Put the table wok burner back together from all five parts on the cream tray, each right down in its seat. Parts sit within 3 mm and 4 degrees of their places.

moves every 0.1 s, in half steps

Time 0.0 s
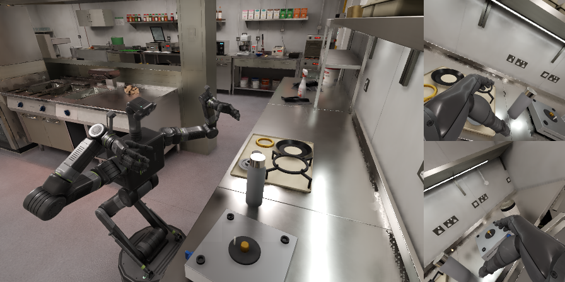C528 R440611434593535509512491401096t515488623i521606624m504606625r487607622l472604602e352642405 L521618543508543410401514497096t515512623i521394624m504394625r487393622l472396602e497673619

L500498500
Lt500501499i500498499
R500498500 Lt500508497i500491496m500495498r500498499
Lt499515492i500484491m500490494r500492495l499495497
Lt501520487i500479485m500482487r500485490l499489492
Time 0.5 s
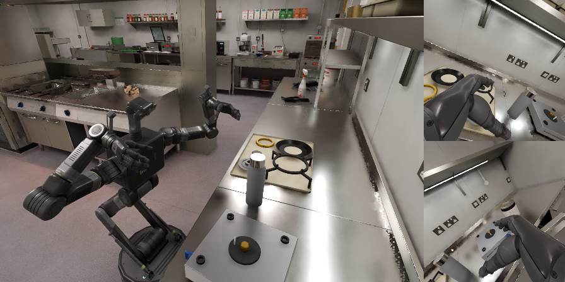C528 R440611434593535509512491401096t515488623i521606624m504606625r487607622l472604602e352642405 L521618543508543410401514497096t515517621i521391623m504391624r487392621l472395602e497673619

Lt501517487i500484488m500482486r500483488l498483485
Lt500510491i500490490l499487488
Lm500493495r500492494
Lt499501498i500498497r500494495l499496495
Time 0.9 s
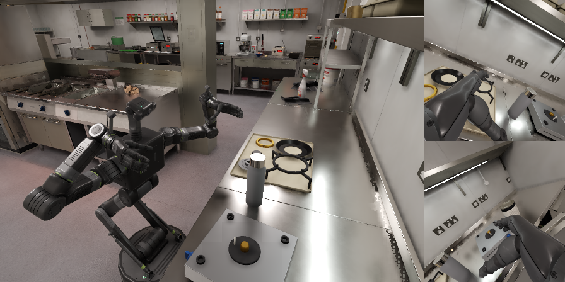C528 R440611434593535509512491401096t515488623i521606624m504606625r487607622l472604602e352642405 L521618543508543410401514497096t515536607i521371608m504371609r487373608l470378587e497673619

Li500501501m500500501r500498499l500499498
Lt500494505i500508507m500507506r500508507l502506507
L500494500t500488509i500512510m500512510r500513510l502511511
Lt500488509i500514510m500513510r500514510l501512510
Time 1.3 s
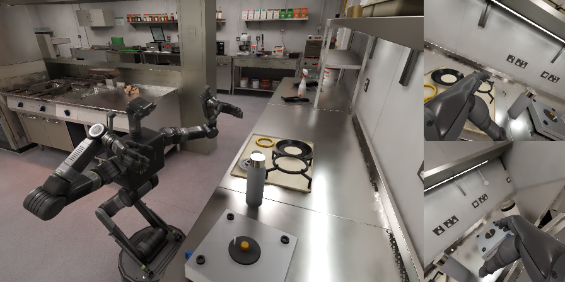C528 R440611434593535509512491401096t515488623i521606624m504606625r487607622l472604602e352642405 L521618543508543410401514497096t515531611i521378614m504376615r487378612l472384593e497673619

Lt500491506i500514509m500513508r500513508l500511508
Lt500495503i500514507m500514507r500512506l500510507
Lt500496502i500514505m500513504r500512504l500510506
Lt500496502i500512503m500512502r500511502
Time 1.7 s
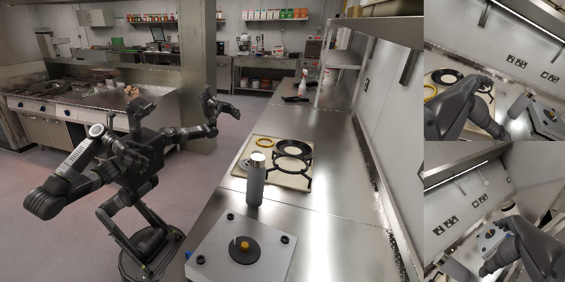C528 R440611434593535509512491401096t515488623i521606624m504606625r487607622l472604602e352642405 L521618543508543410401514497096t515521618i521396624m504394624r487394621l472398604e497672619

L499498498t500494504m500510501r500511501l501505503
R497492499 L497490499t500492505i500509501m500511501r500512500
R496480500e512490497 L497478502t500492504i500512500m500513501r500511500e495480503
R497464502e516478495 L497464502t500489503i500511500m500512500r500511500l500504502e489466509
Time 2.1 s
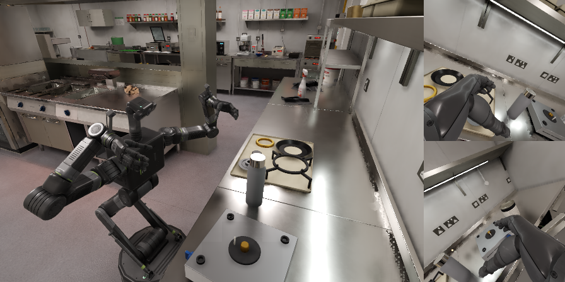C528 R440609434593535509512491401096t515488623i521606624m504606625r487607622l472604602e353641404 L521616543508543410401514497089t515513623i521409626m504409626r487409622l472403606e497671619

R497454502499500498500e515466498 L497452502499500498500t500489502i500510500m500512500r500512500l500508503e487454509
R498446501e516460499 L498446501t500488501i500512500m500512500r500512500l500509503e492450503
R500446500e514458500 L500446500t500491500i500511500m500512500r500512500l500510501e494450499
R502452499e510460501 L502452499t500493499i500512500m500512500r500512500l500512500e493452500
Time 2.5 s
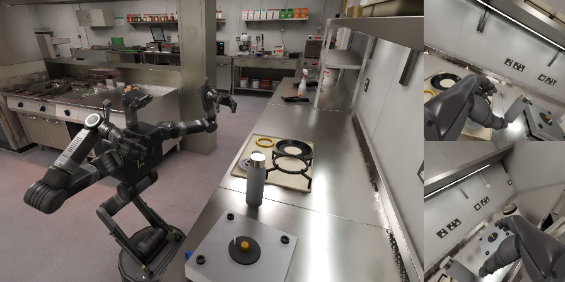C528 R439600434594534508512491401096t515488623i521606624m504606625r487607622l472604602e356633404 L520606543508542410401514497063t515499625i521422626m504422626r487422622l472412609e495660619

R502454499e506460501 L502456499t500491500i500513500m500513500r500512500l500511500e492454503
R502458499e504462502 L500458500t500491500i500508500m500506500r500506500l500512500e492458503
R500458500e506464501 L500458500t500490500i500507500m500506500r500505500l500512500e494458502
R500462500e503464501 L501460497t500489500l500510500e494460502
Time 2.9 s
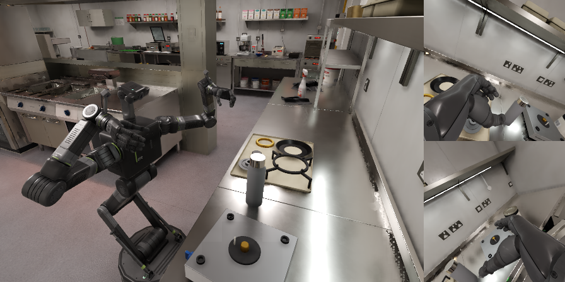C528 R440590434594534508512491401096t515488623i521606624m504606625r487607622l472604602e358625404 L520596543508542410401514497037t515488625i521436626m504435626r487435622l472430609e494651620

R502458499e503462501 L501458497t500488500l500505500e496456500
R502460496e503464501 L502460499t500486500e496460500
R501458497501500502500e507464500 L502460499t500493499i500502499m500501499e496458500
R502460499e509464499 L502460499t501487496i500506497m500503498e497458499
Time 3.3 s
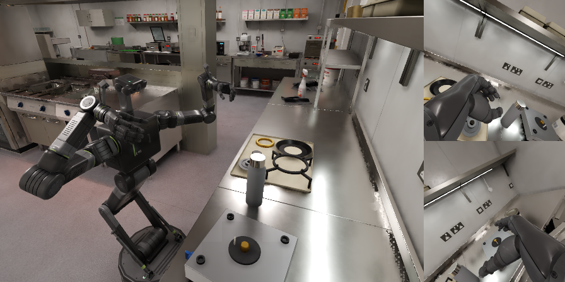C528 R440581434593535508512491401096t515488623i521606624m504606625r487607622l472604602e358618405 L521588543508542410401514497020t515473625i521439626m504438625r487437622l472435609e493643620

R502462499e507464500 L502460499501500502500t500496500i500499500m500499500e497460499
R502460499e506464498 L502460499e497458499
R502464499e503466498 L502466499m500498501e494462506
R502474499e506476498 L501474497e494472506
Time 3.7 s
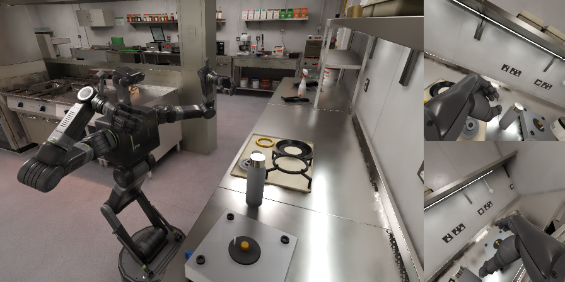C528 R440574434593535509512491401096t515488623i521606624m504606625r487607622l472604602e360610404 L521581543508543410401513498016t515469624i521438625m504438625r487437622l472435609e492635620

R500488500e506490498
Re506500498
hold
hold
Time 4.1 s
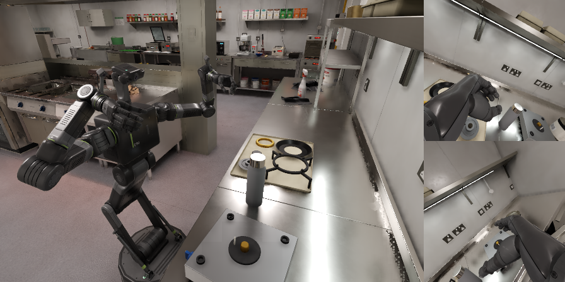C528 R440572434593535509512491401096t515488623i521606624m504606625r487607622l472604602e361609404 L521579542508543410401513498017t515469625i521438625m504438625r487437622l472435609e492633621

L498496501
B505496500
B513489501
B523481502
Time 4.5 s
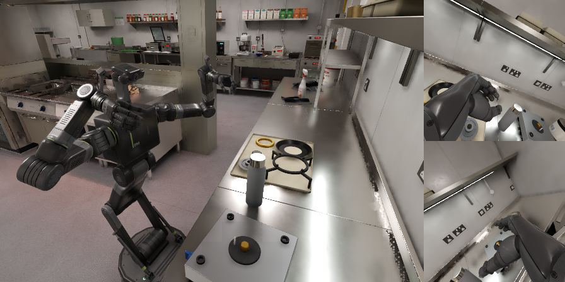C528 R441571432593535508513490401096t515488623i521606624m504606625r487607622l472604602e362609401 L522579541509542410401514497017t515469625i521438625m504438625r487437622l472435609e493633618

B532474503
B540468503
B546462504
B548460504
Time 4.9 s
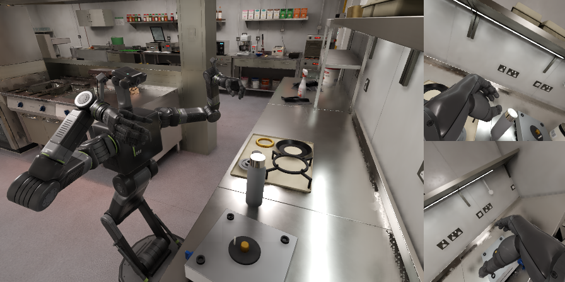C528 R450572411593535509513491401096t515488623i521606624m504606625r487607622l472604602e371610381 L530579521509543410401514497017t515469625i521438625m504438625r487437622l472435609e500633599

B549460504
B547462503
B544464503
B538469503
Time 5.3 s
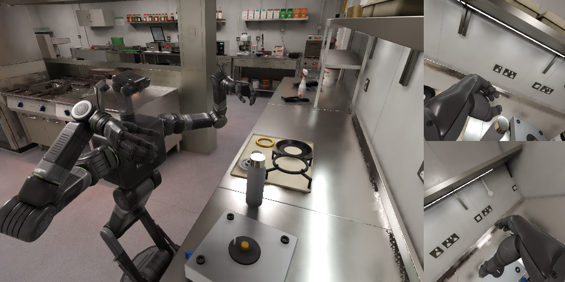C528 R463573384593535511515491401096t515488623i521606624m504606625r487607622l472604602e382609356 L541579494510543410401513495017t515469625i521438625m504438625r487437622l472435609e508633575

B531475503
B523481502
B512490501
hold
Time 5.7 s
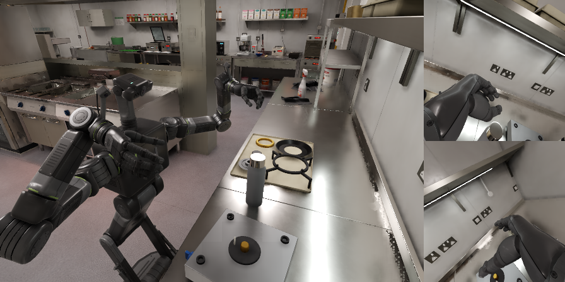C528 R467573373593535511515492402096t515488623i521606624m504606625r487607622l472604602e388609343 L545579484511543411401513495017t515469625i521438625m504438625r487437622l472435609e513633564

hold
hold
hold
hold
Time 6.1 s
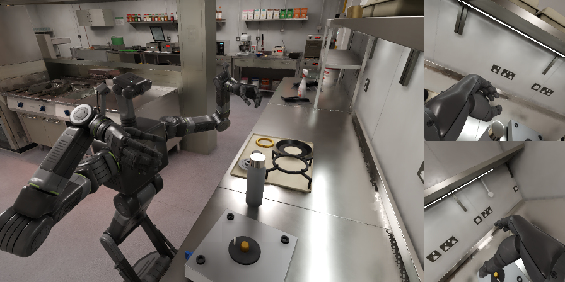C528 R466572376593535511515491402096t515488623i521606624m504606625r487607622l472604602e388609344 L544579487511543410401514495017t515469625i521438625m504438625r487437622l472435609e513633564

hold
hold
hold
hold
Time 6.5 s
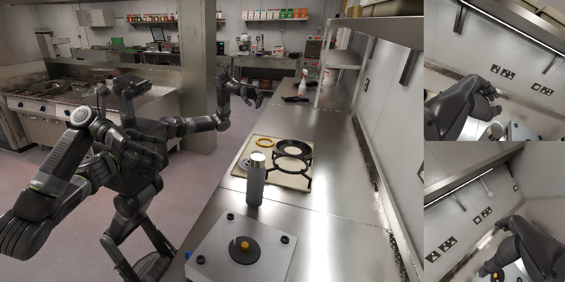C528 R467572375593535511515491402096t515488623i521606624m504606625r487607622l472604602e388609344 L545579486511543410401513495017t515469625i521438625m504438625r487437622l472435609e513633564

L506512513503498501500
L517528523507496500500
L528546537513494499500
L536558548517494496500
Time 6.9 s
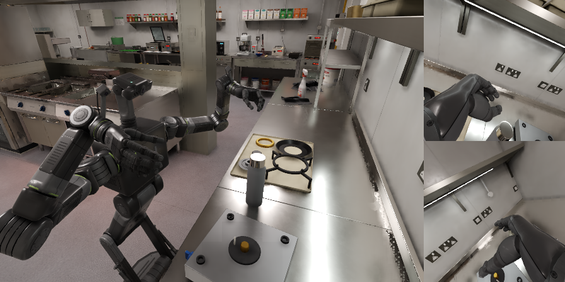C528 R467572375593535511515491402096t515488623i521606624m504606625r487607622l472604602e388609344 L548585490513547413401514493017t515469625i521438625m504438625r487437622l472435609e510635568

L541568557521492496500
L546572561527490497500
L547574563529486498500
L547574563531486497500
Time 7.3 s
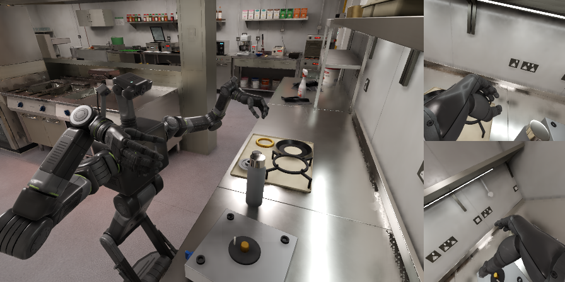C528 R467572376593535511515491402096t515488623i521606624m504606625r487607622l472604602e388609344 L559602505521563425402518488017t515469625i521438625m504438625r487437622l472435609e501639578

L547574558533486496500
L548574560535486495500
L548574560535484495500
L548574560536484496500
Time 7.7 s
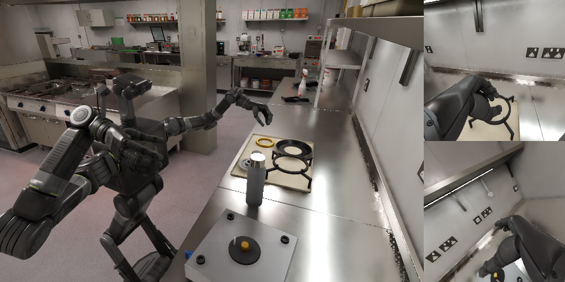C528 R467572375593535511515491402096t515488623i521606624m504606625r487607622l472604602e388609344 L567616516529576442404524484017t515469625i521438625m504438625r487437622l472435609e494641584

L549574559536484496500
L548574557536484496500
L547574558535484495500
L548574560535486495500
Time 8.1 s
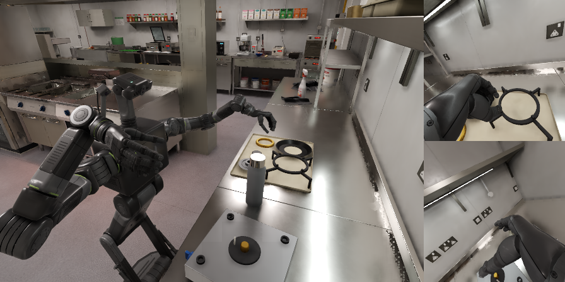C528 R467572375593535511515491402096t515488623i521606624m504606625r487607622l472604602e388609344 L579634531537587468407532480017t515469625i521438625m504438625r487437622l472435609e490643586

L549576559535486495500
L549576559533486496500
L548576557531486497500
L548576557528486496500
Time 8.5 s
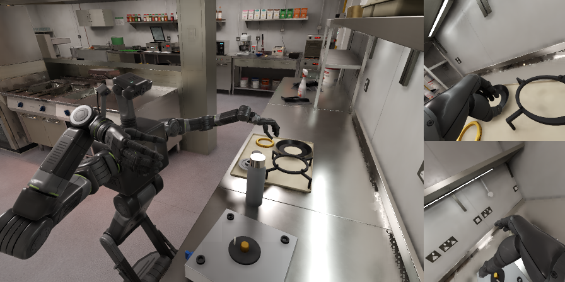C528 R467572376593535511515491402096t515488623i521606624m504606625r487607622l472604602e388609344 L588648543541591490410538480017t515469625i521438625m504438625r487437622l472435609e489646587

L548576560528488496500
L547574558526490496500
L541564550519492497500
L533554541515494498500
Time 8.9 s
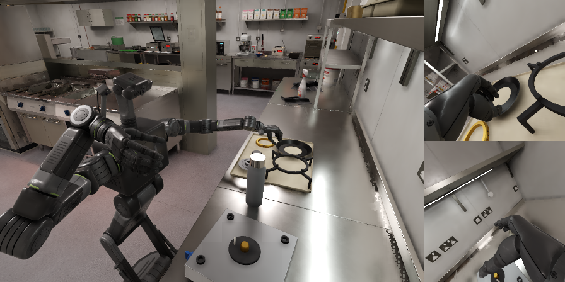C528 R467572376593535511515491402096t515488623i521606624m504606625r487607622l472604602e388609344 L599665557543590510412544481017t515469625i521438625m504438625r487437622l472435609e489650585

L525538532508496497500
L518528524
L509514513
L502504503
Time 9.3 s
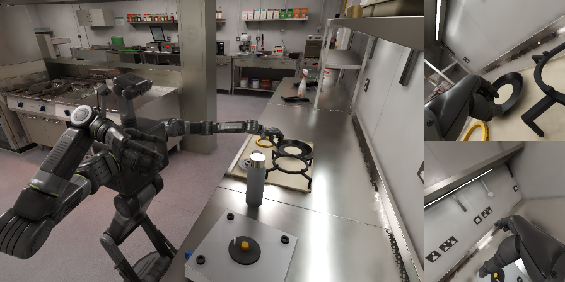C528 R467572376593535511515491402096t515488623i521606624m504606625r487607622l472604602e388609344 L602670561543589512413545481017t515469625i521438625m504438625r487437622l472435609e489653584

hold
hold
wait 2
L498496497
L498494497
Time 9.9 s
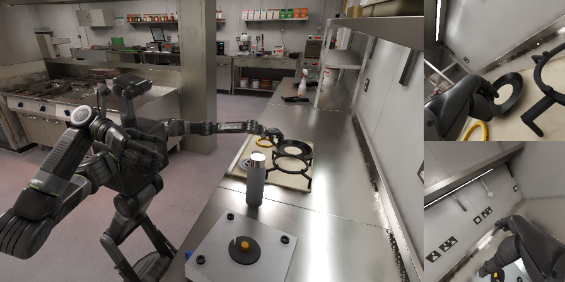C528 R467572376593535511515491402096t515488623i521606624m504606625r487607622l472604602e388609344 L602670561543589512413545481017t515469625i521438625m504438625r487437622l472435609e489653583

hold
hold
hold
L501522494
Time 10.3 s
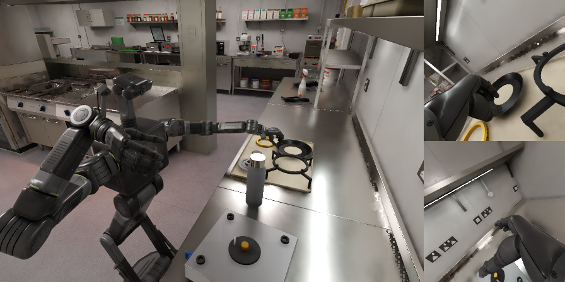C528 R467572376593535511515491402096t515488623i521606624m504606625r487607622l472604602e388609344 L602670561544589512413545481017t515469625i521438625m504438625r487437622l472435609e489653584

L505548492
L512560497
L519554507
L520540509
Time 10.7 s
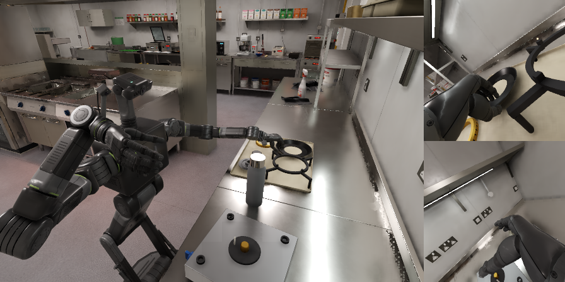C528 R467572376593535511515491402096t515488623i521606624m504606625r487607622l472604602e388609344 L605681561543589512413545481017t515469625i521438625m504438625r487437622l472435609e490658580

L516528506t500496500i500503500m500503500r500504500l500503500
L508512502t500493500i500505500m500505500r500506500l500505500e506502494
L503504501i500506500m500505500r500506500l500505500e503498498
L500500500t500494500i500506500m500505500r500506500l500506500e503498501
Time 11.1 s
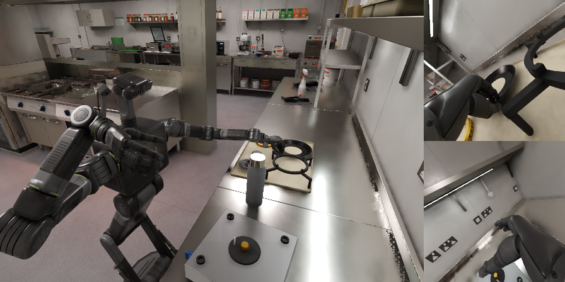C528 R467572376593535511515491402096t515488623i521606624m504606625r487607622l472604602e388609344 L607684562543589512413545481005t515463625i521443626m504443626r487443622l472440609e491660579

Lt500494500i500506500m500505500r500506500l500506500
Lt500495500i500502500m500506500l501506500
Lt500492497i500505498m500502499r500505499l501506500
L500500500t502478491i499512495m500504497
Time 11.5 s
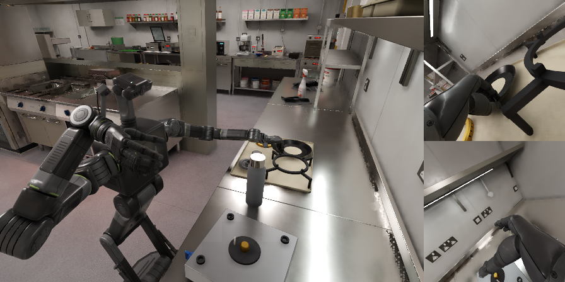C528 R467572375593535511515491402096t515488623i521606624m504606625r487607622l472604602e388609344 L607684562543589512413545481000t515461625i521445626m504446626r487448622l473447609e491660579

Lt503472487i499516493m500506496r501504498
Lt503474488r501504498
L499498498501498502500t503471486i499517493m501506497
L499498498502498499500t502475488i498515494m501505497
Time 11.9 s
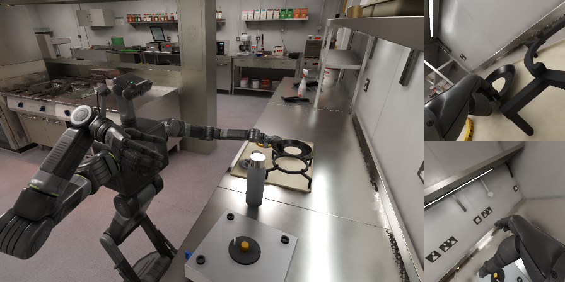C528 R467572376593535511515491402096t515488623i521606624m504606625r487607622l472604602e388609344 L607684562543589513413545480000t516459625i524446626m504447625r488449622l473449609e491660579

L498496497505500492500
L496494498508500486500t502471485i496517492m500505497
L496492498508500483500t502474488i499515494m500504498
L496490498509500480500t503474487i500516493m500505497
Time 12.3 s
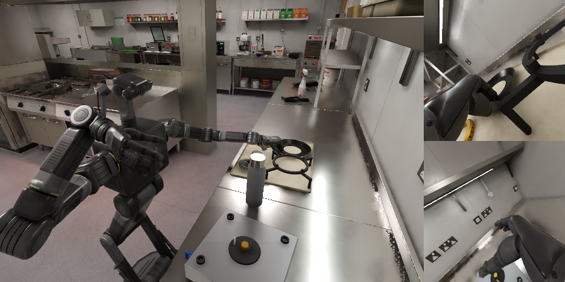C528 R467572376593535511515491402096t515488623i521606624m504606625r487607622l472604602e388609344 L607684562550585517417553482000t515458624i519445626m504447624r487449622l473449609e489662579

L496486498509500480500t503475488i501515493
L496486498509500480500t502476489i499516493m501504498
L496484498509500480500
L496484498509500480500t501473487i497518492m501505498
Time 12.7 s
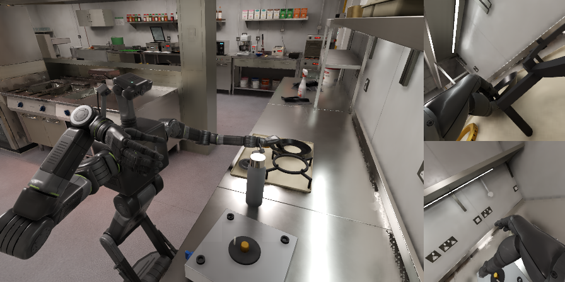C528 R467572376593535511515491402096t515488623i521606624m504606625r487607622l472604602e388609344 L607681562563575522426566487000t517458624i522445626m504447624r487449622l473449609e485667578

L496480498509500480500t502470484i497520491m500506497r501504498
L496478498510500482500t503467482i499522489m500508496r501505498
L497476499511500481500
L496476498509500480500t503469483i501523489
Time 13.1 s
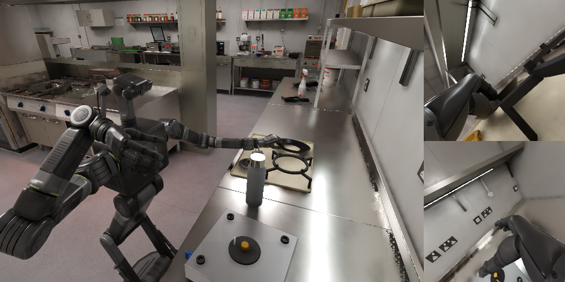C528 R467572376593535511515491402096t515488623i521606624m504606625r487607622l472604602e388609344 L607676562572564527436576492000t517456623i521444626m504447625r488450622l473449609e483672576

L498470497509500480500
L498468497509500480500
L498464497510500479500
L496464498510500479500t500470483r501506497e495516484
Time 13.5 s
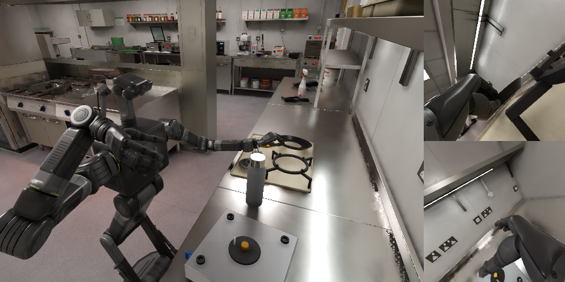C528 R467572376593535511515491402096t515488623i521606624m504606625r487607622l472604602e388609344 L607671562579553530445583496000t517456623i522444626m504447625r488449622l473449609e481677572

L498464497508500486500
L499466498503500493500
L500476500
hold
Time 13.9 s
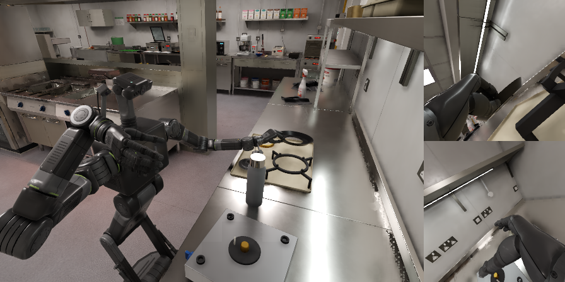C528 R467572376593535511515491402096t515488623i521606624m504606625r487607622l472604602e388609344 L607665562582548531450587498000t517456623i522444626m504447625r488449622l473449609e481676572

hold
Lt499470484
hold
L496488493
L492472488
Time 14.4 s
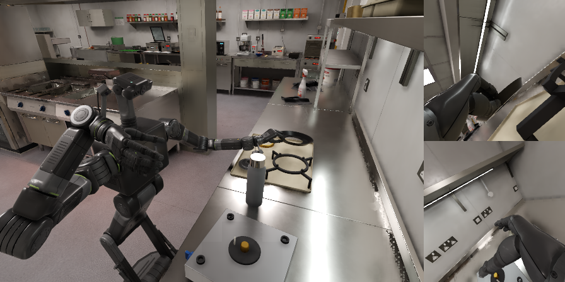C528 R467572376593535511515491402096t515488623i521606624m504606625r487607622l472604602e388609344 L607664562582548531450587498000t517456623i522444626m504447625r488449622l473449609e481676572

L488454477501502497500
L482442464502506499500
L475430450502508499500t498470484r501507496e509466525
L469420437502510499500
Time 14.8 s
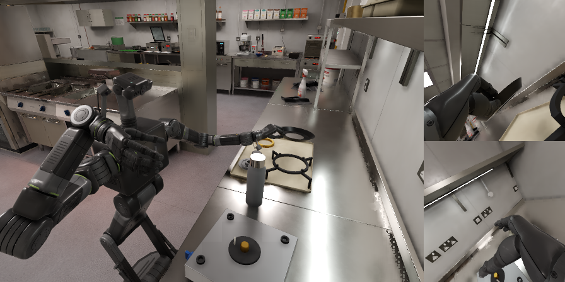C528 R467572376593535511515491402096t515488623i521606624m504606625r487607622l472604602e388609344 L604654555583548529450587500000t517456623i522444626m504447625r488449622l473449609e483671576

L464416425502512499500
L461416420502514499500
L458420420500516500500e520462513
L457422421500518500500e522460512
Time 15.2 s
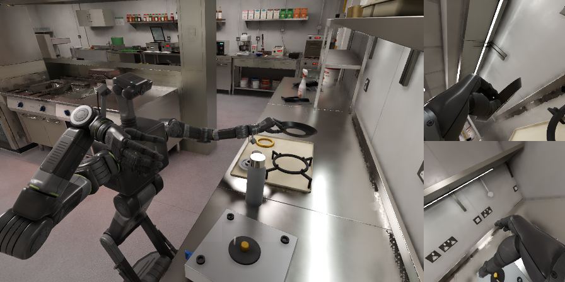C528 R467572375593535511515491402096t515488623i521606624m504606625r487607622l472604602e388609344 L595636537585548520450586506000t517456623i522444626m504447625r488449622l473449609e487664579

L453424419502522499500t497471484i497524488r501506497e523460509
L452426417502524499500e524464504
L451428415501524497500e526464500
L450432418499526498500e526470493
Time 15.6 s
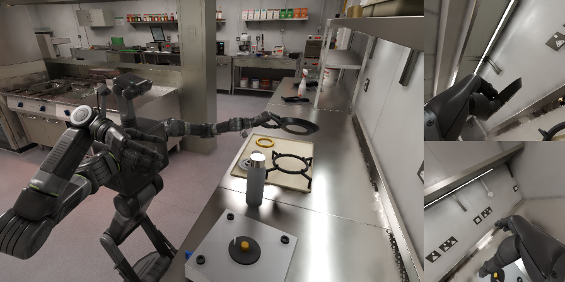C528 R467572375593535511515491402096t515488623i521606624m504606625r487607622l472604602e388609344 L585621520588548506452586514000t517457623i522444626m504447625r488449622l473449609e492656580

L448436415500528500500e529472489
L448438415502528499500
L445442414502526499500
L443444411500526500500
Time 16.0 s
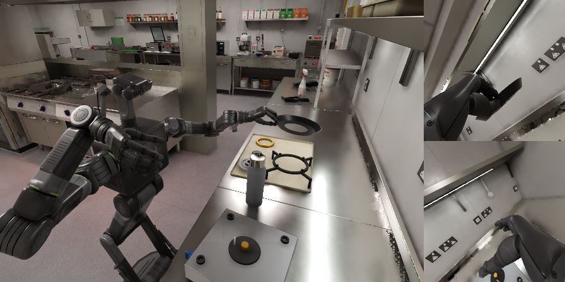C528 R467572375593535511515491402096t515488623i521606624m504606625r487607622l472604602e388609344 L575610502587549490455586524000t517457623i522444626m504447625r488449622l473449609e499651576

L440446410499524498500
L440450410501522497500t496471485
L439454408501520497500
L438460409502516499500
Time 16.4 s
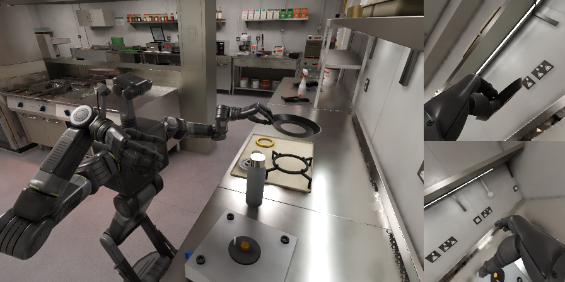C528 R467572375593535511515491402096t515488623i521606624m504606625r487607622l472604602e388609344 L564601485585548479459586530000t517457624i522444626m504447625r488449622l473449609e509650563

L436464408500514500500e550484411
L434468407499512498500e545480400
L434474407499510498500e539480397
L431480406499508498500e533480391
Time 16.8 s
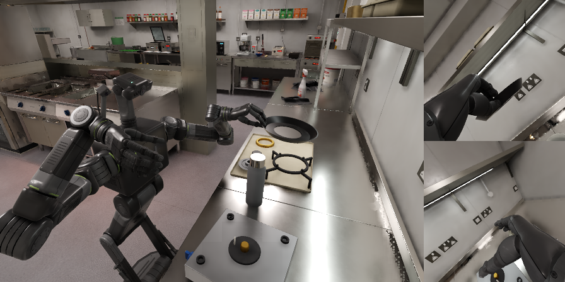C528 R467572375593535511515491402096t515488623i521606624m504606625r487607622l472604602e388609344 L549595463583549471461586534000t517457624i522444626m504447625r488449622l473449609e519647543

L430486405501506497500
L430494405502506499500
L430502405
L430508405500504500500e497484391
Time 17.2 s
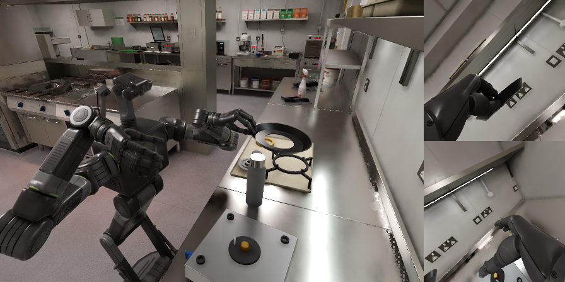C528 R467572375593535511515491402096t515488623i521606624m504606625r487607622l472604602e388609344 L535595443581549469462585536000t517457624i522444626m504447625r488449622l473449609e522642519

L434518407499504498500t495471485i497525488r501507496e489488400
L436524410499504498500e482496409
L438534414499504498500e477506415
L439540416499506498500e468512421
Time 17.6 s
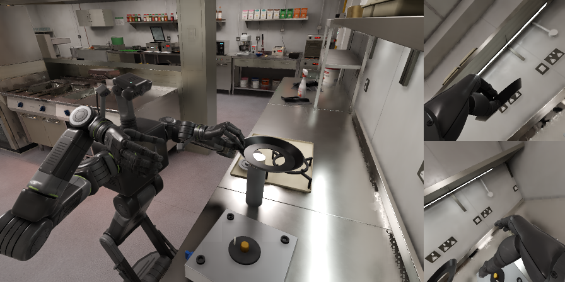C528 R467572375593535511515491402096t515488623i521606624m504606625r487607622l472604602e388609344 L522601423581549467463586536000t516457624i521444626m504447625r488449621l473449609e519641499

L441554419502506499500e469522432
L445560421502506499500e468524442
L449570423500506500500e465534449
L454574427499508498500e468534461
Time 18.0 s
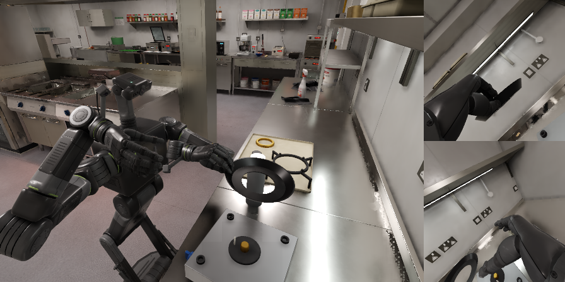C528 R467572375593535511515491402096t515488623i521606624m504606625r487607622l472604602e389609344 L511614406579549464464585539000t516457624i521444626m504447625r488449621l473449609e512647487

L458582434499508498500
L463588438499508498500
L468590447500508500500
L474590455500508500500e482524490
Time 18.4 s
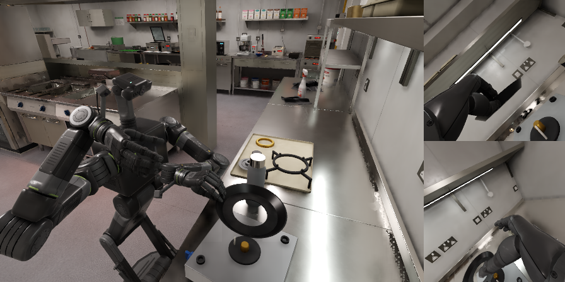C528 R467572375593535511515491402096t515488623i521606624m504606625r487607622l472604602e389609344 L504633393577549460467585541000t516457624i521444626m504447625r488449621l473449609e506656482

L481580467499506498500e495502496
L488566477499504498500e500496496
L491550487e501490494
L493538493500502500500t495472485i498525487r501506497e497494492
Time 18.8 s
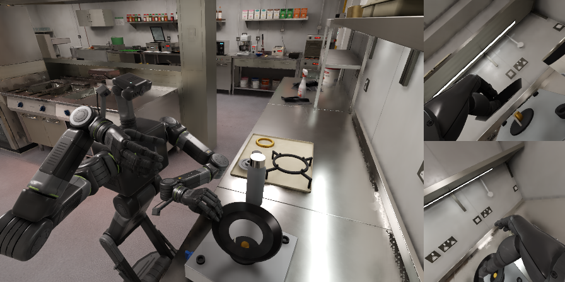C528 R467572375593535511515491402096t515488623i521606624m504606625r487607622l472604602e389609344 L502646388576549458468585541000t516457624i521444626m504447625r488449621l473449609e505656481

L495522496e497498495
L497512499
hold
hold
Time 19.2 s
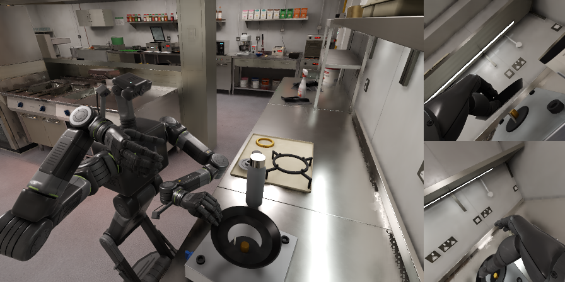C528 R467572375593535511515491402096t515488623i521606624m504606625r487607622l472604602e389609344 L501649387576549458468585542000t516457624i521445626m504447625r488449622l473449609e505656481

hold
hold
L499496506
L499496510
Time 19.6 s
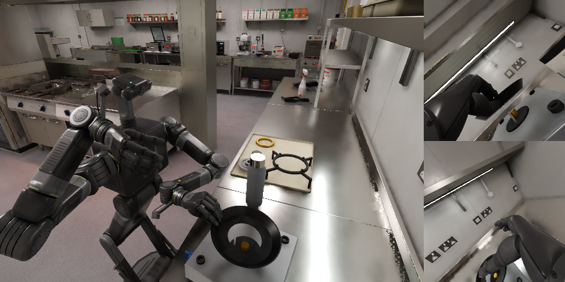C528 R467572375593535511515491402096t515488623i521606624m504606625r487607622l472604602e389609344 L501649388576550458468585542000t516457624i521445626m504447625r488449622l473449609e505656481

hold
hold
hold
L499498503496498500500
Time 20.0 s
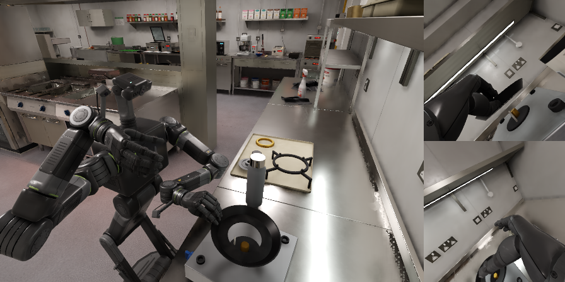C528 R467572375593535511515491402096t515488623i521606624m504606625r487607622l472604602e389609344 L501649388576550458468585542000t516457624i521445626m504447625r488449622l473449609e506656482

L501502502491498501500
L503520501491498501500
L504540502t494472485m501507496r501507496
L502550503e494520509
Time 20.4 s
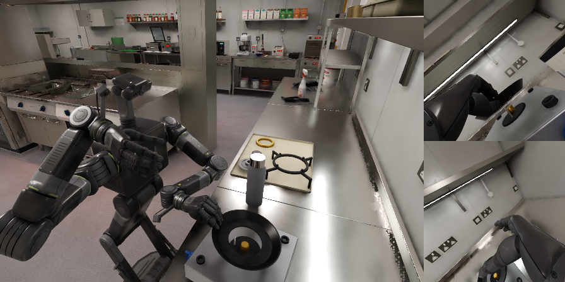C528 R467572375593535511515491402096t515488623i521606624m504606625r487607622l472604602e389609344 L502655388576549457466586538000t516457624i521445626m504447625r488449622l473449609e504660482

L500546504e495516508
L498538504e494514506
L498532504
L498524504
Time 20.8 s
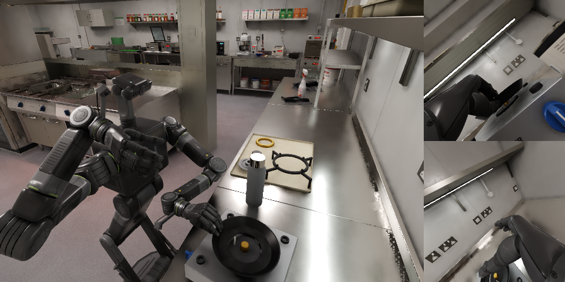C528 R467572375593535511515491402096t515488623i521606624m504606625r487607622l472604602e389609344 L502663388576549457466586538000t516457624i521445626m504447625r488448621l473449609e503663484

L498520504
L498514504
L498512504
L498510504
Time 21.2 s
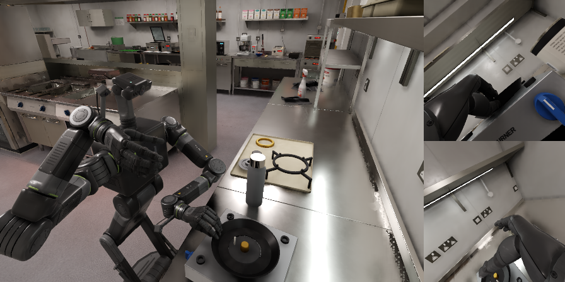C528 R467572375593535511515491402096t515488623i521606624m504606625r487607622l472604602e389609344 L502666388576548457466586537000t516457624i521445626m504447625r488449621l473449609e502665484

L499506503
L499502503
hold
hold
hold
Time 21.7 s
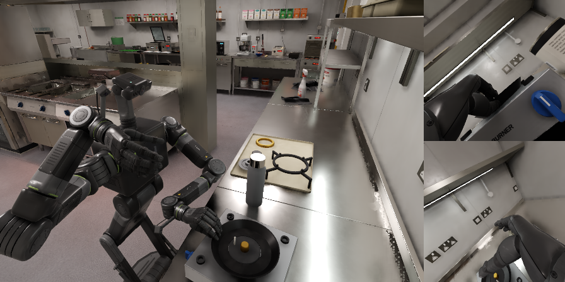C528 R467572375593535511515491402096t515488623i521606624m504606625r487607622l472604602e389609344 L502667388576548457466586537000t516457624i521445626m504447625r488449621l473449609e502665485

L501494502507500515500t496485494i499513495m500503499r500503498
L501490502514500529500t500499500i500501500m500501500r500501500e503492493
L499486503516500537500t500501500i500499500m500499500r500499500l500499500e504488491
L496486505516500533500t500501500i500498500m500498500r500498500l500498500
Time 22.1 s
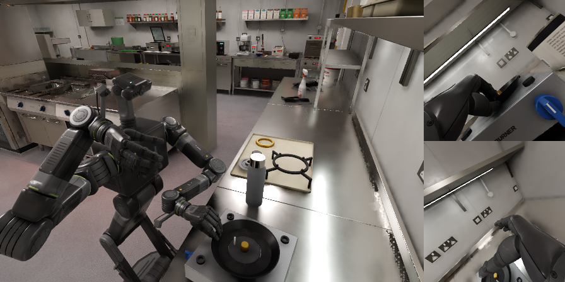C528 R467572375593535511515491402096t515488623i521606624m504606625r487607622l472604602e389609344 L502667388567563461453577544000t516459625i521444626m504446625r488448622l473449609e502664484

L496490505511502521500t499501499i500498499m500497499r500497500l500497500
L498494504t499502499i500498499r500497500l500496500
L499496503t499507499i500495499m500495500r500492500l499491500
Lt499506500i500496500m500495501l500490500
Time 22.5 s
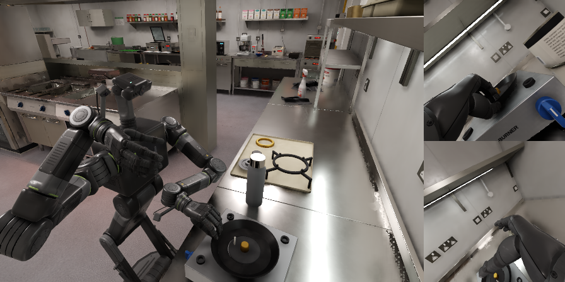C528 R467572375593535511515491402096t515488623i521606624m504606625r487607622l472604602e389609344 L501666389560571464446570548006t516463624i521441625m504442624r488444621l473443609e502664483

Ll500493500
Lt500502501
Li500501500r500499500
L501500502
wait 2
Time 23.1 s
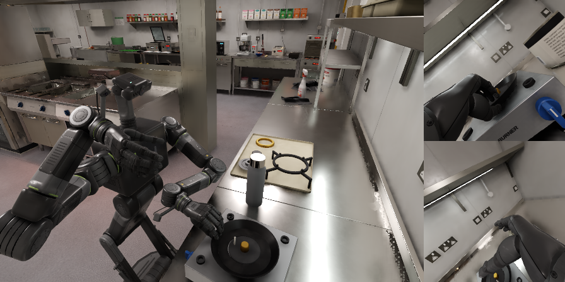C528 R467572375593535511515491402096t515488623i521606624m504606625r487607622l472604602e389609344 L501666388560571464446570548013t515467624i521439625m504439625r488438621l473436609e502664483

Lt500501500
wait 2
L487484509t500502500e505482490
L476468515t500505500i500497500m500497500r500497500l500497500e511466484
L476444525500502500500t500509500i500492500m500492500r500492500l500491500e516460488
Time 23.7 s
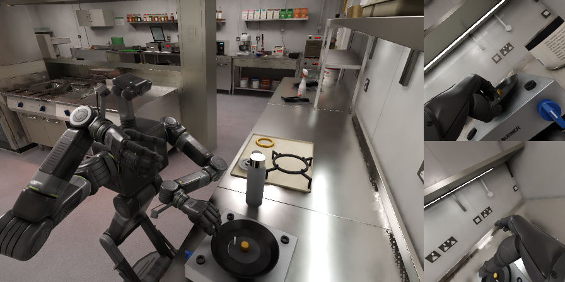C528 R467572375593535511515491402096t515488623i521606624m504606625r487607622l472604602e389609344 L498662390560571464447570548018t515470624i522437625m504437625r488436621l472435609e503660482

L485428533502506503500t500513500i499487500m500487500r500490500l500489500e520464502
L506408546502510506500t500515500i499484500m500485500r500489500l500485500e533462522
L526394559503514508500t500517500i500483500m500484500r500487501l500483500e545456540
L540390570503520508500t500513500i500487500m500487500r500486500l500486499e550456560
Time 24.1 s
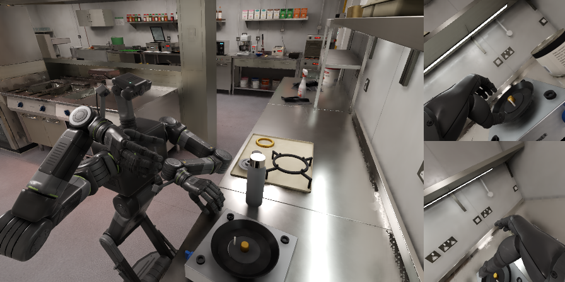C528 R467572375593535511515491402096t515488623i521606624m504606625r487607622l472604602e389609344 L499646398555574461447567552051t515486624i521420626m504421625r488423622l472417610e510653486

L544392576503522508500r500489500e552452574
L545398582500524507500
L547406589500524504500r500497500
L548416598502524503500
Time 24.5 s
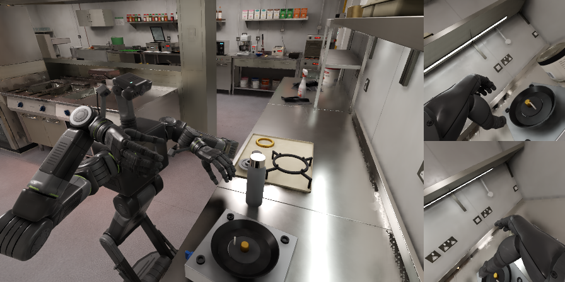C528 R467572375593535511515491402096t515488623i521606624m504606625r487607622l472604602e389609344 L509624416544577453455564562066t515494624i521413626m504413625r488412622l473413610e520644504

L548426605504524502500
L548436612506524501500e515474635
L547450615507522500500e502476641
L547464619511520498500e488482641
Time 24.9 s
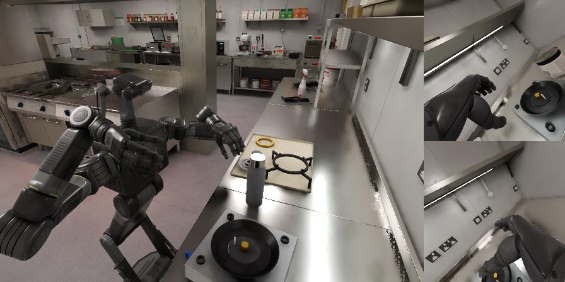C528 R467572375593535511515491402096t515488623i521606624m504606625r487607622l472604602e388609344 L518612438536579450466561571066t515494624i521413626m504413625r488412622l473413610e523639530

L547478622516518499500e476488637
L546492625522518500500e465490627
L543506624525520503500
L544522621529522508500
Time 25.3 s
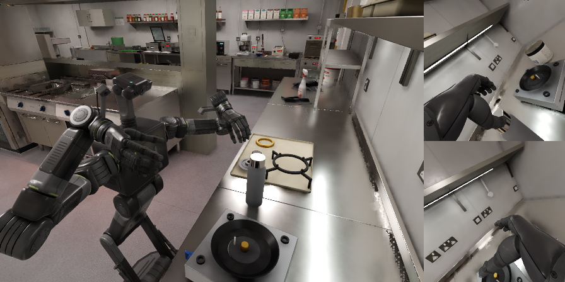C528 R467572375593535511515491402096t515488623i521606624m504606625r487607622l472604602e388609344 L528611464529586458476549584066t515494624i521413626m504413625r488412622l473413610e516637557

L543532615533524510500
L543544612534528512500
L543554608535532513500
L543564605533536515500
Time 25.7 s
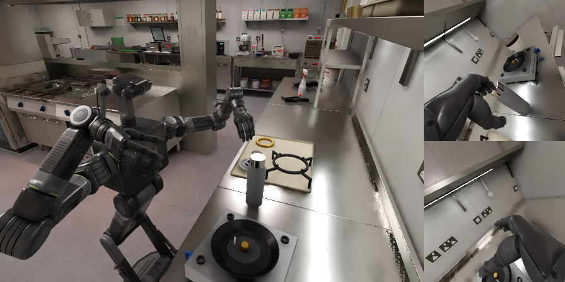C528 R467572375593535511515491402096t515488623i521606624m504606625r487607622l472604602e388609344 L536621488514596475491527596066t515494624i521413626m504413625r488412622l473413610e507636571

L540570600530538514500
L540578596526536512500
L541584590523534509500
L539590587519532507500
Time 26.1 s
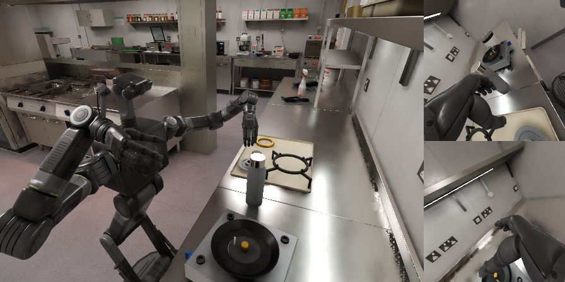C528 R467572375593535511515491402096t515488623i521606624m504606625r487607622l472604602e388609344 L543636506503599488511512599066t515494624i521413626m504413625r488412622l473413610e504637576

L537590581517528504500
L533588571514524500500
L529582560512518500500
L523570547509512499500
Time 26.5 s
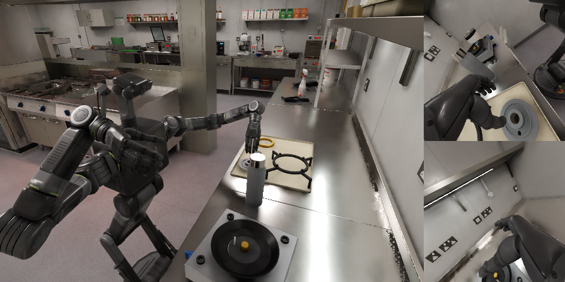C528 R467572375593535511515491402096t515488623i521606624m504606625r487607622l472604602e388609344 L551656522499600497529503596066t515494624i521413626m504413625r488412622l473413610e501640578

L518558536506508498500
L513544525
L508532516502502499500
L504518510
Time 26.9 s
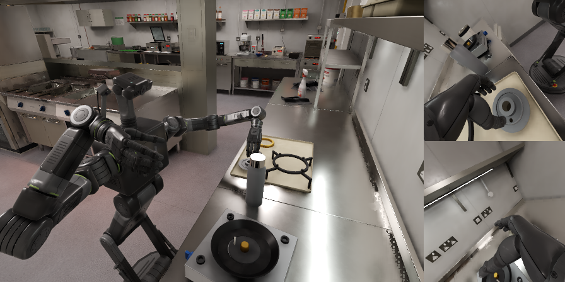C528 R467572376593535511515491402096t515488623i521606624m504606625r487607622l472604602e388609344 L553665528500600499532501595066t515494624i521413626m504413625r488412622l473413610e499642579

hold
hold
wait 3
L498498494
hold
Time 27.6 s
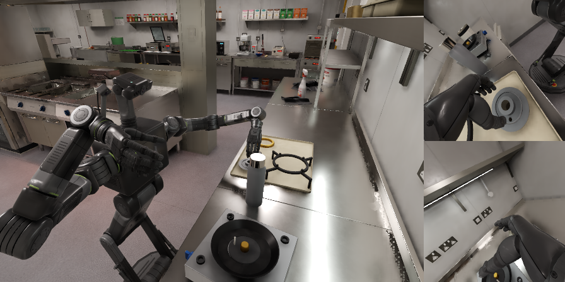C528 R467572376593535511515491402096t515488623i521606624m504606625r487607622l472604602e388609344 L553665528500600499532500595066t515494624i521413626m504413625r488412622l473413610e499642579

hold
hold
L497522499502488499500t500497500i500502500m500502500r500502500l499498499
L497548499502480499500t500496500i500501500m500501500l499499499
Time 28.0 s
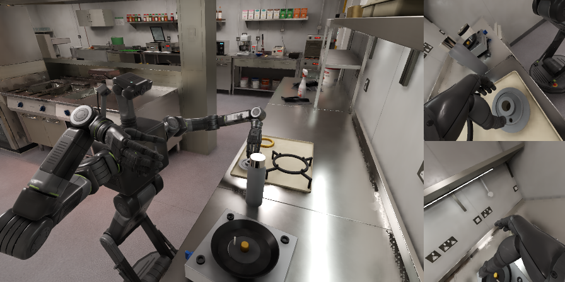C528 R467572375593535511515491402096t515488623i521606624m504606625r487607622l472604602e388609344 L553667527500600500529500596065t515493624i521413626m504413625r488412622l473414610e498642580

L498558501500484500500t500490500i500504500m500503500r500502500
L500552500t500499500i500501500m500501500
L499540498500498500500t500502500
L499530498t500499500i500502500m500503500r500503500
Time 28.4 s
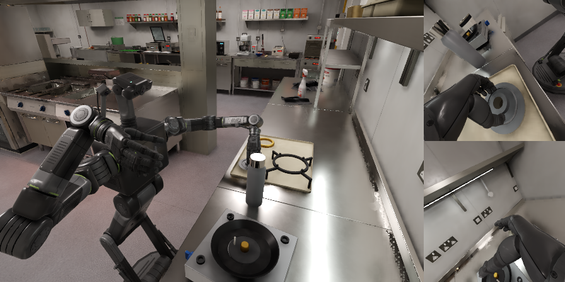C528 R467572376593535511515491402096t515488623i521606624m504606625r487607622l472604602e388609344 L553678527500600500522500598059t515489624i521415626m504415625r488414622l473416611e495643583

L499516498t500493500i500508500m500508500r500508500l499502499
Lt500499500i500501500m500501500r500506500l499503499
L499500498t500492499i500504499m500502499r500506500l500506499
Lt501481497i500509499m500505499r500505500l500505499
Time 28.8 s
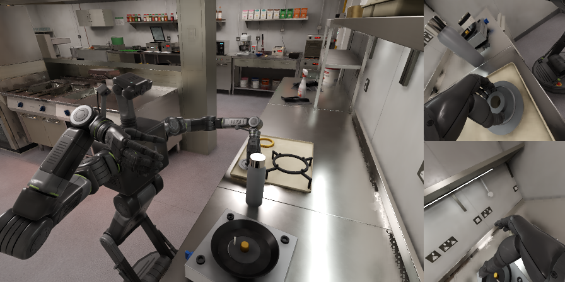C528 R467572375593535511515491402096t515488623i521606624m504606625r487607622l472604602e388609344 L553680527500600500522500598051t515485624i521420625m504419625r488421622l472420610e495644583

Lt502471494i500515498m500509499
Lt502474494i500515498m500508499
Lt502473493i499517497m500510498r500502500l500502500
L499500498m500511498r500502500
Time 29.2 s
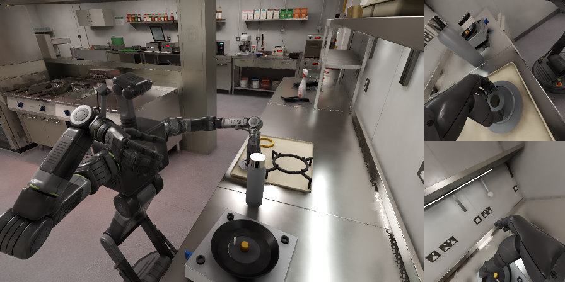C528 R467572376593535511515491402096t515488623i521606624m504606625r487607622l472604602e388609344 L553680527500600500522500598045t515480624i521421625m504420625r488425622l472424609e495644583

hold
L499496498
L500488500
L500476500
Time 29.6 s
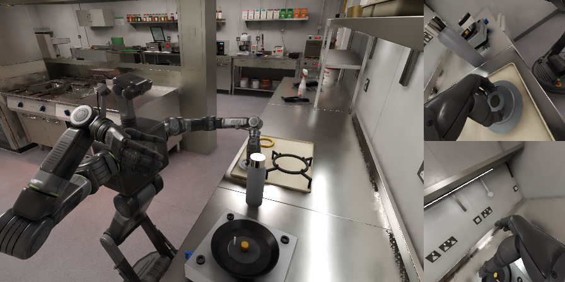C528 R467572376593535511515491402096t515488623i521606624m504606625r487607622l472604602e388609344 L553679527500600500522500598045t515480624i521421625m504421625r488427622l472425609e495644583

L499462498
L499452498t501475494m501510498
L499446498
L499454498t501476494i500516498
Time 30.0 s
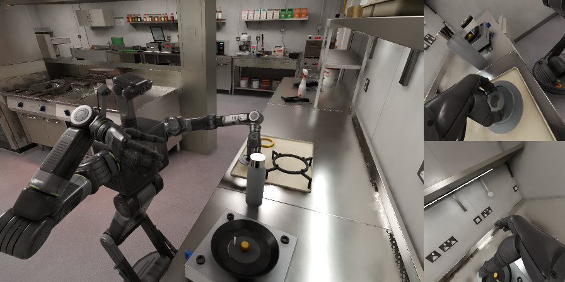C528 R467572376593535511515491402096t515488623i521606624m504606625r487607622l472604602e388609344 L553672527500600500522500598045t515481624i521421625m504421625r488427622l472425609e496642582

Lt502477494i500515498
L497492499
Lt501478495m500509498
hold
L499492498
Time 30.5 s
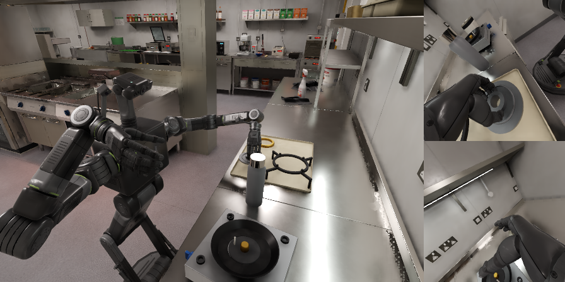C528 R467572376593535511515491402096t515488623i521606624m504606625r487607622l472604602e388609344 L553669527500600500522500598045t515481624i521421625m504421626r488427622l472425609e496642582

L498476494500498500500
L498456489500494500500
L495434482499490498500
L493416474499488498500
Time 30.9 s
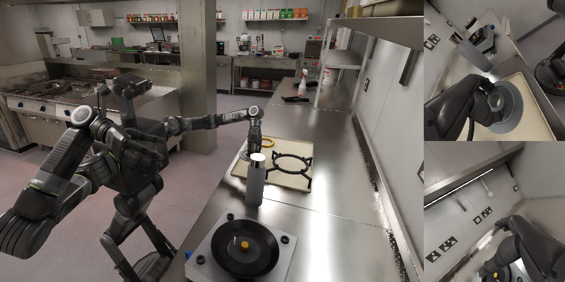C528 R467572376593535511515491402096t515488623i521606624m504606625r487607622l472604602e388609344 L553662526500600500518500598045t515481624i521421625m504421626r488427622l472425609e498640581

L490394462501482497500
L488382451501476497500
L487376439500470496500
L488382429498468494500
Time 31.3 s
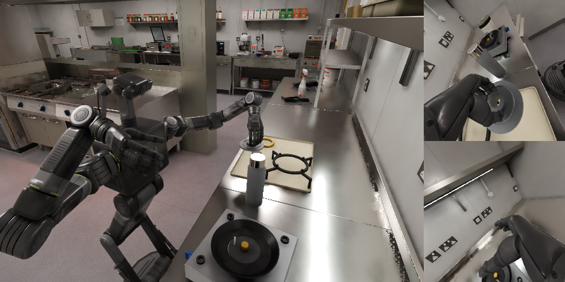C528 R467572376593535511515491402096t515488623i521606624m504606625r487607622l472604602e388609344 L551639517502600500502500600045t515481624i521421625m504421626r488427622l472425609e504637575

L487388420497466492500
L486394412494464490500
L486406400491464489500t503478495i499514498
L486416393491464489500
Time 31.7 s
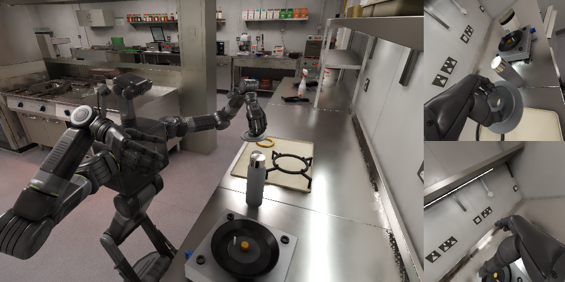C528 R467572375593535511515491402096t515488623i521606624m504606625r487607622l472604602e388609344 L550621502508600499481503598045t515481624i521421625m504421626r488427622l472425609e514630562

L485428386490464492500
L483440380488466493500e533458422
L483456373488468496500
L482470371487470499500
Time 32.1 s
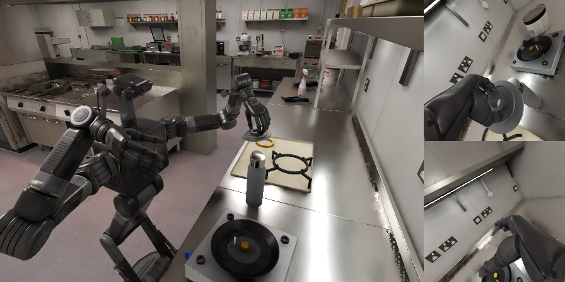C528 R467572375593535511515491402096t515488623i521606624m504606625r487607622l472604602e389609344 L547607474514599494455512589045t516481624i521421625m504421626r488427622l472425609e521622545

L482482367489470502500
L481496370492470505500t500477495
L480508368495470508500
L479520371496468509500
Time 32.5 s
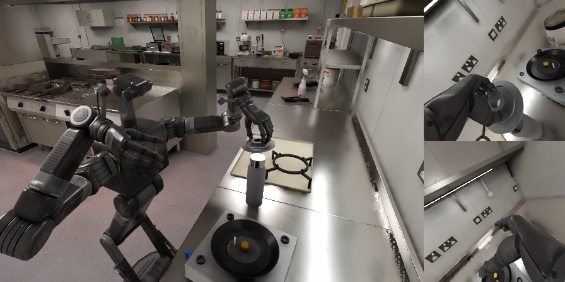C528 R467572375593535511515491402096t515488623i521606624m504606625r487607622l472604602e389609344 L544605450513599492439515578045t516481624i521421625m504421626r488427622l472425609e524617524

L478530372499464510500
L475538376500462512500
L473546380503464512500e473482391
L472554382505462511500e467464407
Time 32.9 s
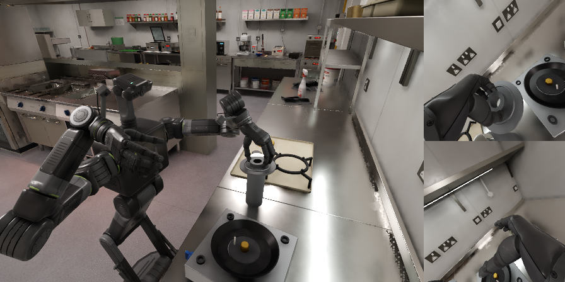C528 R467572375593535511515491402096t515488623i521606624m504606625r487607622l472604602e389609344 L539614420505600495419507558045t515481625i521421625m504421626r488427622l472425609e521614501

L471560388504462507500e460448414
L470566393503464505500e451464405
L469574399503468505500e444490401
L466580403502470503500e436490403
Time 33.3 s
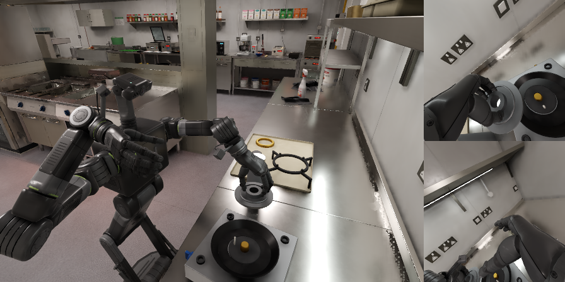C528 R467572375593535511515491402096t515488623i521606624m504606625r487607622l472604602e389609344 L534626400502600500408502539045t515481625i521421625m504421626r488427622l472425609e511607481

L470578415501474502500t502478495e434486414
L472574426500478500500e432498423
L477564446500484500500e442516435
L482554461500490500500e454526454
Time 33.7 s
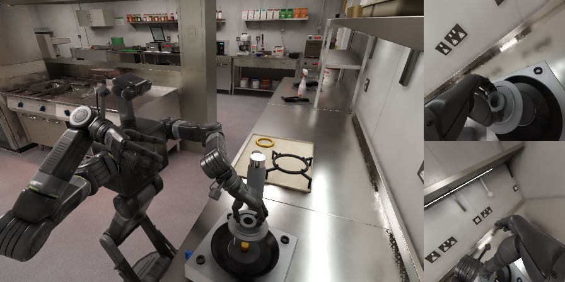C528 R467572375593535511515491402096t515488623i521606624m504606625r487607622l472604602e389609344 L527644381501600501402500521045t515481625i521421625m504421626r488427622l472425609e498607465

L489542476
L493534485
L497516495
L497504502
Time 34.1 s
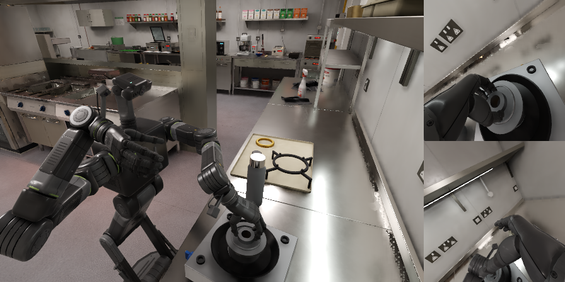C528 R467572375593535511515491402096t515488623i521606624m504606625r487607622l472604602e389609344 L526651376501600501402500519045t515481625i521421625m504421626r488427622l472425609e494611460

hold
hold
hold
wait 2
L500496507
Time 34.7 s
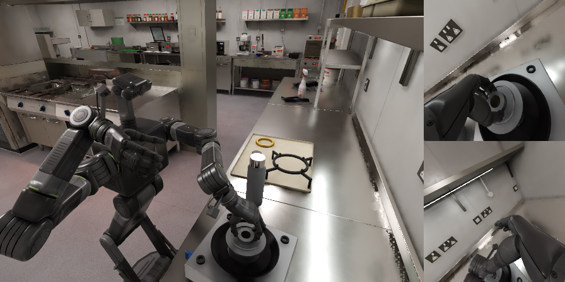C528 R467572375593535511515491402096t515488623i521606624m504606625r487607622l472604602e389609344 L525651376501600501402500519045t515481625i521421625m504421626r488427622l472425609e494611460

L498496508
hold
hold
hold
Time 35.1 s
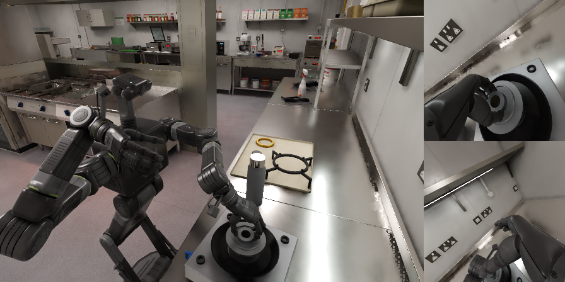C528 R467572375593535511515491402096t515488623i521606624m504606625r487607622l472604602e389609344 L526651377501600501402500519045t515481625i521421625m504421626r488427622l472425609e495611461

L498502504499500503500
L499510506
L500514504
L500516504
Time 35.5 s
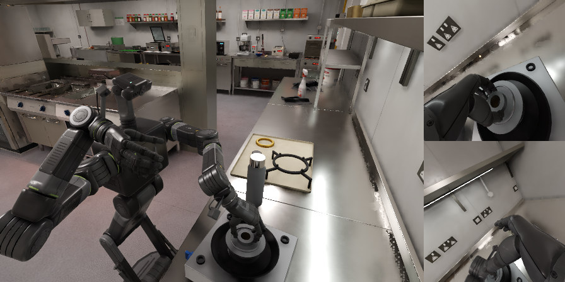C528 R467572375593535511515491402096t515488623i521606624m504606625r487607622l472604602e389609344 L526654377499600501402499519045t515481625i521421625m504421626r488427622l472425609e496613461

L498520504
L498522504t500478495m501509498
L498520504
L500518504
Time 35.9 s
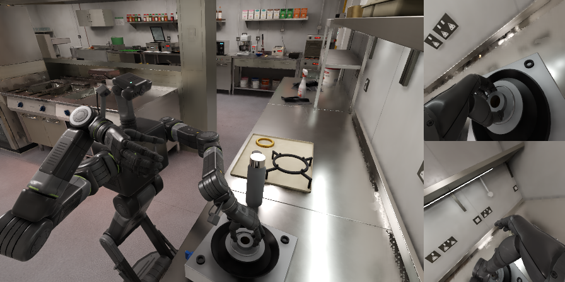C528 R467572375593535511515491402096t515488623i521606624m504606625r487607622l472604602e389609344 L525659377499600501402499519045t515481624i521421625m504421626r488427622l472425609e496615461

L499512506
hold
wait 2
Lt501483497i499510499m500507499
L499498503t500494500i500503500m500502500
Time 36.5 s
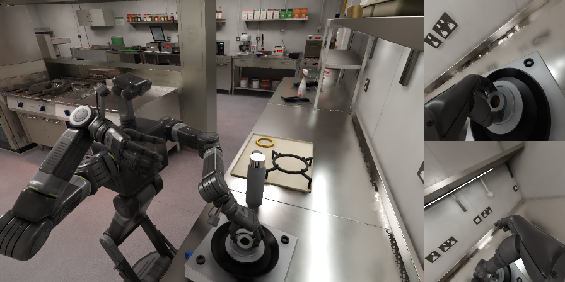C528 R467572375593535511515491402096t515488623i521606624m504606625r487607622l472604602e389609344 L525660377499600501402499519045t514481624i521421625m505421625r488427622l472425609e497616462

Lt500501500i500499500m500499500r500499500l500499500
L499498503t500501500i500499500m500499500r500498500l500498500
Lt500501500i500498500m500498500r500497500l500497500
Lt500501500i500498500m500497500r500497500l500497500
Lt500506500i500495500m500495500r500493500l500493500
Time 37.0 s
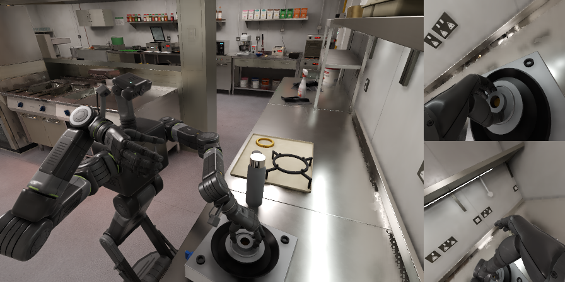C528 R467572375593535511515491402096t515488623i521606624m504606625r487607622l472604602e389609344 L525660377499600501402499519051t514484625i521419626m504418626r488424622l472422609e497616461

Lt501508500i500494500m500495500r500490500l501493500
Li500497500m500498500
Ll500497500
L499484506i500501500r500499500l499497500
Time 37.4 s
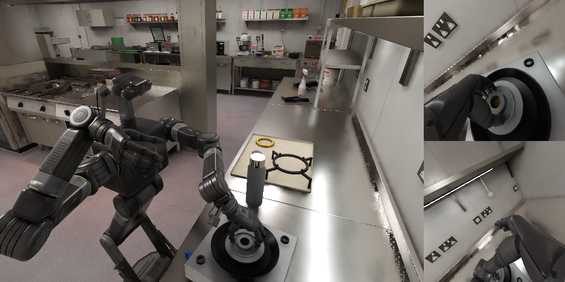C528 R467572375593535511515491402096t515488623i521606624m504606625r487607622l472604602e389609344 L525660377499600501402499519061t515490625i521414626m504414626r488415622l473415609e497616461

L500464507t500503500i500499500r500499500
L513448520500498500500t500507500i500494500m500494500r500493500l500493498
L531440542502496499500t500508500i500492500m500492500r500492500l500493498e521464525
L554438563502494499500l500494498e536464541
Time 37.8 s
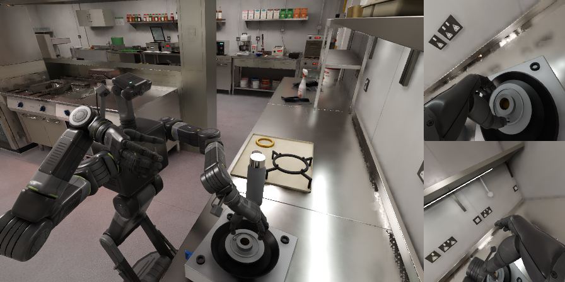C528 R467572375593535511515491402096t515488623i521606624m504606625r487607622l472604602e389609344 L527653379499600501402499518070t515496625i521411626m504411626r488410622l472409608e499612464

L573434581504490500500e539462554
L584438594504486500500
L585444600503484498500
L583452604505484497500
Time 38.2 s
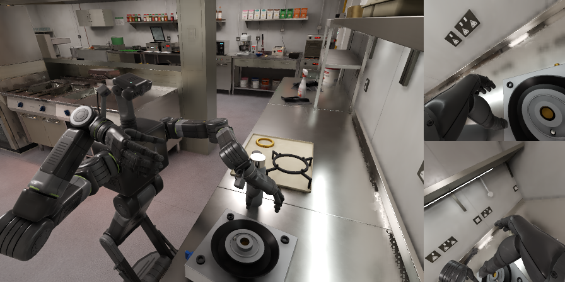C528 R467572375593535511515491402096t515488623i521606624m504606625r487607622l472604602e389609344 L545640398500600504400500509079t515500625i521407626m504407626r488406622l472406607e508605477

L581460605505484497500
L580468608504482495500e533482567
L578474611504480495500e529482572
L575478618506480494500
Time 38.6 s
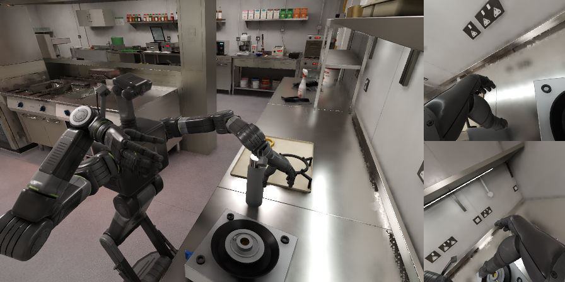C528 R467572375593535511515491402096t515488623i521606624m504606625r487607622l472604602e389609344 L561633420503600507400503496079t515500625i521407626m504407626r488406622l472406607e515602492

L572486620507482496500
L568492622507482496500
L565498625507482496500e520500575
L559504626508482497500e515500576
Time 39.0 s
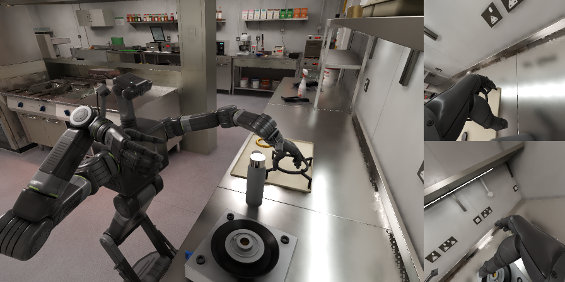C528 R467572375593535511515491402096t515488623i521606624m504606625r487607622l472604602e388609344 L576632445504599512402506484079t515500625i521407626m504407626r488406622l472406607e520602507

L554506629509482499500
L547514629511482502500
L542520632511482502500
L536524634510482505500e503512572
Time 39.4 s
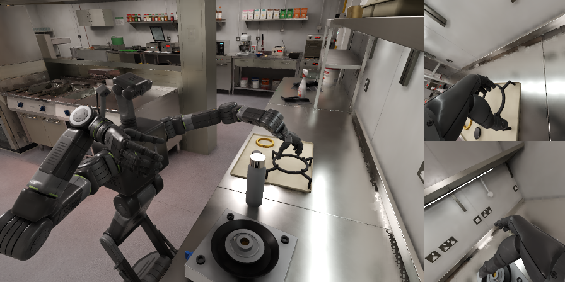C528 R467572375593535511515491402096t515488623i521606624m504606625r487607622l472604602e388609344 L585634468502598518404507473079t515500625i521407626m504407626r488406622l472406607e522604523

L528528637512482507500e499510572
L519532635510480508500
L511536633510478508500
L502540634511478510500
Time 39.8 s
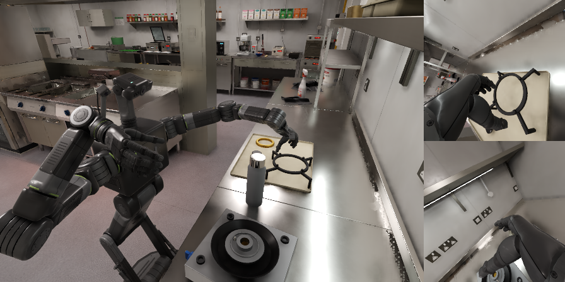C528 R467572375593535511515491402096t515488623i521606624m504606625r487607622l472604602e388609344 L590641499493596526409505459079t515500625i521407626m504407626r488406622l472406607e521607538

L494544632509478511500
L484550631508480509500e483518575
L475552628507480507500
L464552622507482507500
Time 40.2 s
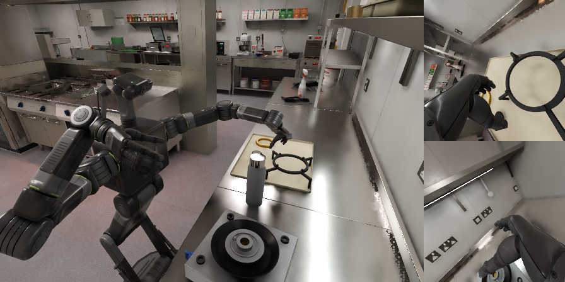C528 R467572375593535511515491402096t515488623i521606624m504606625r487607622l472604602e388609344 L587651526483594530416502446079t515500625i521407626m504407626r488406622l472406607e518612553

L457556618505484508500
L451556609504486507500
L447554600505488504500
L451550583504490502500
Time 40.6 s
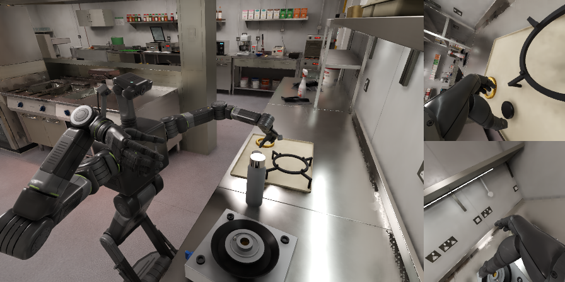C528 R467572375593535511515491402096t515488623i521606624m504606625r487607622l472604602e388609344 L579662546476592530421500439079t515500625i521407626m504407626r488406622l472406607e510618570

L458544565503492501500
L470536543501496502500
L480530532
L490520518
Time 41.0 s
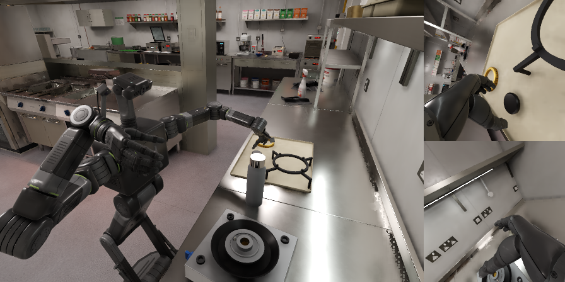C528 R467572376593535511515491402096t515488623i521606624m504606625r487607622l472604602e388609344 L571672559474591531424500435079t515500625i521407626m504407626r488406622l472406607e503621578

hold
hold
L499496498
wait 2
L498496497
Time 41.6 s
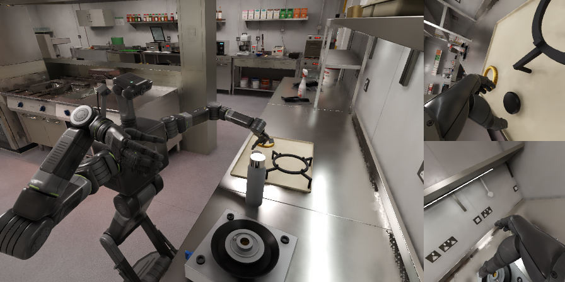C528 R467572375593535511515491402096t515488623i521606624m504606625r487607622l472604602e388609344 L571673560474591531424500435079t515500625i521407626m504407626r488406622l472406607e503622579

L498498494
hold
L499498498
hold
hold
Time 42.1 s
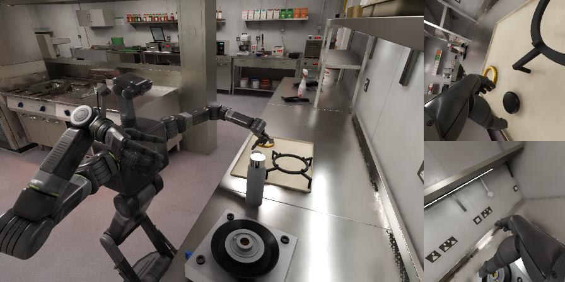C528 R467572375593535511515491402096t515488623i521606624m504606625r487607622l472604602e388609344 L571673560474591531424500435079t515500625i521407626m504407626r488406622l472406607e503622578

L497514499
L497532499
L497546499
L500546500e505506497
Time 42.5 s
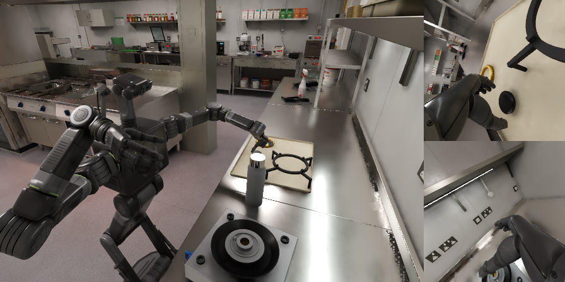C528 R467572375593535511515491402096t515488623i521606624m504606625r487607622l472604602e388609344 L570677560474591531424500435079t515500625i521407626m504407626r488406622l472406607e503623578

L500540500e505504497
L499528498i500502500m500502500r500502500l500503501e505500497
L499514498t500494500i500507500m500508500r500508500l500509502
L499504498t500490500i500511500m500512500r500511500l500512501
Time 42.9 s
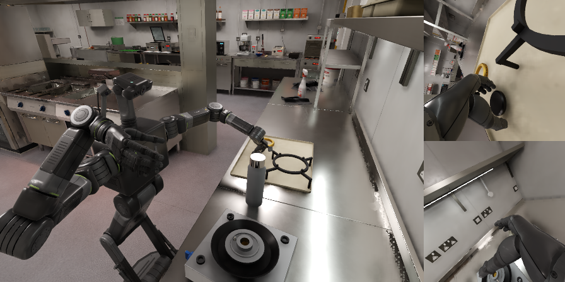C528 R467572375593535511515491402096t515488623i521606624m504606625r487607622l472604602e388609344 L571685560473591531424500435074t515499625i521409626m504410626r488409622l473412610e504623577

Lt500491500i500511500m500512500r500511500l500508500
Lt500491500i500509500m500505500r500505500
Lt500492500i500505500m500505500r500505500
Lt500496499m500502499r500505500l500502500
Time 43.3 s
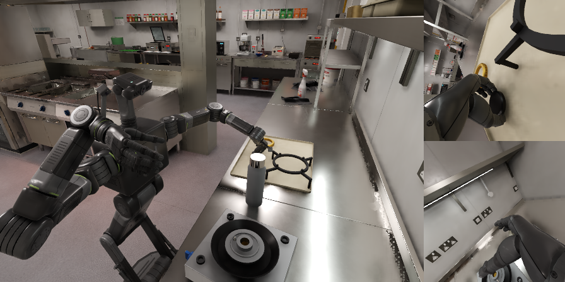C528 R467572375593535511515491402096t515488623i521606624m504606625r487607622l472604602e388609344 L571685560474591531424500435055t515490625i521420626m504419626r488420622l473420610e504623577

Lt501482498i499510499m500506499
Lt502468494i499517497m500510498
Lt502466493i499518497m500511498
L497494499t502468493i500521496m500514497r500502500l500502500
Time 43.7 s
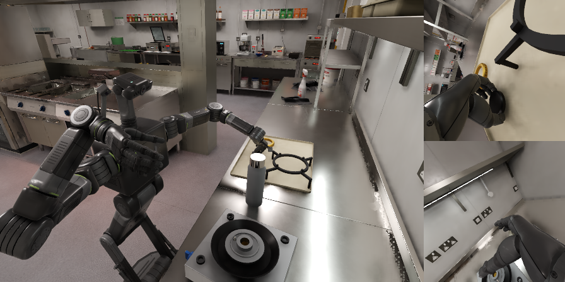C528 R467572375593535511515491402096t515488623i521606624m504606625r487607622l472604602e388609344 L571685560474591531424500435052t515487625i521420626m504420626r488424622l473422610e504623577

L497486499t502472494i500519496r500505500l500505500
L499474498t501475495i500517497m500512497
L499462498t500478496i499515498m500511498
L499454498t500480497i499513498m501509498
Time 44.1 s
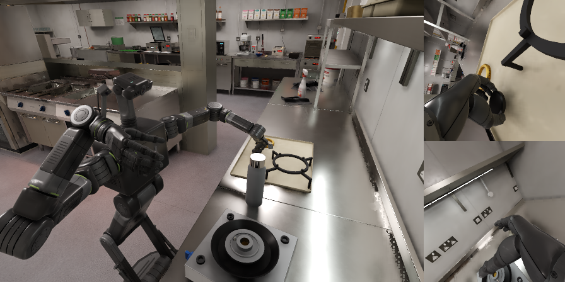C528 R467572376593535511515491402096t515488623i521606624m504606625r487607622l472604602e388609344 L571680560474591531424500435052t515488624i521421625m504421626r488429622l473427610e503623578

L499450498t500482498i499511499
L499458498t500483498m501508499
L497478499t500484499i500510499
Lt500484498
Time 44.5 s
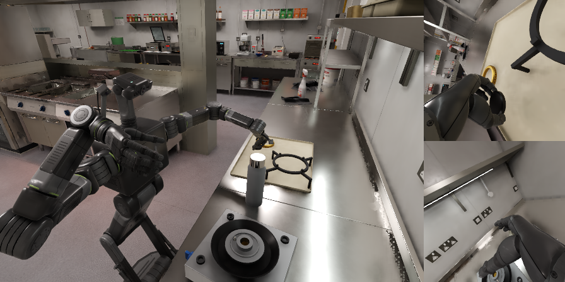C528 R467572375593535511515491402096t515488623i521606624m504606625r487607622l472604602e388609344 L570674560474591531424500435053t515489625i521421626m504421626r488429622l473427610e503621578

Lt500485498m500507498
Li499509498
Lt500485499i499508499
Lt500484499i499508499
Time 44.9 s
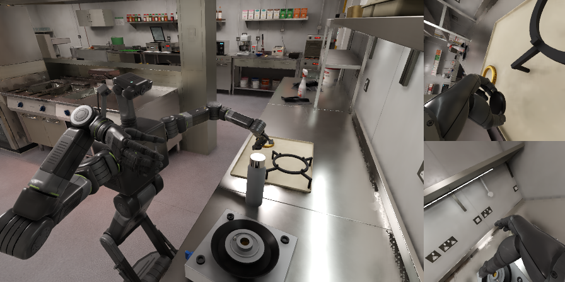C528 R467572376593535511515491402096t515488623i521606624m504606625r487607622l472604602e388609344 L571674560474591531424500435053t515490624i521422625m504422626r488429622l473427610e503621578

L502488492500502500500t500482498i499509499
L507474481500504500500t500481498i500510499m500507499
L513456465500508500500t500480498
L519444452500514500500t500481498
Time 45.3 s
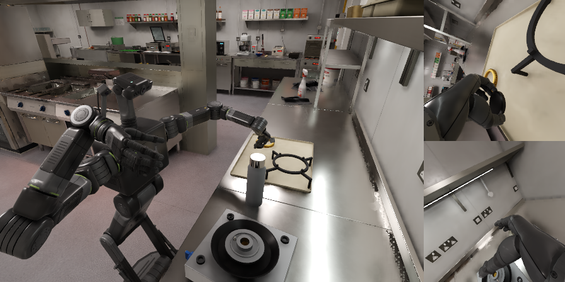C528 R467572376593535511515491402096t515488623i521606624m504606625r487607622l472604602e388609344 L573669555475591532421500438053t515489625i522421626m504421626r488429622l473427610e504620577

L528430437500518500500t500482498m500508498
L534416419500524500500t501484498
L534410407502530499500e534462445
L528410399502534499500t500485498i499509498m500507498e532458442
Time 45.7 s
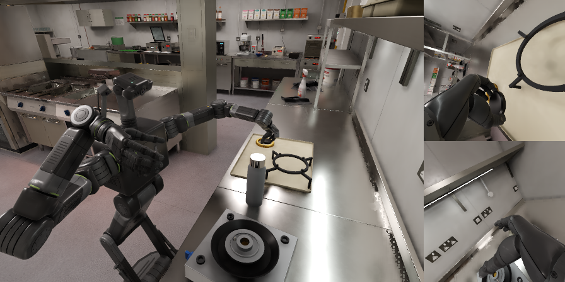C528 R467572375593535511515491402096t515488623i521606624m504606625r487607622l472604602e388609344 L580652539481591536411500454053t515489625i522422626m504421626r488429622l473427610e511615568

L520412394500536500500i499509499e527460442
L513416390500538500500e525462442
L506422390500538500500t500481498i500509499e520462442
L499424387500540500500i500510499m501507499e518462439
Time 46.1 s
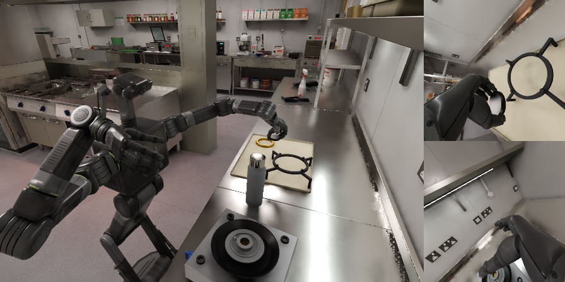C528 R467572375593535511515491402096t515488623i521606624m504606625r487607622l472604602e388609344 L583638520490591540403500475053t515489624i521422626m504421625r488429622l473427610e516607556

L492430384500540500500e513468442
L485436379499540498500t501482498e512468438
L478440379499540498500e509470440
L472446378500538500500t501484498e506468435
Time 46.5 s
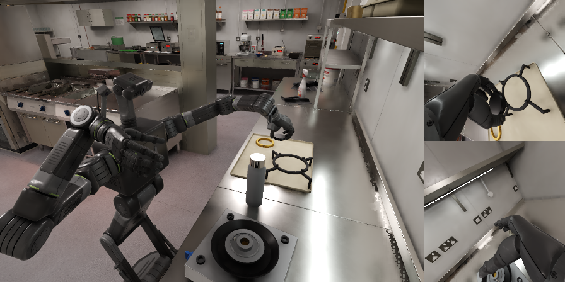C528 R467572375593535511515491402096t515488623i521606624m504606625r487607622l472604602e388609344 L581624492503591541400500507053t515489624i522421626m504421626r488429622l473427610e518600543

L465454378500538500500e505472433
L461460375500540500500e502474432
L456468379500540500500e500480436
L450472377499540498500e499482435
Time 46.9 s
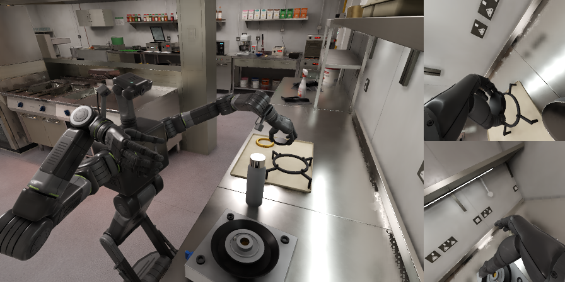C528 R467572375593535511515491402096t515488623i521606624m504606625r487607622l472604602e388609344 L574616466514591539406500535053t515489624i522422626m505421626r488429622l473427610e519595529

L445480381499542498500t500485499i499509499e496488438
L443488380500544500500e495492439
L439496382500546500500e495496439
L437502383498548501500t501483498e495500444
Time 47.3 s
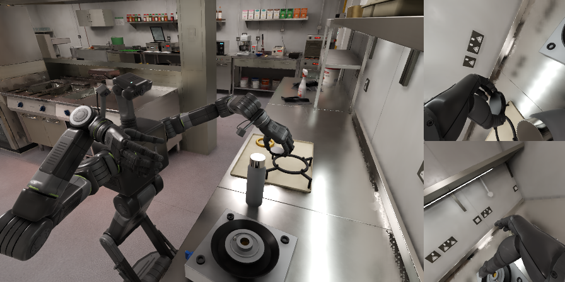C528 R467572375593535511515491402096t515488623i521606624m504606625r487607622l472604602e388609344 L562615441526591533422500562053t515490624i521422626m504422626r488429622l473427610e518592516

L435510387498550501500
L435516390500552500500
L431524392499552498500
L431534395498550501500e494522447
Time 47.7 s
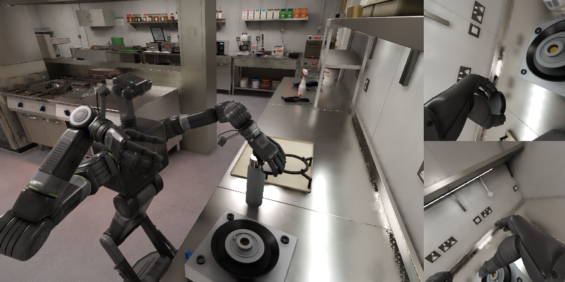C528 R467572375593535511515491402096t515488623i521606624m504606625r487607622l472604602e388609344 L549619417536591522449500586053t515489624i521422626m504421626r488429622l473427610e517595504

L433540398498548501500t500485499e492524446
L435548402500546500500e491532444
L435558406499542498500e490536443
L436566410497538499500t500484498e488540444
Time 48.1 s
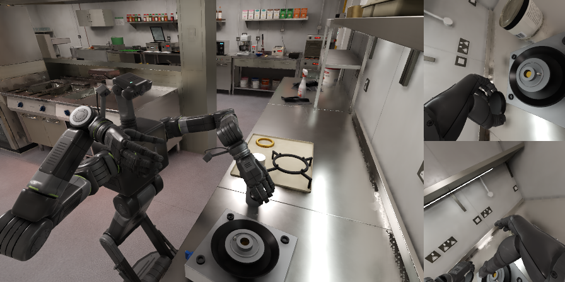C528 R467572375593535511515491402096t515488623i521606624m504606625r487607622l472604602e388609344 L536630395541591510478499598053t515490625i521422626m504422626r488429622l473427610e515601492

L441574419498534501500t500483498e486544445
L448576429498528501500e486546448
L460570445499520498500e486544456
L473560461499514498500e489536471
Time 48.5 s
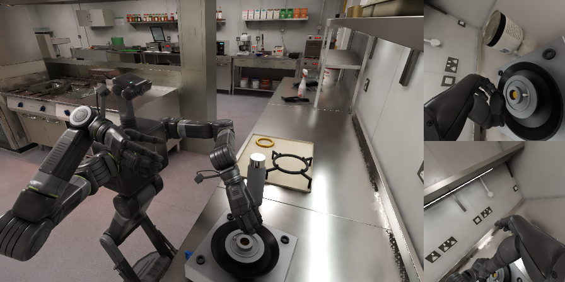C528 R467572375593535511515491402096t515488623i521606624m504606625r487607622l472604602e389609344 L527646380542591502496500600053t515489624i521422626m504421626r488429622l473427610e513610482

L481552474498510501500t500485498e491530475
L490540485
L493528493
hold
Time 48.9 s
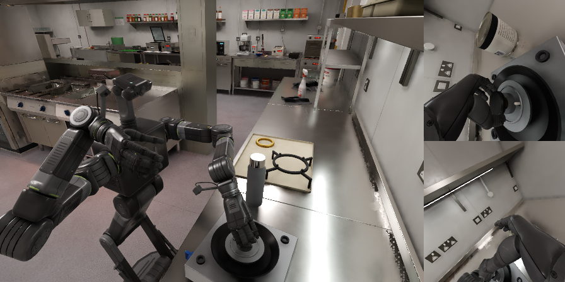C528 R467572375593535511515491402096t515488623i521606624m504606625r487607622l472604602e389609344 L525654377542591500500500600053t515490624i521422626m504421626r488429622l473427610e511615479

hold
hold
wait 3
L500498507
hold
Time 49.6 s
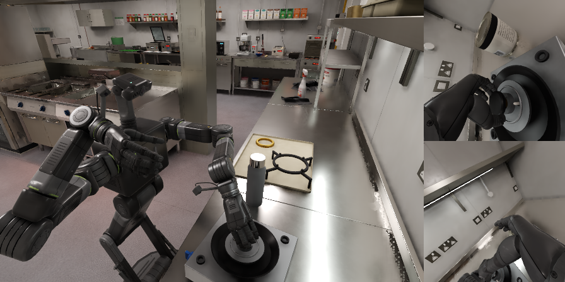C528 R467572375593535511515491402096t515488623i521606624m504606625r487607622l472604602e389609344 L525654377542591500500500600053t515490624i521422626m504421626r488429622l473427610e511615479

hold
hold
L499502503
L501510502498500501500
L501514502
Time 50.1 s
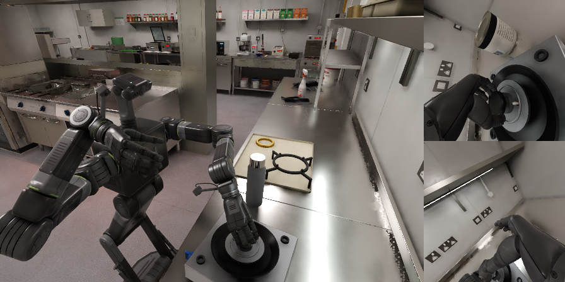C528 R467572375593535511515491402096t515488623i521606624m504606625r487607622l472604602e389609344 L525655377542591500500500600053t515490624i521422626m504421626r488429622l473427610e512616479

L500512504
L498510504
L498512504
hold
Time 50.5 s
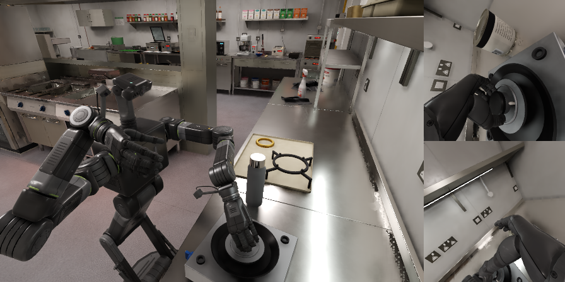C528 R467572375593535511515491402096t515488623i521606624m504606625r487607622l472604602e389609344 L525658377541591500499501600053t515490624i521422626m504421626r488429622l473427610e512618480

hold
hold
Lt500492500i500504499m500503499
Lt499500500i500501500m500501500
Lt500501500i500499500m500499500r500499500l500499500
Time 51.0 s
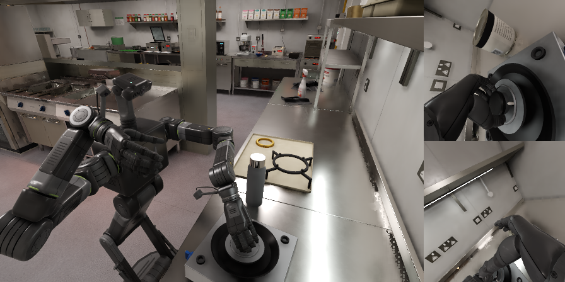C528 R467572375593535511515491402096t515488623i521606624m504606625r487607622l472604602e389609344 L525659377541591499500501600054t515490624i521421626m504421626r488429622l473427610e512618480

Lt500501500i500498500m500498500r500498500l500498500
Lt500501500i500497500m500497500r500497500l500497500
Lt500502500i500497500m500497500r500496500l500496500
Lt500507500i500491500m500491500r500488500l500487500
L499496503t500505500r500486500l500485499
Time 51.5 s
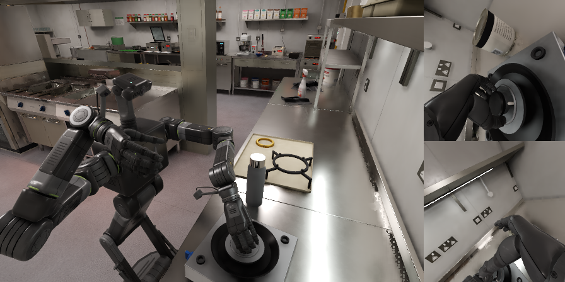C528 R467572375593535511515491402096t515488623i521606624m504606625r487607622l472604602e389609344 L525659377541591499500501600064t515495624i521416626m504416626r488422622l472419610e512618480

Lt500502500r500488500
Lm500498499
L499482503
L500462504500498500500i500499500m500499500r500498500l500498499
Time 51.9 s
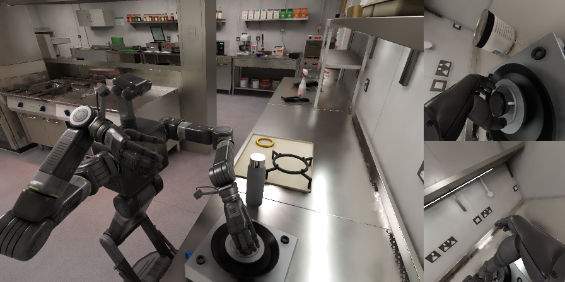C528 R467572375593535511515491402096t515488623i521606624m504606625r487607622l472604602e389609344 L525658377541591500500501600072t515497624i521411626m504410625r488411622l473409609e512618480

L504438517498494501500t500506500i500493500m500494500r500493500l500494497
L507424533498490501500t500512500i500488500m500488500r500488499l500492497e506452520
L518408558498486501500t500515498i500485498m500484499r500484499l500489495e514446541
L524402579500480500500t501516494i500485494m500483496r500483496l499483490e517446553
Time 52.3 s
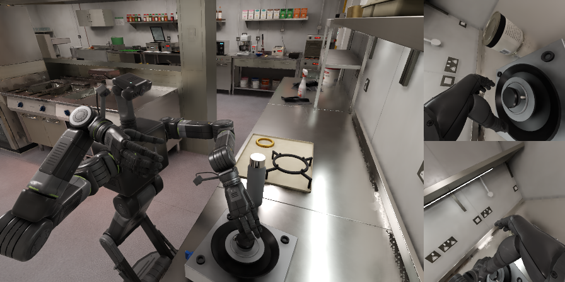C528 R467572375593535511515491402096t515488623i521606624m504606625r487607622l472604602e389609344 L526646381541591501495501600091t515506624i521400626m504401625r487401622l473405607e513609484

L534404597498478501500t500516493i500484492m500486494r500485493l499482488e522452571
L537414607496476500500t500517491i500482488m500487492r500487492l498483486e522456579
L543426612494476499500t499513493i500485490m500487491l498489490e521464589
L544434617493474497500t500508494i500490492r500491494
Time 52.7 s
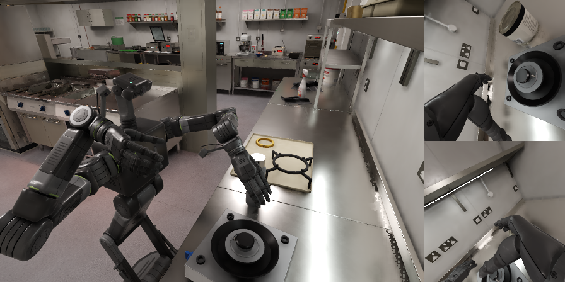C528 R467572375593535511515491402096t515488623i521606624m504606625r487607622l472604602e389609344 L533628401541591505479504598096t515526616i521381617m504382618r487381614l472385594e518601501

L548444624493474497500i500496496
L550454627493474497500r500496497l499496496
L552462626492474495500
L551468629493474493500e499498607
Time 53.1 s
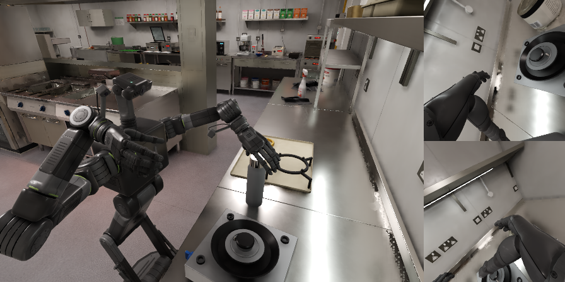C528 R467572375593535511515491402096t515488623i521606624m504606625r487607622l472604602e388609344 L544616429542590507460511591096t515532612i521375611m504375613r487374609l471382591e521599522

L551478629492472491500l499497497e492500607
L549484630492470491500
L551492631491468494500
L552494630491466494500
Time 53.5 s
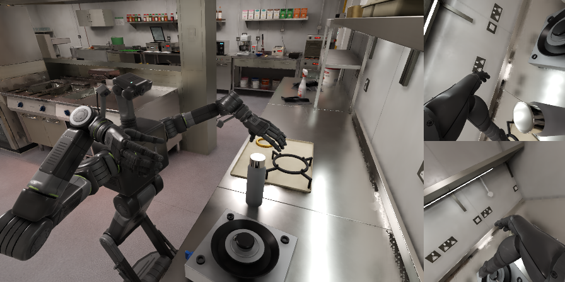C528 R467572375593535511515491402096t515488623i521606624m504606625r487607622l472604602e388609344 L555613455545588511443520580096t515532612i521375611m504375613r487374609l470379588e519601544

L552504630494464494500
L551510629496460498500e475518575
L550514627496456500500e474516567
L549516625495454503500e474518559
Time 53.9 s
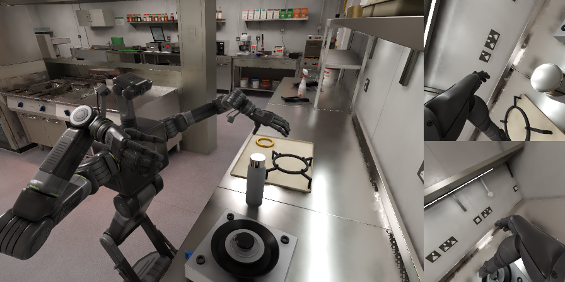C528 R467572375593535511515491402096t515488623i521606624m504606625r487607622l472604602e388609344 L565614479544588518426524563096t515532612i521375611m504375613r487374609l470379588e513605560

L547524626494452506500e476522551
L547528626494450509500e477522546
L546532625494448509500e480520536
L543536624495448510500e482516531
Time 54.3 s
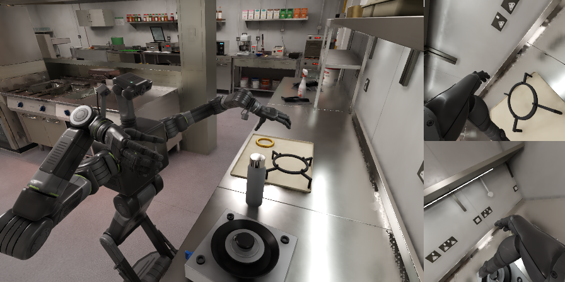C528 R467572375593535511515491402096t515488623i521606624m504606625r487607622l472604602e388609344 L575621508530591527407522529096t515532612i521375611m504375613r487374609l470379588e509610569

L542542625494448513500
L541544623494448513500
L538548623494448513500
L534552621495450510500
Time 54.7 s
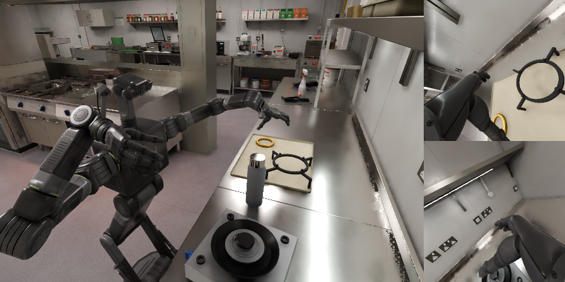C528 R467572375593535511515491402096t515488623i521606624m504606625r487607622l472604602e388609344 L583630534510595530401513492096t515532612i521375611m504375613r487374609l470379588e506614574

L531558623495452510500
L528562622496456509500
L524566623495458508500e490510514
L520568620496462505500
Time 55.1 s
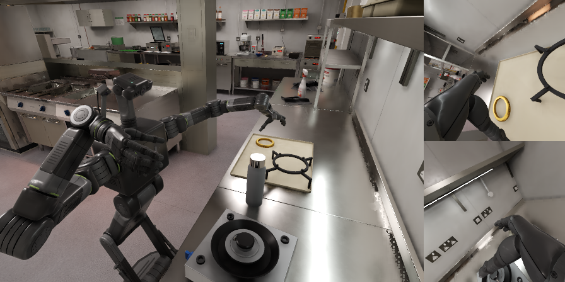C528 R467572375593535511515491402096t515488623i521606624m504606625r487607622l472604602e388609344 L588644559493596527408504460096t515532612i521375611m504375613r487374609l470379588e504617577

L516570615497466502500
L511576614497468502500
L507576607498472501500
L503574598500476500500
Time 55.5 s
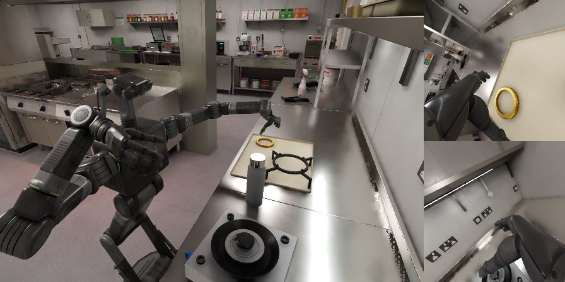C528 R467572376593535511515491402096t515488623i521606624m504606625r487607622l472604602e388609344 L591659582485596522420501440096t515532612i521375611m504375613r487374609l470379588e502621579

L501564580500482500500
L499552562499488498500
L497542544
L499534532
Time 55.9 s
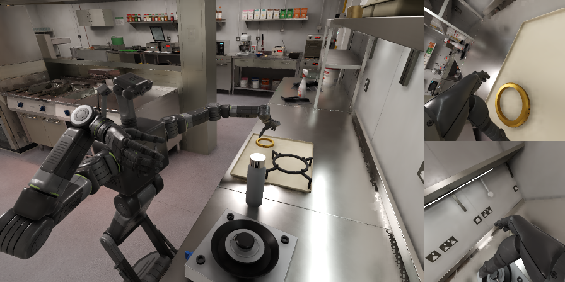C528 R467572376593535511515491402096t515488623i521606624m504606625r487607622l472604602e388609344 L591671597483597519426500433096t515532612i521375611m504375613r487374609l470379588e502624580

L499520517502500499500
L499506506
hold
hold
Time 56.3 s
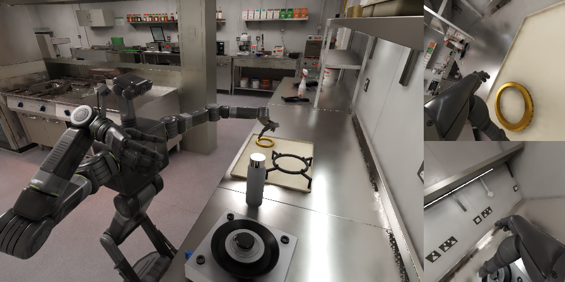C528 R467572376593535511515491402096t515488623i521606624m504606625r487607622l472604602e388609344 L591674599483597520426501433096t515532612i521375611m504375613r487374609l470379588e501624580

hold
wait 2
L498498494
L499498491
hold
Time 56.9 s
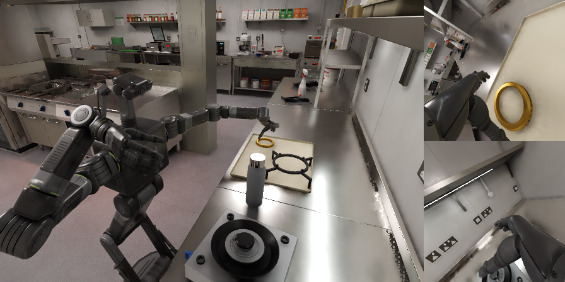C528 R467572376593535511515491402096t515488623i521606624m504606625r487607622l472604602e388609344 L591674598483597520426501433096t515532612i521375611m504375613r487374609l470379588e502624580

hold
hold
L497518499t500499500i500501500r500502501l501501501
L497538499t500496503i500503502m500501501
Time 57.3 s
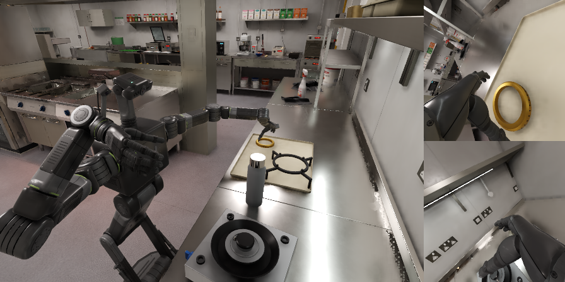C528 R467572376593535511515491402096t515488623i521606624m504606625r487607622l472604602e388609344 L591677598483597520426501433096t515531612i521375611m504375613r487375610l471379589e502625580

L497550499t500499501i500502501r500501501
L499550498t500498501m500501500
L499540498t500501499m500501500
L499526498t500499500i500501501m500503502r500503502l501502502e507500496
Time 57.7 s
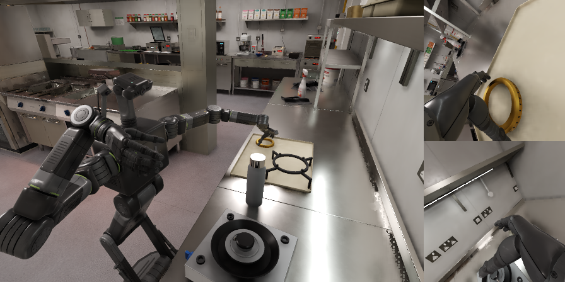C528 R467572376593535511515491402096t515488623i521606624m504606625r487607622l472604602e388609344 L591687599483597520426501433096t515529613i521377612m504376613r487376610l471380589e502627579

L499512498t500494504i500507506m500508507r500509506l501507507
Lt500489507i500510508m500511508r500513509l501511509
L499500498i500512508m500512508r500512508l500511509
Lt500499502i500506504m500506504r500505503l500505503
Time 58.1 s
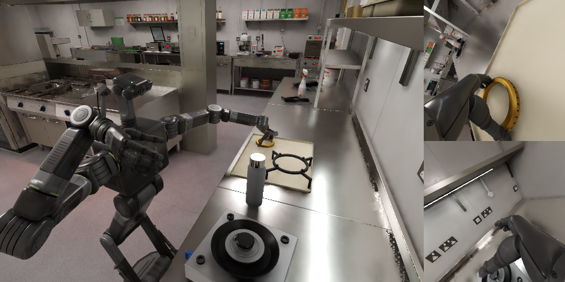C528 R467572375593535511515491402096t515488623i521606624m504606625r487607622l472604602e388609344 L591688598484597520426501433096t515524617i521384619m504386622r487389620l472392599e503627579

Lt500500499i500505502m500501500r500503501l500503502
Lt501486504i500510503m500503499
Lt501472508i499516504m500507500
Lt501471508i499518505m500509501
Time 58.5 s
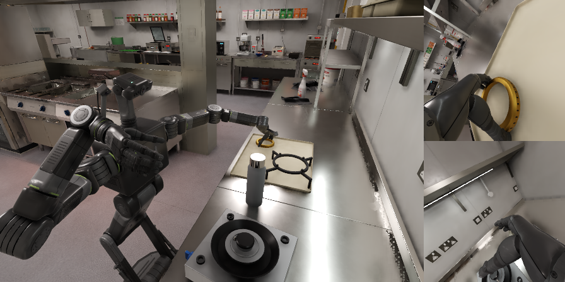C528 R467572376593535511515491402096t515488623i521606624m504606625r487607622l472604602e388609344 L591688598484597520426502433096t515522618i521386619m504387621r487390620l472393600e503627579

Lt500468507i499523507m500513503r500502501l500501501
L499496498t500466507i500524508m501515504r500505502l500503502
L499488498t500465507i500525508l500504503
L499476498t499466506
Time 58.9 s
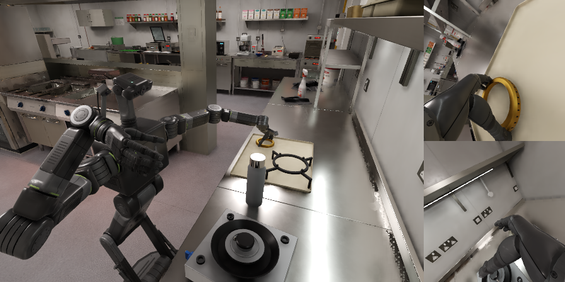C528 R467572376593535511515491402096t515488623i521606624m504606625r487607622l472604602e388609344 L591687598484597520426501433096t516521619i522386620m504387622r487392621l472396602e503627579

L499462498t498467506i499524507
L497452499t498470506i498522506m500513502
L496444498t497473505i498521506m500513502
L496452498t497475505i499520506m500512502r501503501
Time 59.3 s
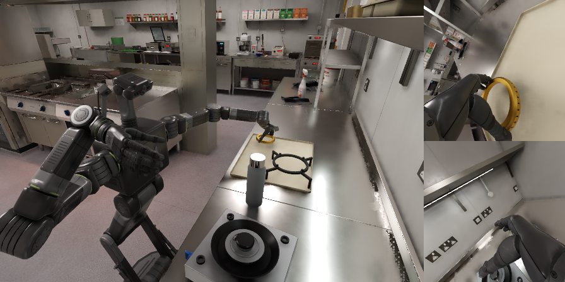C528 R467572376593535511515491402096t515488623i521606624m504606625r487607622l472604602e388609344 L591678598484597520426501433096t516520619i522385620m504386622r487392621l472397603e502625580

L498472497t496477505i499520506
Lt496479504
Lt496480504
Li499519506m501512502
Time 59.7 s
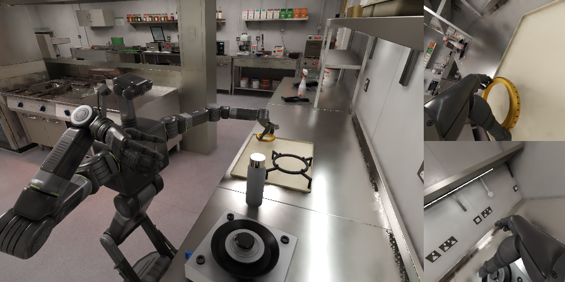C528 R467572376593535511515491402096t515488623i521606624m504606625r487607622l472604602e388609344 L591677598483597520426501433096t516520619i522385620m504386622r488392621l472397603e502624580

L500492496t496481504
L498480485500502500500
L497468473500506500500t496482504
L496454457500508500500m500511502
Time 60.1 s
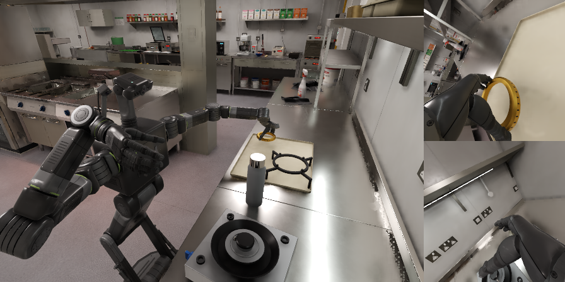C528 R467572376593535511515491402096t515488623i521606624m504606625r487607622l472604602e388609344 L591673595484597520424501435096t516520619i522385620m505386622r488392621l472397603e501624580

L498442444500512500500
L499430427500516500500
L497422414500518500500
L495422406500522500500
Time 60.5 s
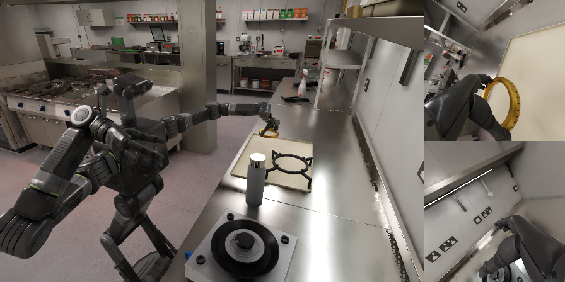C528 R467572376593535511515491402096t515488623i521606624m504606625r487607622l472604602e388609344 L591662583486597522419501442096t516520619i522385620m505386622r488392621l472397603e502621580

L493422403500524500500
L488426403500524500500e510478486
L487428402500526500500e514478484
L483432399500528500500e514478481
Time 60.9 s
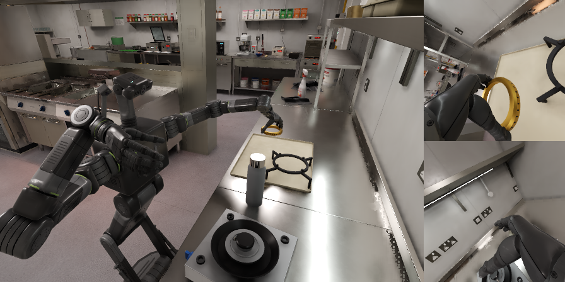C528 R467572376593535511515491402096t515488623i521606624m504606625r487607622l472604602e388609344 L589646560491597525409502459096t516520619i522385620m505386622r488392621l472397603e504618577

L482436398498528501500e515480479
L478438395498528501500t495483504r501504501e515480476
L477438396500528500500
L474442396500530500500
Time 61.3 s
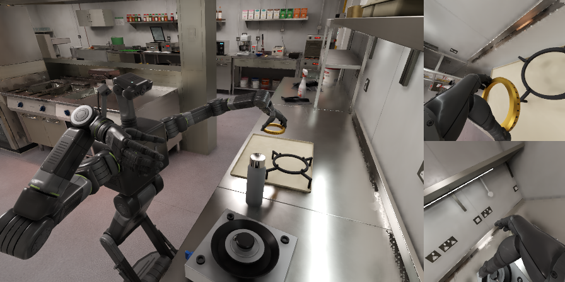C528 R467572376593535511515491402096t515488623i521606624m504606625r487607622l472604602e388609344 L586634539496597526402502479096t514520619i522385620m505386622r488392621l472397603e507613572

L473446394500530500500
L470450393500530500500
L467452393500532500500
L467454393498532501500t498483504i498519506e517472460
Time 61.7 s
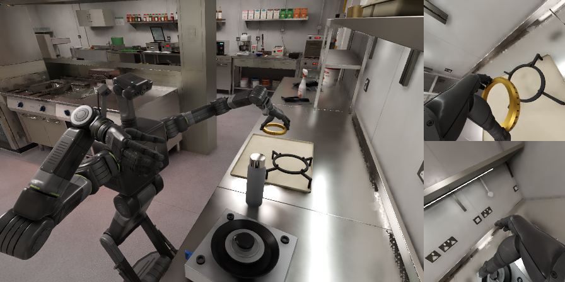C528 R467572375593535511515491402096t515488623i521606624m504606625r487607622l472604602e388609344 L580625518502597526400502501096t514521619i522385620m505386622r488392621l472397603e511610565

L464458392498532501500e519470455
L462462392500534500500e517474456
L460466393500534500500e518478450
L459468391500536500500e517480449
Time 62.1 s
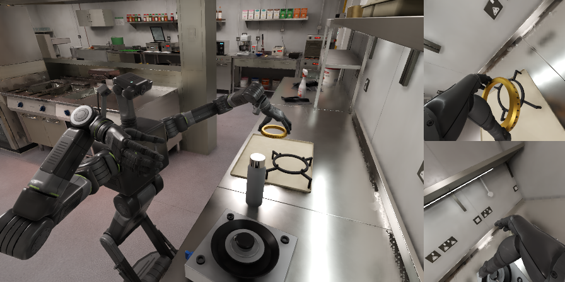C528 R467572375593535511515491402096t515488623i521606624m504606625r487607622l472604602e388609344 L573618495507596525403501525096t515521619i522385620m505386622r488392621l472397603e515604556

L459472391498536501500e516482447
L456474390498536501500e513482446
L457478392500536500500e512484445
L456484393499538498500e511486443
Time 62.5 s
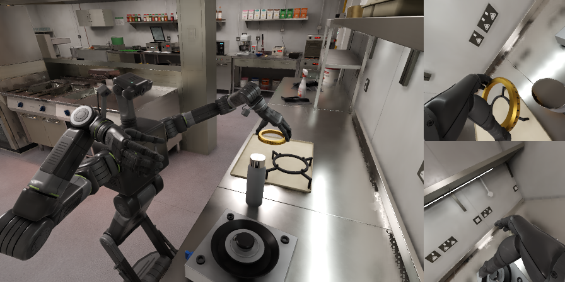C528 R467572375593535511515491402096t515488623i521606624m504606625r487607622l472604602e388609344 L565614473514596523413501549096t515521619i522385620m505386622r488392621l472397603e518601544

L454486394497538499500t498483504i498519506m500510502r501505502e509488444
L451492394498538501500e509494440
L451494394500540500500e507494436
L452500395500540500500r500506502e505498437
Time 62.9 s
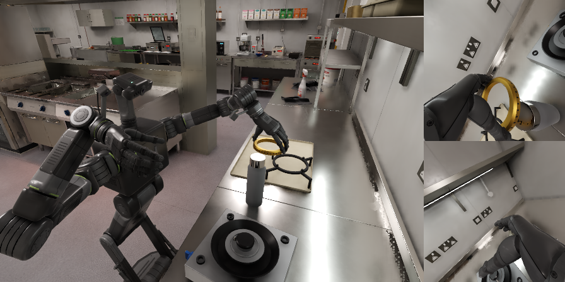C528 R467572375593535511515491402096t515488623i521606624m504606625r487607622l472604602e388609344 L556613450519597518430501571096t515521619i522385620m504386623r488392621l472397603e520599532

L453504397500540500500e504502436
L451508396498538501500e502504432
L452514398498536501500e499506432
L452520398497536499500e498510433
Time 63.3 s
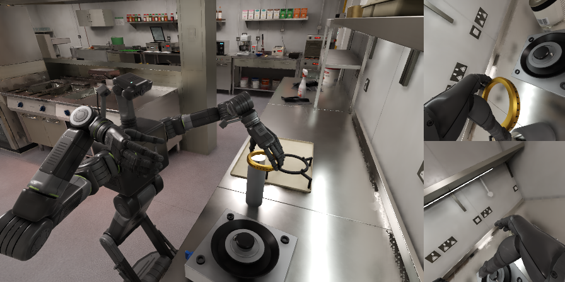C528 R467572375593535511515491402096t515488623i521606624m504606625r487607622l472604602e388609344 L547616428523597512451500587096t516521619i521385620m504386623r487393622l472397603e521599518

L453524400499536498500e495514429
L451530401499534498500e492516424
L453536404500532500500e489520427
L454542406498530501500e486524430
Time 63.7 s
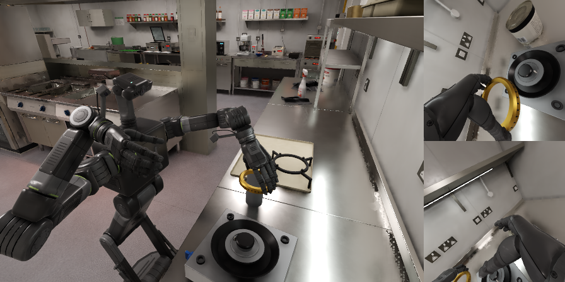C528 R467572375593535511515491402096t515488623i521606624m504606625r487607622l472604602e388609344 L539622409525597507471500596096t516521619i521385620m504386623r487393622l472397603e519602503

L459548410498528501500t496484504r501506501e484526430
L460556414497526499500
L462564418499524498500
L467568429499520498500
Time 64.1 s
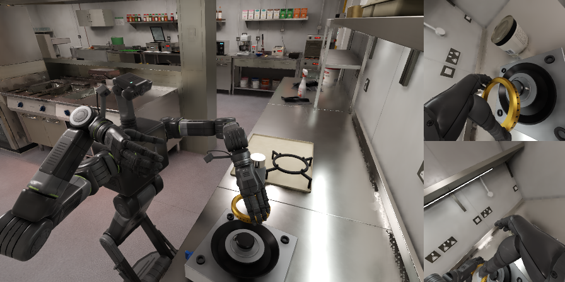C528 R467572375593535511515491402096t515488623i521606624m504606625r487607622l472604602e389609344 L530636388526597502491500600096t516521619i521385620m504386623r487393621l472397603e516609488

L473568439500516500500
L482560457498512501500
L486550471497508499500
L492540484
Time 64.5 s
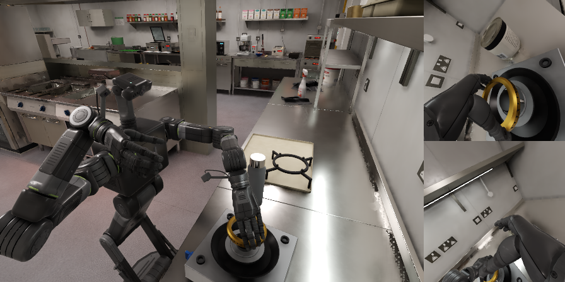C528 R467572375593535511515491402096t515488623i521606624m504606625r487607622l472604602e389609344 L526649379526597499499501600096t516521619i521385620m504386623r487393621l472397603e512617480

L494528490t495484503m501509501r502505501
L495514496500500500500
hold
Li498521507r501506502
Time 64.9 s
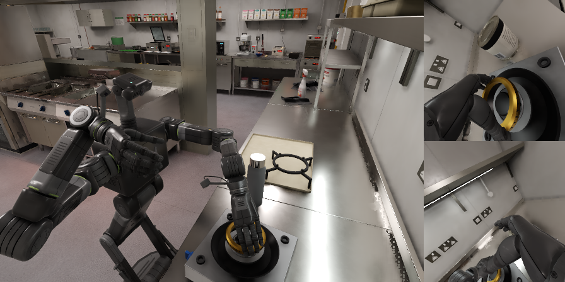C528 R467572375593535511515491402096t515488623i521606624m504606625r487607622l472604602e389609344 L526653377526597499499501600096t515520619i522385620m505386622r488392621l472397603e512619479

Lt495483504m500510502
hold
hold
hold
L500494507t497484504i498519506
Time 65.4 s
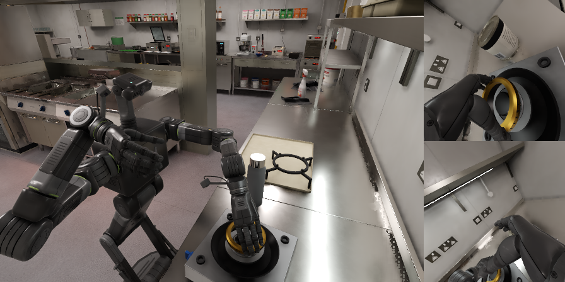C528 R467572375593535511515491402096t515488623i521606624m504606625r487607622l472604602e389609344 L526653377526597499499501600096t514521619i522385620m505386622r488393622l472397603e512619479

L499494510
Lt498486503m500508501
hold
Li498518506
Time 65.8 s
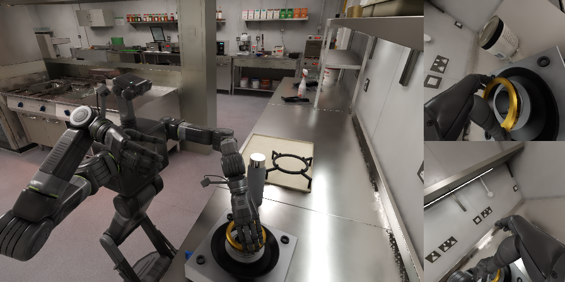C528 R467572375593535511515491402096t515488623i521606624m504606625r487607622l472604602e389609344 L526652378526597499499501600096t515521619i522385620m504386622r488393622l472397603e512619480

Li498519506
L497498502
L498512501497500499500e501502502
L498526501496500498500
L499530503t496485503i498520506
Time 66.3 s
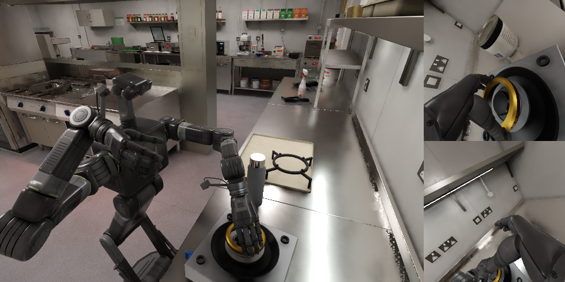C528 R467572375593535511515491402096t515488623i521606624m504606625r487607622l472604602e389609344 L526656378526596498499502600096t515521619i522385620m504386622r488393622l472397603e513620480

L497528502
L498520504
L498516504
L498510504t496484504i498521507m501510502r501507502
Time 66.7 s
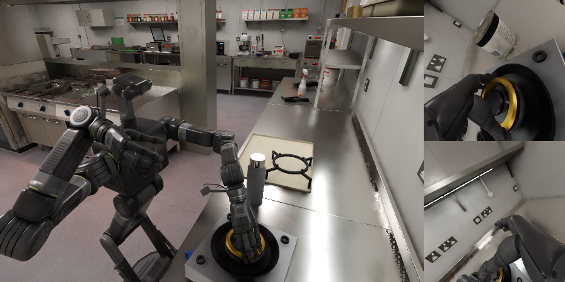C528 R467572375593535511515491402096t515488623i521606624m504606625r487607622l472604602e389609344 L526661378527596498499502600096t515520619i522385620m504386622r488392622l472397603e513623481

L498508504t496483504
L499504503
Lt496484504m500509501
Lt497485503i498519506m500508501
hold
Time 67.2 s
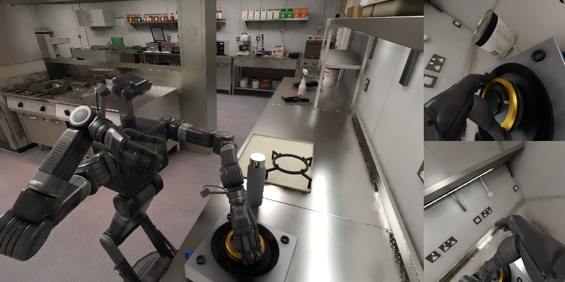C528 R467572375593535511515491402096t515488623i521606624m504606625r487607622l472604602e389609344 L526663378527596498499503600096t515521619i521385620m504386622r488393622l472397603e513624481

Lt497486503r501506501
Lt498493502i499509504m500504501r500503501
Lt500501500i500501500m500501500r500501500
Lt500501499i500500499m500500499r500499500l500499499
Lt500502499i500499500m500499499r501499499l500498499
Lt500501498i500498499m500498498r501498499l500497498
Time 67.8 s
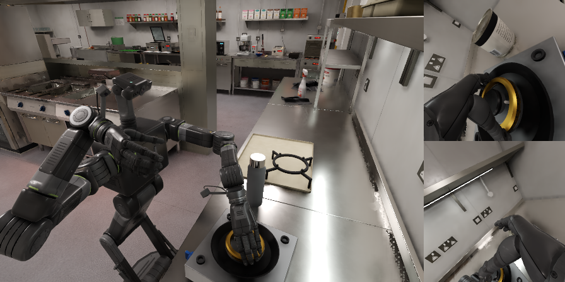C528 R467572375593535511515491402096t515488623i521606624m504606625r487607622l472604602e389609344 L526663378527596498499502600096t515523618i522383618m504385621r487391621l472397603e513624481

Lt499502498i500498498m500497498r500497498l500497498
Lt504507495i500493494m500493495r500490494l501492494
Lt499507495i500493494m500492494r500488491l499486489
Lt499504497i499496496m500495495
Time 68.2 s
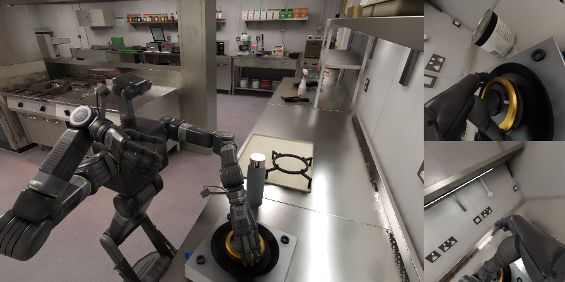C528 R467572375593535511515491402096t515488623i521606624m504606625r487607622l472604602e389609344 L526663378527596498499502600096t517530613i522377614m504378616r488382615l473389598e513624481

L500494504r500494495l499493494
L500476504i500501500r500497498
L502456506498500501500t500497502i500504503m500503503r500502502l500503503
L505434516t500493505i500509507m500509507r500509507l500509507
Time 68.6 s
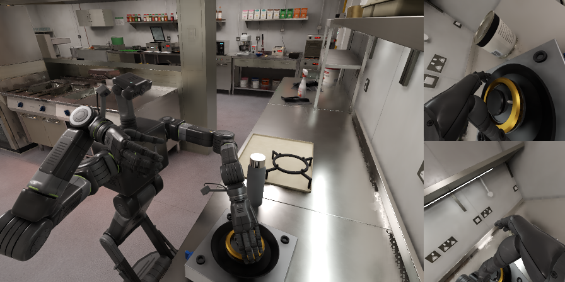C528 R467572375593535511515491402096t515488623i521606624m504606625r487607622l472604602e389609344 L526660378527596498499502600096t515530613i521377613m504376614r488376610l472384593e513623481

L514420529497498502500t500488507i500512508m500512508r500512508l500511508
L529406546496498500500t500490506i500513508m500513508r500513508l500508506e516454537
L540398562494498502500i500512506m500512505r500511505
L551400577492498503500t500496502i500506503m500506503r500505503
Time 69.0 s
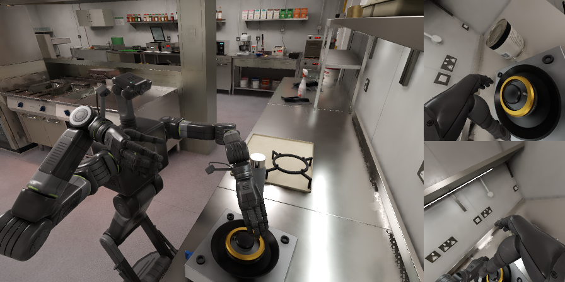C528 R467572375593535511515491402096t515488623i521606624m504606625r487607622l472604602e389608344 L531641386526596495498506600096t515518620i521392623m504392625r488392621l472397603e516614488

L557408585492498503500t500494503i500504502m500504501r500504501
L562418593491500501500r500502500
L561426599490502499500t500495502
L565438606490502499500t501496501e518492588
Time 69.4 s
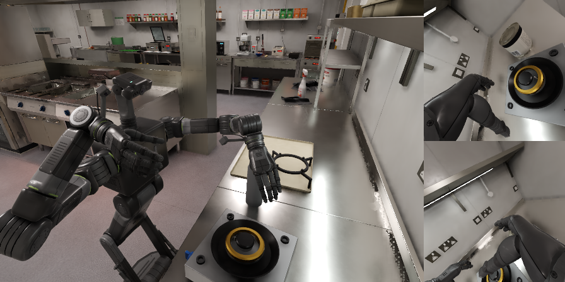C528 R467572375593535511515491402096t515488623i521606624m504606625r487607622l472604602e388609344 L544624404525596489498512599096t515512623i521396625m504396626r488396622l472397603e521611504

L564448608488502500500t501491502i500504501m500503500e514496588
L565456613489502498500t500498501i500501501m500501500
L565464617489502498500t500502500i500499500m500499500
L564476618490502499500
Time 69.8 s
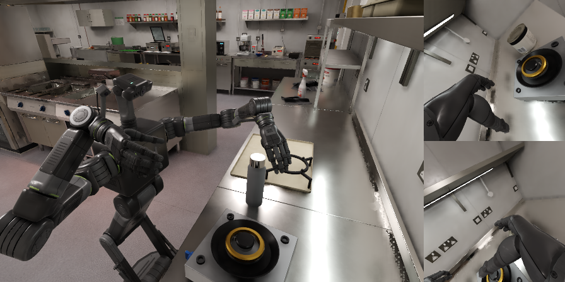C528 R467572375593535511515491402096t515488623i521606624m504606625r487607622l472604602e389609344 L557615426526594480500520598096t515508624i521397625m504397626r488396622l472397603e524611522

L563484621490500499500
L561492622493496500500e493516583
L558500624494494502500e489512583
L554508622496492505500
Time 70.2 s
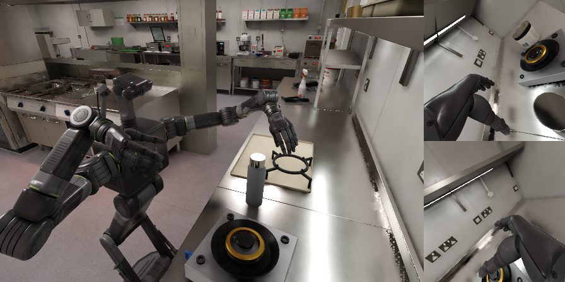C528 R467572375593535511515491402096t515488623i521606624m504606625r487607622l472604602e388609344 L570613450527593475498526596096t515510624i521397625m504396626r488396622l472397603e522615539

L552516623495490508500
L550522623496486509500
L546528625498484511500
L542534622496484512500
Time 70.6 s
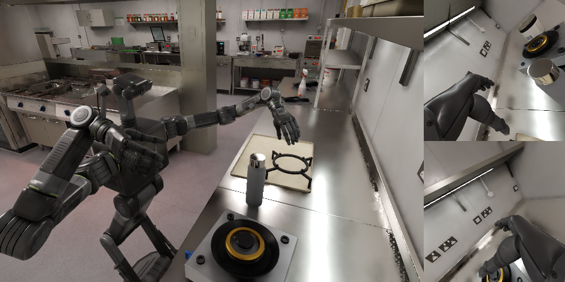C528 R467572375593535511515491402096t515488623i521606624m504606625r487607622l472604602e388609344 L579617472524594474489529595096t515510624i521397625m504396626r488396622l472397603e519620553

L540540622496484512500
L534548621497486514500e475516554
L530552618496486512500e475514549
L528558618495486510500e473516548
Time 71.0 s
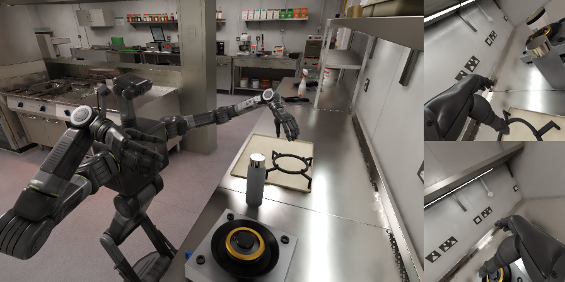C528 R467572375593535511515491402096t515488623i521606624m504606625r487607622l472604602e388609344 L588628500517595473475530592096t515510624i521397625m504396626r488396622l472397603e514624564

L525564614494488509500
L520568613494490509500
L517574608494492506500
L512574597496492505500
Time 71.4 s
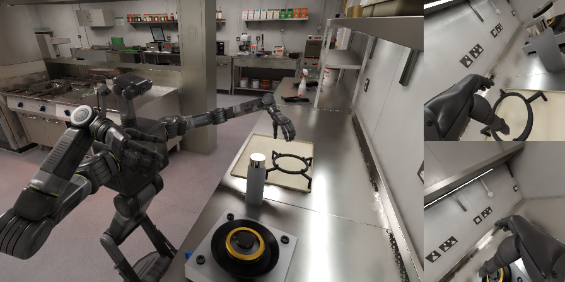C528 R467572375593535511515491402096t515488623i521606624m504606625r487607622l472604602e388609344 L592640521514594470467533589096t515510624i521397625m504396626r488396622l472397603e509628571

L507572586498494504500
L503562564498496501500
L503554546
L502544529
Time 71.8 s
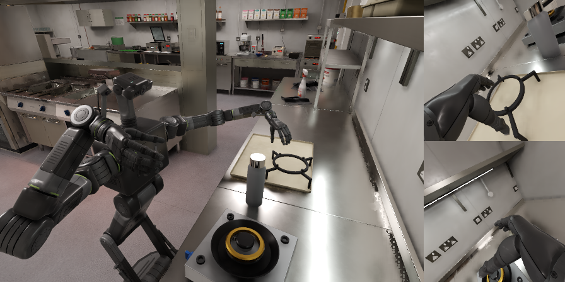C528 R467572376593535511515491402096t515488623i521606624m504606625r487607622l472604602e388609344 L594656538514594468464535586096t515510624i521397625m504396626r488396622l472397603e506632574

L502534518
L500518507
hold
hold
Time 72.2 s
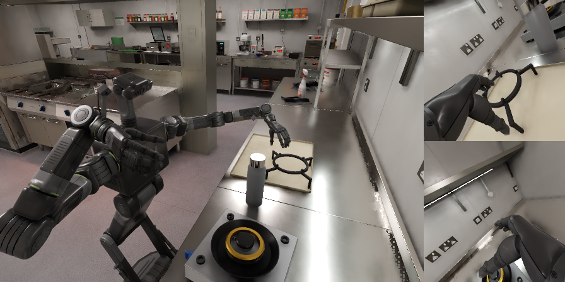C528 R467572376593535511515491402096t515488623i521606624m504606625r487607622l472604602e388609344 L594661541513594468464534587096t515510624i521397625m504396626r488396622l472397603e506633573

hold
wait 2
L497496495
L498496494
hold
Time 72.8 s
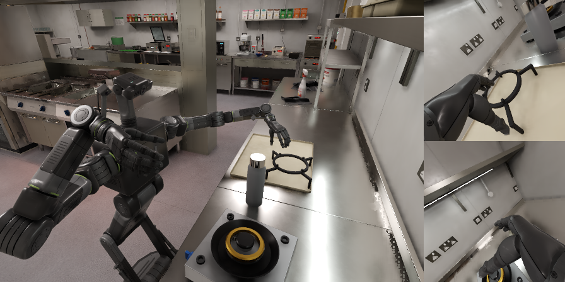C528 R467572376593535511515491402096t515488623i521606624m504606625r487607622l472604602e388609344 L594660540513594469464534587096t515510624i521397625m504396626r488396622l472397603e506633573

L498498497
hold
hold
L497522499
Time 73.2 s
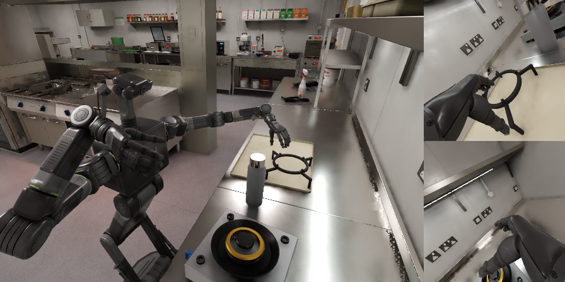C528 R467572376593535511515491402096t515488623i521606624m504606625r487607622l472604602e388609344 L594660540513594469464534587096t515510624i521397625m504396626r488396622l472397603e506633573

L498546501
L498562501
L499562498e499518498
L499552498e499512498
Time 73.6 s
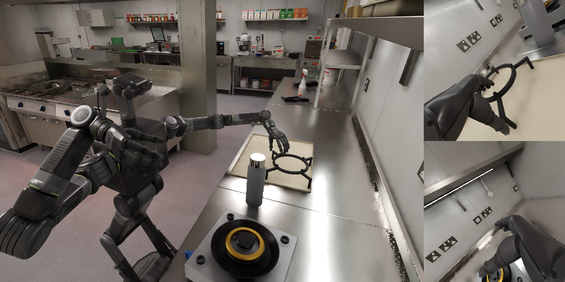C528 R467572376593535511515491402096t515488623i521606624m504606625r487607622l472604602e388609344 L594670540513594469464534587096t515510624i521397625m504396626r488396622l472397603e506637573

L499538498t500496501i500503501m500502500r500503500l500499500
L497522499t500490501i500509501m500508500r500508500l500503502
Lt500488500i500512500m500511499r500512500l500507504
L497502499i500497499m500511500r500512500l500510505
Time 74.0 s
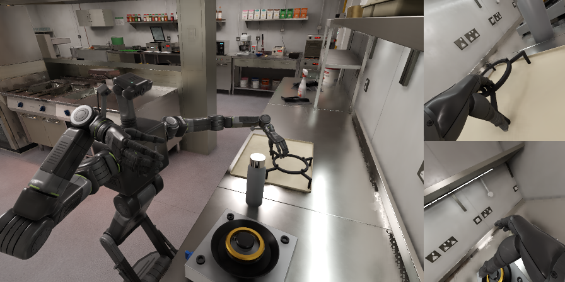C528 R467572375593535511515491402096t515488623i521606624m504606625r487607622l472604602e388609344 L594677540513594468464534587087t515504625i521402626m504401625r488402622l472399604e506639573

Lt500497499m500512500r499500500l501510504
Lt500494502i500506501m500501501r500502500l501504501
L500500500t500478503i499519502m500502500r500504501
Lt501464500i499524501m500505499r500506501
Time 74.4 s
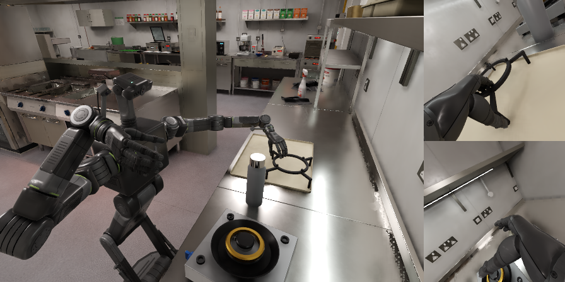C528 R467572375593535511515491402096t515488623i521606624m504606625r487607622l472604602e388609344 L594678540513594469464534587077t515499626i521406626m504408626r488405621l473409608e506639573

Li499516500m500508499r500507501
Lt502466498i500517500m500509499l500501501
Lt502466497m500509499
L498500501
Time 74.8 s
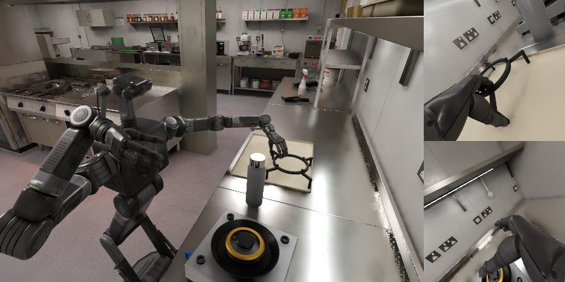C528 R467572375593535511515491402096t515488623i521606624m504606625r487607622l472604602e388609344 L594678540513594470464533587074t515497626i521408626m504409625r488405622l473408608e506639573

L498496501t501466497
L498492501
L497484499
L499472498
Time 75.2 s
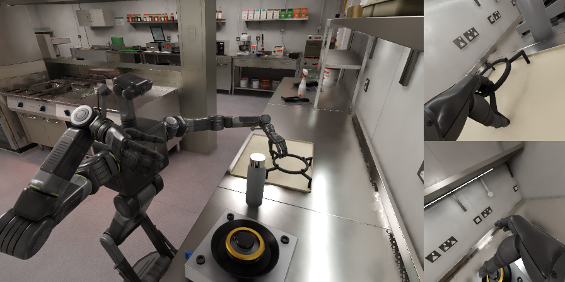C528 R467572376593535511515491402096t515488623i521606624m504606625r487607622l472604602e388609344 L594677540513594470463533587074t515498626i521409626m504410625r488406622l473409609e506638573

L499462498
L498456497
L496456498
L494454499493500497500
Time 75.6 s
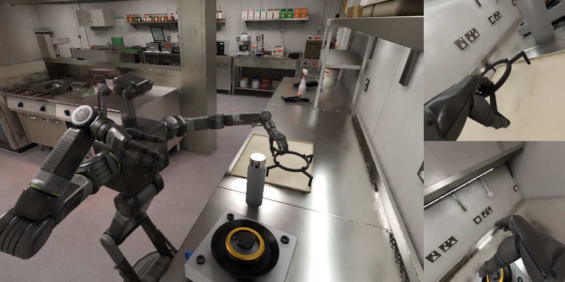C528 R467572375593535511515491402096t515488623i521606624m504606625r487607622l472604602e388609344 L594672540512595471463532587074t515499626i521410626m504411625r488407622l473409609e506636573

L496464500491500496500
hold
L497490499
hold
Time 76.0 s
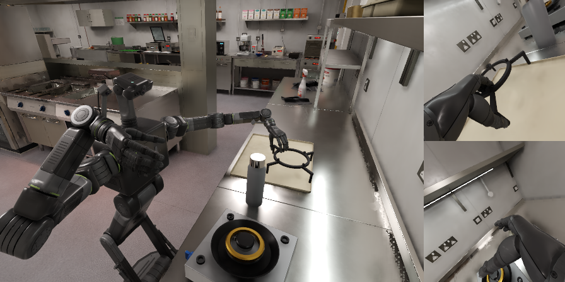C528 R467572376593535511515491402096t515488623i521606624m504606625r487607622l472604602e388609344 L594668540513594469463533587074t515499626i521410626m504411625r488407622l473409609e506635573

L496492498493500497500
hold
hold
hold
L497490499
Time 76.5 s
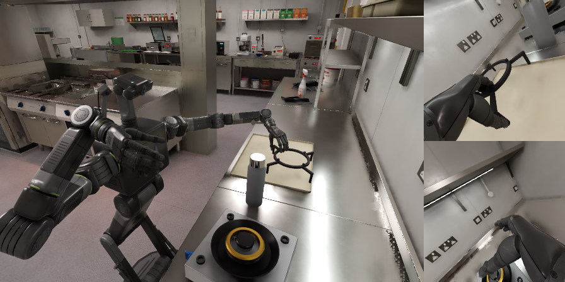C528 R467572375593535511515491402096t515488623i521606624m504606625r487607622l472604602e388609344 L594668540513594469463533587074t515499626i521410626m504411625r488407622l473409609e506635574

L497482495493500497500
L494466487
L494448475
L492434462
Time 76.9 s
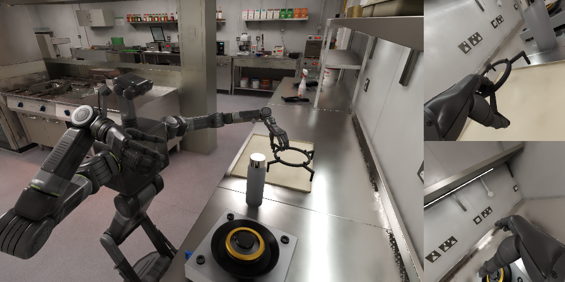C528 R468572376593535511515491402096t515488623i521606624m504606625r487607622l472604602e388609344 L594664538513594469463534587074t515499626i521410626m504411625r488407622l473409609e506634574

L492422446
L489410431492498495500
L484406420492496495500
L480406416493494497500e506476498
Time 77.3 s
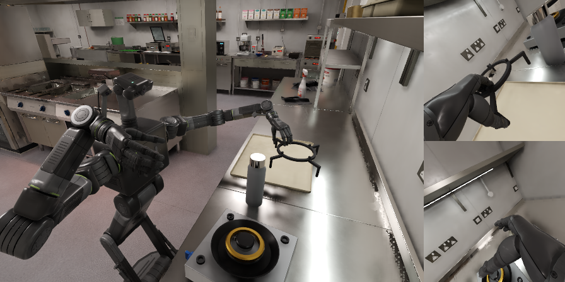C528 R467572375593535511515491402096t515488623i521606624m504606625r487607622l472604602e388609344 L593648525514594468462534586074t515499626i521410626m504411625r488407622l473409609e506631574

L476410414493492497500e507476496
Re503500501 L474412410493488497500t500464498i500514500m500507500r501504500e508476495
L469418411493486497500
L464422409493486497500
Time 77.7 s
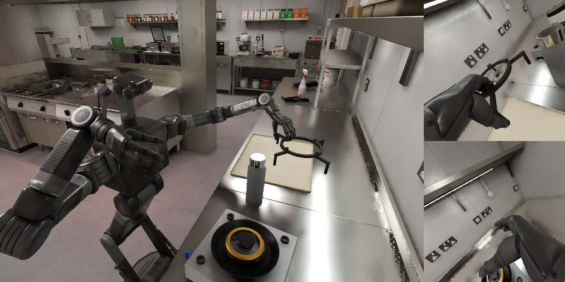C528 R467573375593535511515491402096t515488623i521606624m504606625r487607622l472604602e388609344 L588632507515594470455534583074t515499626i521410626m504411626r488406622l473409609e508626572

L458418408492486495500
L454426406494486494500
L451432405495488496500
L449434405493490497500
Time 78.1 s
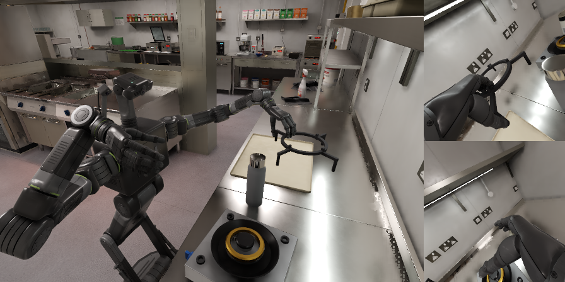C528 R467572375593535511515491402096t515488623i521606624m504606625r487607622l472604602e388609344 L580618488519594471448534578074t515499626i521410626m504411626r488406622l473409609e512622567

L444440405e524470459
L440444406494500494500e523466454
L435452406494504494500
L433458405494508494500
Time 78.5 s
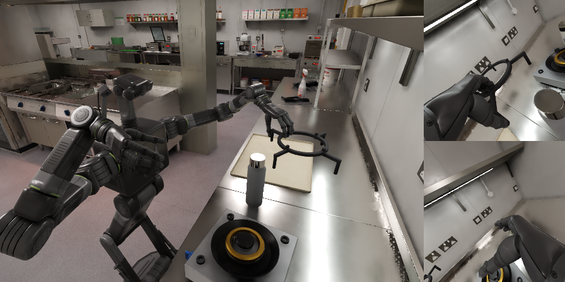C528 R467573375593535511515491402096t515488623i521606624m504606625r487607622l472604602e389609344 L569609468519594471447535578074t514499626i521410626m504411626r488406622l473409609e517616557

L431466406495514496500
L428474406495516496500
L425484408493518497500
L423492409493520497500t502464498m500507499r499505500e513486446
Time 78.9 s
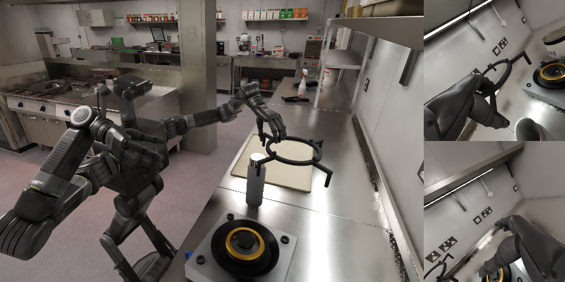C528 R467572375593535511515491402096t515488623i521606624m504606625r487607622l472604602e389609344 L554605448516594469456535583074t514499626i521410626m504411626r488406622l473409609e521613545

L424504414493520497500
L422516415492518495500
L425530420492516495500
L426542421493516497500
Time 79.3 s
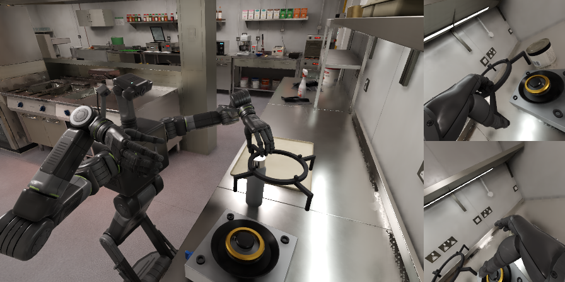C528 R467572375593535511515491402096t515488623i521606624m504606625r487607622l472604602e389609344 L539609430513594467467535587074t515499626i521410626m504411626r488406622l473409609e523613534

L430556428494514499500
L436568434493512497500
L446578445493510497500
L453586452493508497500e501540471
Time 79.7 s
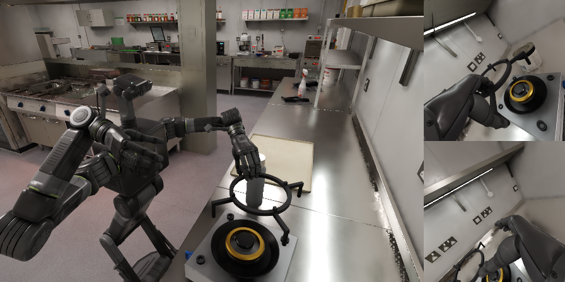C528 R467572375593535511515491402096t515488623i521606624m504606625r487607622l472604602e389609344 L526623415510594466475535590074t515499626i521410626m504411626r488407622l473409609e524619525

L461592461494506499500
L468592468493504497500
L477582479
L484564486493502497500
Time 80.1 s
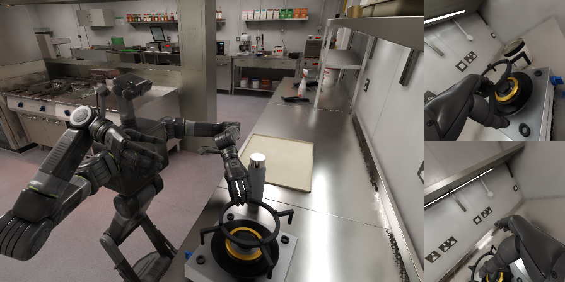C528 R467572375593535511515491402096t515488623i521606624m504606625r487607622l472604602e388609344 L519643407509594466478535591074t515499626i521410626m504411626r488407622l473409609e524629521

L490548492
L493536497
L494522499493500500500
L498506501
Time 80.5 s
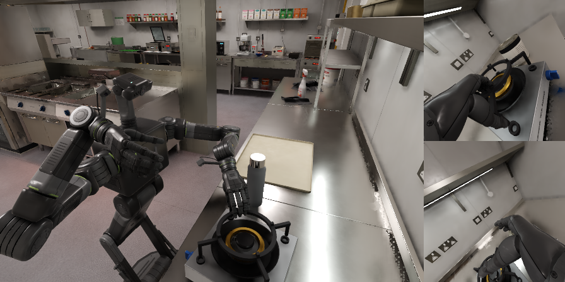C528 R467572375593535511515491402096t515488623i521606624m504606625r487607622l472604602e388609344 L518652406509594466478535591074t515499626i521410626m504411626r488407622l473409609e524635520

hold
hold
hold
hold
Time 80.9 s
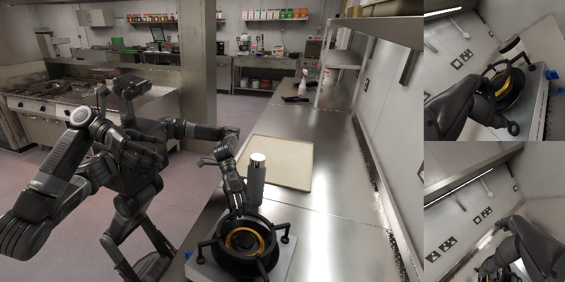C528 R467572375593535511515491402096t515488623i521606624m504606625r487607622l472604602e388609344 L518653405509594466478535591074t515499626i521410626m504411626r488407622l473409609e524635520

hold
L500492507
L499492510
hold
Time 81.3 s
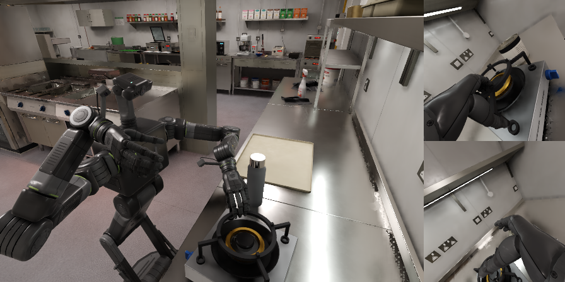C528 R467572375593535511515491402096t515488623i521606624m504606625r487607622l472604602e388609344 L518653406509594466478535591074t515499626i521410626m504411626r487407622l473409609e524635521

hold
hold
L499500503493500500500
L499506503
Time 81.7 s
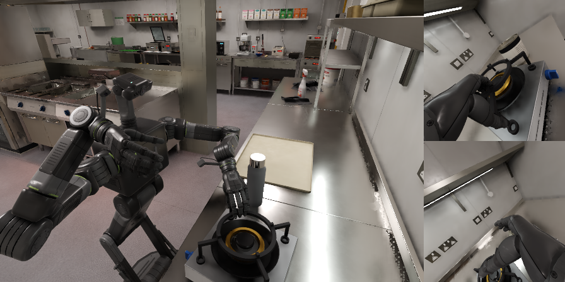C528 R467572375593535511515491402096t515488623i521606624m504606625r487607622l472604602e388609344 L518654406508593465478536591074t515499626i521410626m504411626r488407622l473409609e524635521

L499510503
L498508504
L498508504
L498508504
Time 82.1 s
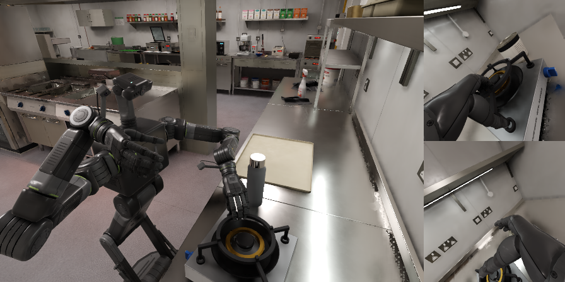C528 R467572375593535511515491402096t515488623i521606624m504606625r487607622l472604602e388609344 L518657406508593465478536591074t515499626i521410626m504411626r487407622l473409609e523637521

L500508504
L500506504
hold
L498496504
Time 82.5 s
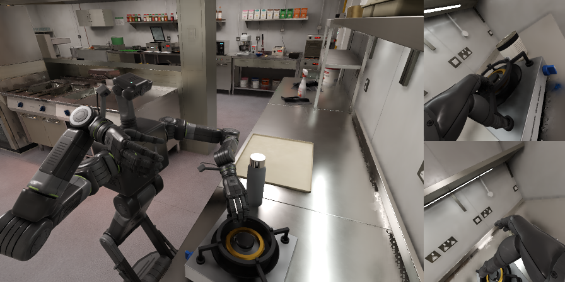C528 R467572375593535511515491402096t515488623i521606624m504606625r487607622l472604602e388609344 L518659406508593465478536591074t515499626i521410626m504411626r487407622l473409609e523639521

hold
hold
hold
L499498503500500500500t501482501i500507501m500503500r500503500
L499496503t500501500i500501500m500501500r500501500
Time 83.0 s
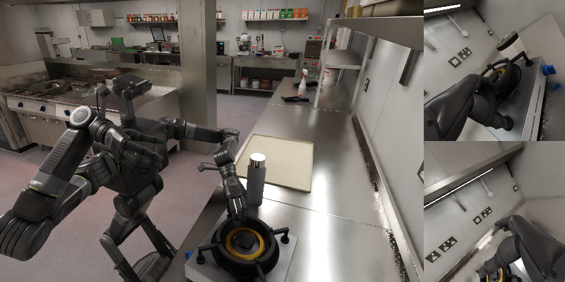C528 R467572375593535511515491402096t515488623i521606624m504606625r487607622l472604602e388609344 L518659406508594465478535591074t515499626i521410626m504411626r487406622l473409609e523639521

Li500499500m500499500r500499500l500499500
Lt500501500i500498500m500498500r500498500l500498499
L500496504t500500501i500497500m500497500r500497500l500497499
Lt500501500i500497500m500497500r500496500l500496498
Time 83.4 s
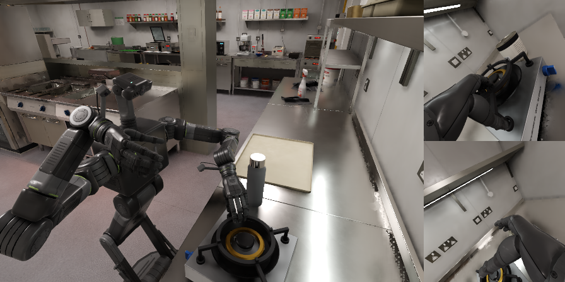C528 R467572375593535511515491402096t515488623i521606624m504606625r487607622l472604602e388609344 L518659406508594465478535591080t515503625i521407626m504409626r488405622l473409609e523639521

Lt500506499i500492500m500490500r500493500l500493497
Lt500507498m500490499l500493497
Li500495499l499493497
Lt500502499l499494497
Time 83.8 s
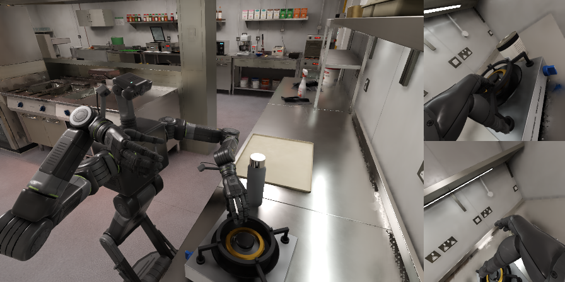C528 R467572375593535511515491402096t515488623i521606624m504606625r487607622l472604602e388609344 L518659406508593465478536591096t515509624i521399626m504398625r487398622l473402605e523639521

Lt500499500m500499500r500499500
Li500497499
hold
L499500506i500496499l499498499
hold
Li500497499
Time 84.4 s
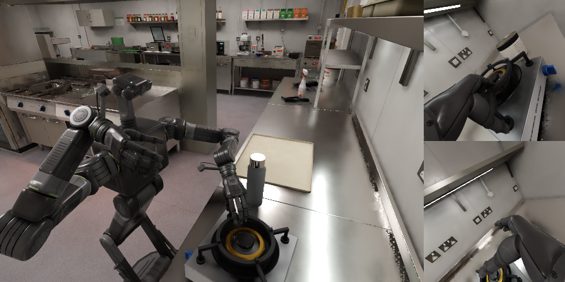C528 R467572375593535511515491402096t515488623i521606624m504606625r487607622l472604602e388609344 L518659406508593465478536591096t515508624i521397625m504397625r487397622l472399604e523639521

L499498503i500499500
Li500501500
hold
L498488504
L499470506e503478498
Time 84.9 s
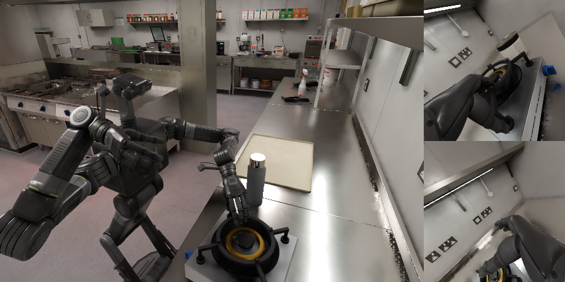C528 R467572375593535511515491402096t515488623i521606624m504606625r487607622l472604602e388609344 L518659406508593465478535591096t515508624i521398625m504397625r487397622l472399604e523639521

L494446513e506464506
L491428523497500499500
L479420537494500499500t500504499i500497499m500497500r500496500l500497498
L467420552492500498500
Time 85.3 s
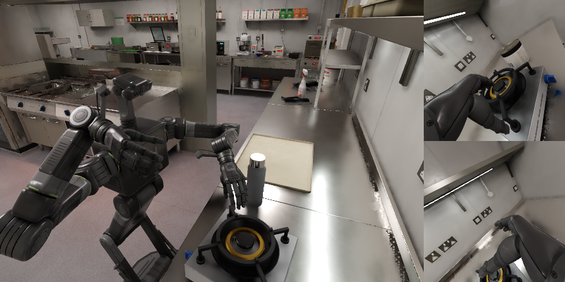C528 R467572375593535511515491402096t515488623i521606624m504606625r487607622l472604602e388609344 L515644411509593463478538590096t515510623i521396625m504396625r487395622l472399604e524632524

L462430560492500498500l500497498
L464446556494500499500t500501500m500499500
L470458545497500499500
L477468534497500499500
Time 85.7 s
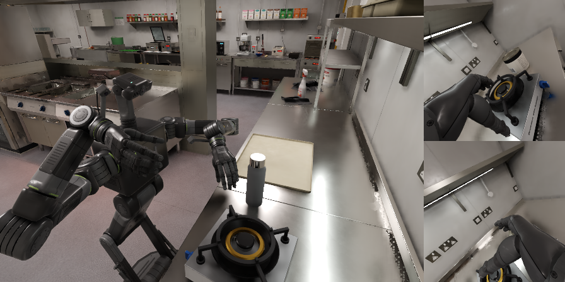C528 R467572375593535511515491402096t515488623i521606624m504606625r487607622l472604602e388609344 L509634421510591459478542588096t515512623i521395624m504394625r487393622l473399604e524627532

L486480523
L493488512
hold
hold
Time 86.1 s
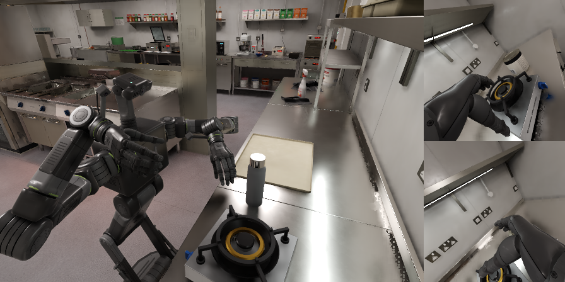C528 R467572375593535511515491402096t515488623i521606624m504606625r487607622l472604602e388609344 L507632423510591459478542588096t515512623i521395624m504394625r487393622l473399604e524626534

hold
hold
hold
hold
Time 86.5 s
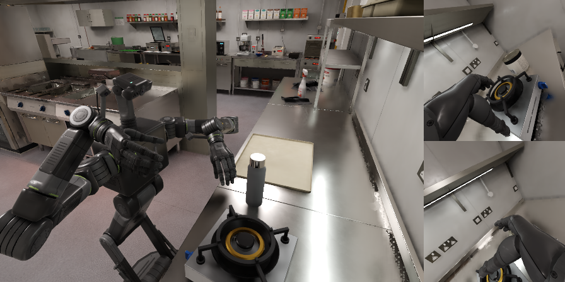C528 R467572375593535511515491402096t515488623i521606624m504606625r487607622l472604602e388609344 L507632423510591459478542588096t515512623i521395624m504394625r487393622l473399604e524626534

hold
hold
hold
hold
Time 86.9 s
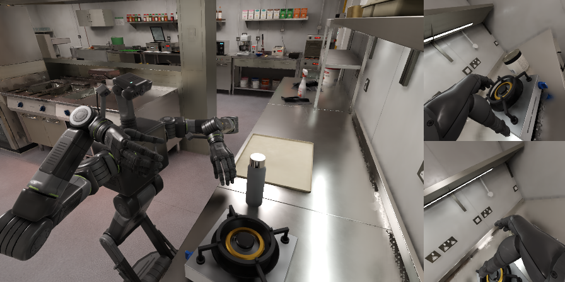C528 R467572375593535511515491402096t515488623i521606624m504606625r487607622l472604602e388609344 L507632423510591459478542588096t515512623i521395624m504394625r487393622l473399604e524626534

done
